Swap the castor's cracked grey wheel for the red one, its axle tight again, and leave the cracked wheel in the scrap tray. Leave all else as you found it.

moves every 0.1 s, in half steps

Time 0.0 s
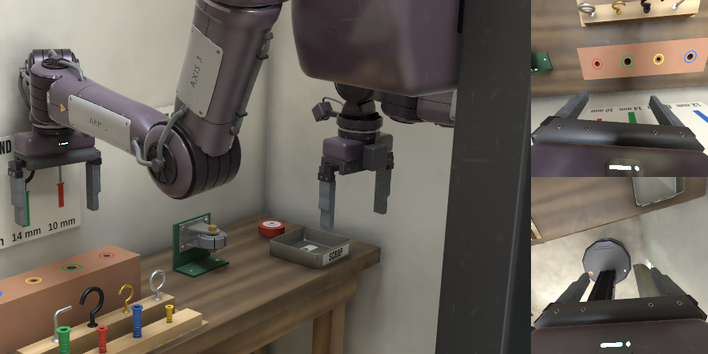C515 R542606577500600500574500568110e623559536 L429606571500600500426500433110e487563504

R502498499 L502498499
B495499500
L501498497 B484497500
B475496500
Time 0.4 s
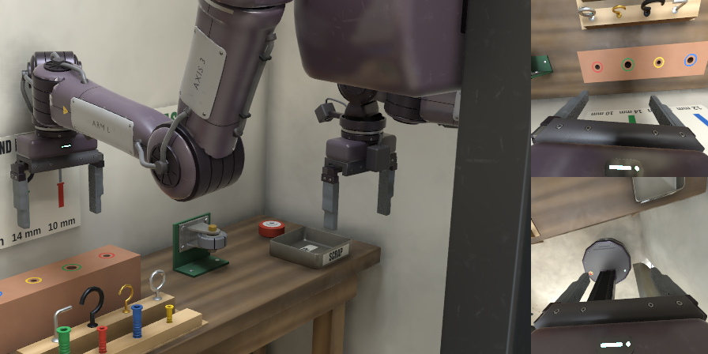C515 R544606575500600499574500567110e625559534 L432607569501600499426500432110e489563502

B476496500
B486498500
hold
hold
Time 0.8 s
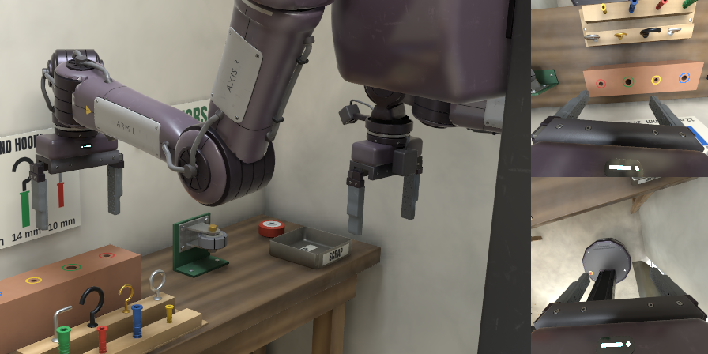C515 R551605570499600500574500568110e630559530 L438605564499600500426500433110e494563497

hold
hold
hold
hold
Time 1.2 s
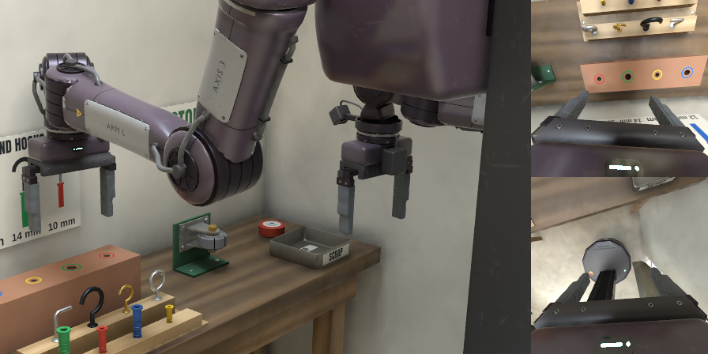C515 R549606571500600500574500567110e630559530 L436606565500600500426500432110e494563498

R506498494
hold
hold
R498500501 L498500501
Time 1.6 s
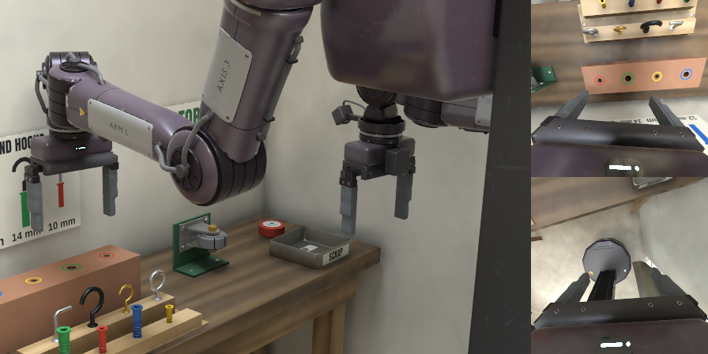C515 R549606571500600500574500568110e630559530 L437606565500600500426500433110e494563498

L501498502501500502500
L505492511503502505500
L504482526505504509500
L504476545509506511500
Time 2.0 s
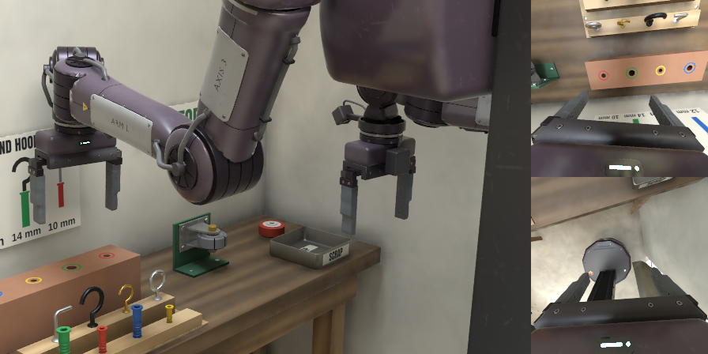C515 R550606571500600500574500568110e630559530 L437603569495600503425498434110e493562498

L505470562513510513500
L509464576515512517500
L515456587517514520500
L527452596521516523500e470480520
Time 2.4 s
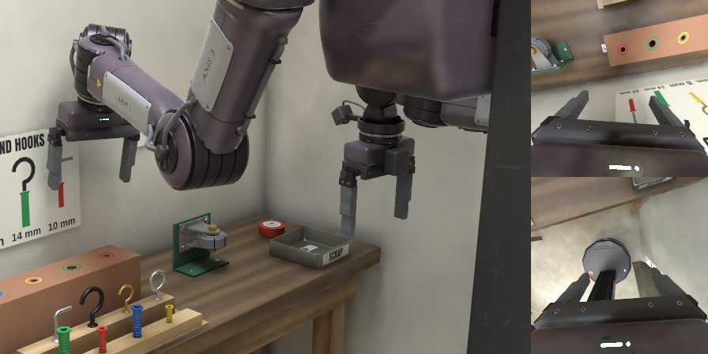C515 R549606571500600500574500568110e630559530 L439595588483597515419495441110e489560501

L540450600522520522500e467476522
L553450603526524519500e468474524
L569450606526528517500e466470525
L589440628533540515500e465460535
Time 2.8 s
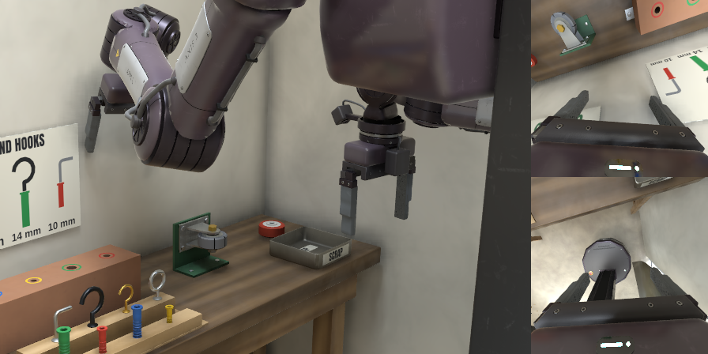C515 R549605569500600500574500568110e630559530 L451586607473590535412492453110e483555505

L600456619524544513500e462456534
L615468613522552510500e462454534
L610496578514550503500e460454527
L603520536506548499500e460456519
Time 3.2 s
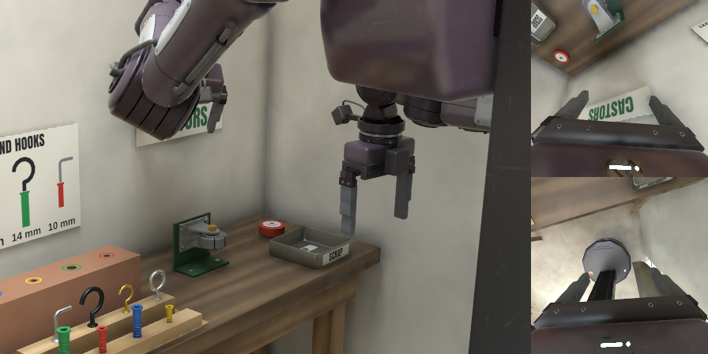C515 R549606570500600500574500568110e629559530 L473581624482583553402492480110e474546511

L617536527500552493500e467452527
L577552488487536494500e464452517
L556556457481530493500e466452514
L528560434475522494500e470452511
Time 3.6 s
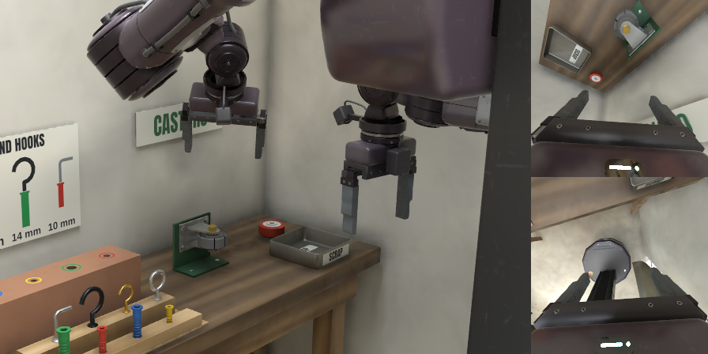C515 R550606572500600499574500567110e630559530 L489594622498589546400495506110e468536516

L503560423471514494500e474454511
L484558419469508495500e478456511
L470552420468502498500e480458510
L462542422469496500500e485462509
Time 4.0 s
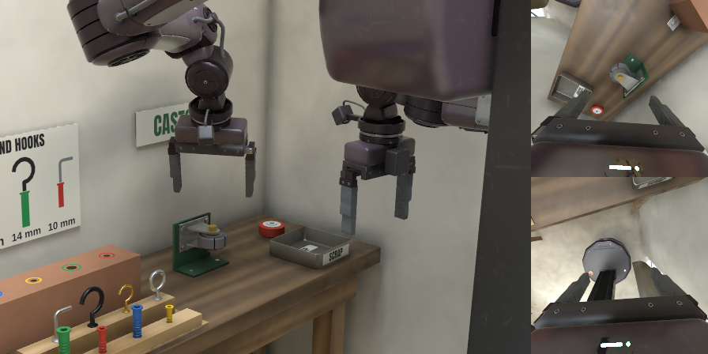C515 R549606571500600500574500568110e630559530 L485606604502597525400499510110e462526517

L459530424469494500500e488468507
L458520430472492500500e491468508
L463512438477492500500e492468510
L467504450482492501500e494478506
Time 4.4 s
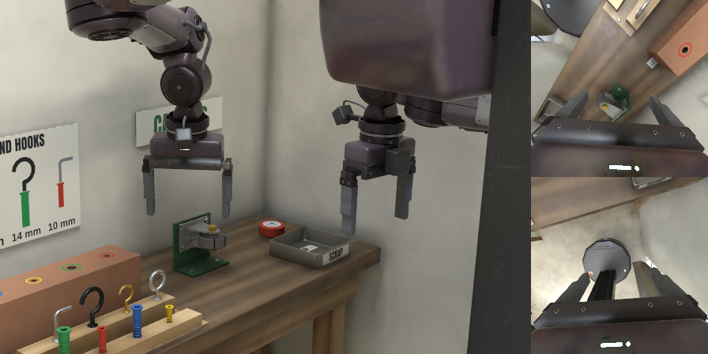C515 R549606571500600500574500568110e630559530 L476610590501600506400500504110e459519518

L475500463487494501500e498488504
L484500477491496501500e501490506
L493500488496498500500e502492508
Le503498505
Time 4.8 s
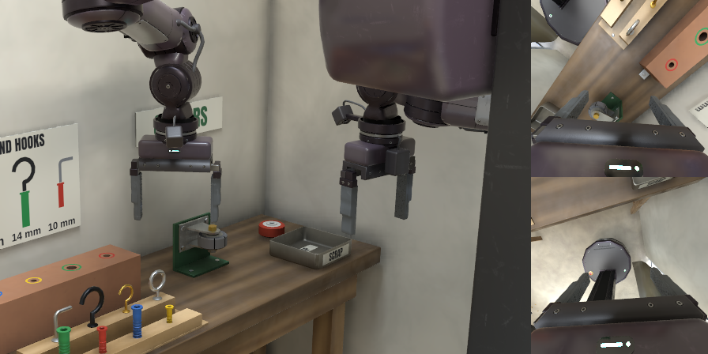C515 R549606571500600500574500568110e630559530 L472611586500600500400500501110e458517518

hold
hold
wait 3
L502498496
hold
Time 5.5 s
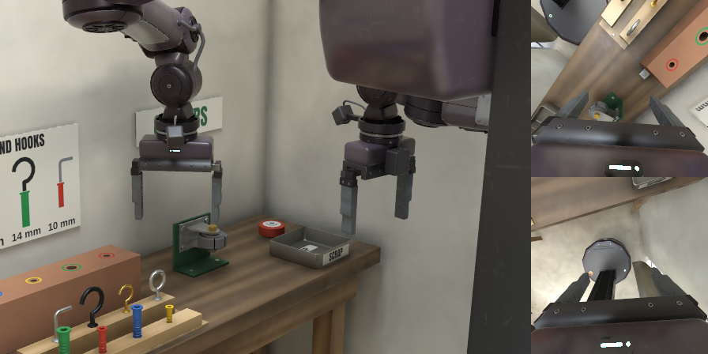C515 R549606571500600500574500568110e630559530 L473611586500600500400500501110e458517518

hold
hold
L501498497 B501498494
B505494479
B509489463
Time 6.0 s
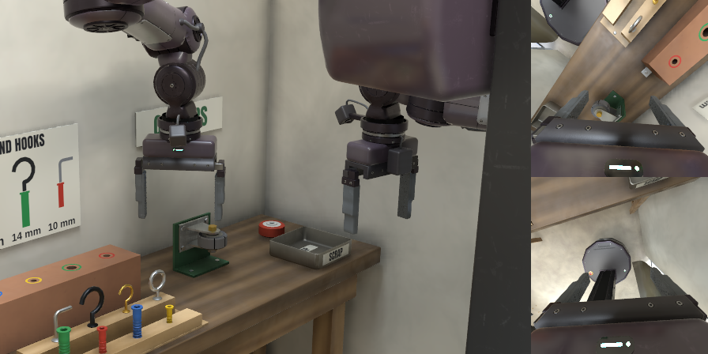C515 R551605572500600500576500566110e631559530 L475610589500600500400500503110e459517522

B510486457
B509488463
B505493480
hold
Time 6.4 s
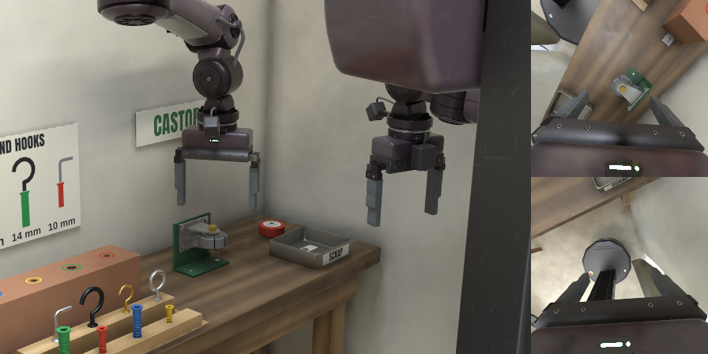C515 R562606581500600499582501557110e636559528 L488611606500600499401500514110e464517540

hold
hold
hold
hold
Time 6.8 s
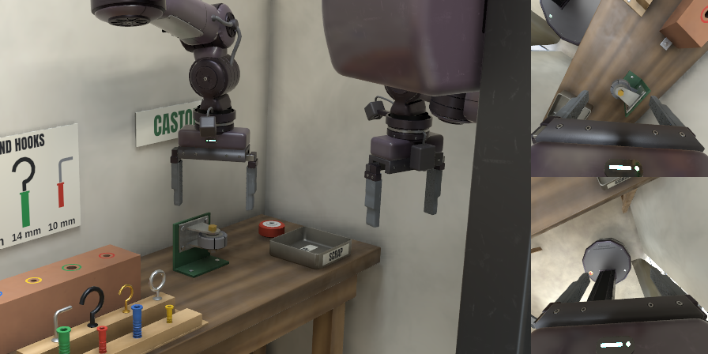C515 R560605578500600500582500558110e636559528 L486610603500600500401500513110e463517539

L505500504
hold
hold
hold
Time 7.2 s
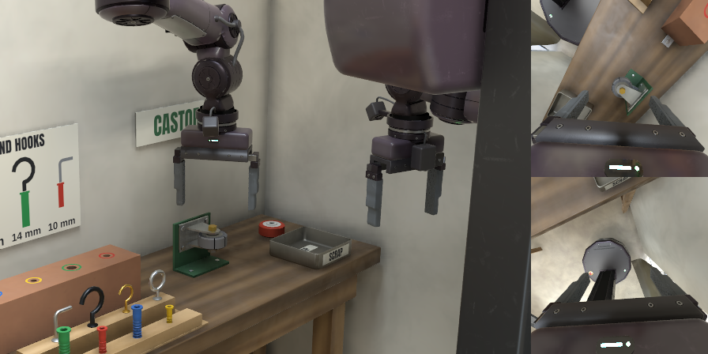C515 R561606580500600500582500557110e636559528 L487611605500600500401500514110e463517539

L492494498500516500460
L488494503500538500460
L493496504500568500460
L500498500500592500500
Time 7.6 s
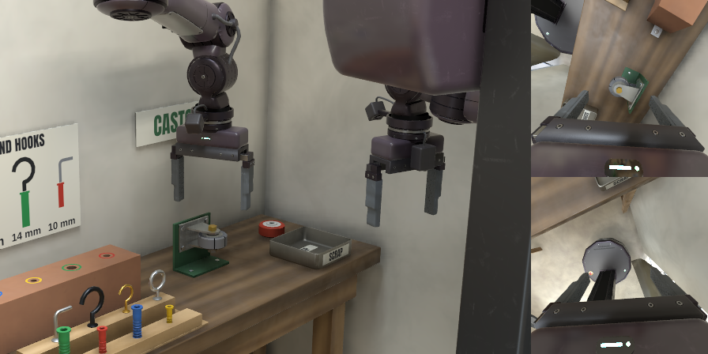C515 R561606580500600500582500558110e636559528 L485610605500600500409500542110e463515540

L501496497503602501500
L502498496502604499460e502472511
L500498496500606500460
L501498497500606500460
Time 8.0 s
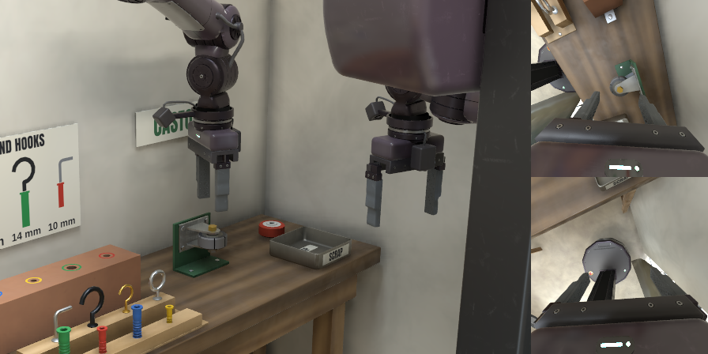C515 R561606579500600500582500557110e636559528 L485610605501600500466500594070e463509542

L501498497500606500460
L501498497500606500472
L501498497502606499500e510470513
L501498497502606499500
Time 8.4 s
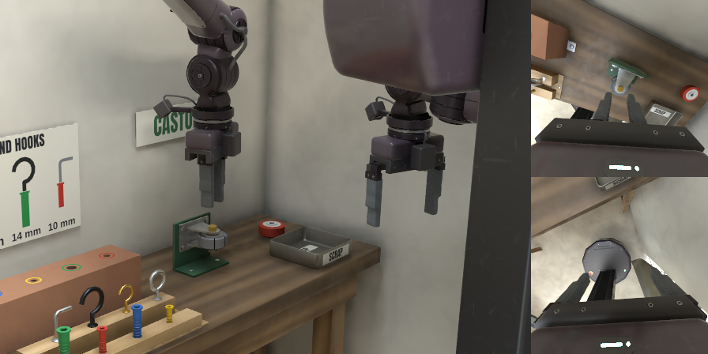C515 R561606580500600500582500557110e636559528 L485610605501600499545500589028e465503544

L500498496501604502500
L501500497501604502500
L499498498500606500500e511486510
L501498497500606500500e505496501
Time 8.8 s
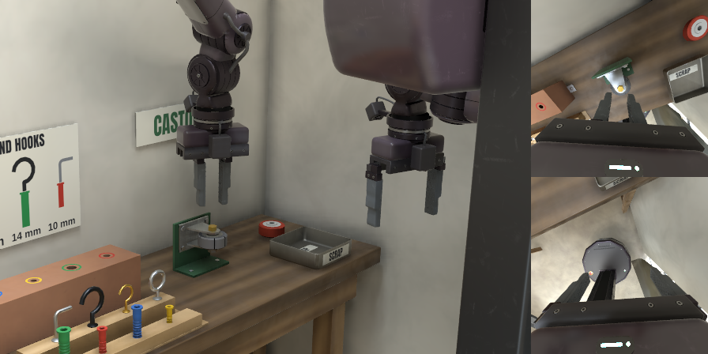C515 R561606580500600500582500557110e636559528 L485610605500600499596501529028e467497546

L501498497502606499500e499500503
L501498497502606499500e498504501
L500500496500604500500e502504503
L500498496500604500500e504498502
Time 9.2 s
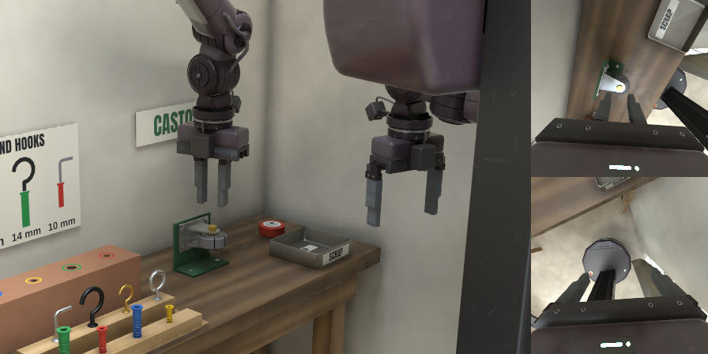C515 R561606580500600500582500557110e636559528 L485610605500600500587500451028e467497546

L501498497500606500500e504500502
L501498497500598500500e500508500
L501500497500560500500
L499500498500522500500
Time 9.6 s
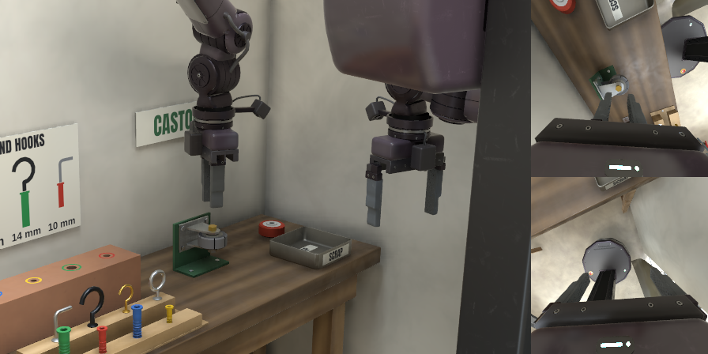C515 R561606580500600500582500557110e636559528 L485610605500600500539500408028e467497546

hold
hold
L501510497502498499494
L501522497
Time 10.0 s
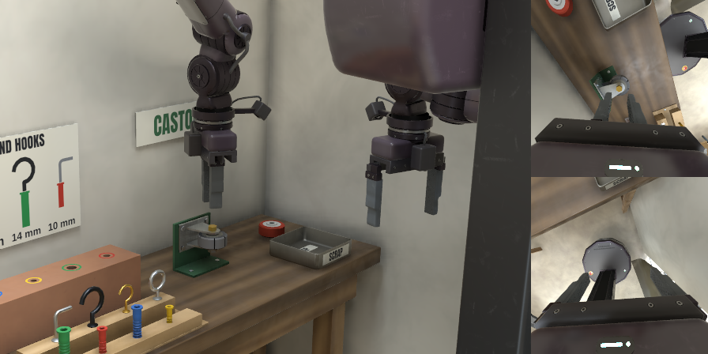C515 R561606580500600500582500557110e636559528 L485611605500600500537500407028e467498546

L501526497500500500500
L502526499
L502526499
L502524499
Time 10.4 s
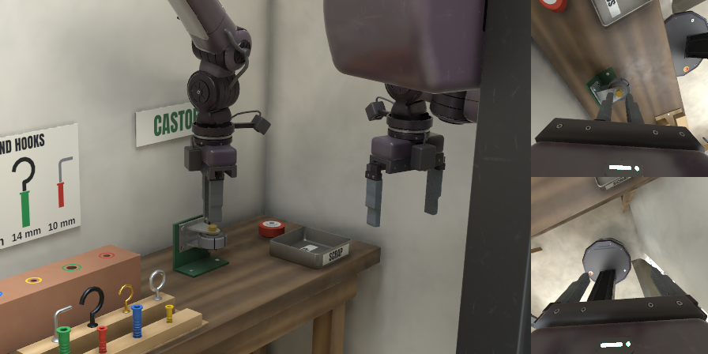C515 R561606580500600500582500557110e636559528 L485617605500600500537500407022e469502547

L501524497
L499522498
L501512497
L501502497
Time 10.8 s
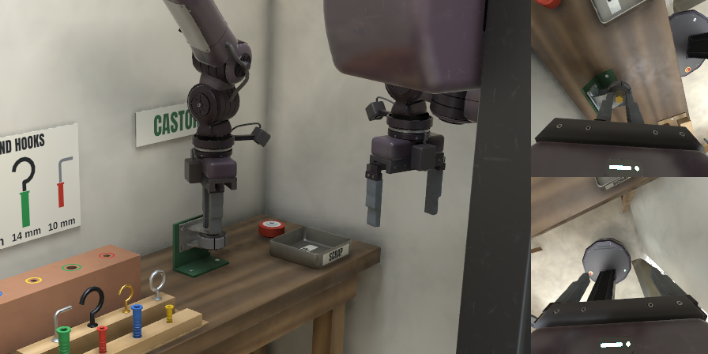C515 R561606580500600500582500557110e636559528 L485621605500600500537500407022e471506548

L501500497500500500478
hold
hold
hold
hold
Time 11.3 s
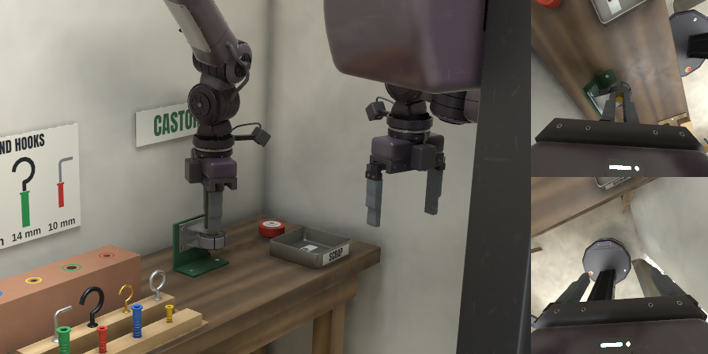C515 R561606580500600500582500557110e636559528 L485621605500600500537500407012e471506548

hold
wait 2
L501500497500454500500
L501500497500408500500
L501500497502392499500
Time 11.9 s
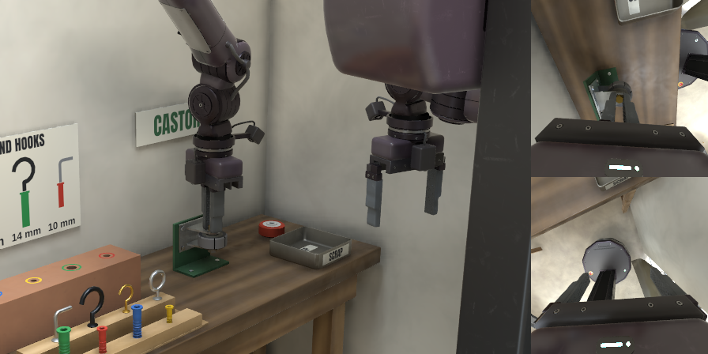C515 R561606580500600500582500557110e636559528 L485621605500600500566500425011e470508547

L501500497502388499500
L499500498500388500500
L499500498500390500500
L499500498500390500500
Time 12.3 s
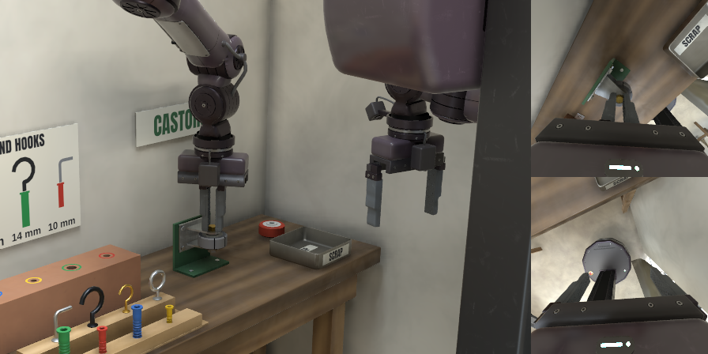C515 R561606580500600500582500557110e636559528 L485621605500600500600500499011e468515543

L499500498500390500500
L499500498500390500500
L499500498500390500500
L499500498500390500500
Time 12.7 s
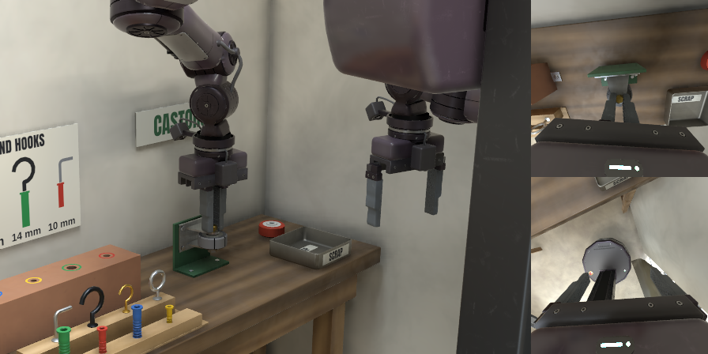C515 R561606580500600500582500557110e636559528 L485621605500600500567500574011e468521541

L499500498500390500500
L499500498500390500500
L499500498500390500500
L498500497500390500500
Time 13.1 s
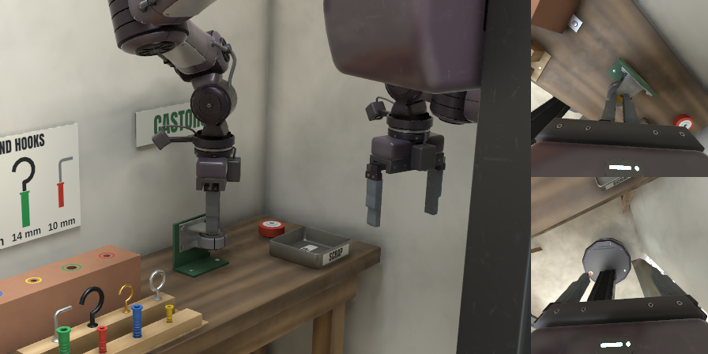C515 R561606580500600500582500557110e636559528 L486621605500600500490500600011e469527538

L498498497500390500500
L498498497500390500500
L498498497500390500500
L498498497500390500500
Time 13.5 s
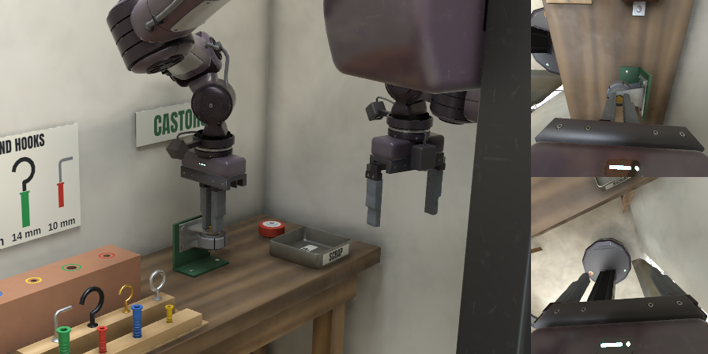C515 R561606580500600500582500557110e636559528 L486621605500600500420500559011e470532536

L498498497500398500511
L498498497500438500500
L498500497500478500500
hold
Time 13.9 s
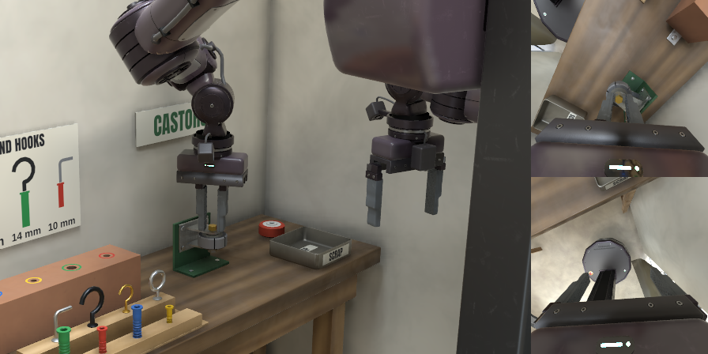C515 R561606580500600500582500557110e636559528 L485621605500600500401500514022e471534535

L502498499500508500500
L502498499500548500500
L502498499500590500500e493478511
L502498499500608500500
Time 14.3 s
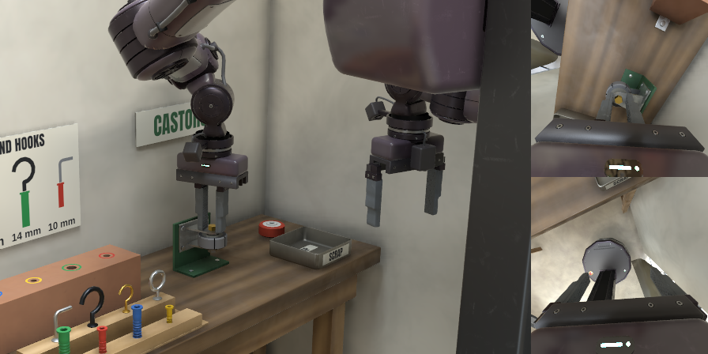C515 R561606579500600500582500558110e636559528 L485621605500600500412500547022e470532536

L501498497500608500500
L502498496502608499500
L501498497500610500500
L501498497500610500500
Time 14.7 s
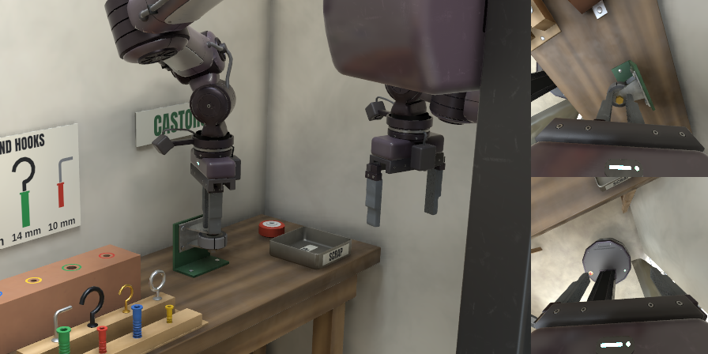C515 R561606580500600500582500557110e636559528 L485621605500600500476500597022e469528538

L502500499500610500500
L501498497500610500500
L502498496502610499500
L501500497502610499500e498472513
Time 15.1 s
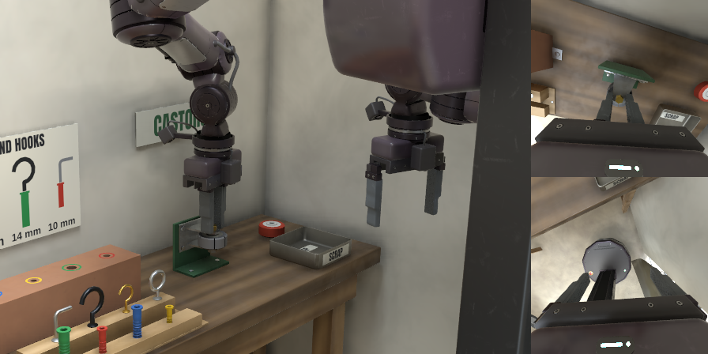C515 R561606580500600500582500557110e636559528 L485621605500600500556500583022e468523540

L499498498500608500500
L499500498501608502500
L501500497500610500500
L501500497500610500500
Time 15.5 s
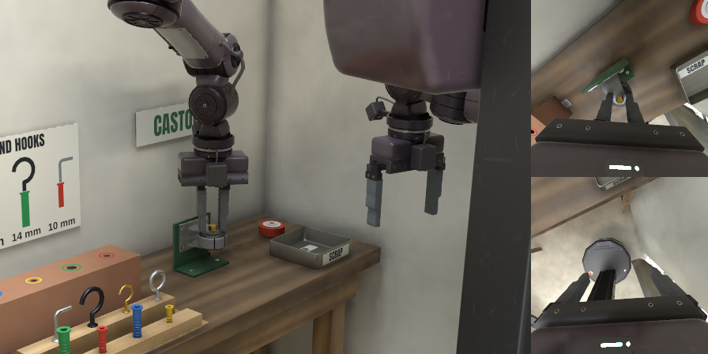C515 R561606580500600500582500557110e636559528 L485621606500600500599500514022e468517543

L501500497500610500500
L501500495500610500500
L500500493500610500500
L501500495502610499500
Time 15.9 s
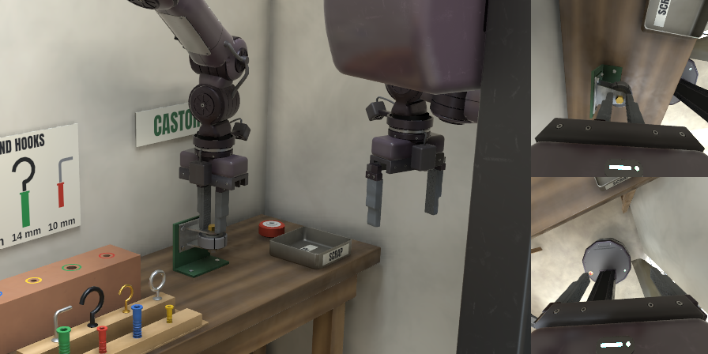C515 R561606580500600500582500557110e636559528 L485621606500600500576500435022e469510546

L500500496502600499500
L498500497500562500500
L499500498500522500500
hold
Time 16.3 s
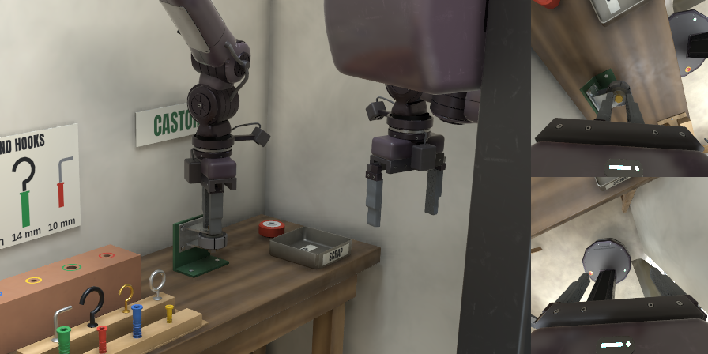C515 R561606579500600500582500558110e636559528 L485621605500600500537500407022e470507547

L500500500500498500478
hold
hold
hold
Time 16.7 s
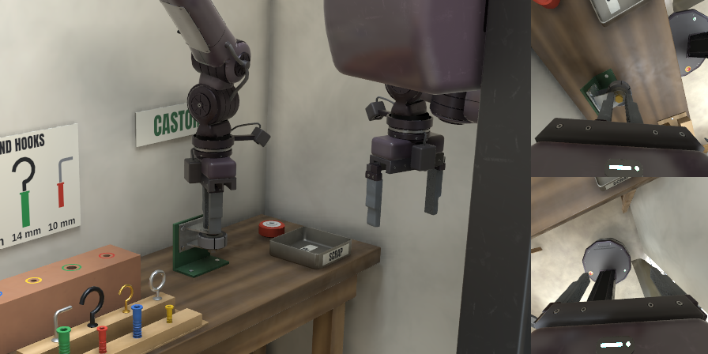C515 R561606580500600500582500557110e636559528 L485621605500600500537500407013e470507547

hold
hold
hold
hold
L501500497500454500500
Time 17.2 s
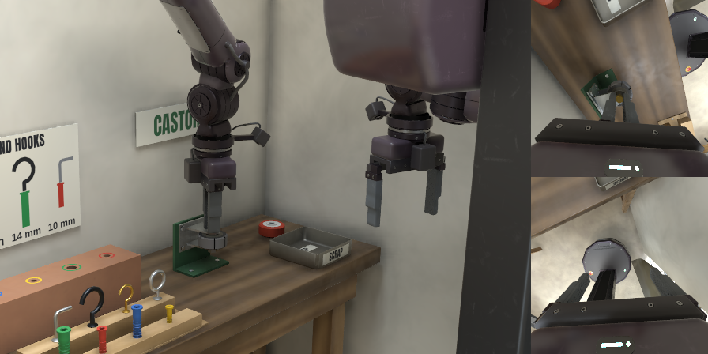C515 R561606580500600500582500557110e636559528 L485621605500600500541500409011e470507547

L501500497500406500500
L502500499500390500500
L502500499500390500500
L502500499500388500500
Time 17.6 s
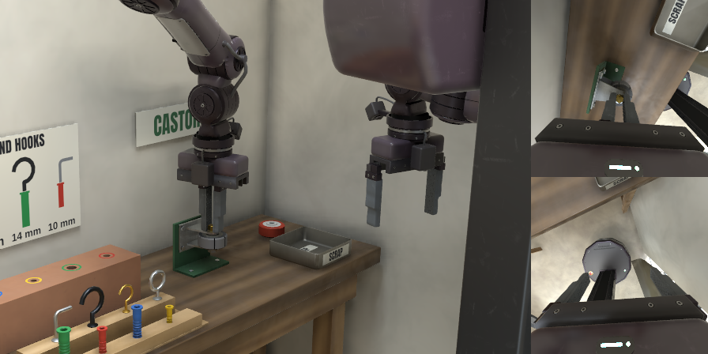C515 R561606579500600500582500558110e636559528 L485621605500600500595500468011e469513545

L500500500500388500500
L500500500500388500500
L499500498501388502500
L497500499501390502500
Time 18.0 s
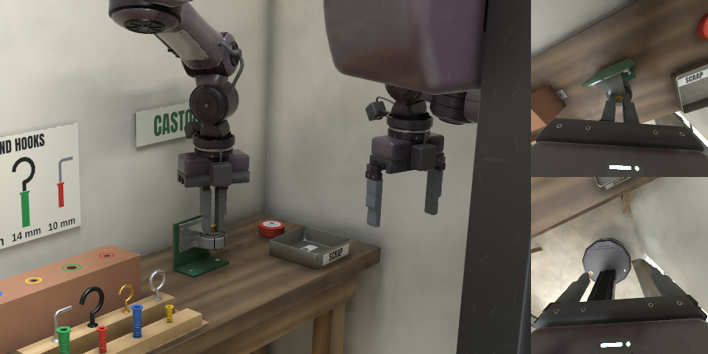C515 R561606580500600500582500557110e636559528 L486621605500600500587500549011e468519542

L497500499500390500500
L497500499500388500500
L497500499500388500500e503518493
L497500499500390500500
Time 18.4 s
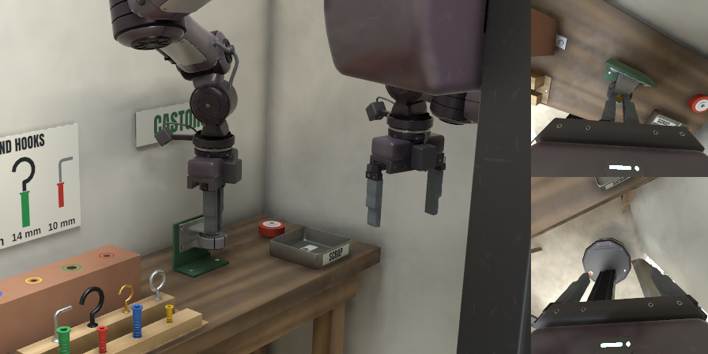C515 R561606580500600500582500557110e636559528 L486621605500600500532500595011e468524540

L496500498500390500500
L496500498500388500500
L496500498498390501500
L496498498500390500500
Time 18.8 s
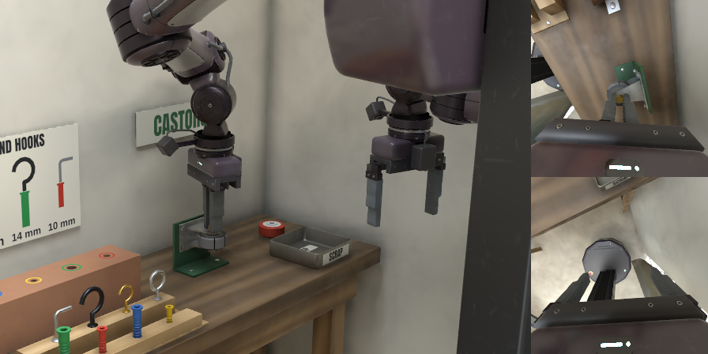C515 R561606580500600500582500557110e636559528 L486621606500600500442501582011e469529537

L498498497500390500500
L498498497500390500500
L498498497500398500511
L497500495500436500500
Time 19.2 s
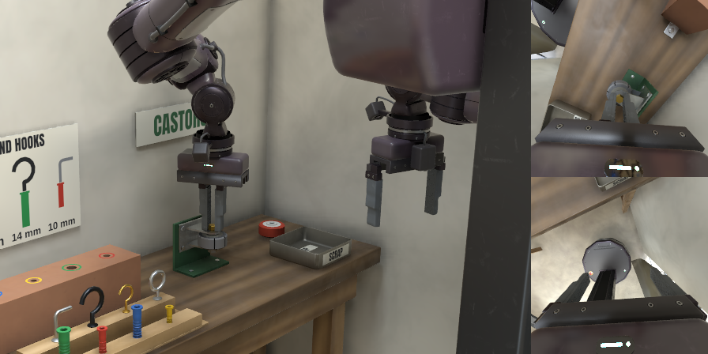C515 R561606580500600500582500557110e636559528 L486621606500600500402500518011e471534535

hold
hold
L500498496500500500500
L502498499
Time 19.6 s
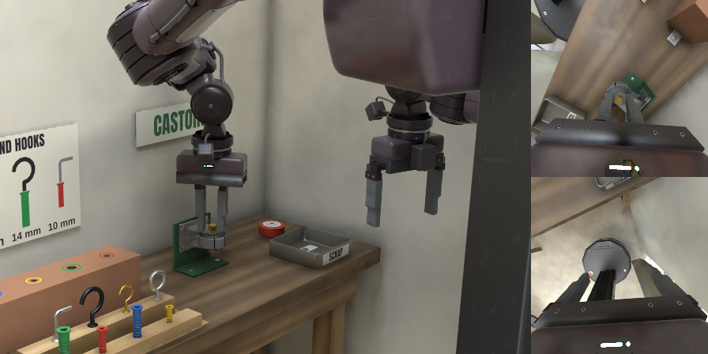C515 R561606580500600500582500558110e636559529 L485621605500600500401500514022e471535535

L502498499500508500500
L502498499500548500500
L502498499500588500500
L502498499500606500500
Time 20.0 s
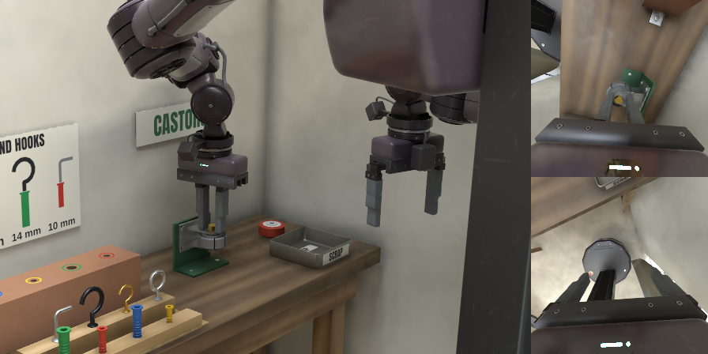C515 R561606580500600500582500557110e636559529 L485621605500600500417500556022e470533536

L501498497500610500500
L501498497500610500500e496472512
L501498497502610499500
L501498497500610500500
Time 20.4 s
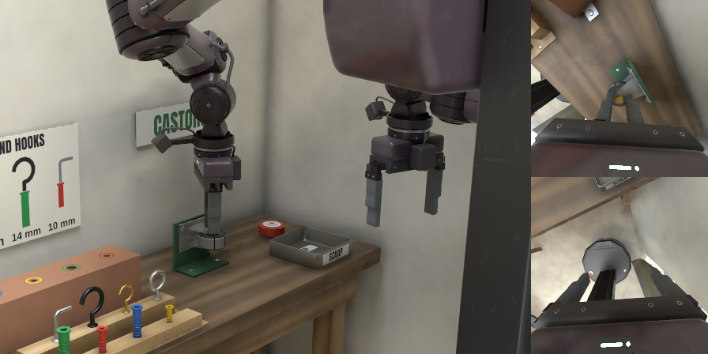C515 R561606580500600500582500557110e636559528 L485621605500600500486501599022e469527538

L500500496501608502500
L501500497502610499500
L501498497500610500500
L501498497500610500500
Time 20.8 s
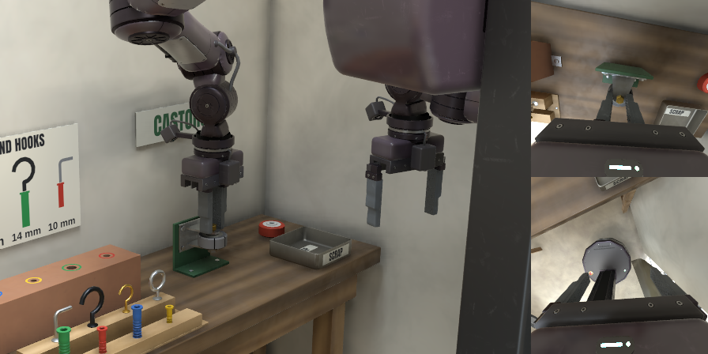C515 R561606580500600500582500557110e636559528 L485621605500600500565501576022e468523540

L502498499500610500500
L501500497500608500500
L501500497502608499500
L501500497502610499500
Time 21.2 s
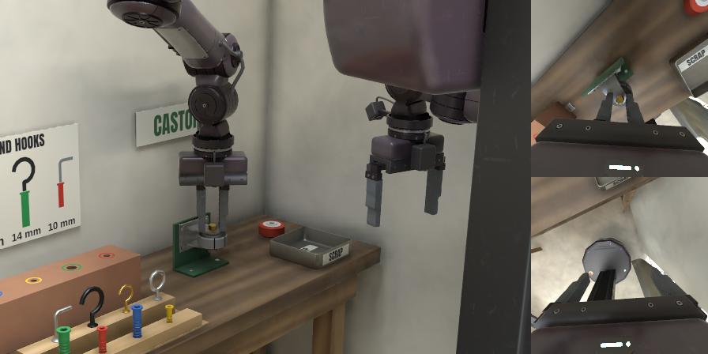C515 R561606580500600500582500557110e636559528 L485621605500600500600500504022e468517542

L501500497500610500500e509468518
L502500499500610500500
L501500502500610500500
L500500500500610500500
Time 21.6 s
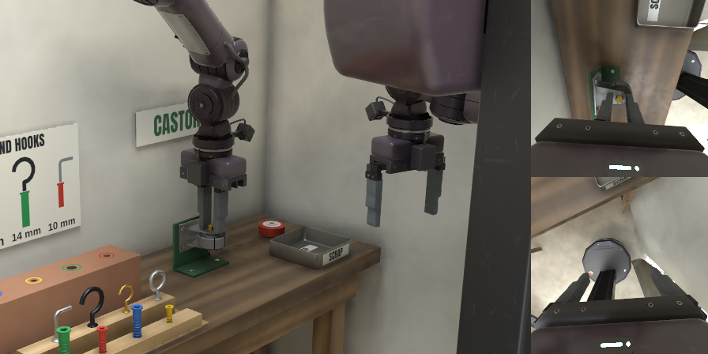C515 R561606580500600500582500558110e635559529 L485621605500600500576500435022e469510546

L501500497500602500500
L502500496502562499500
hold
L500500496500502500500
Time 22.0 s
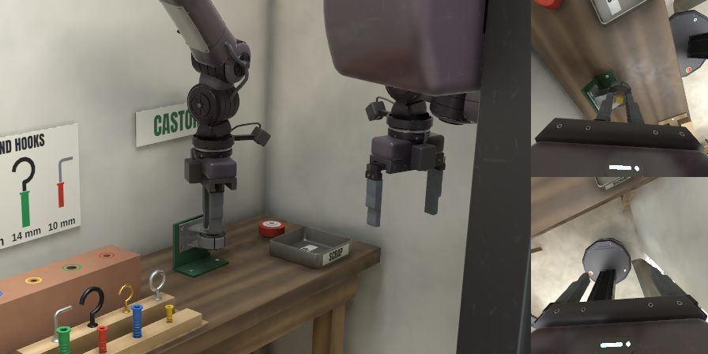C515 R561606580500600500582500557110e636559529 L485621606500600500537500407022e470506547

L500500496500500500478
hold
hold
hold
hold
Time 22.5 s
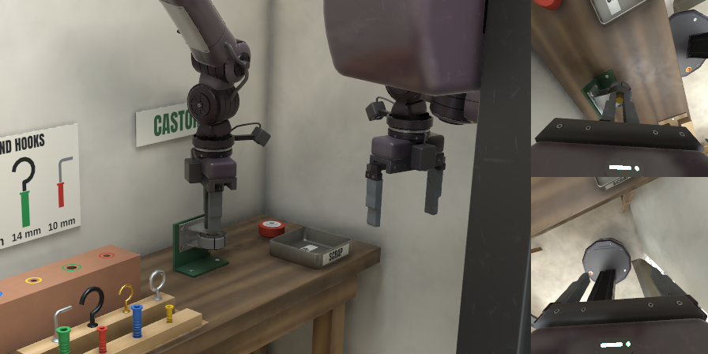C515 R561606580500600500582500557110e636559528 L485621605500600501537500407011e470506547

hold
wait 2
L501500497500454500500
L501500497500406500500
L501500497500390500500
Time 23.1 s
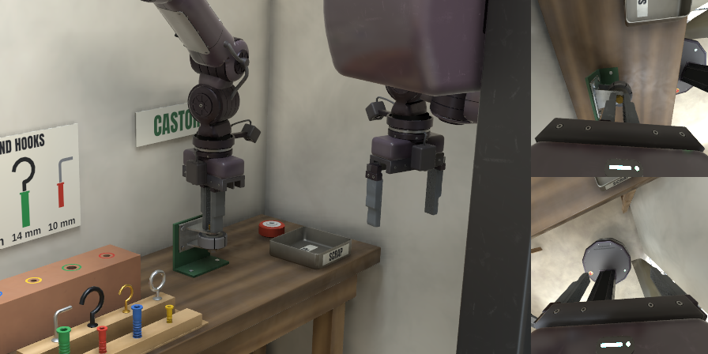C515 R561606580500600500582500558110e636559528 L485621605500600500574501432011e469509546

L499500498500390500500
L499500498500390500500
L499500498499390498500
L499500498499388498500
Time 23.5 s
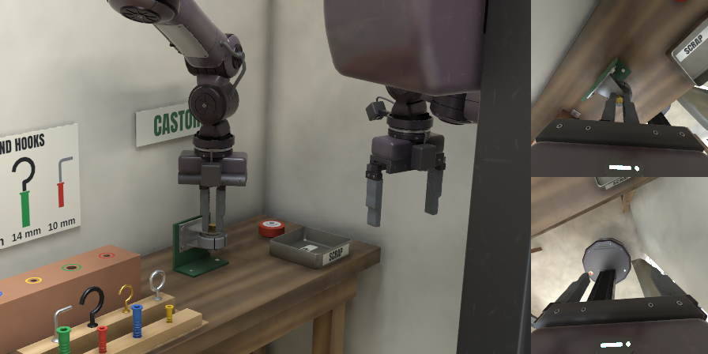C515 R561606580500600500582500557110e636559528 L485621605500600500600500509011e468516543

L499500498500388500500
L499500498500390500500
L499500498500390500500
L499500498500390500500
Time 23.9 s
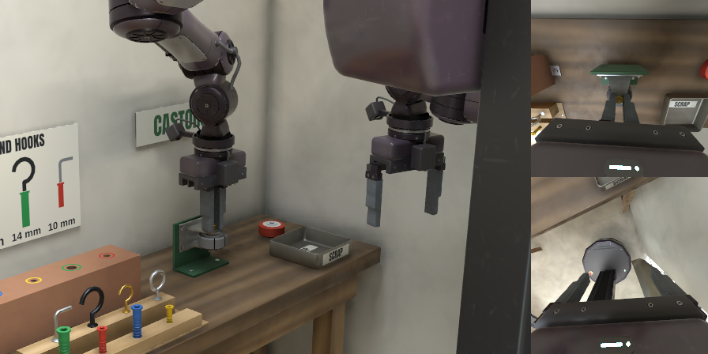C515 R561606580500600500582500557110e636559528 L485621605500600500560500580011e468522540

L499500498500390500500
L499500498500390500500
L499500498500390500500
L498500497500390500500
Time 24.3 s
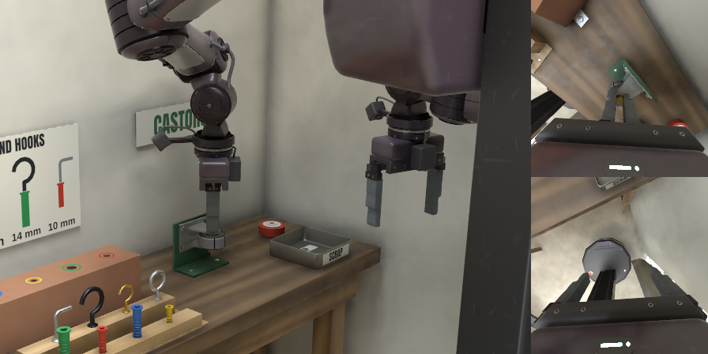C515 R561606580500600500582500557110e636559528 L486621605500600500480500598011e469527538

L498500497500390500500
L498500497500390500500e510514497
L499500498500390500500
L499500498500390500500
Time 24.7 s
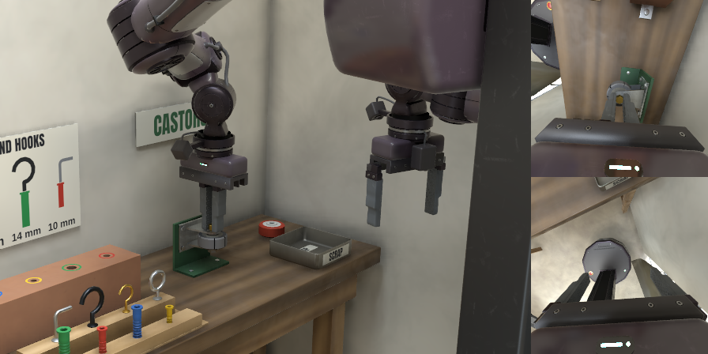C515 R561606580500600500582500557110e636559528 L486621605500600500414500551011e470531536

L498500497500398500511
L498500497500436500500
hold
hold
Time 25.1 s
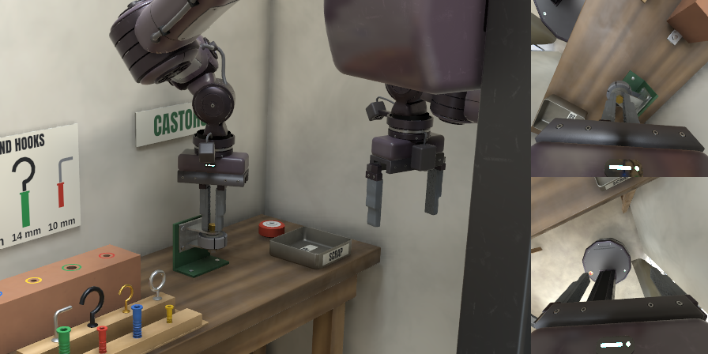C515 R561606580500600500582500557110e636559528 L486621605500600500401500514014e471534535

L498500497500500500500
hold
L502498499500508500500
L502498499500548500500
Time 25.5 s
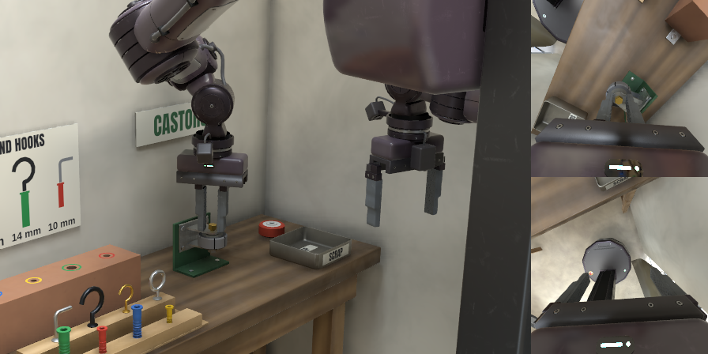C515 R561606580500600500582500557110e636559528 L485621605500600500402500521022e471534535

L502498499502588499500
L499498498500606500500
L499498498500610500500
L502498499500610500500
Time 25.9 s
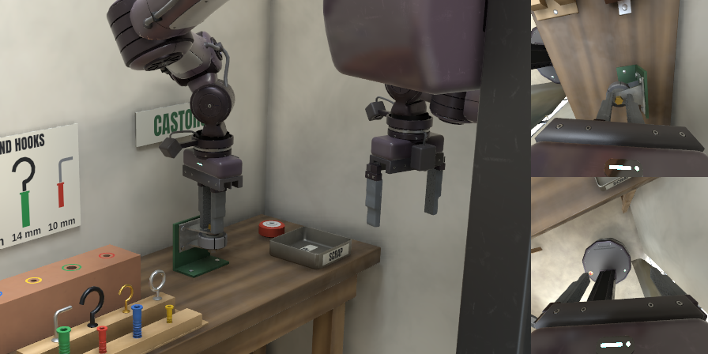C515 R561606580500600500582500557110e636559528 L485621605500600500447500585022e470530537

L501498497500610500500
L502498496500610500500
L501498497502610499500
L501498497502608499500e495472515
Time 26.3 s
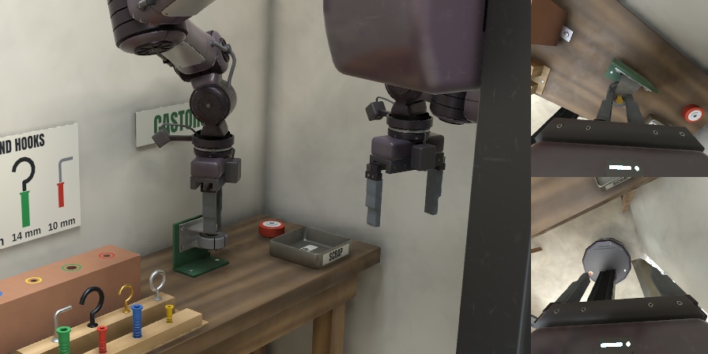C515 R561606580500600500582500557110e636559528 L485621605500600500528500596022e468526539

L501500497500608500500
L501498497500610500500
L501498497500610500500
L502500499500610500500
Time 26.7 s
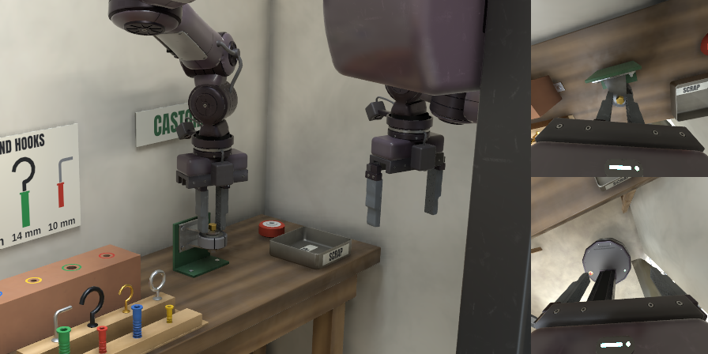C515 R561606580500600500582500557110e636559528 L485621605500600499590501544022e468520541

L503500498502610499500
L502500496502608499500
L500500496500608500500
L500500500500610500500
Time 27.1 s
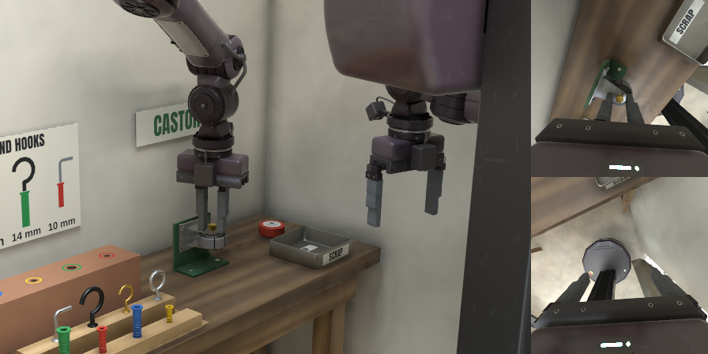C515 R561606579500600500582500558110e636559528 L485621605500600500593500463022e468514544

L500500500500610500500
L503500501500610500500
L503500501500602500500
L503500498500564500500
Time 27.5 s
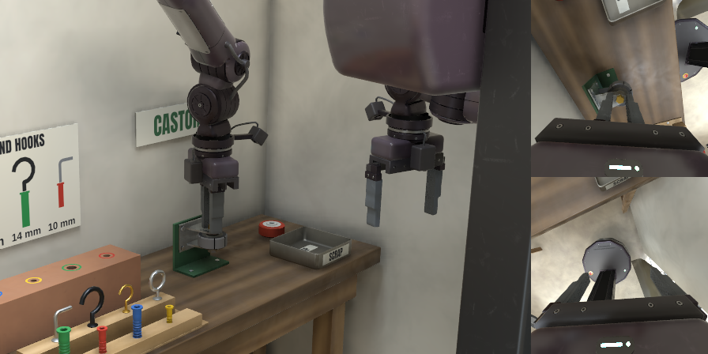C515 R561606580500600500582500557110e635559529 L485621606500600500541500409022e470508547

hold
hold
L501500497500500500478
hold
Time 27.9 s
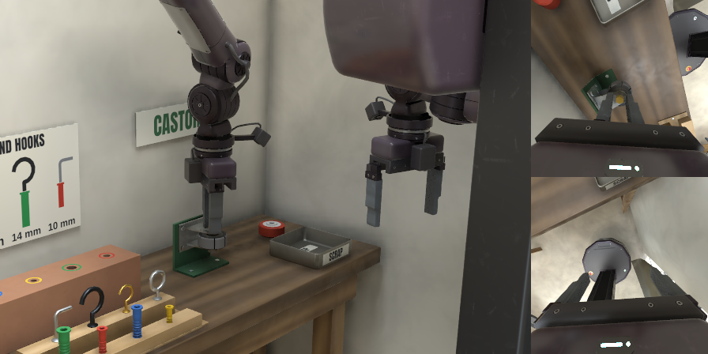C515 R561606580500600500582500557110e636559528 L485621606500600500536500407022e470507547

hold
hold
L501500497502498499500
hold
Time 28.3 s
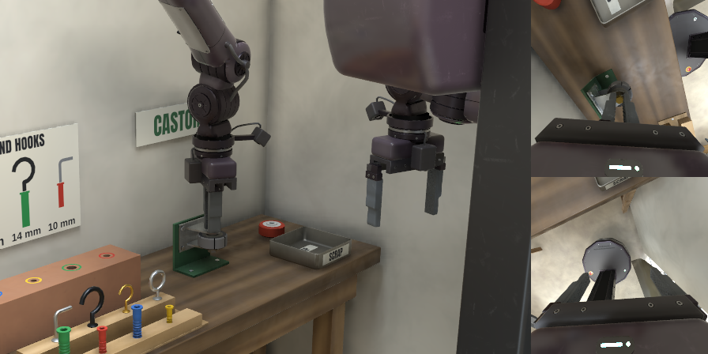C515 R561606580500600500582500557110e636559528 L485621605500600500537500407011e470507547

hold
hold
L501500497500454500500
L501500497500406500500
L501500497500390500500
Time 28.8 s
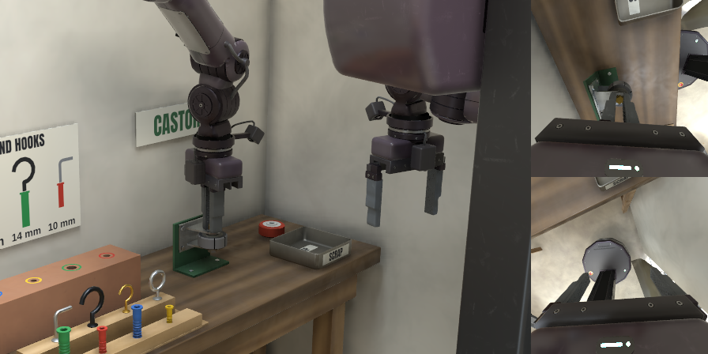C515 R561606580500600500582500557110e636559528 L485621605500600500558500418011e469510546

L501500497500390500500
L499500498500390500500
L499500498500390500500
L499500498500390500500
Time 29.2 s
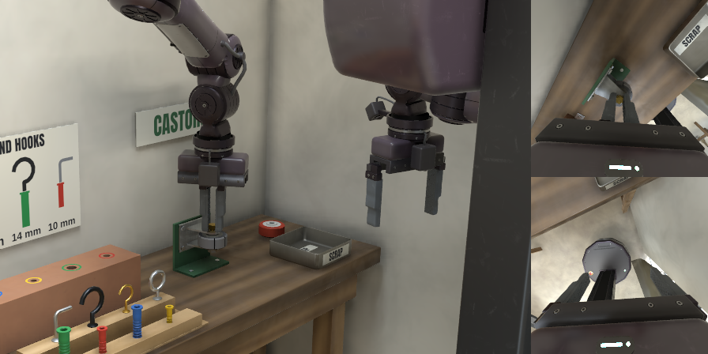C515 R561606579500600500582500557110e636559528 L485621605500600500600500499011e468516543

L499500498500390500500
L499500498500390500500
L499500498500390500500
L499500498500390500500
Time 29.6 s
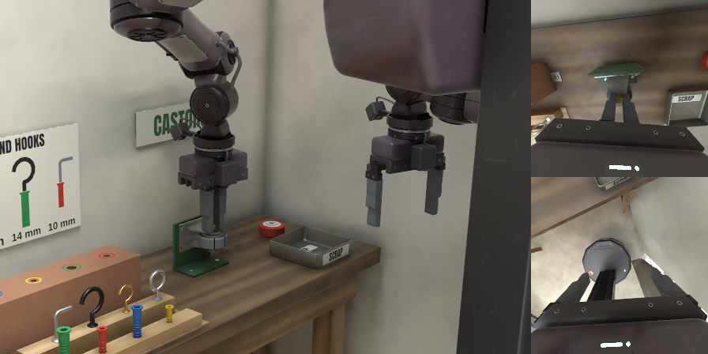C515 R561606580500600500582500557110e636559528 L486621605500600500568500574011e468522540

L499500498500390500500
L499500498500390500500e506516494
L499500498500390500500
L498500497500390500500
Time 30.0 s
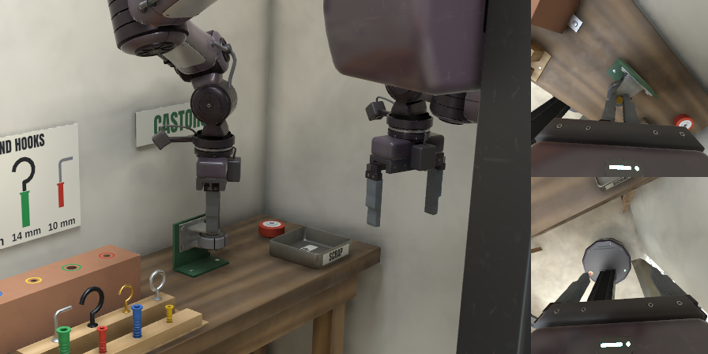C515 R561606580500600500582500557110e636559528 L486621605500600500490500600011e469527539

L498500497500390500500
L498498497500390500500
L498498497500390500500
L498498497500392500500
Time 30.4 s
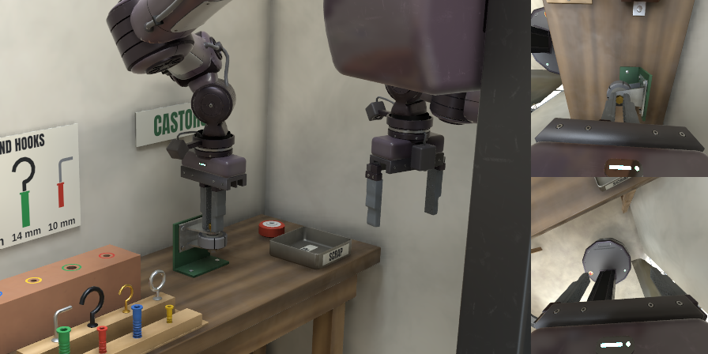C515 R561606580500600500582500557110e636559528 L486621605500600500419500559011e470532536

L498498497500398500511
L498500497500436500500
hold
L498500497500498500500
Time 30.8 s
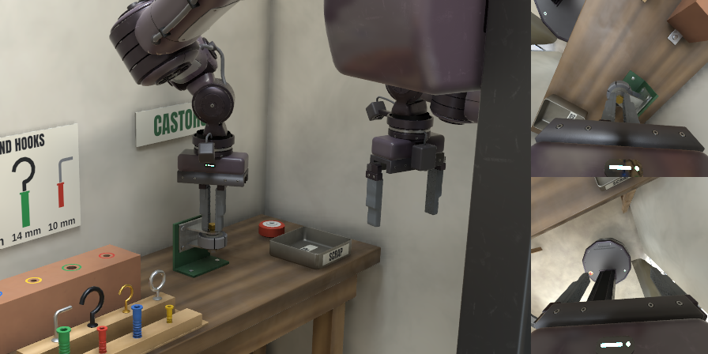C515 R561606580500600500582500557110e636559528 L485621605500600500401500514014e471534535

hold
hold
L502498499500508500500
L502498499500546500500
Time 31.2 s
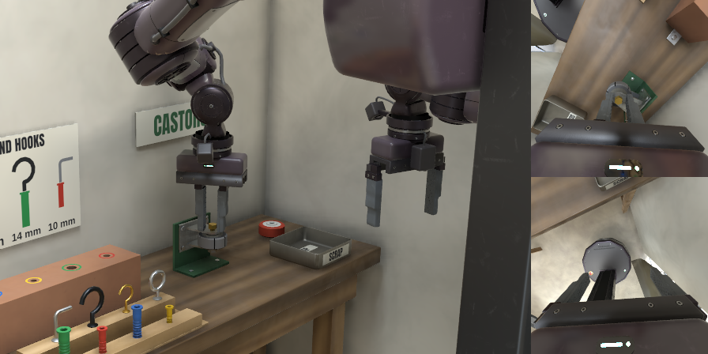C515 R561606580500600500582500558110e636559529 L485621605500600500401500516022e471534535

L502498499500588500500
L501498497500606500500
L501498497500610500500
L501498497502610499500
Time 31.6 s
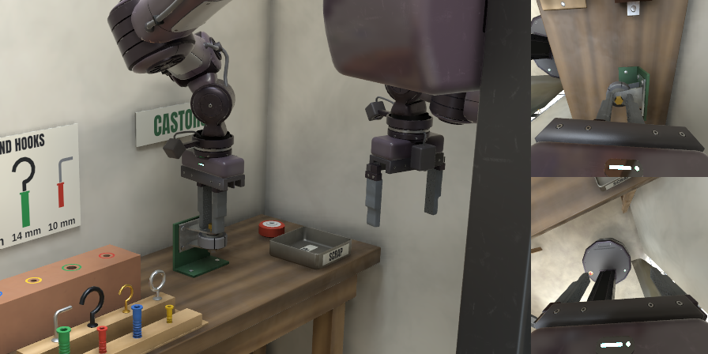C515 R561606580500600500582500557110e636559528 L485621605500600499439501579022e470531537

L502498496502610499500e493474511
L500500496500610500500
L501498497500610500500
L502498499500610500500
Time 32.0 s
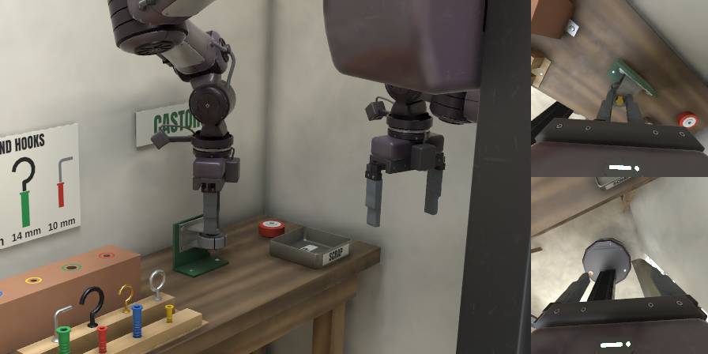C515 R561606580500600500582500557110e636559528 L485621605500600499518501598022e469525539

L502498499502608499500
L501500497502608499500
L501498497501610502500
L501500497501610502500
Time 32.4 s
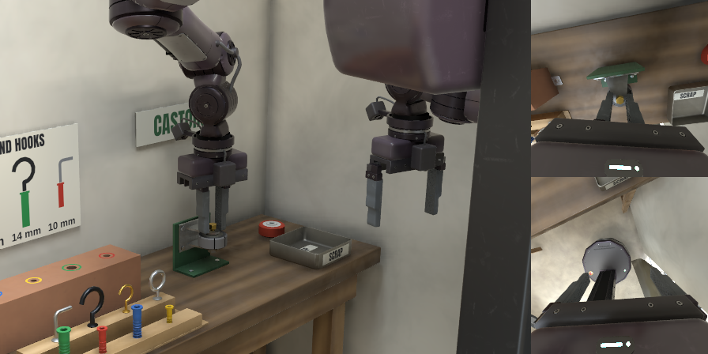C515 R561606579500600500582500557110e636559528 L485621605499600500585500553022e468520541

L500500500500610500500
L499500498500608500500
L501500495500610500500
L500500493500610500500
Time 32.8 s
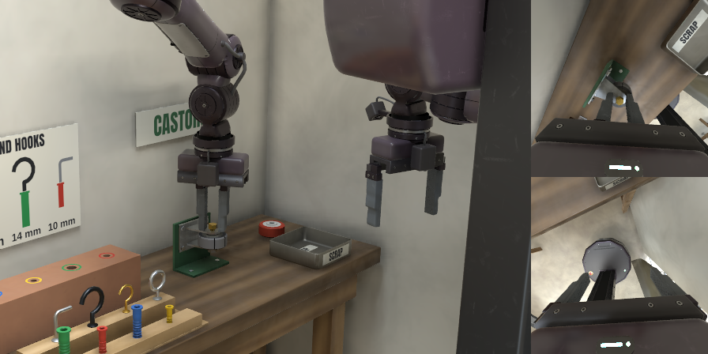C515 R561606580500600500582500557110e636559528 L485621606500600500596500472022e468514544

L499500494500608500500
L500500496500608500500
L498500497500602500500
L499500498500564500500
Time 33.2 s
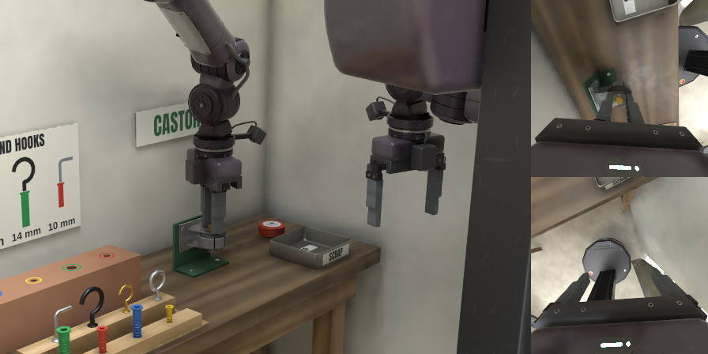C515 R561606580500600500582500557110e636559528 L485621605500600500546500411022e470508546

hold
hold
L502500496502500499477
hold
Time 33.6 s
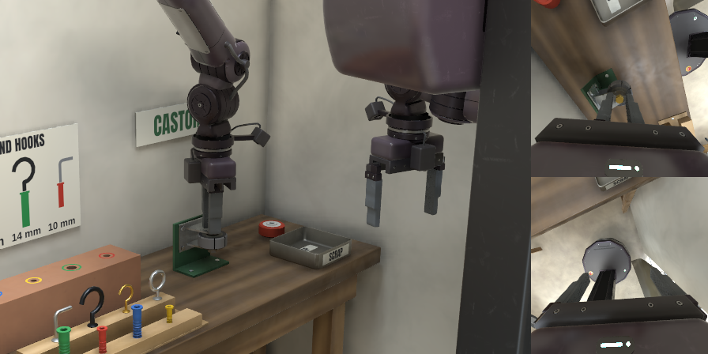C515 R561606580500600500582500558110e636559528 L485621605500600500536500407022e470507547

hold
hold
hold
L502500499500498500500
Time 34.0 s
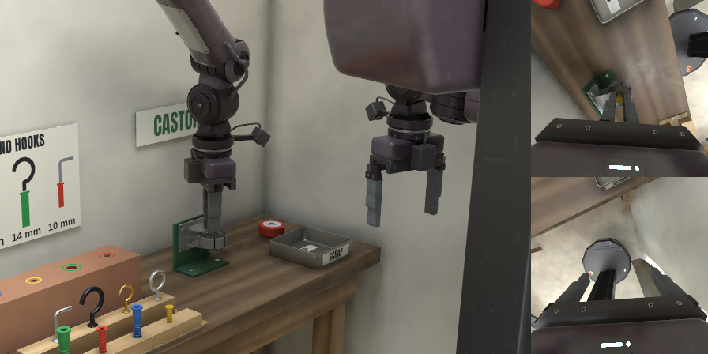C515 R561606580500600500582500557110e636559528 L485621605500600500536500407011e470507547

hold
hold
L502500499500452500500
L502500499500406500500
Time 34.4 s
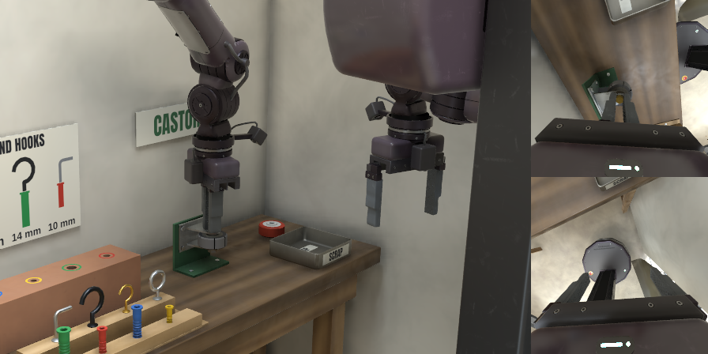C515 R561606580500600500582500558110e636559528 L485621605499600500558500418011e470509546

L502500499500390500500
L502500499500388500500
L502500499502388499500
L500500500502388499500e498522492
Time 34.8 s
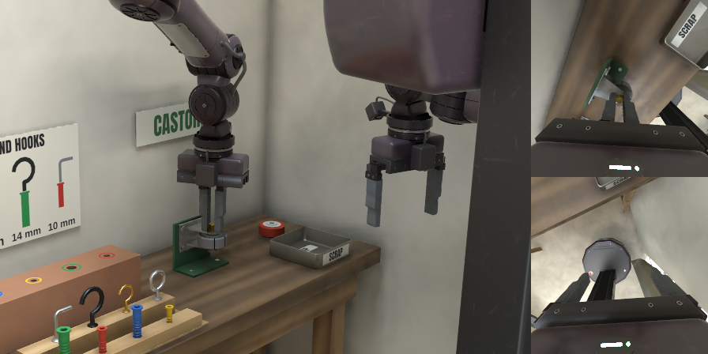C515 R561606580500600500582500558110e636559528 L485621605500600500599500488011e468515543

L500500500500388500500
L500500500500388500500
L498500501500388500500
L497500499500388500500
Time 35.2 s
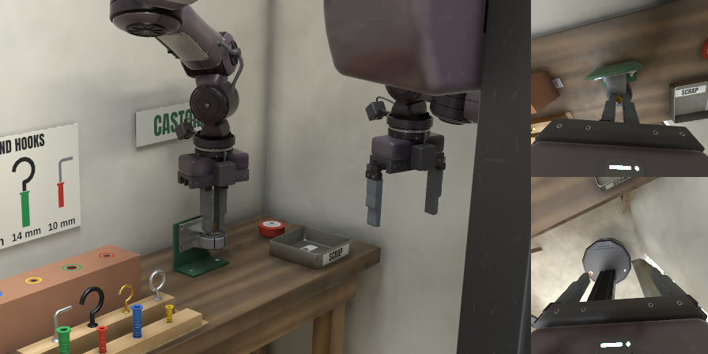C515 R561606579500600500582500557110e636559528 L486621605500600499582501557011e468520541

L497500499502388499500
L497500499500388500500
L497500499500388500500
L496500498500388500500
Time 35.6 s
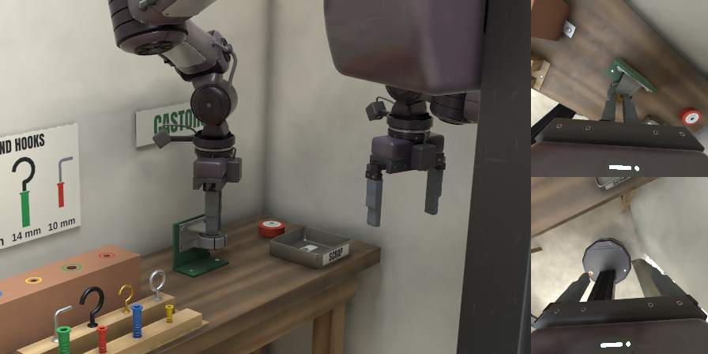C515 R561606580500600500582500557110e635559528 L486621605500600500502500600011e469526539

L496500498500388500500
L496500498500388500500
L496500498500388500500
L496500498500388500500
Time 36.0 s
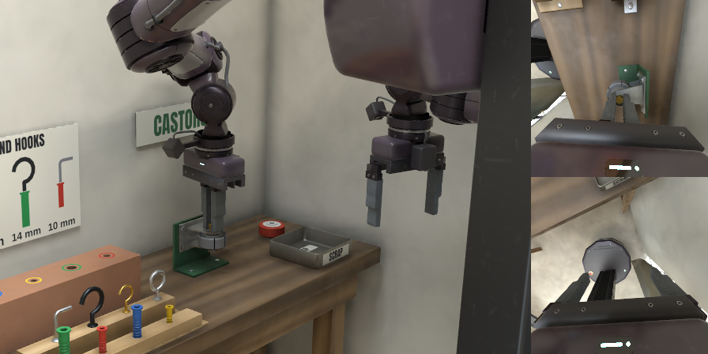C515 R561606580500600500582500557110e636559528 L486621606501600500426500568011e470531537

L497500495500390500500
L497500495500398500511
L497500495500438500500
L497500495500478500500
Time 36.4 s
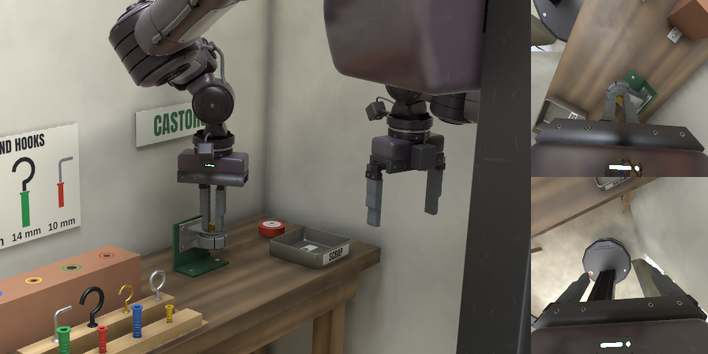C515 R561606580500600500582500557110e636559528 L486621606500600500401500515011e471535535

hold
hold
L501498497
L501498497500508500500
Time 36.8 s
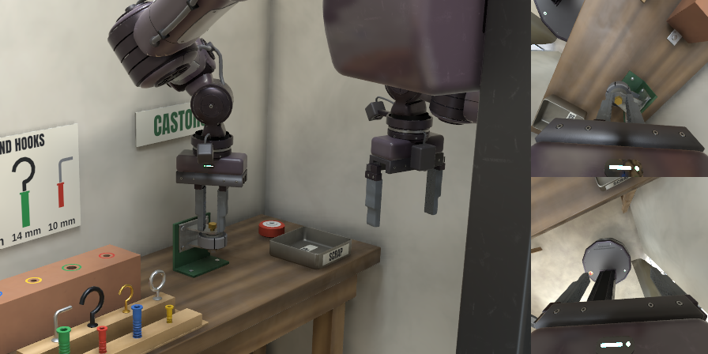C515 R561606580500600500582500558110e636559528 L485621605500600500401500515022e471535534

L502498499500546500500
L502498499500588500500
L502498499500606500500e495472515
L501498497500610500500
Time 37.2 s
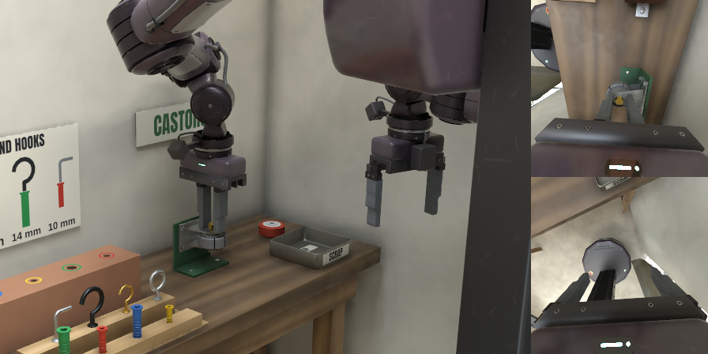C515 R561606580500600500582500558110e636559528 L485621605500600500431501572022e470531536

L499498498500610500500
L501498497500610500500
L501498497501610502500
L501498497503610501500
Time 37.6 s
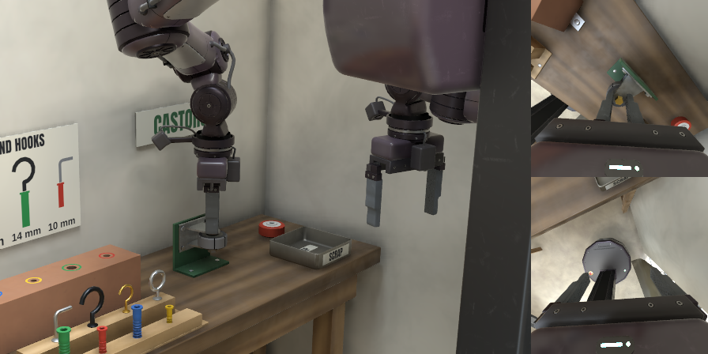C515 R561606580500600500582500557110e636559528 L485621606500600500508500600022e469527539

L501498497500610500500
L501498497500608500500
L501498497500608500500
L501498497500610500500
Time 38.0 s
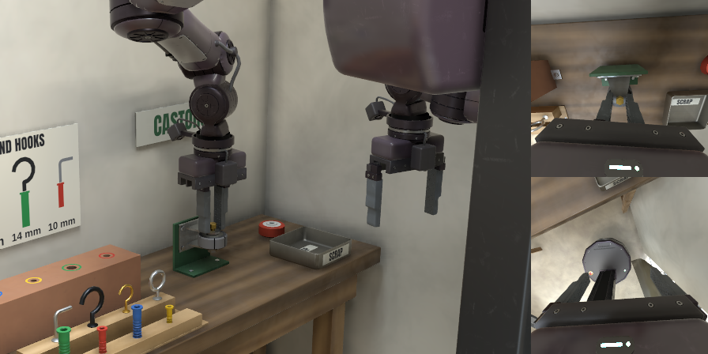C515 R561606580500600500582500557110e636559528 L485621605500600500579501562022e468522540

L501498497500610500500
L501498497502610499500
L501498497502610499500
L501498497500608500500
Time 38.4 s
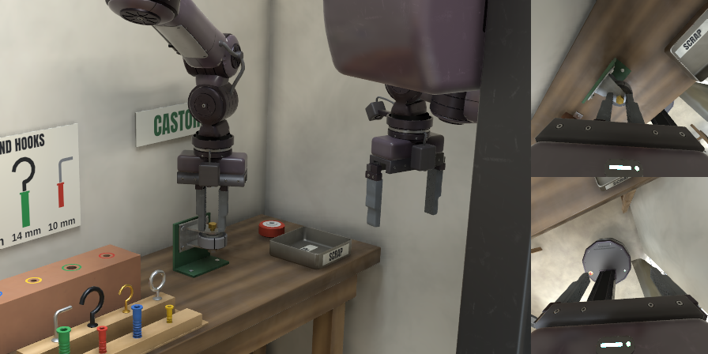C515 R561606580500600500582500557110e636559528 L485621605500600500598500482022e468516543

L501498497500608500500e509468518
L501498497500610500500
L501498497500610500500
L501498497502600499500
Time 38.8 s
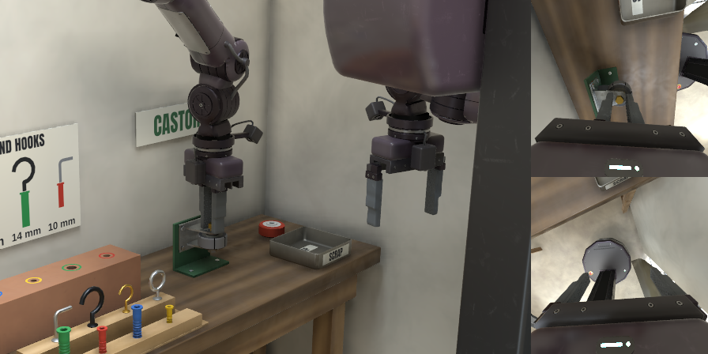C515 R561606580500600500582500557110e636559529 L485621605500600500553500415022e469509546

L501498497502562499500
L501498497500522500500
hold
L501498497500498500478
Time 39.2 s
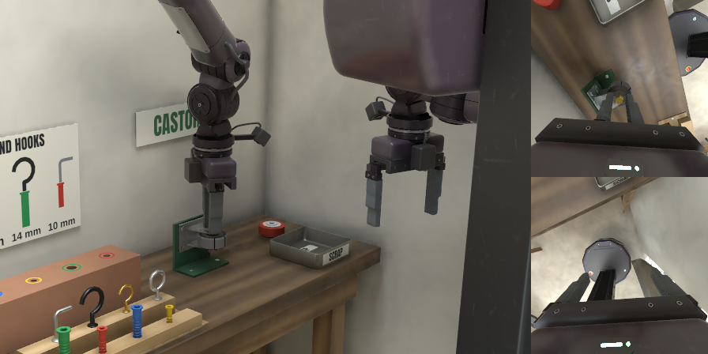C515 R561606580500600500582500558110e636559529 L485621605500600500537500407022e470507547

hold
hold
hold
hold
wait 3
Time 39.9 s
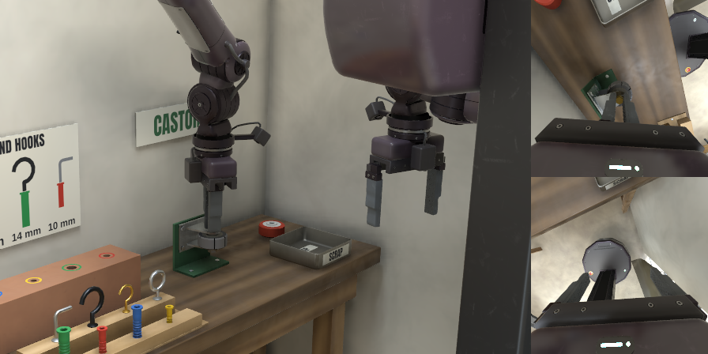C515 R561606580500600500582500557110e636559528 L485621605500600500537500407011e470507547

L501500497500456500500
L501500497500412500500
L501500497500396500500
L499500498500394500500
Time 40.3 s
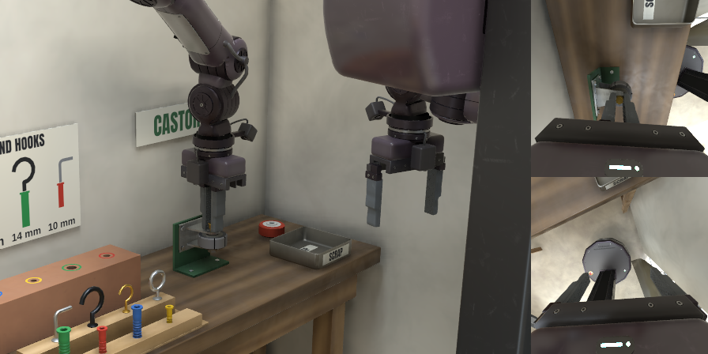C515 R561606580500600500582500558110e636559528 L485621605500600500579500439011e469511545

L499500498500394500500
L499498498500396500500
L499498498500396500500
L499498498500394500500
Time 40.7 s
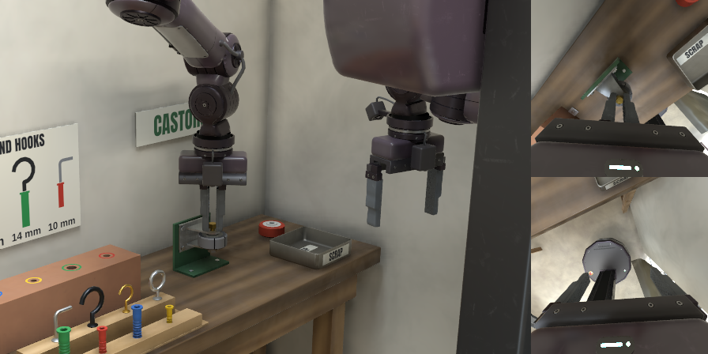C515 R561606580500600500582500557110e636559528 L485621605500600500599500514011e468518542

L499498498500394500500
L499498498500394500500
L499498498500394500500
L499498498500396500500
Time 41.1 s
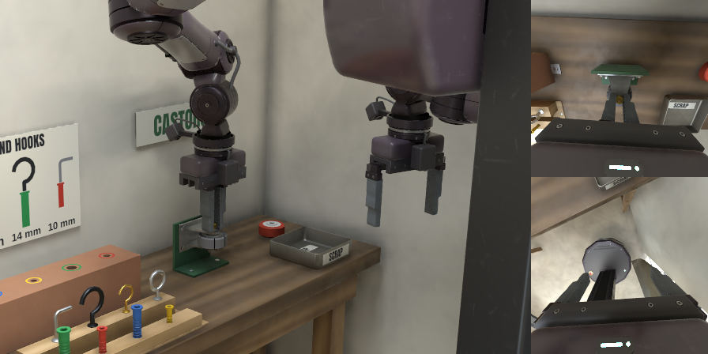C515 R561606580500600500582500557110e636559528 L485621605500600500558500581011e468523540

L499498498500396500500
L499498498500396500500
L499498498500394500500
L499498498500394500500
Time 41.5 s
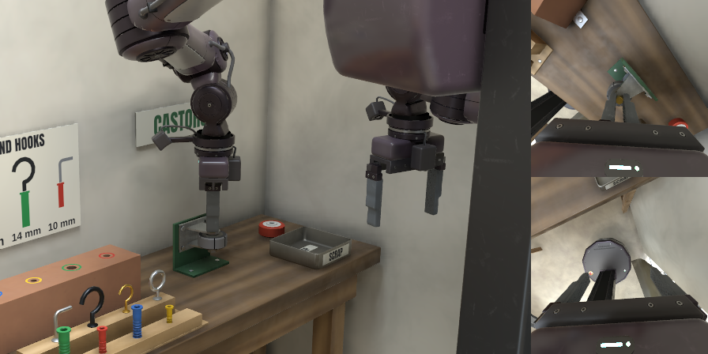C515 R561606580500600500582500557110e636559528 L486621605500600500482500598011e469528538

L498498497500396500500
L498498497500396500500e508512498
L498498497500394500500
L498498497500402500500
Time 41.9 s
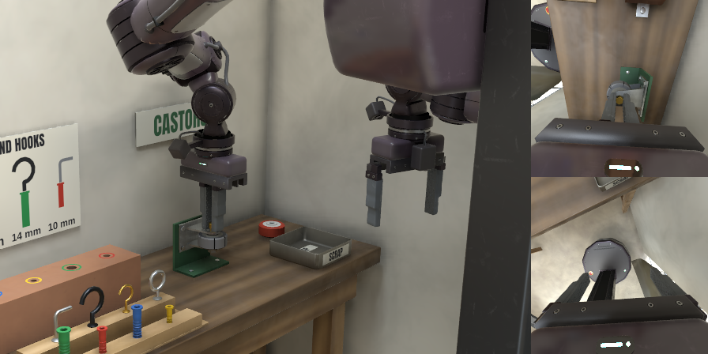C515 R561606580500600500582500557110e636559528 L486621605500600500417500555011e470532536

L498498497500440500500
L498498497500480500500
hold
hold
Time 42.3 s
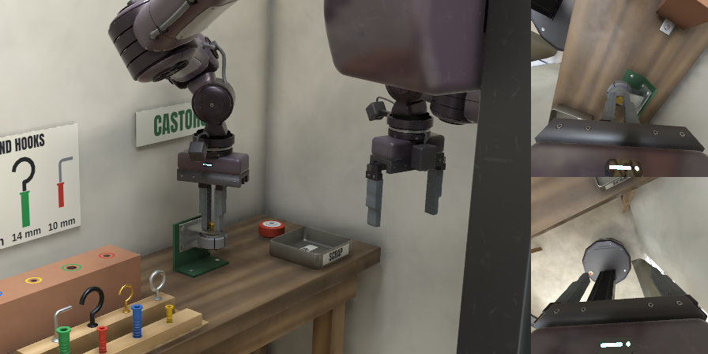C515 R561606580500600500582500557110e636559528 L486621605500600500405500531011e471534535

L498498497500454500500
L498498497500412500500
L498498497500416500500
L499494498500440500500
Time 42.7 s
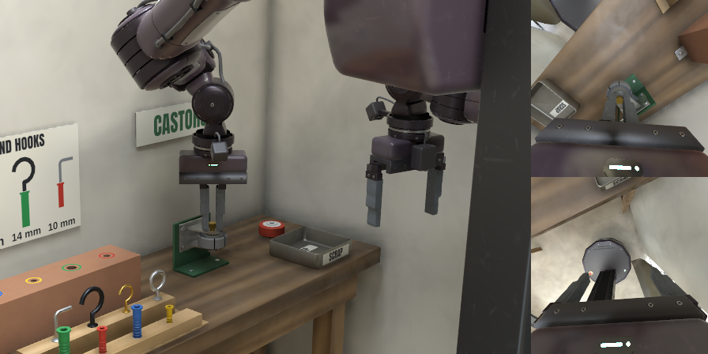C515 R561606580500600500582500557110e636559528 L485621605500600500401500484011e472536534

L499478498500468500500
R496500500500500500460 L501460497
R475502506504498502500 L501448497e481470507
R452506513506494506500 L499448494e467448511
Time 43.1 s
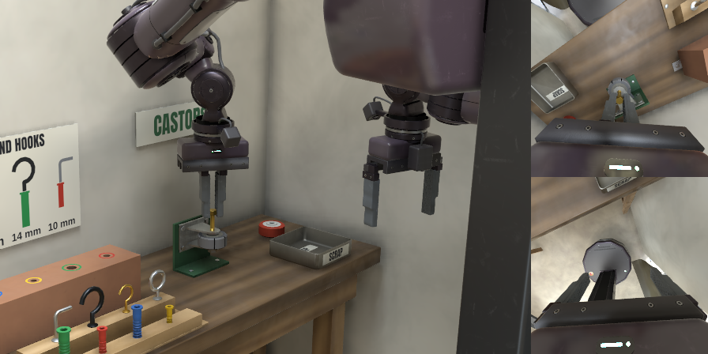C515 R559606580499600501581500558110e634560530 L485614605500600500405500470011e470534534

R429510522507492508500 L486458481500502500500e457450498
R411510526511490510500 L471470464500506500500e450462479
R404510527512490512500 L451478443499510498500e437462458
R404510527511490510500 L437482426499514498500e430456442
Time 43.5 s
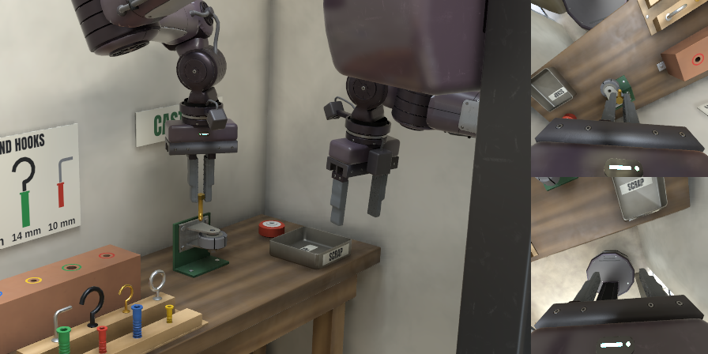C515 R541609587492599507577501564070e625566541 L479606598500600500404500474011e458524529

R402510527511488510500 L432484419500514500500e430446435
R403510529512488512500 L434486418500514500500e439442434
R405510529512490512500 L433486421499514498500e449444435
R406512531512490512500 L437486426499514498500e461458435
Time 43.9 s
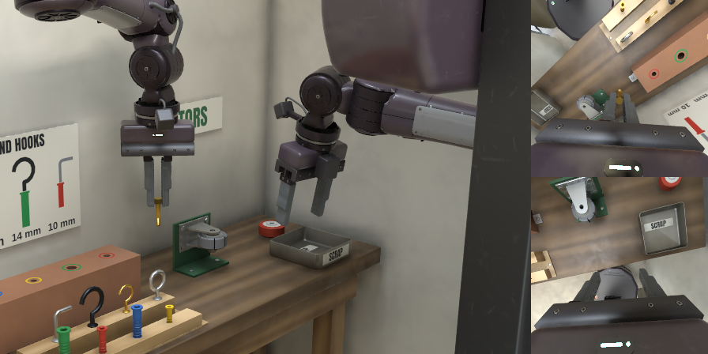C515 R519611593484598515571501570070e612569553 L463604581500600500401500484011e444512514

R406512531512488512500 L450490441500510500500
R405510529510488513500 L468492459498506501500
R408512530510490513500 L485494479498504501500
R416514527509490511500
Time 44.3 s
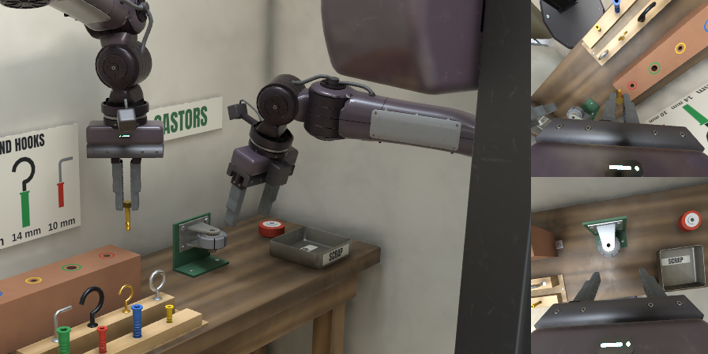C515 R497614600475595521565500576070e598569562 L455602571501600500400501490011e439509504

R439520523507492508500
R462526514505496504500
R480536510502498503500 L503498498
R486542508
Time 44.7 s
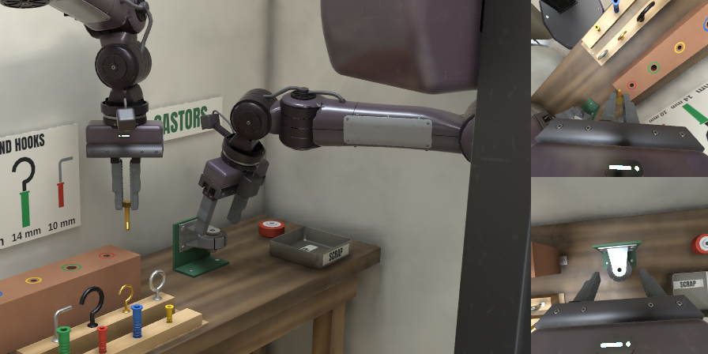C515 R487620604471593523562499578070e590567566 L455602572501600500400501490011e439509504

R491540508
R492534507
R499520505
hold
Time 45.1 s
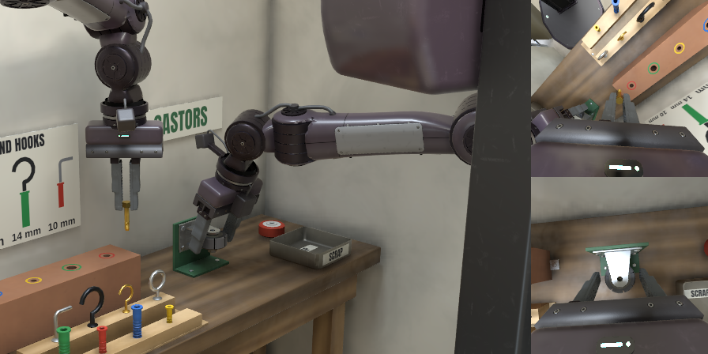C515 R484628606471593523562500578070e587566566 L455602571501600500400501490011e439509504

hold
R503498498
hold
hold
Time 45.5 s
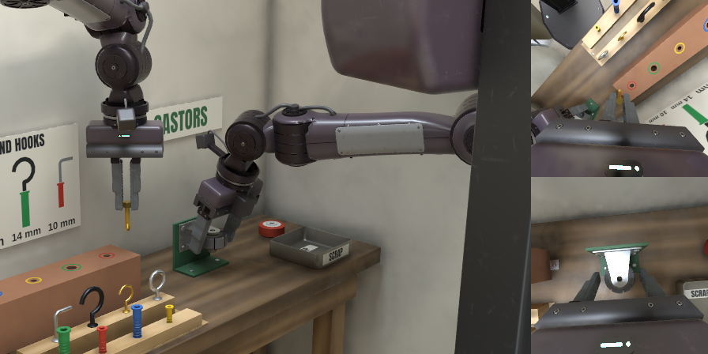C515 R485628606471593523562500578070e587566566 L455602571501600500400500490011e439509504

L503498501
R504496500
hold
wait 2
R502498499500500500460
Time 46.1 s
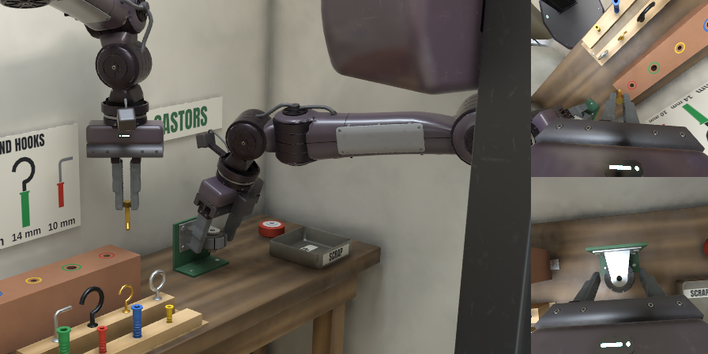C515 R485628606471593523562500578070e588566566 L455602572501600500400500490011e439509504

R502498499500500500460 L503498501
R502498499500500500460
hold
hold
R504498500501500502460
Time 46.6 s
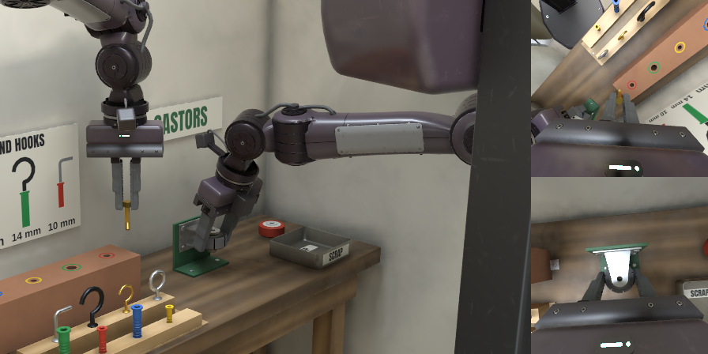C515 R485628606471593523562500578050e587566566 L455602572501600500400501490011e440509504

R504498500501500502490
R503498498500500500490
R505498497500500500490
R519498486
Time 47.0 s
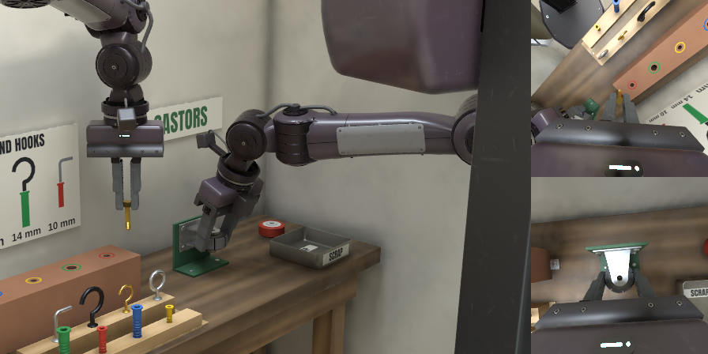C515 R485628605471593523562500578049e588567566 L455602572501600500400501490011e440509504

R536498474
R544498469
R546498472
R549498492500504500500
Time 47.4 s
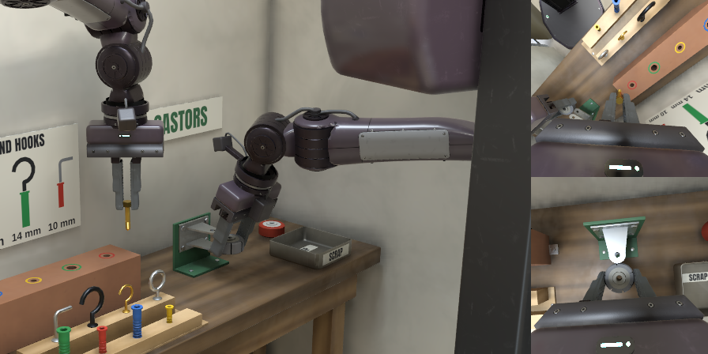C515 R493627599470593524562500578049e598568564 L455602572501600500400500490011e440509504

R550498517500508500500
R557498547500514500500
R564498571500518500500
R574498577500522500500
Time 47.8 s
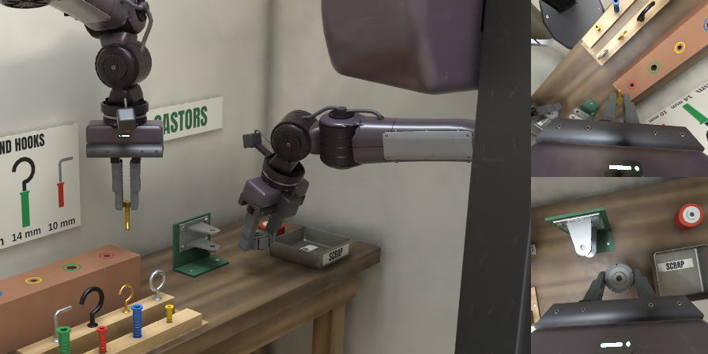C515 R505627609473593526570500572049e605569562 L455602572501600500400501490011e440509504

R582498570500524500500
R584498566500526500500
R579498562500524500500
R562498549500520500500
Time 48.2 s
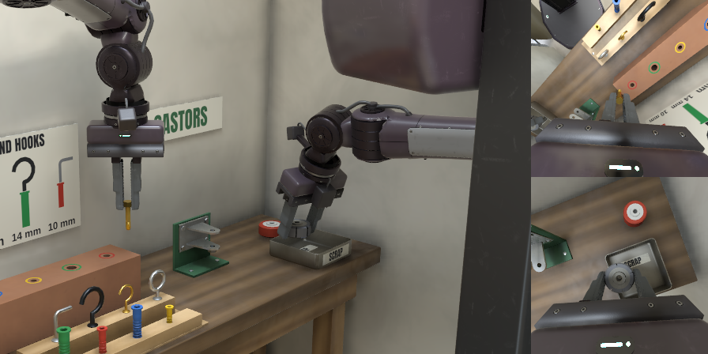C515 R523627624478593530582500558049e612569559 L455602572500600500400500490011e440509504

R544500534502514499500
R522498517502508499500
hold
R502498499
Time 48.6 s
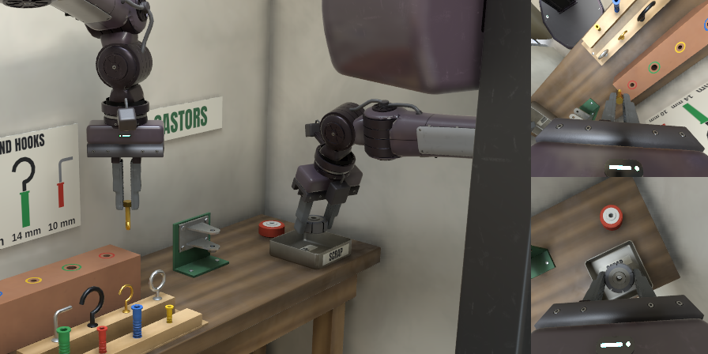C515 R529627629481593532586500552049e613569558 L455602572501600500400500490011e440509504

hold
R502500499
R502512499
R502526499
R502532499
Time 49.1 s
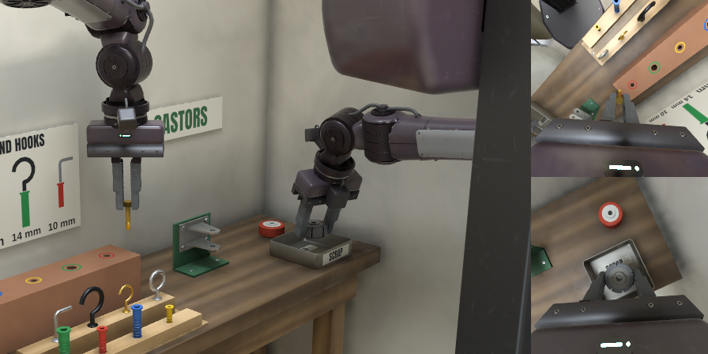C515 R529630629481593532585500552049e613569559 L455602572500600500400500490011e440509504

R502532499
R502530499
R502526499500500500511
R502514499
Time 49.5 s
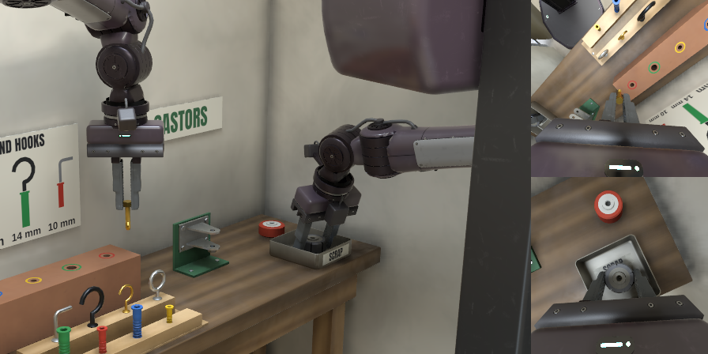C515 R529637629481593532585500552049e612569559 L455602572500600500400500490011e440509504

hold
hold
hold
hold
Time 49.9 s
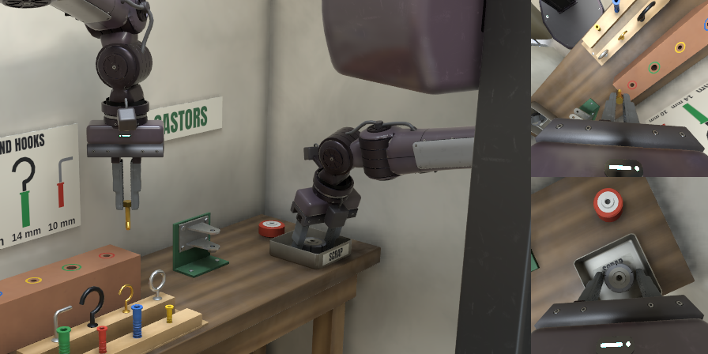C515 R529638629481593532585500552060e612569559 L455602572501600500400500490011e440509504

R503476498
R502456499500500500512
R497450507
R487456517500504500500
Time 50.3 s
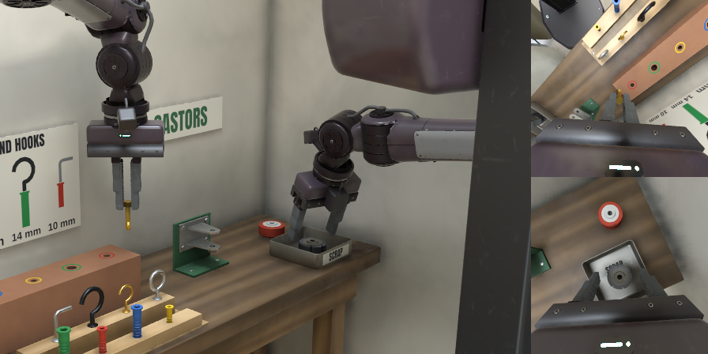C515 R528629630481593532586500552072e612569559 L455602572500600500400500490011e440509504

R469472542500510500500
R452492564500514500500
R444500574500516500500
R448502569500516500500
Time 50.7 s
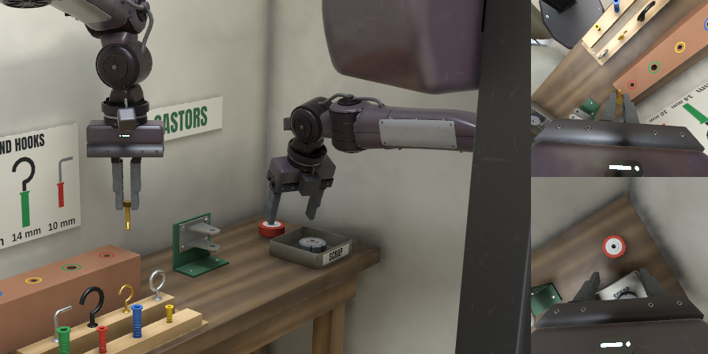C515 R519628642484593534590500543072e600567568 L455602572500600500400500490011e440509504

R461500552501514502500
R474498534501508502500
R489496516500504500500
hold
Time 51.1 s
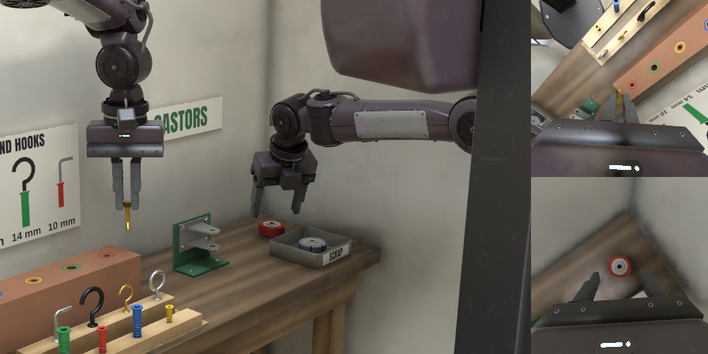C515 R512628651487593535593500537072e590564575 L455602572501600500400500490011e439509504

R504500500
hold
R503502501
R500514504
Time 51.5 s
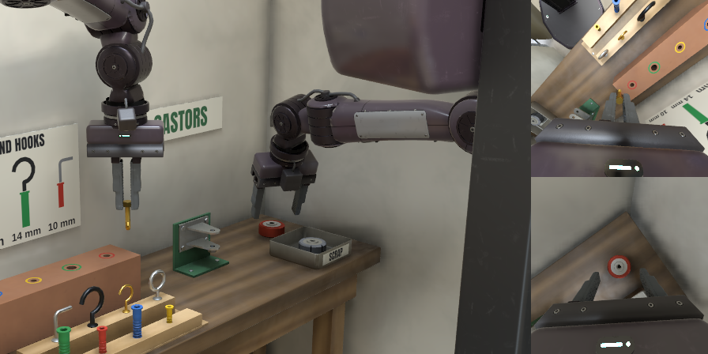C515 R512629651487593535593500537072e590564575 L455602572501600500400500490011e439509504

R497526511
R497532514
R497534514501500502500
R498532513
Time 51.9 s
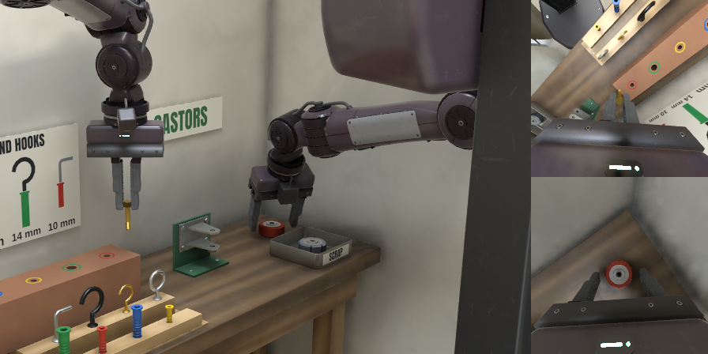C515 R511636654486593535593500537072e586562577 L455602572501600500400500490011e439509504

R499526510
R501514506
hold
hold
R503500498500500500460
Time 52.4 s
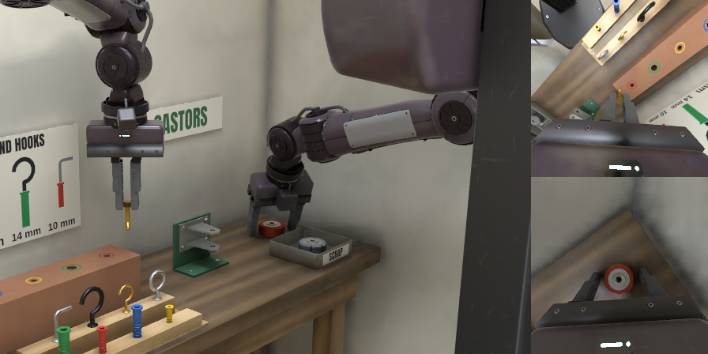C515 R510639656486593535593500537072e584561579 L455602572501600500400500490011e439509504

R503500498500500500460
R503500498500500500460
hold
R503500498500500500460
R503500501500500500460
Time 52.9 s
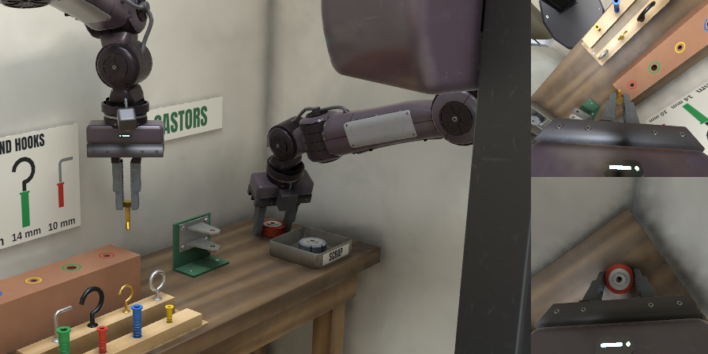C515 R510639656486593535593500537049e584561579 L455602572501600500400500490011e440509504

R502500499500500500490
R502500499500500500490
R502500499500500500490
R502502499
R502504499
hold
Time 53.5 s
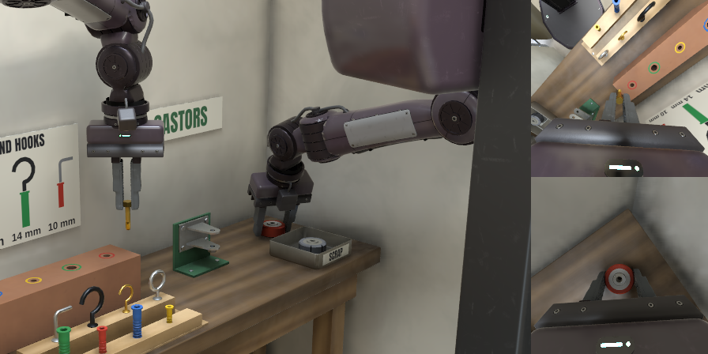C515 R510639656486593535593500537049e584561579 L455602572500600500400500490011e440509504

hold
hold
hold
R502480496
R502460492
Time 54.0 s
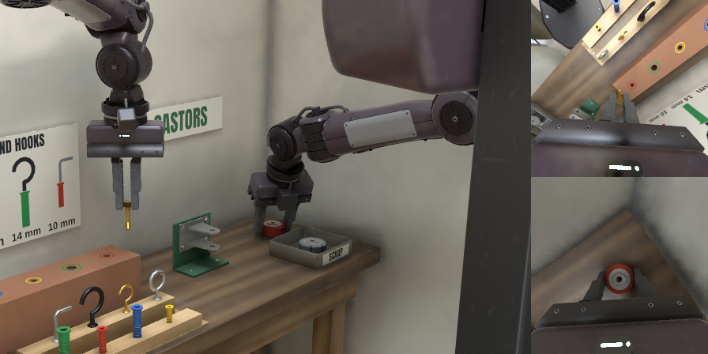C515 R510638655486593535593500537049e584562578 L455602572501600500400501490011e440509504

R498450473500496500500
R494454448500490500500
R493472423500486500500
R491488407500484500500e535516472
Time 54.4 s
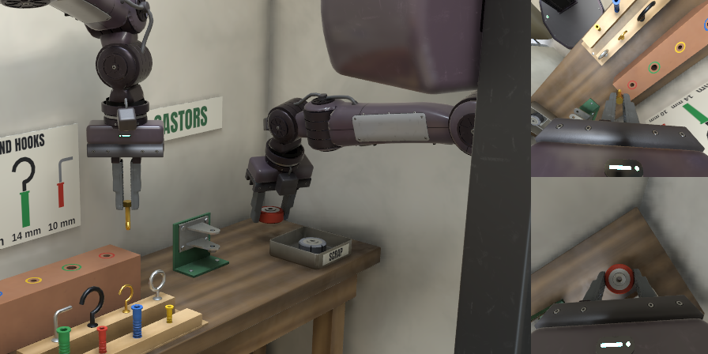C515 R509629645484593534590500543049e591565573 L455602572501600500400500490011e439509504

R487498401500482500500
R485498402500482500500
R485498402500482500500
R484496404500482500500
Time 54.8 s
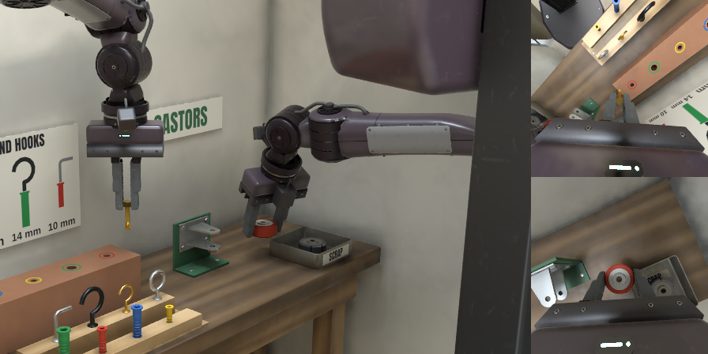C515 R505628623480593532584500555049e599568567 L455602572501600500400500490011e439509504

R478494410498476501500
R472496419498470501500
R467496426500468500500
R462494434500470500500
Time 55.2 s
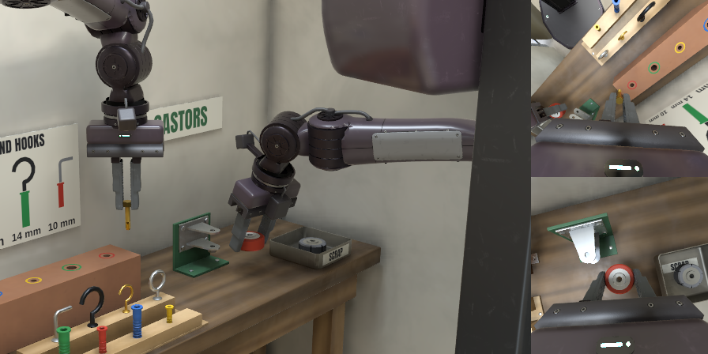C515 R499628604473593527570500571049e601569564 L455602572500600500400500490011e440509504

R465494461500478500500
R471498487500488500500
R475498506
R479498515
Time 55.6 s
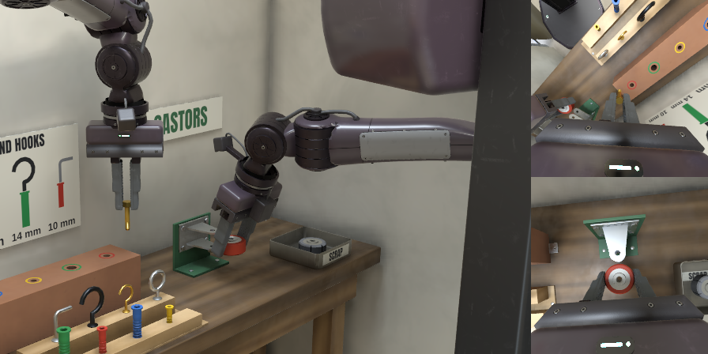C515 R492627600471593524562500578049e596568564 L455602572501600500400501490011e440509504

R488498512
hold
hold
hold
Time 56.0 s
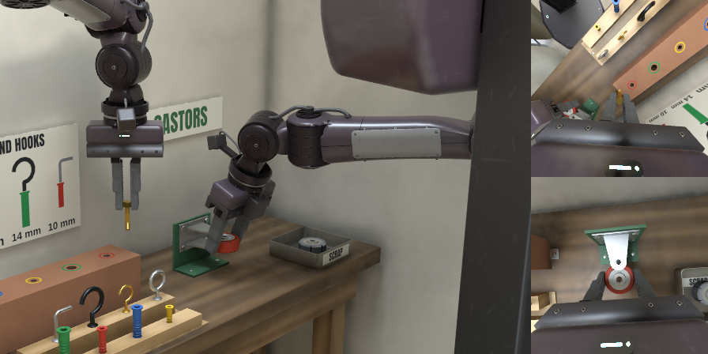C515 R490627602471593524562500578049e594568565 L455602572501600500400501490011e440509504

hold
hold
R504500500
hold
hold
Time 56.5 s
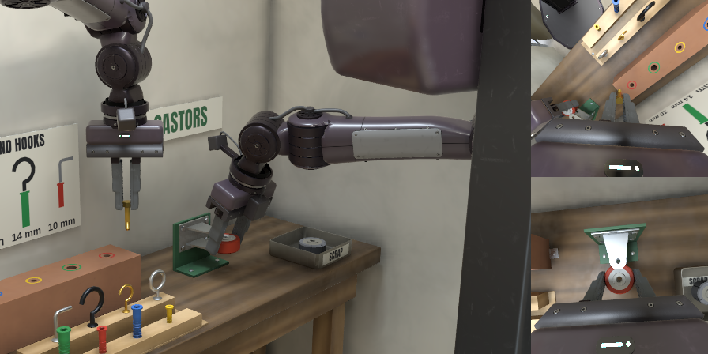C515 R490627601471593524562500578049e594568564 L455602572501600500400501490011e440509504

hold
R501498502
R499498505
R494496506
R492498507
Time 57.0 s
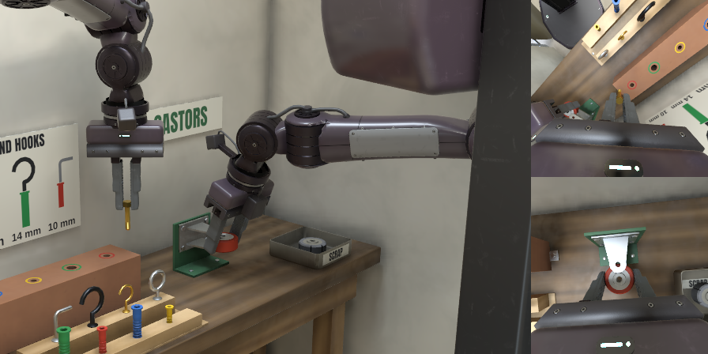C515 R489627603471593524562500578049e593568565 L455602572501600500400500490011e440509504

R494498506
R495498508
R495498508
R494498506
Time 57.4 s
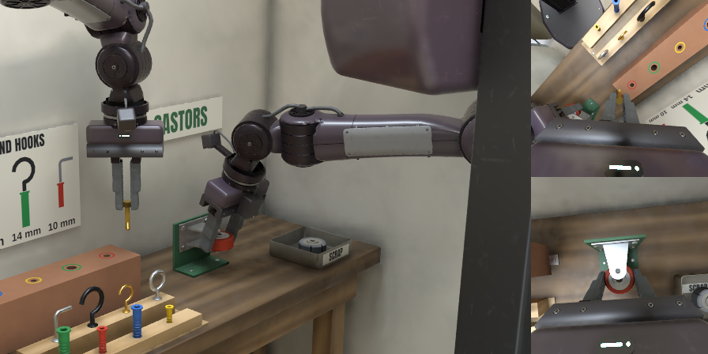C515 R487627604471593524562500578049e590567565 L455602572501600500400501490011e440509504

R494498506
R494498506
R492498507
R492498507
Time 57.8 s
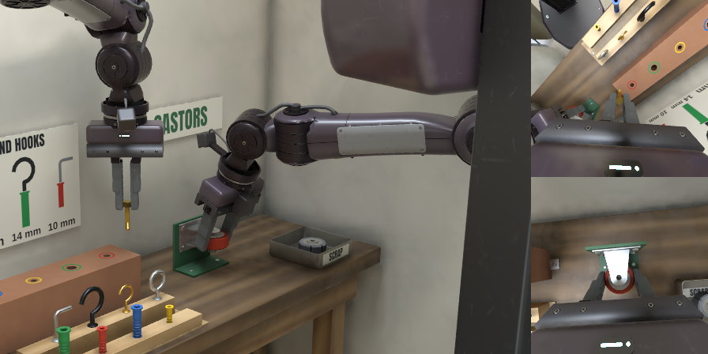C515 R485627606471593524562500578049e588567566 L455602572501600500400501490011e440509504

R496498505
hold
R502498499
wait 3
R504498500500500500513
hold
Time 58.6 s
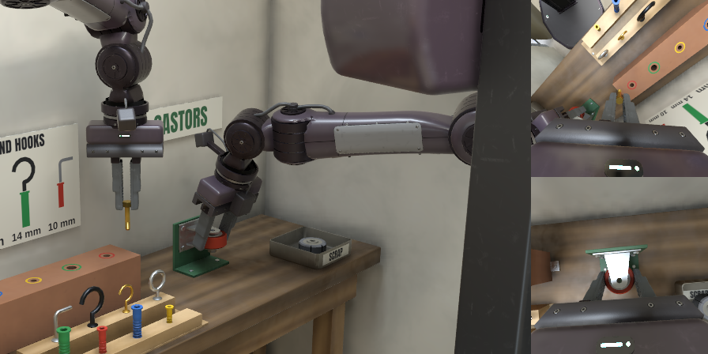C515 R484627606471593524562500578049e587566566 L455602572501600500400501490011e440509504

hold
hold
hold
hold
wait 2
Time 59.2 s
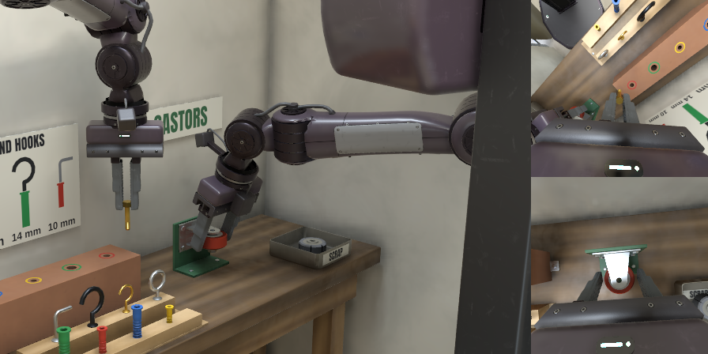C515 R484627606471593524562500578062e587566566 L455602572501600500400501490011e440509504

R510476494
R517454490
R528450492
R540456501501502502500
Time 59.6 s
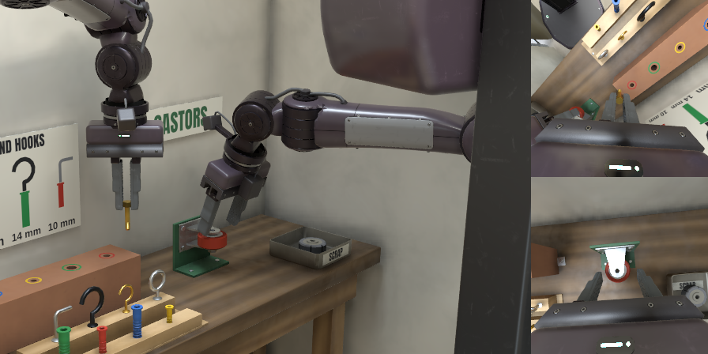C515 R489619605471593524562500578062e591567565 L455602572501600500400501490011e440509504

R562472521502504503500
R581488542503506505500 L505498501
R591494550506506506500 L519502516
R593496549506506506500 L535504535
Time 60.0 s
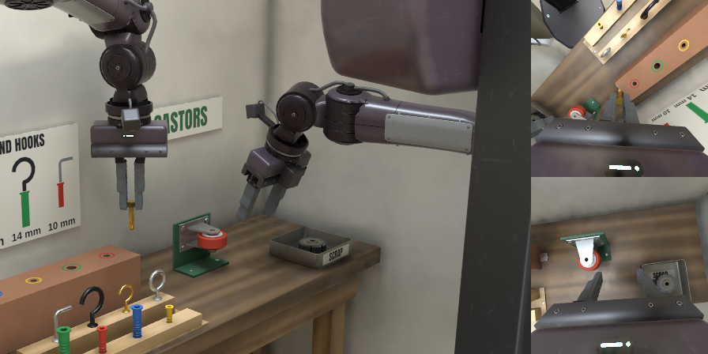C515 R506616614468591528566500575062e605569562 L458603574501600500400501490011e440509506

R591496550506508506500 L551506553501500502500
R591496550506508506500 L563510565
R590496548506506506500 L568512569e543508582
R585496544506506506500 L566510570
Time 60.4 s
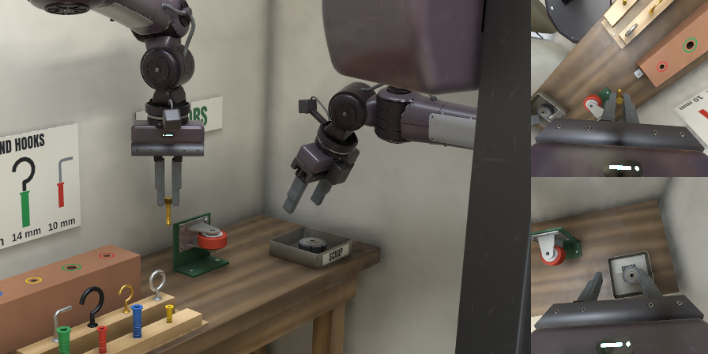C515 R526615625466588533569500572062e616569553 L471605589500600500401500490011e447512521

R568494536503506505500 L566508570
R547496523502504503500e508498486 L563512565
R523498512 L550514552
L536516537
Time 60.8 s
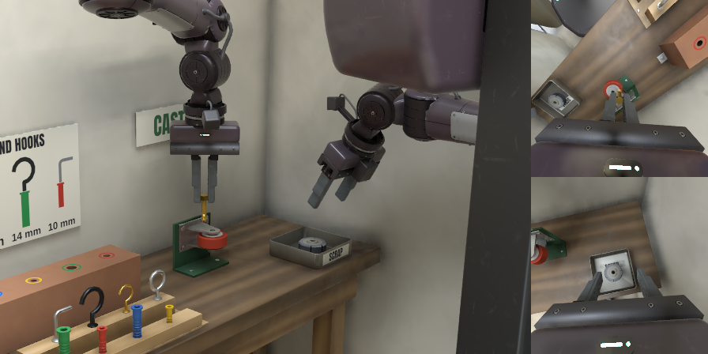C515 R534615630464587535571501570062e619568548 L483608602500600500401500490011e459514536

L523520523
R500498496 L513522513
L508514505
hold
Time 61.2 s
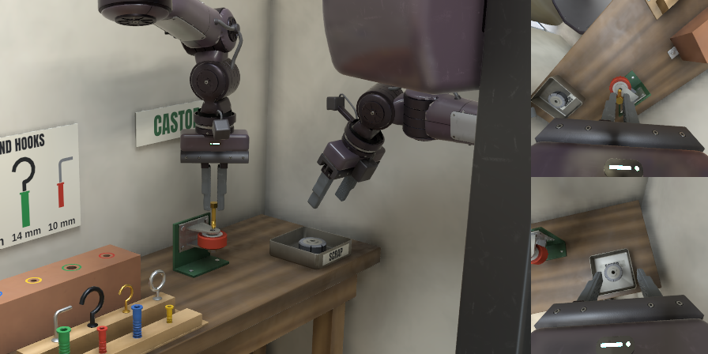C515 R534615630465587535571500570062e619568548 L486612606500600500400500490011e465517540

hold
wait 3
R498498497 L498498497
R495498496
hold
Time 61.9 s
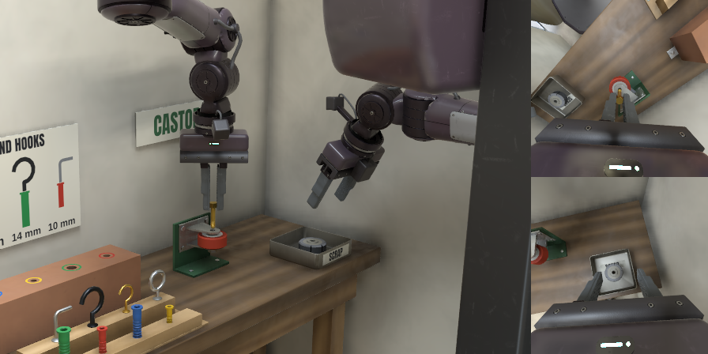C515 R534615630465587535571500570062e619568548 L486612606500600500401500490011e464517540

L500498496
hold
hold
hold
L501500497
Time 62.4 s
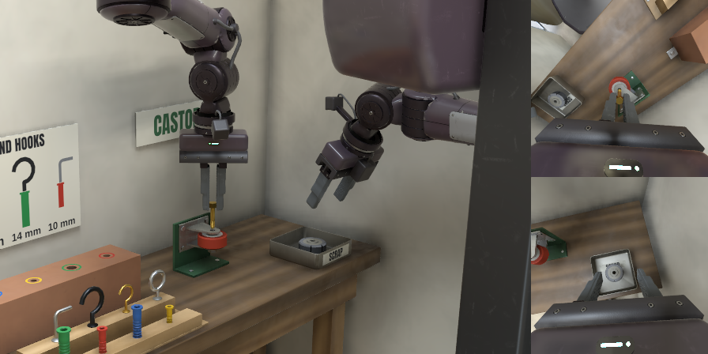C515 R534615629465587535571500570062e619568549 L485612605500600500401500490011e464517540

L501504497
L501508497
L501508497
L501508497
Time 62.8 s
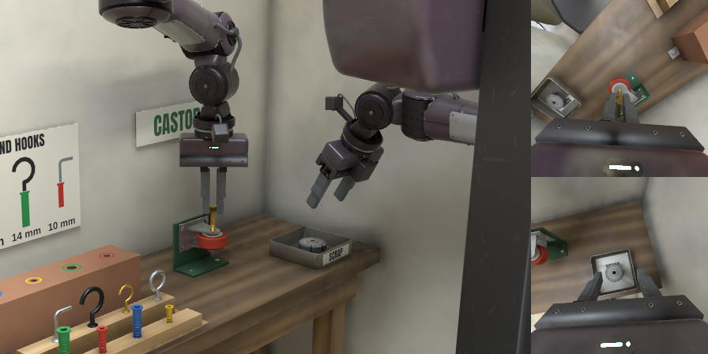C515 R534615629465587535571500570062e619568549 L486614605500600500401500490011e465517540

L501510497
L501510497
L501510497
L500510496
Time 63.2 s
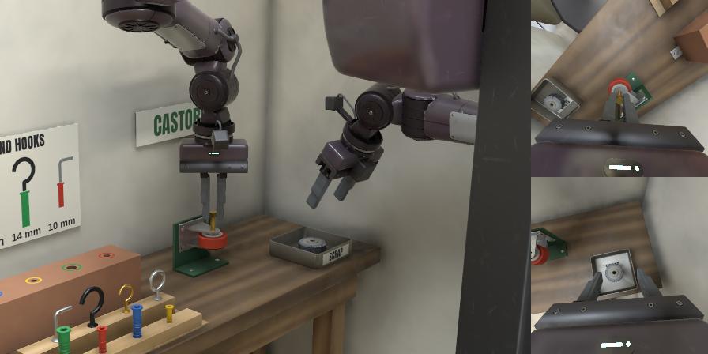C515 R534615629465587535571500570062e619568549 L486616606500600500401500490011e466519540

L500510496
L501510497
L501508497
L501508497
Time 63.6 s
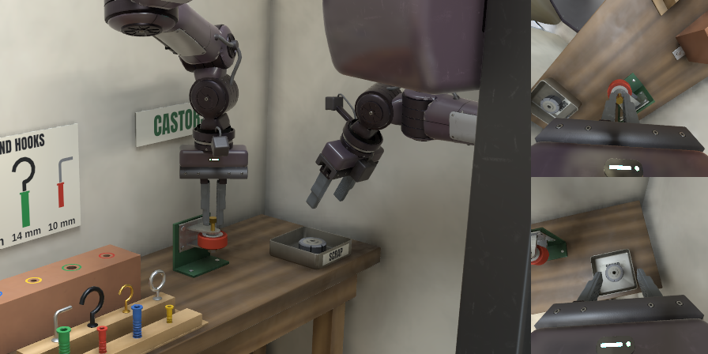C515 R534615629465587535571500570062e619568549 L485619605500600500401500490011e466520540

L501510497
L501510497
L501508497
hold
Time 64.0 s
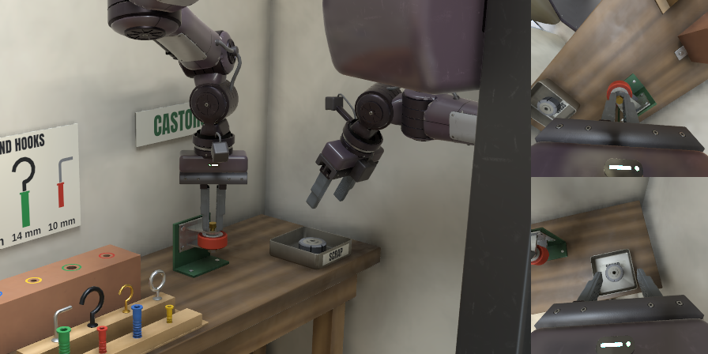C515 R534615629465587535571500570062e619568549 L485621605500600500400500490011e467521540

hold
L501500497500544500500
L501500497500590500500
L501500497500606500500e504472514
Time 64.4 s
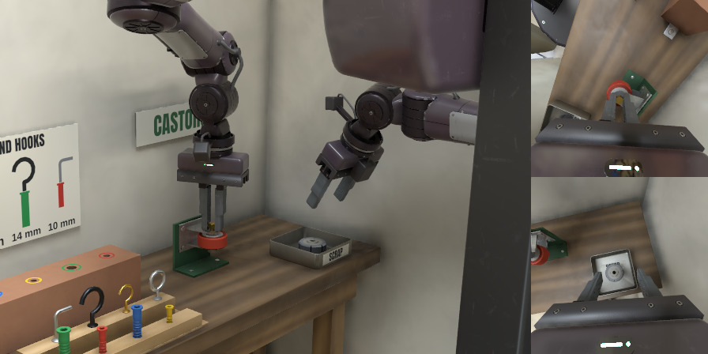C515 R534615629465587535571500570062e619568549 L485621605500600500406500533011e468519541

L501500497500606500500
L501500497500604500500
L501500497502604499500
L501500497502606499500e509470515
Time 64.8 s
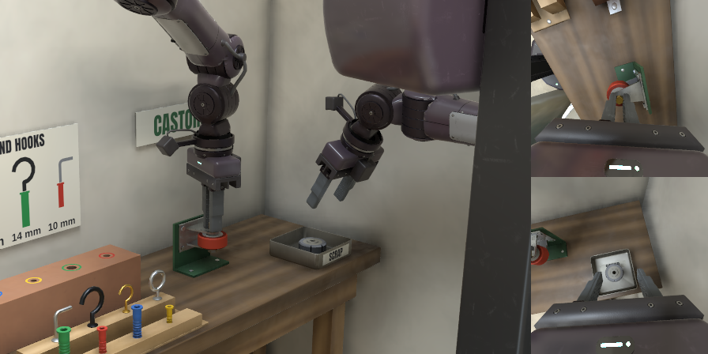C515 R534615629465587535571500570062e619568549 L485621605500600500458500591011e468513544

L502500496500606500500
L502500496500606500500
L502500496500606500500
L501500497500604500500e510496508
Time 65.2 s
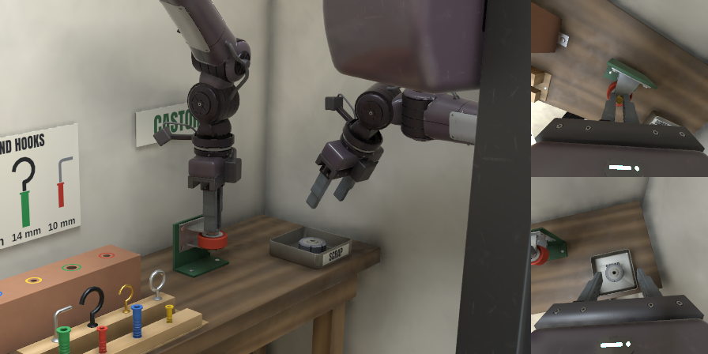C515 R534615630465587535571500570062e619568549 L485621605500600500537500593011e470507547

L501500497500604500500e505502501
L501500497502604499500e502502499
L501500497502606499500e503502501
L501500497500606500500e507504503
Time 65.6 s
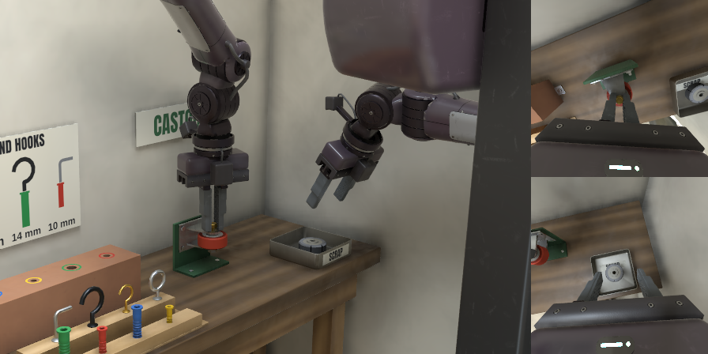C515 R534615629465587535571500570062e619568549 L485621605500600499593500538011e470506547

L501500497500606500500e504504500
L501500497502606499500e499508498
L501500497502604499500e500508500
L501500497502606499500e502502499
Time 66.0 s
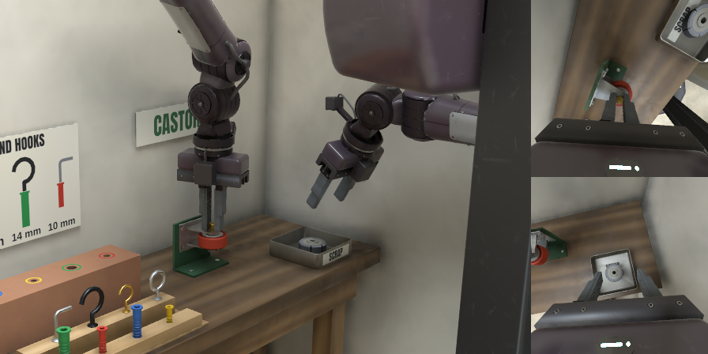C515 R534615629465587535571500570062e619568549 L485621605500600499591500460011e470507547

L502500496502606499500e504498502
L502500496500606500500e505500501
L502500496500598500511e504508502
L502500496500560500500
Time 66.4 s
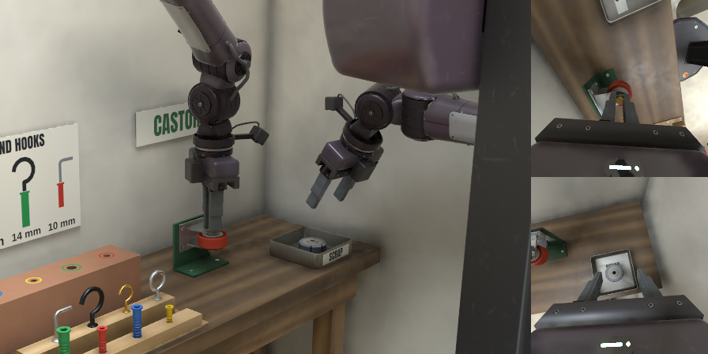C515 R534615630465587535571500570062e619568549 L485621605500600500540500408011e470506547

L502500496500520500500
hold
L499498498500492500500
L499498498500452500500
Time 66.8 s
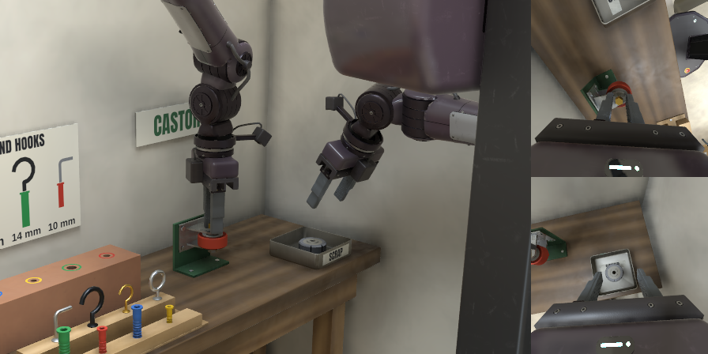C515 R534615630465587535571500570062e619568549 L486621606500600500543500410022e471507547

L498498497500412500500
L498498497500394500500
L498500497500390500500
L498500497500390500500
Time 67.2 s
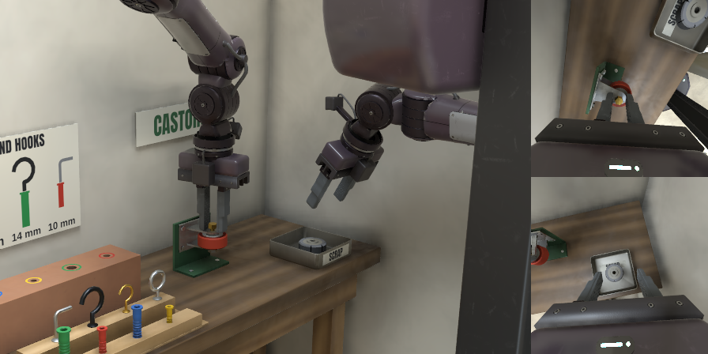C515 R534615629465587535571500570062e619568549 L485621605500600499595500469022e469513545

L498498497500390500500
L501498497500392500500
L501498497500392500500
L501500497500390500500
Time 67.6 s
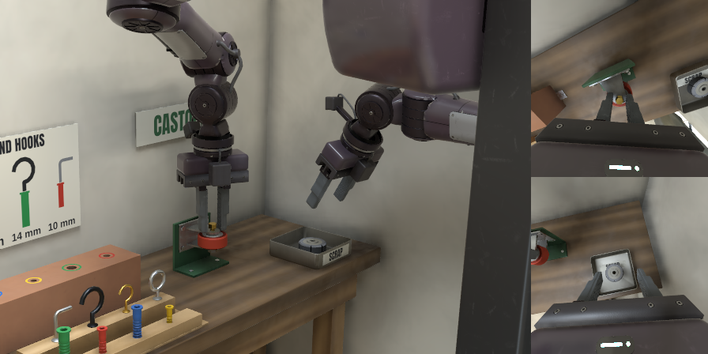C515 R534615629465587535571500570062e619568549 L485621606501600500587500549022e468519541

L501500497500390500500
L500498496500390500500
L498498497500392500500
L499498498500390500500
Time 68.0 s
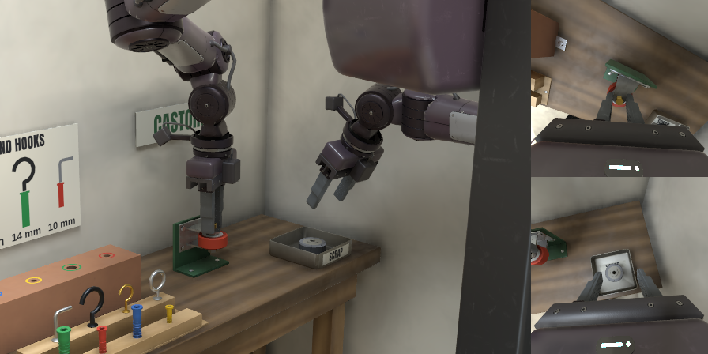C515 R534615629465587535571500570062e619568549 L485621605500600500522500598022e467525539

L501500497498390501500
L501500497500390500500
L501498497500392500500
L501498497500390500500
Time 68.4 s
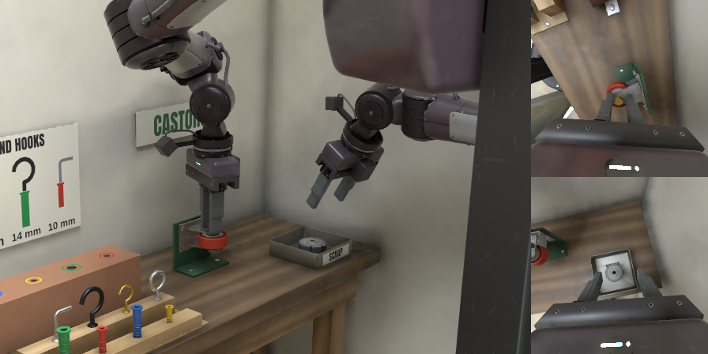C515 R534615629465587535571500570062e619568549 L485621606500600500442500581022e469530537

L502498496500390500500
L501498497500390500500e509512499
L499498498500398500500
L499498498500438500500
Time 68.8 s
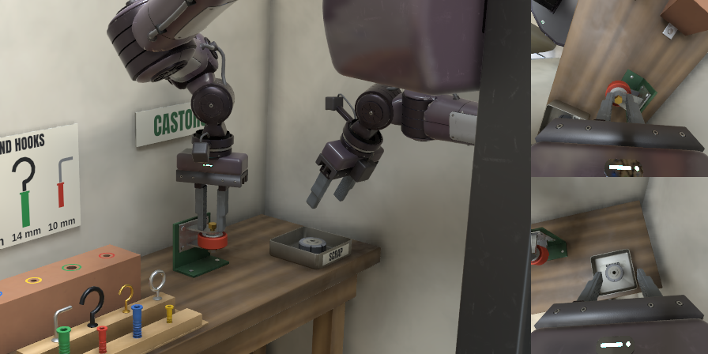C515 R534615629465587535571500570062e619568549 L485621606500600500402500518022e470534535

L501500497500480500500
L501498497
L501498497500500500478
hold
hold
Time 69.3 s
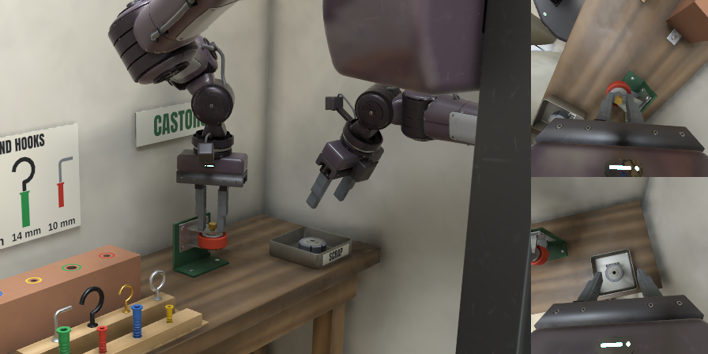C515 R534615629465587535571500570062e619568549 L485621605500600500401500514022e471534535

hold
hold
hold
hold
hold
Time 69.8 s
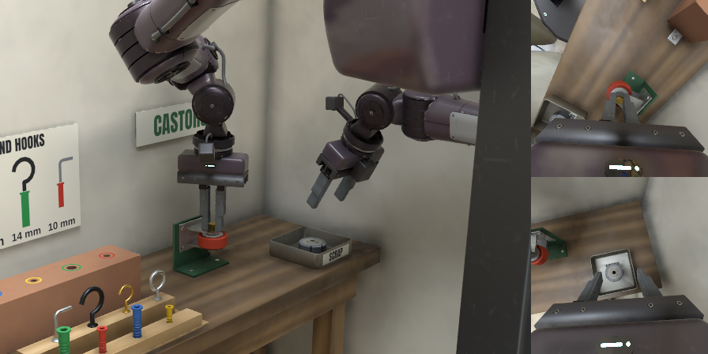C515 R534615629465587535571500570062e619568549 L486621605500600500401500515011e471534535

L498498497502546499500
L498498497502594499500
L498498497501610502500
L498498497501610502500
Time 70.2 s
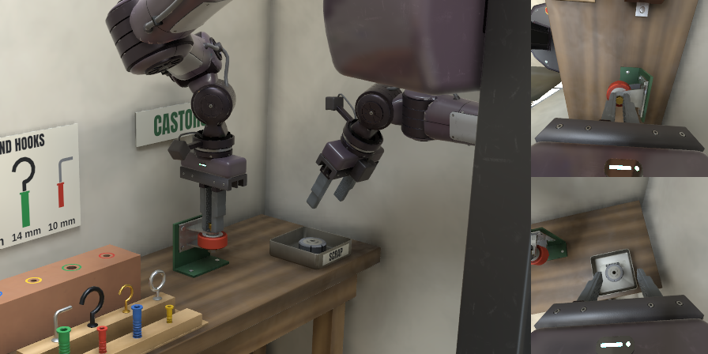C515 R534615630465587535571501570062e619568549 L486621605500600500431500572011e470531536

L498498497500610500500
L498498497500610500500
L498498497500610500500
L498498497500610500500
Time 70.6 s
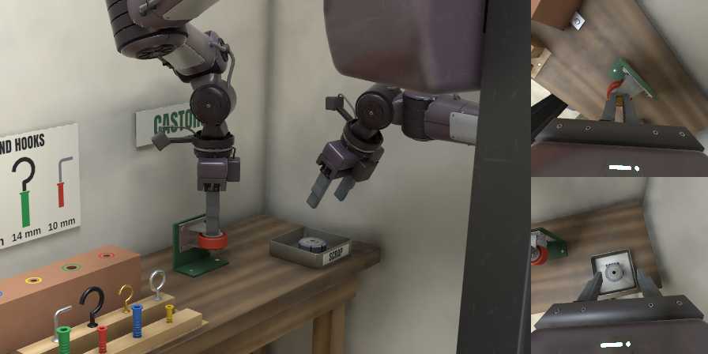C515 R534615629465587535571501570062e619568549 L485621605500600500507500600011e468527538

L498500497500610500500
L498500497500610500500
L498500497503610501500
L498500497503610501500e499472514
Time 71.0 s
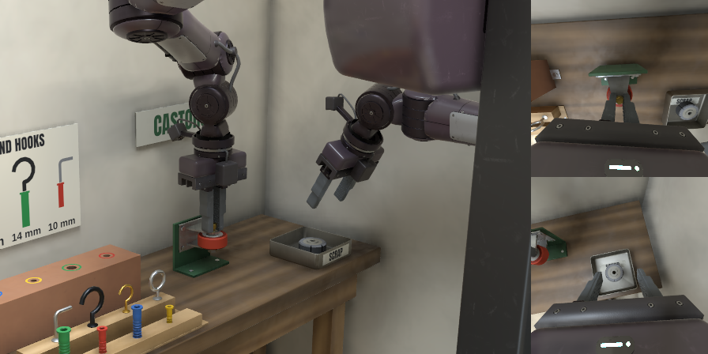C515 R534615629465587535571500570062e619568549 L485621605500600500579500561011e468522540

L498500497500610500500
L498500497500610500500
L498500497500610500500
L498500497500610500500
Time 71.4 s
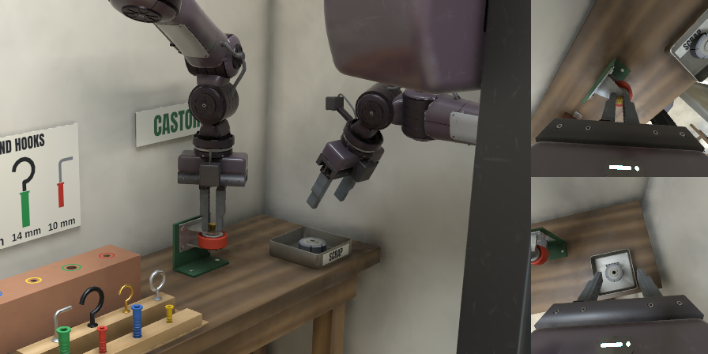C515 R534615629465587535571500570062e619568549 L485621605500600500598500483011e468516543

L498500497500610500500
L498500497500610500500
L498500497500610500500
L498500497500602500511
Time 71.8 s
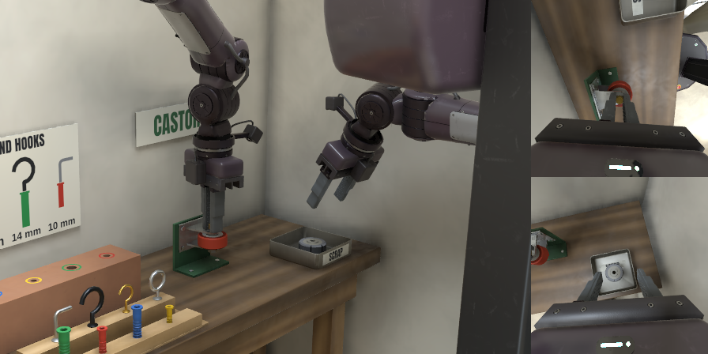C515 R534615629465587535571500570062e619568549 L485621605500600500554500416011e469509546

L498500497500564500500
hold
L498500497500504500500
hold
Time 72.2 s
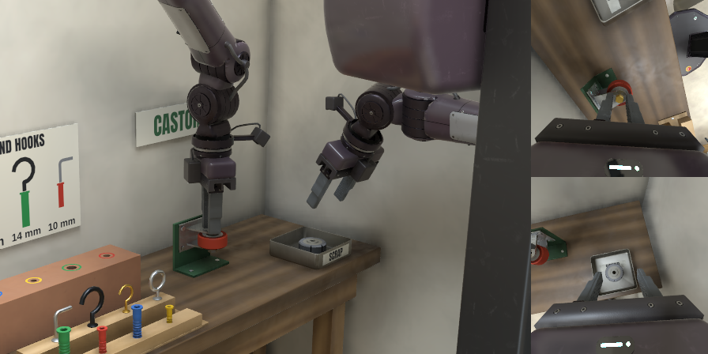C515 R534615629465587535571500570062e619568549 L485621605500600500537500407022e470507547

hold
L503500498500492500500
L503500498500452500500
L501500497500412500500
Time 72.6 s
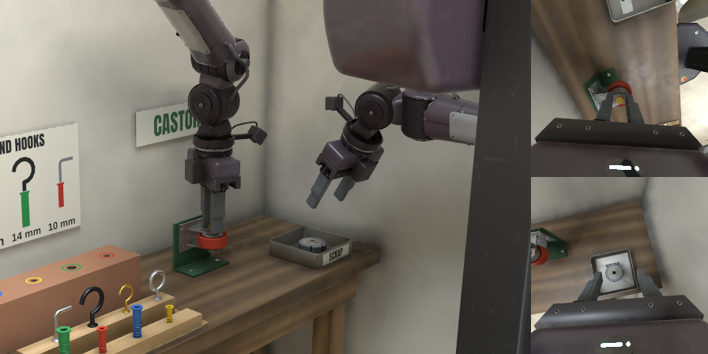C515 R534615630465587535571501570062e619568549 L485621606500600500558500419022e470508546

L500500496500394500500
L500500496500390500500
L500500496500390500500
L500500496500390500500
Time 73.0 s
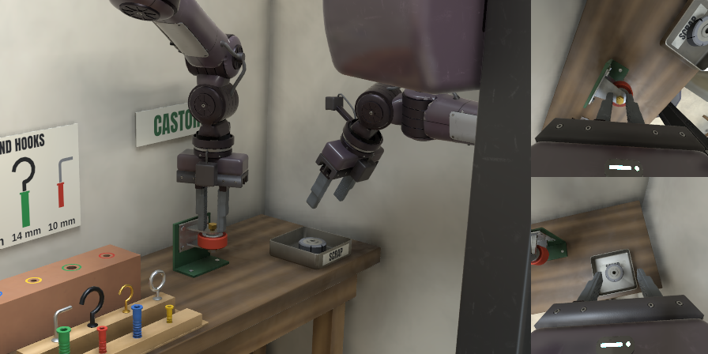C515 R534615629465587535571500570062e619568549 L485621606500600500599500489022e468515543

L501500497500390500500
L501500497500390500500
L501500497500390500500
L500500496500390500500
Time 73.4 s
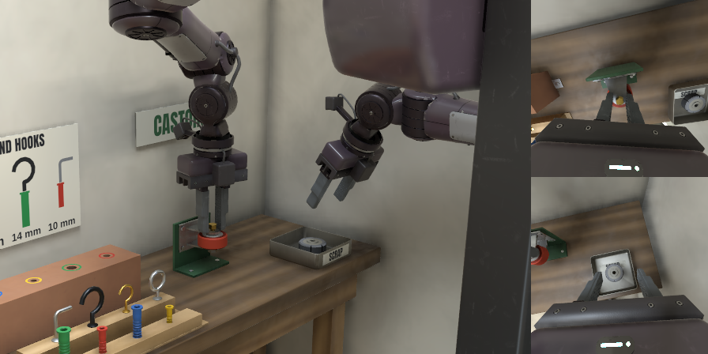C515 R534615629465587535571500570062e619568549 L485621606500600500581500559022e468521541

L501498495500392500500
L501498497500392500500
L501498497500390500500e507516496
L501498497500390500500
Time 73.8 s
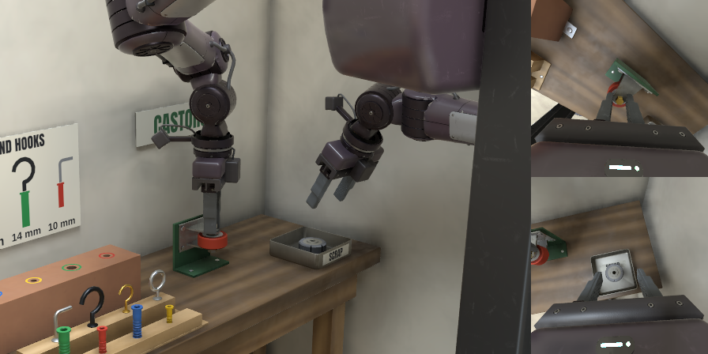C515 R534615629465587535571500570062e619568549 L485621605500600500511500599022e468526538

L499498498500390500500
L501500497500392500500
L501498497500392500500
L501498497500390500500
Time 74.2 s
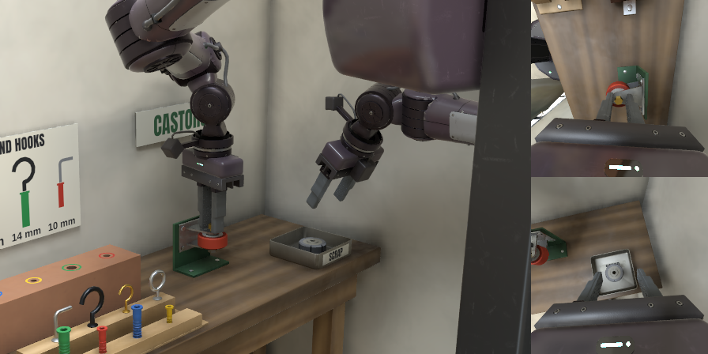C515 R534615629465587535571500570062e619568549 L485621605500600500426500568022e470531536

L501498497500390500500
L501500497500398500500
L501498497500438500500
L501498497500480500500
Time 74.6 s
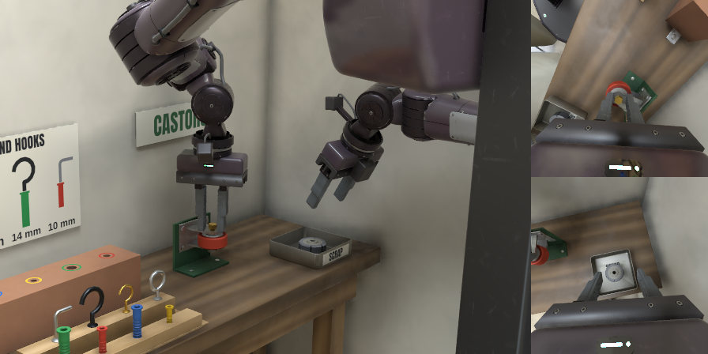C515 R534615629465587535571500570062e619568549 L485621605500600500401500515022e471535535

hold
L501498497502500499478
hold
hold
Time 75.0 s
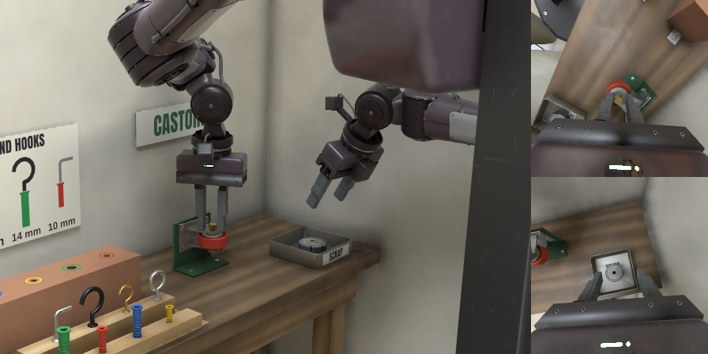C515 R534615629465587535571500570062e619568549 L485621605500600500401500514022e471535535

hold
hold
hold
hold
hold
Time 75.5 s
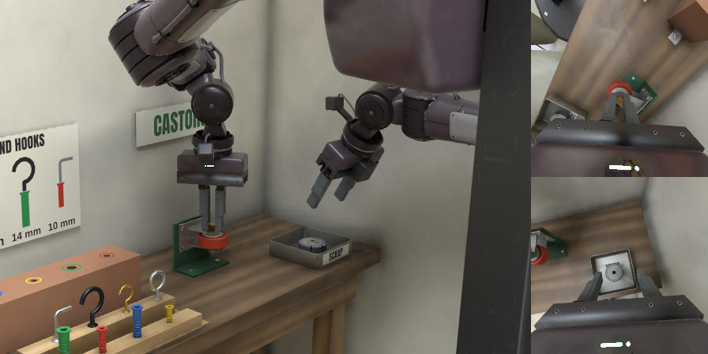C515 R534615629465587535571500570062e619568549 L486621605501600500401501515011e471535535

L498498497501546502500
L498498497501592502500
L498498497501608502500
L498498497501610502500
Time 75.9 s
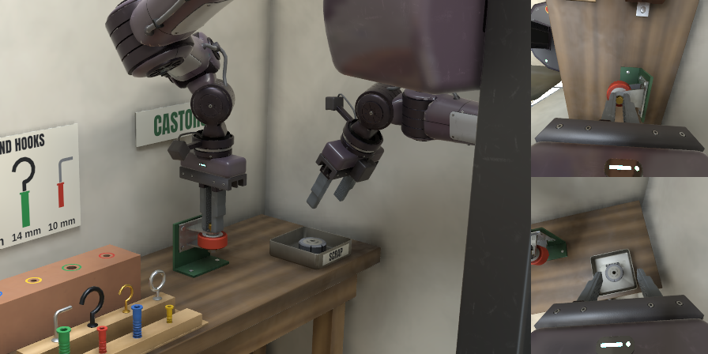C515 R534615630465587535571501570062e619568549 L486621605501600500430500572011e470532536

L498498497501612502500
L498498497501610502500e497472518
L498498497501610502500
L498500497501610502500
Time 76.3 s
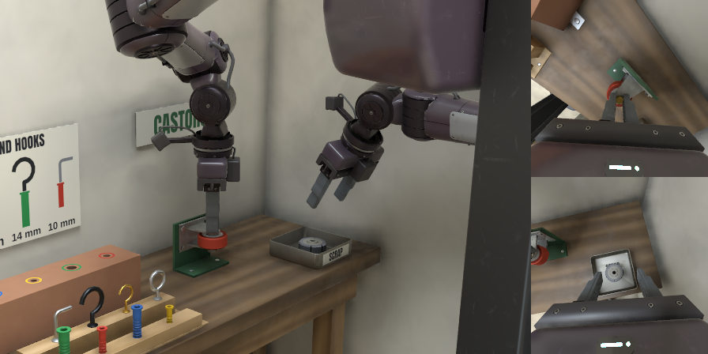C515 R534615629465587535571501570062e619568549 L485621605501600500507500600011e468527538

L498500497501610502500
L498500497501610502500
L498500497500610500500
L498500497500610500500
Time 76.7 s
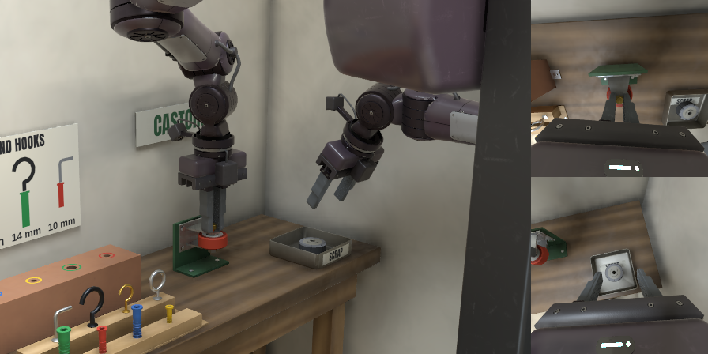C515 R534615629465587535571500570062e619568549 L485621605500600499579500561011e468522540

L498500497500610500500
L498500497502610499500
L498500497502610499500
L498500497500610500500
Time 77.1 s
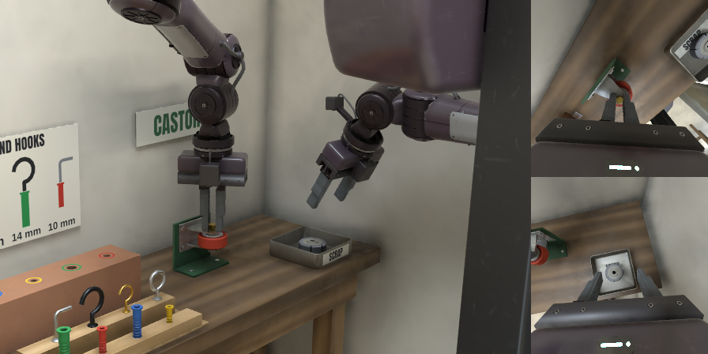C515 R534615629465587535571500570062e619568549 L485621605500600500598500483011e468516543

L498500497500610500500
L498500497500610500500
L498500497500610500500
L498500497500602500511
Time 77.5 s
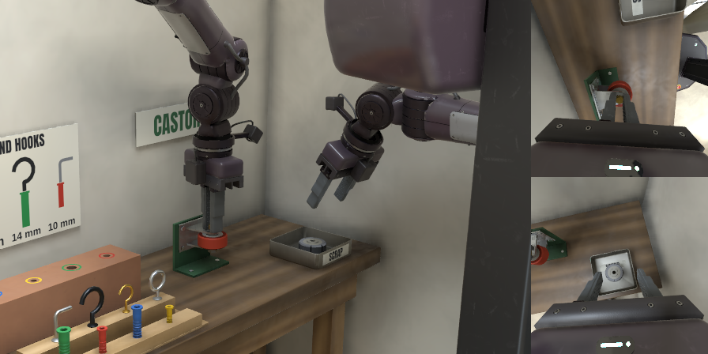C515 R534615629465587535571500570062e619568549 L485621605500600500554500416011e469510546

L498500497500564500500
hold
hold
L498500497500500500500
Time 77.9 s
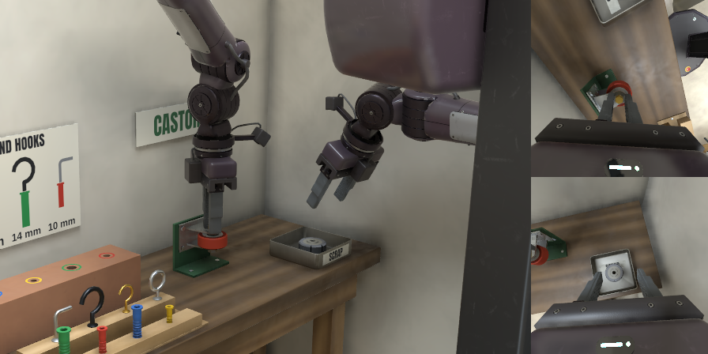C515 R534614629465587535571500570062e619568549 L485621605500600500537500407022e470508547

L499500498
L502500499500492500500
L503500498500454500500
L502500496500412500500
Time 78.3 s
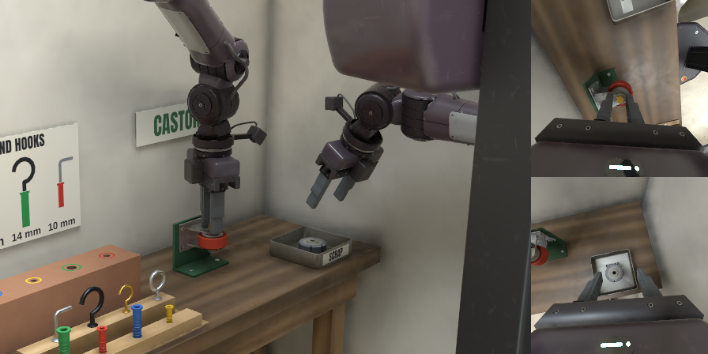C515 R534615630465587535571501570062e619568549 L485621606500600500558500418022e470509546

L502500496500392500500
L500500496500390500500
L498500497500390500500
L500500496500390500500e500524493
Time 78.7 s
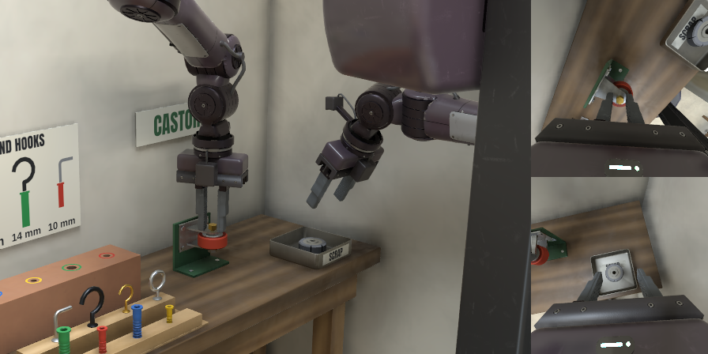C515 R534615629465587535571500570062e619568549 L485621606500600500599500489022e468515543

L500500496500390500500
L501500497500392500500
L501500497500390500500
L502500496500390500500
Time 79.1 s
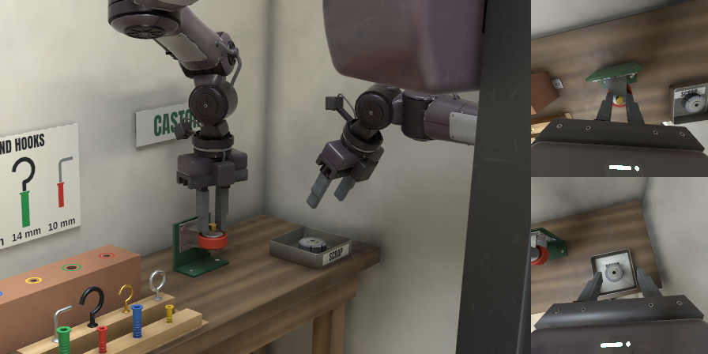C515 R534615629465587535571500570062e619568549 L485621606500600500575500566022e468521541

L500498496500390500500
L501498497500392500500
L501498497500392500500
L501500497500390500500
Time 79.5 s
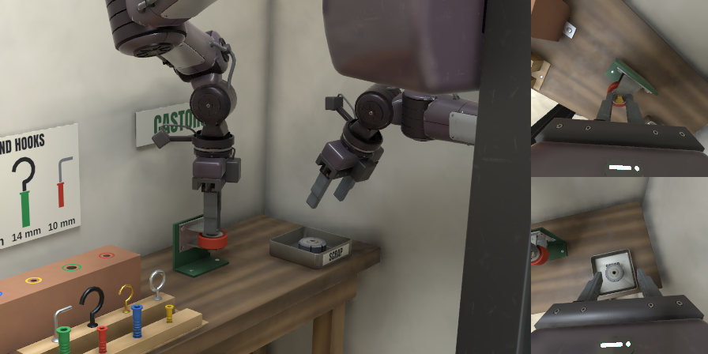C515 R534615629465587535571500570062e619568549 L485621605500600500501500600022e468526538

L499498498500390500500
L501498497500390500500
L501498497502390499500
L500498496500390500500
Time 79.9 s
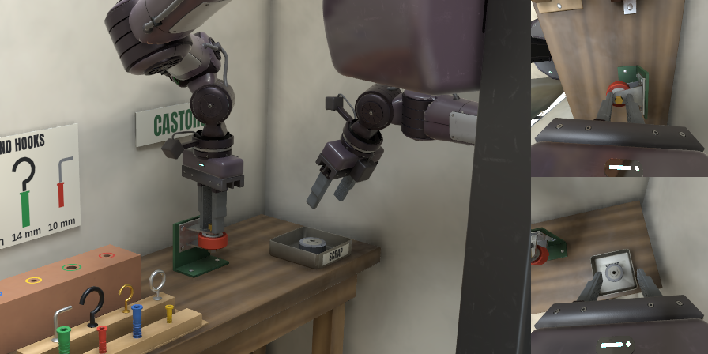C515 R534615630465587535571500570062e619568549 L485621605500600500426500567022e469531536

L501498497500390500500
L502498499500400500500e511510498
L501498497500438500500
L501498497500478500500
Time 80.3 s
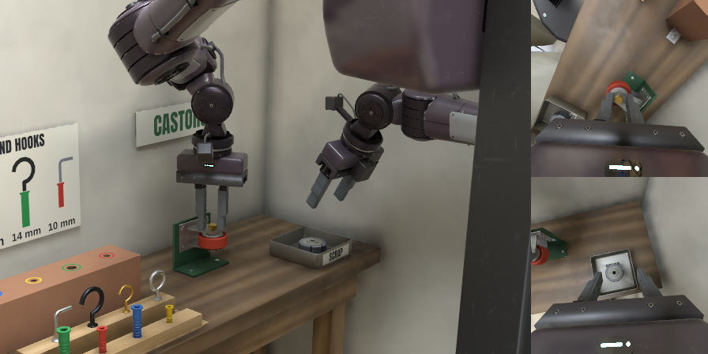C515 R534615629465587535571500570062e619568549 L485621605500600500401500514022e471534535

hold
L499498498500500500478
hold
L501498497
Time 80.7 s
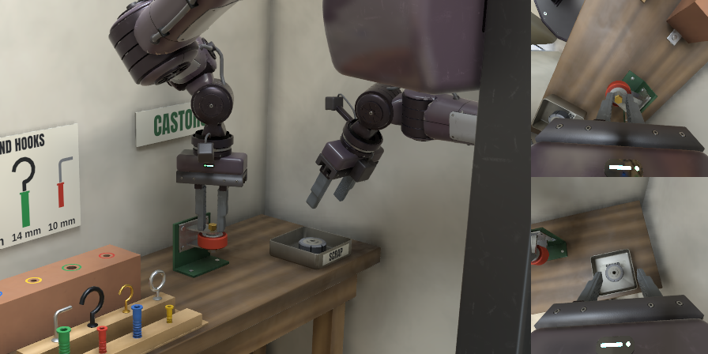C515 R534615629465587535571500570062e619568549 L485621606500600500401500514022e471534535

hold
hold
hold
hold
hold
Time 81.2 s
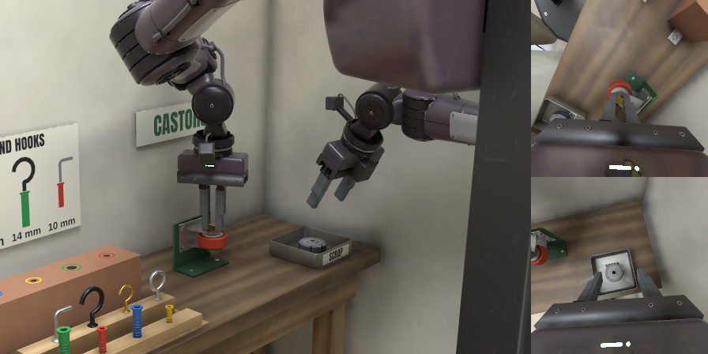C515 R534615630465587535571500570062e619568549 L486621606500600500401500514011e471534535

L498498497501548502500
L498498497501594502500
L498498497500608500500
L498498497500610500500
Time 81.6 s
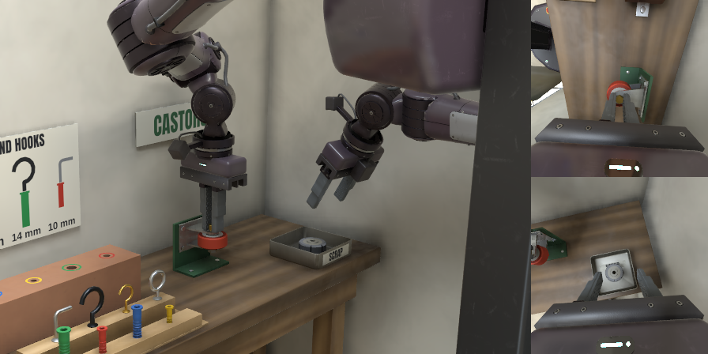C515 R534615629465587535571501570062e619568549 L486621605500600500431501572011e470532536

L498498497501610502500
L498498497503610501500
L498498497500610500500
L496500498500610500500
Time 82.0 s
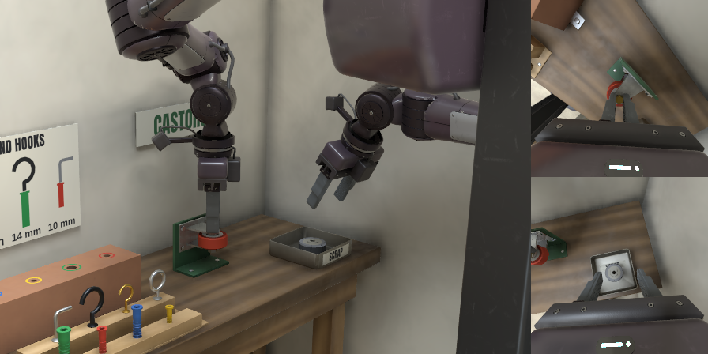C515 R534615629465587535571500570062e619568549 L486621605501600499507500600011e469527538

L496500498501610502500
L496500498501610502500
L496500498500610500500e501472513
L498500497500612500500
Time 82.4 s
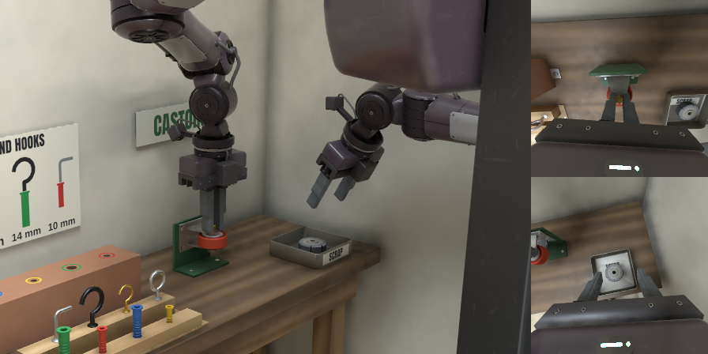C515 R534615629465587535571500570062e619568549 L486621605500600499579500562011e468522540

L499500498503610501500
L499500498503610501500
L499500498500612500500
L499500498500610500500
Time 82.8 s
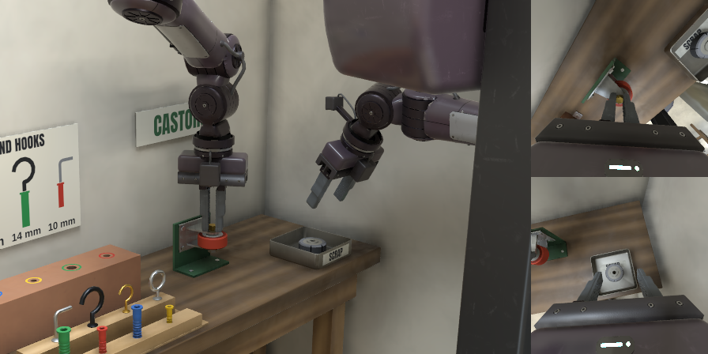C515 R534614629465587535571500570062e619568549 L485621605500600499598500482011e468516543

L499500498502610499500
L499500498500610500500
L499500498500610500500
L499500498500604500511
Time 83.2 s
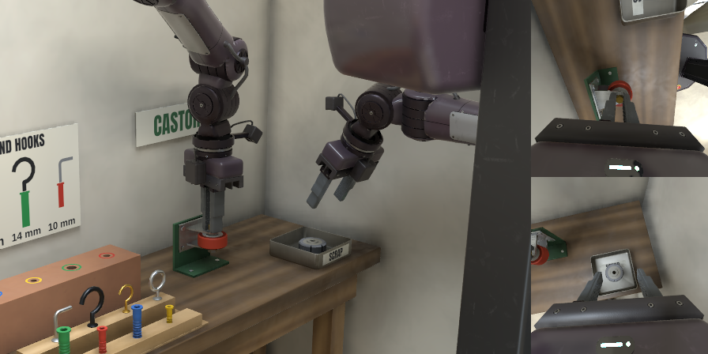C515 R534615629465587535571500570062e619568549 L485621605500600500554500416011e469510546

L499500498500564500500
L501500497500522500500
hold
L501500495500492500500
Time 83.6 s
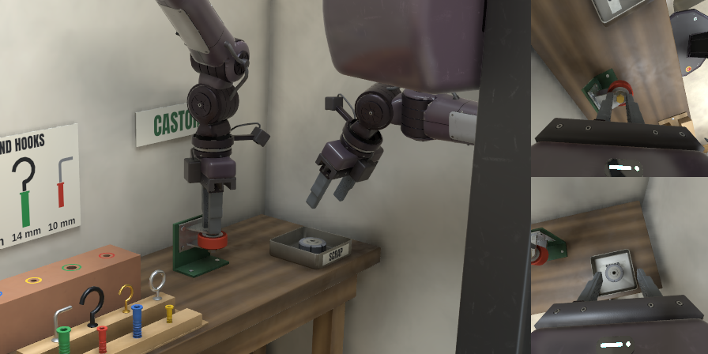C515 R534615630465587535571500570062e619568549 L485621606500600500538500407022e470508547

L501500495500454500500
L502500496500412500500
L501500497500394500500
L500500496500390500500
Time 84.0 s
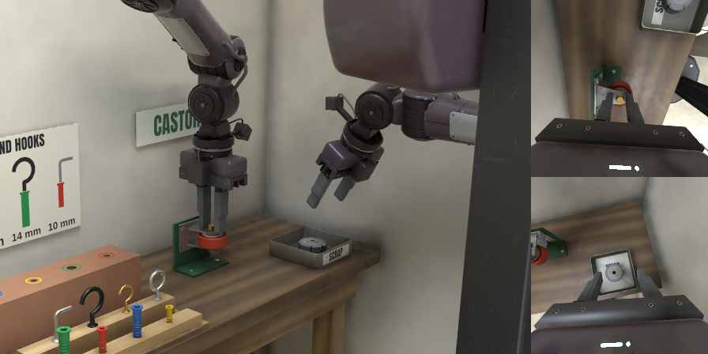C515 R534615629465587535571500570062e619568549 L485621606500600500586500449022e469512545

L500500496500390500500
L501500497500390500500e503524493
L500500496500390500500
L500500496500392500500
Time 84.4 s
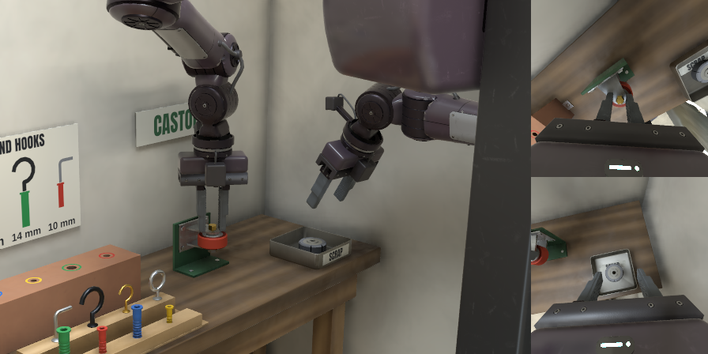C515 R534615630465587535571500570062e619568549 L485621605500600500595500530022e468518542

L501500497500392500500
L501500497500390500500
L501500497500390500500
L501500497500390500500
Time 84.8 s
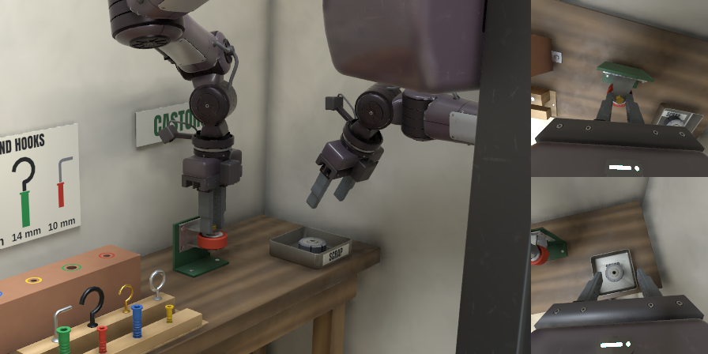C515 R534615629465587535571500570062e619568549 L485621606500600500541500591022e468524540

L501498497500390500500
L500498496500392500500
L500498496500390500500
L501498497500390500500
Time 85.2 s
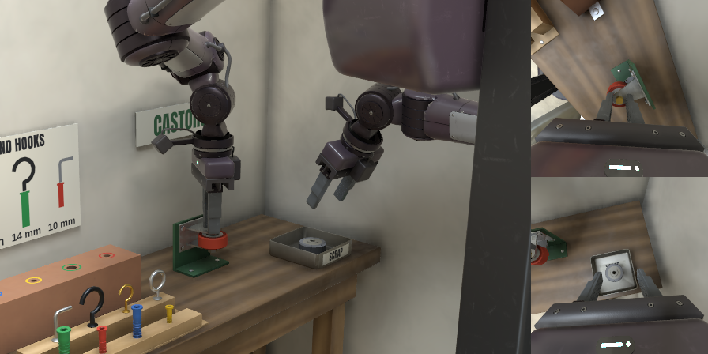C515 R534615629465587535571500570062e619568549 L485621605500600500460500592022e469529537

L501498497500390500500
L501498497500392500500
L501498497500392500500
L501498497500398500500e508512498
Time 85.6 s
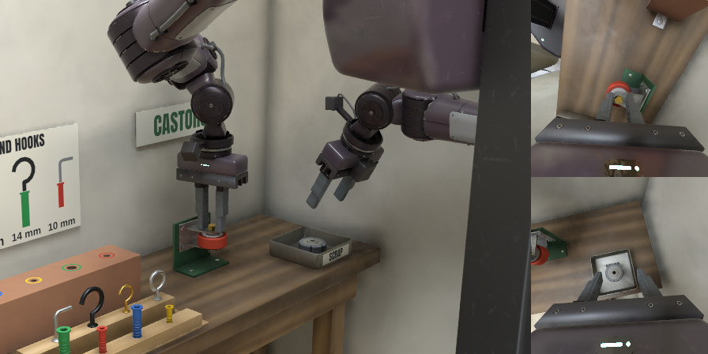C515 R534615629465587535571500570062e619568549 L485621605500600500405500532022e471534535

L501500497500436500500
hold
hold
L501498497500500500477
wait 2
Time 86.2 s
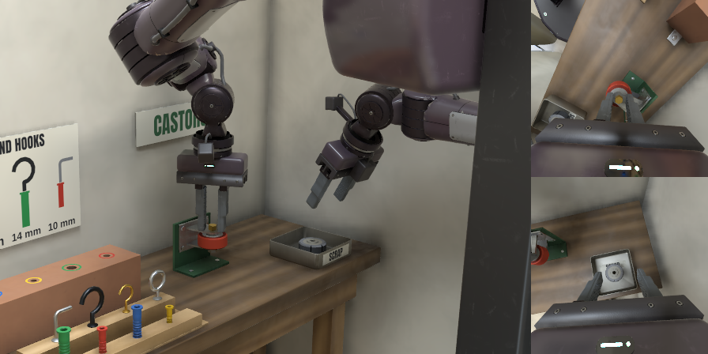C515 R534615629465587535571500570062e619568549 L485621605500600500401500514022e471535535

hold
hold
hold
hold
hold
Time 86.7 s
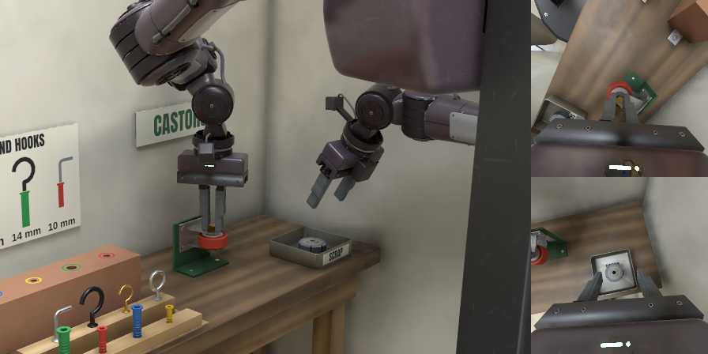C515 R534615629465587535571500570062e619568549 L486621605500600499401500514011e471535535

L497498499503546501500
L499498498503594501500
L499498498501610502500
L499498498500610500500
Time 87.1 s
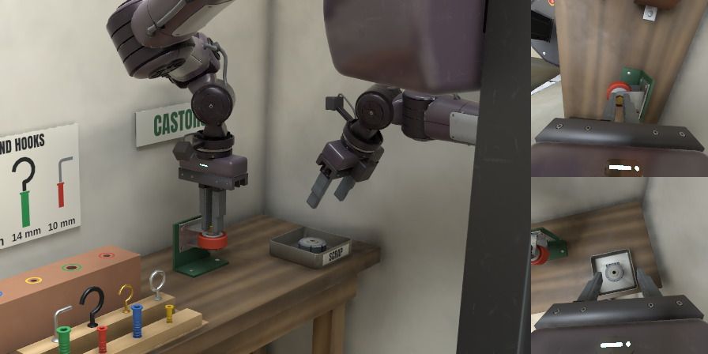C515 R534615629465587535571500570062e619568549 L485621605500600500424500564011e470532536

L499498498500610500500
L499498498500610500500
L499498498502610499500
L499498498502610499500
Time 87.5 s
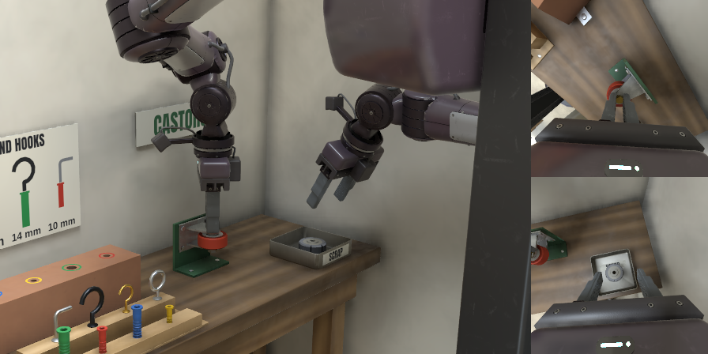C515 R534615629465587535571500570062e619568549 L485621605500600500497500600011e469528538

L499498498500610500500
L499500498501610502500e499470514
L498500497503610501500
L498500497501610502500
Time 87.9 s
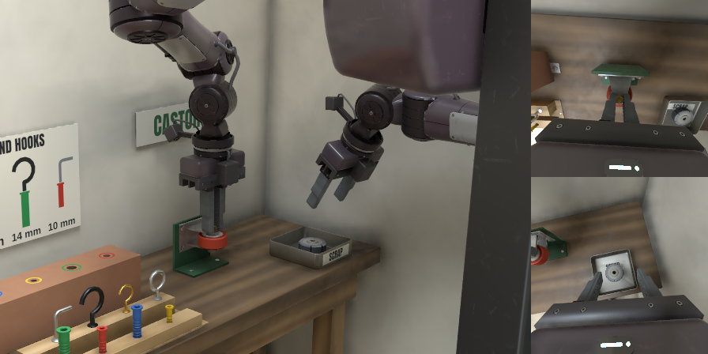C515 R534615629465587535571500570062e619568549 L485621605500600500572500569011e468522540

L498500497500610500500
L498500497500610500500
L498500497500608500500
L498500497500608500500
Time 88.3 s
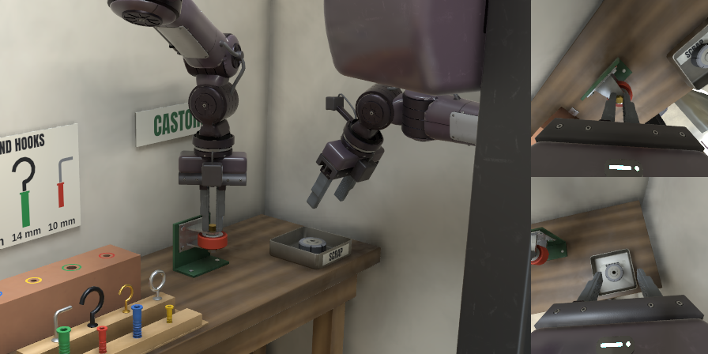C515 R534615629465587535571500570062e619568549 L485621606500600499600500493011e468516543

L498500497500610500500
L498500497500610500500
L498500497500610500500
L498500497500602500511
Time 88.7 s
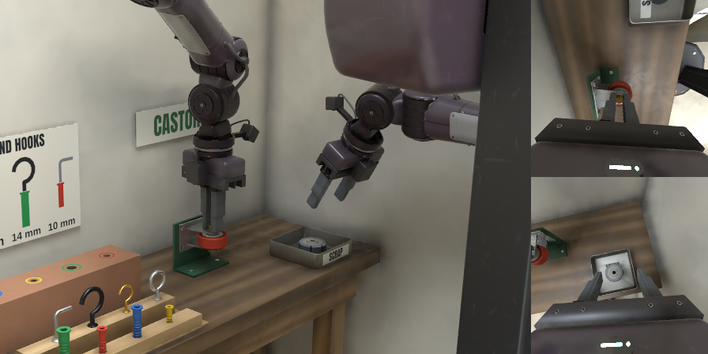C515 R534615629465587535571500570062e619568549 L485621606500600500562500421011e469510546

L498500497500564500500
L498500497500524500500
hold
hold
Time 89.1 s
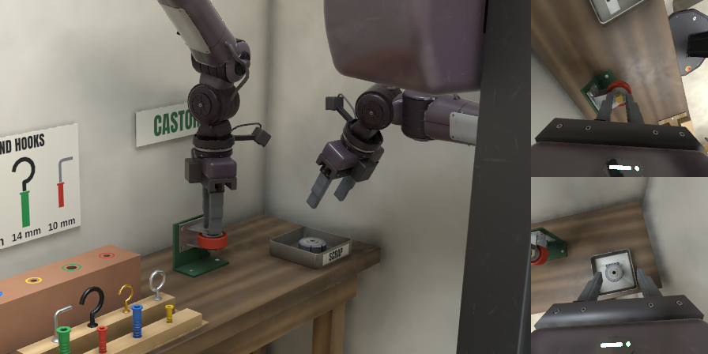C515 R534615629465587535571500570062e619568549 L485621605500600500536500407022e470508547

hold
L501500497500490500500
L501500497500452500500
L500500496500412500500
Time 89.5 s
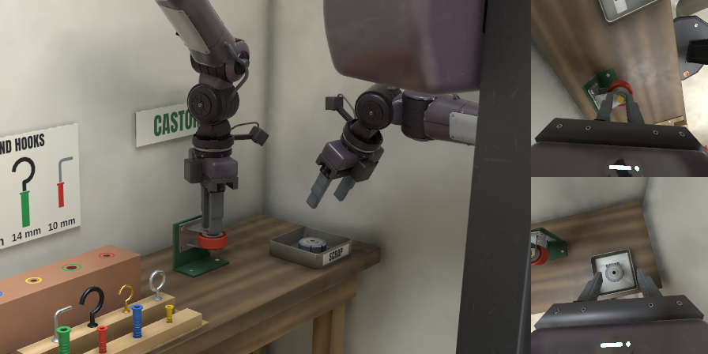C515 R534615630465587535571501570062e619568549 L485621606500600500550500414022e469509546

L502500496500394500500
L501500495500390500500
L500500496500390500500
L500500496500390500500
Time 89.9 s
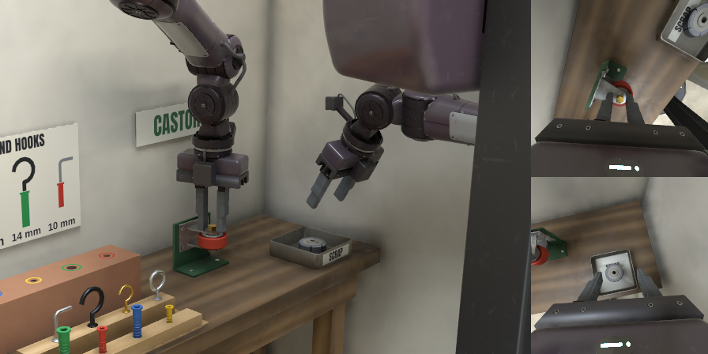C515 R534615629465587535571500570062e619568549 L485621605500600500598500478022e468515543

L501500497500390500500
L501500497500390500500
L501500497500392500500
L500500496500392500500
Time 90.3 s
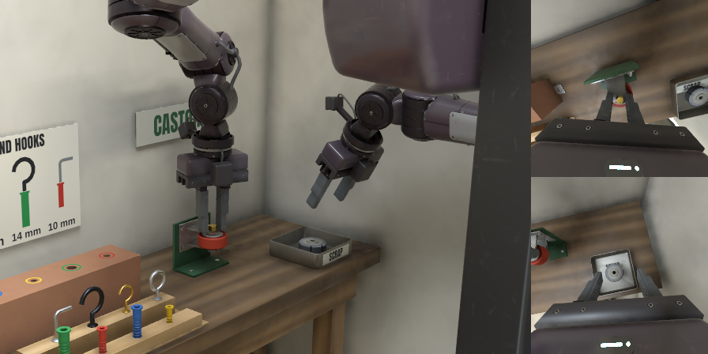C515 R534615629465587535571500570062e619568549 L485621605500600500581500558022e468521540

L501498497500390500500
L501498497500390500500
L501498497500390500500
L501498497500390500500
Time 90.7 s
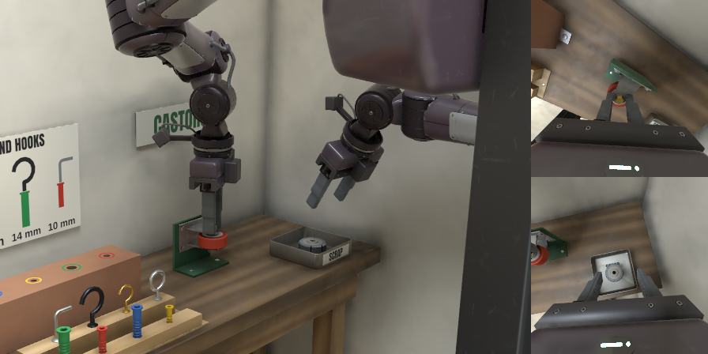C515 R534615629465587535571500570062e619568549 L485621605500600500511500599022e468527538

L501498497500390500500e507512496
L501498497500392500500
L501498497500392500500
L501498497500390500500
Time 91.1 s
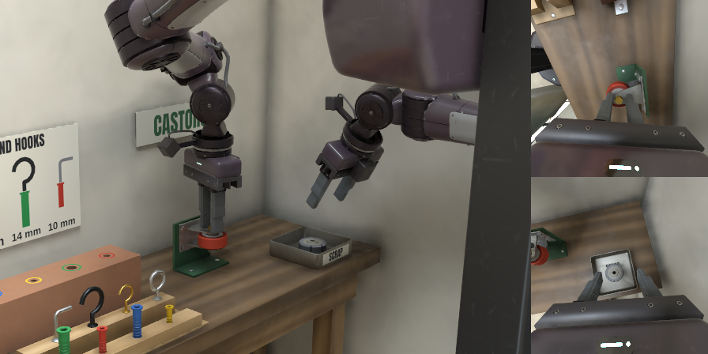C515 R534615629465587535571500570062e619568549 L485621605500600500434500575022e469531536

L501498497500390500500
L501500497500398500500
L501500497500438500500
L501498497500478500500
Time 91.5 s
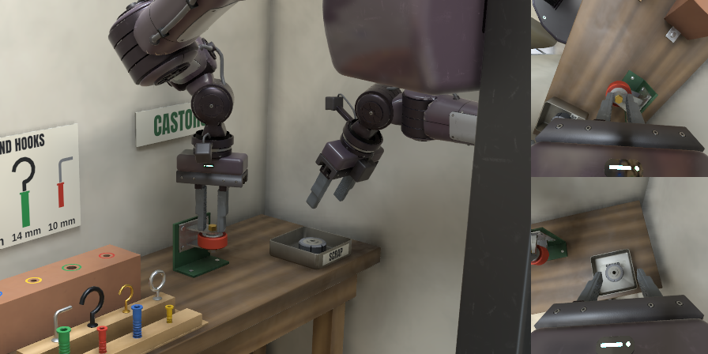C515 R534615629465587535571500570062e619568549 L485621605500600500401500516022e471535535

hold
L501498497500500500478
hold
hold
hold
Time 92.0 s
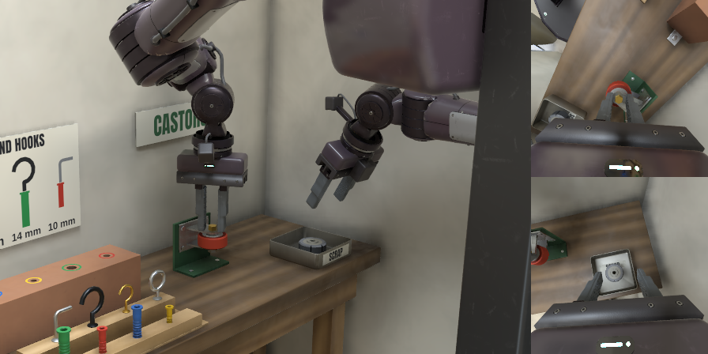C515 R534615629465587535571500570062e619568549 L485621605500600499401500514022e471535535

hold
hold
hold
hold
L499498498503544501500
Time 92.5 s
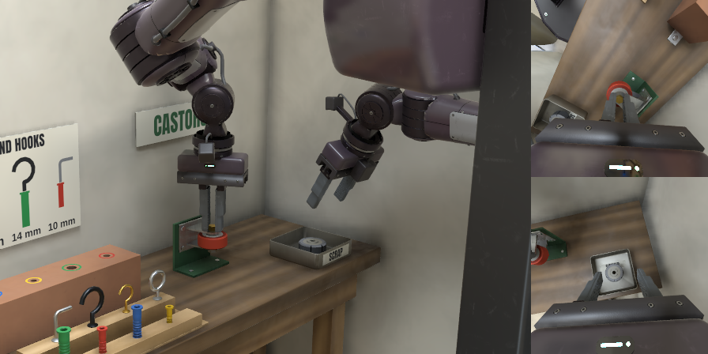C515 R534615629465587535571500570062e619568549 L486621605500600500402500518011e471535535

L499498498503588501500
L499498498500602500500
L499498498500602500500
L499498498500602500500
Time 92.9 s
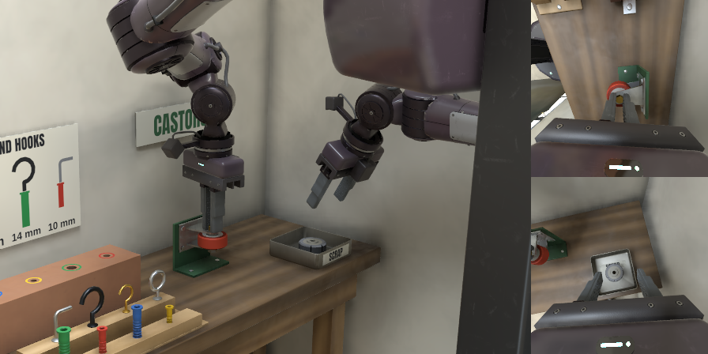C515 R534615629465587535571500570062e619568549 L485621605500600500442500582011e470531536

L499498498500604500500
L499498498502604499500
L499498498502602499500
L498498497500602500500
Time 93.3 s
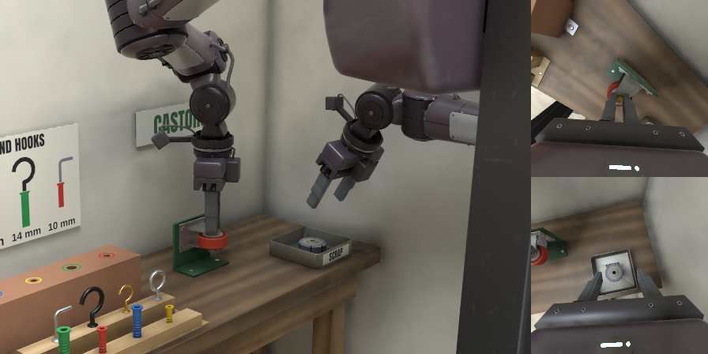C515 R534615629465587535571500570062e619568549 L485621605501600500517500599011e468527538

L498500497501602502500
L499500498501602502500
L498500497500602500500e502472515
L498500497502602499500
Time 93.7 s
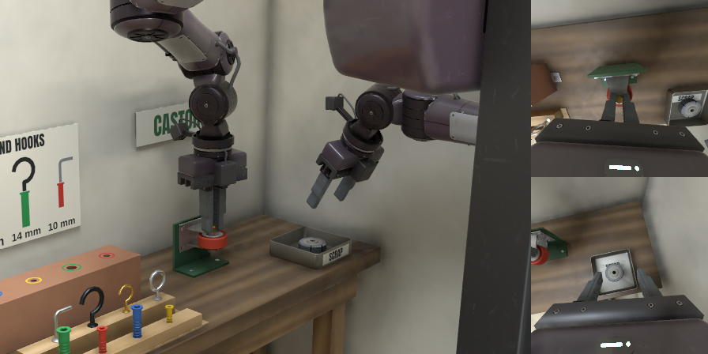C515 R534614629465587535571500570062e619568549 L485621605500600500581500558011e468522541

L498500497500602500500
L498500497500604500500
L498500497502604499500
L498500497502602499500
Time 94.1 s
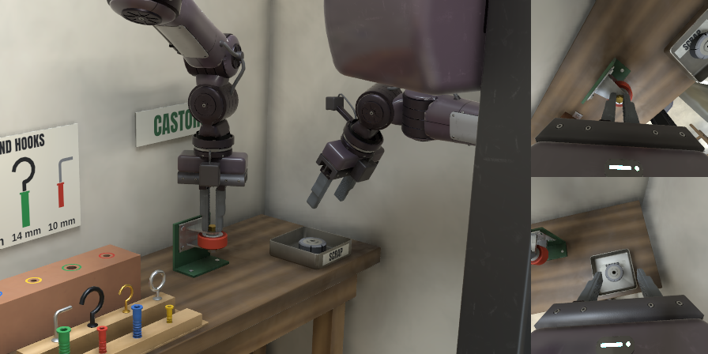C515 R534615629465587535571500570062e619568549 L485621605500600500599500483011e468516543

L498500497501602502500
L498500497500602500500
L498500497500602500500
L498500497500604500500
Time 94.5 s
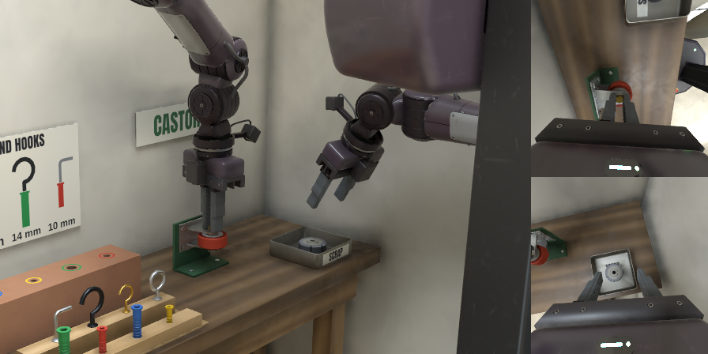C515 R534615629465587535571500570062e619568549 L485621606500600500559500419011e469511545

L498500497500598500500
L498500497500560500500
L501500497500522500500
hold
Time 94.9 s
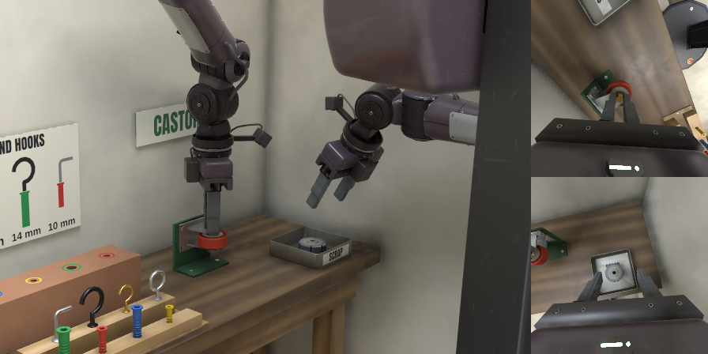C515 R534615630465587535571500570062e619568549 L485621605500600499526499403012e470507547

hold
L501500497500502500517
hold
hold
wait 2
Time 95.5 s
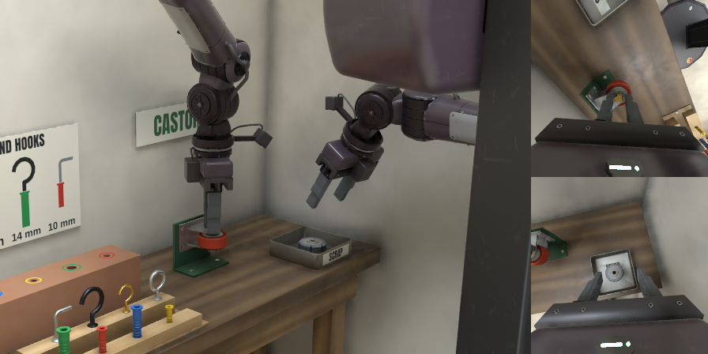C515 R534614629465587535571500570062e619568549 L485621605500600499525499403029e470507547

L500500500503500501500
L501498497
L501478497
L503456493500500500530
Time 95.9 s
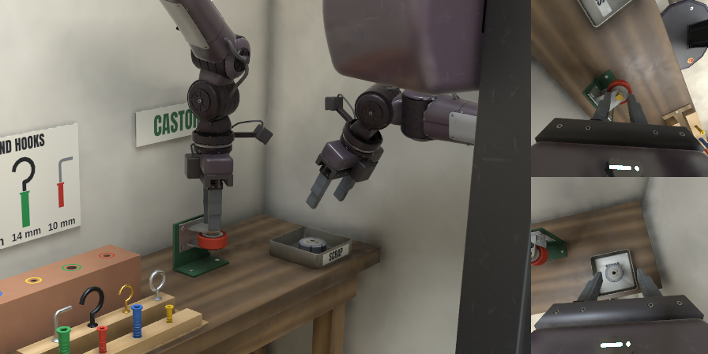C515 R534615630465587535571501570062e619568549 L485618606500600500526500403036e469506547

L506440480
L511436461
L518444440
L522456424
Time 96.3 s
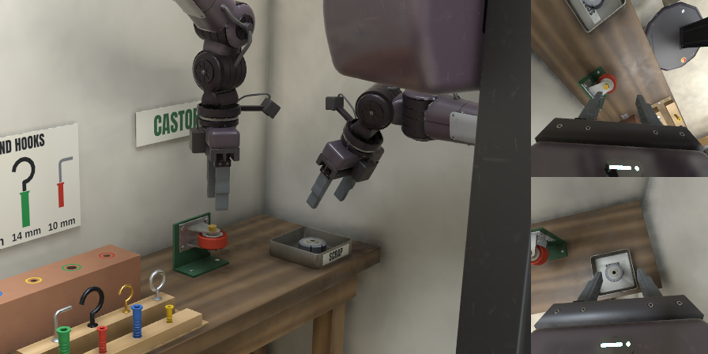C515 R534615629465587535571501570062e619568549 L488606596500600500526500403059e461496541

L524462420
L523464423e471470468
L519472439
L515482458
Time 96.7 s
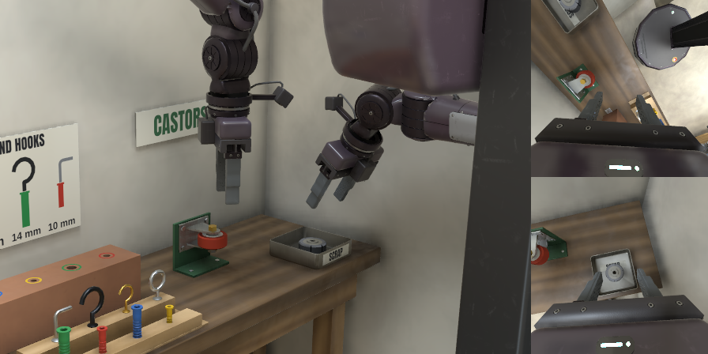C515 R534614629465587535571500570062e619568549 L493599581500600500526501403059e454489534

L508490479
hold
hold
L501500497
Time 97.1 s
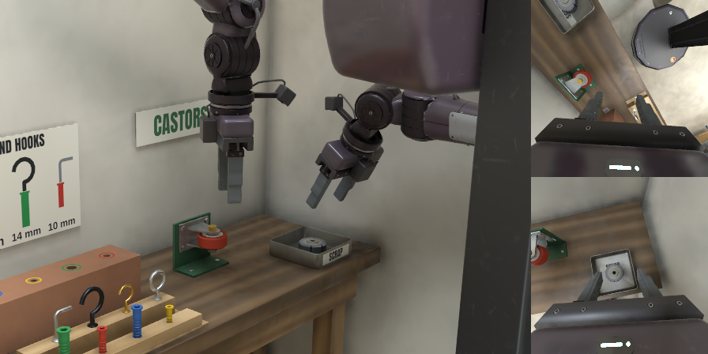C515 R534615630465587535571500570062e619568549 L493598580500600500526500403059e453489532

hold
hold
hold
L501500497
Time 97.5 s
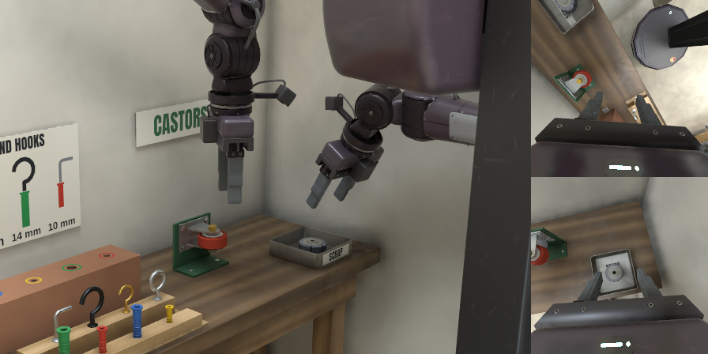C515 R534615629465587535571500570062e619568549 L493598580500600500526500403059e453489532

hold
hold
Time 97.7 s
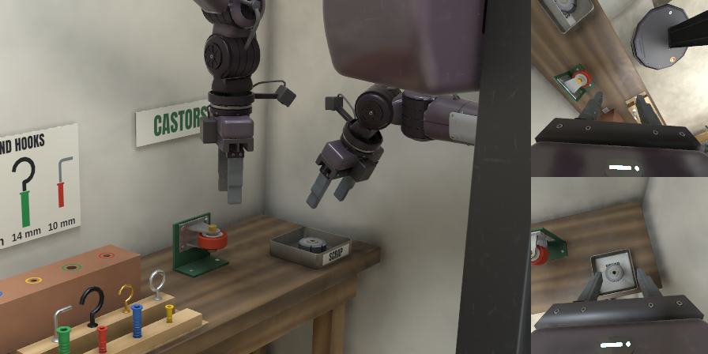C515 R534615629465587535571500570062e619568549 L493599580500600500526500403059e453489532

hold
hold
hold
hold
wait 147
done
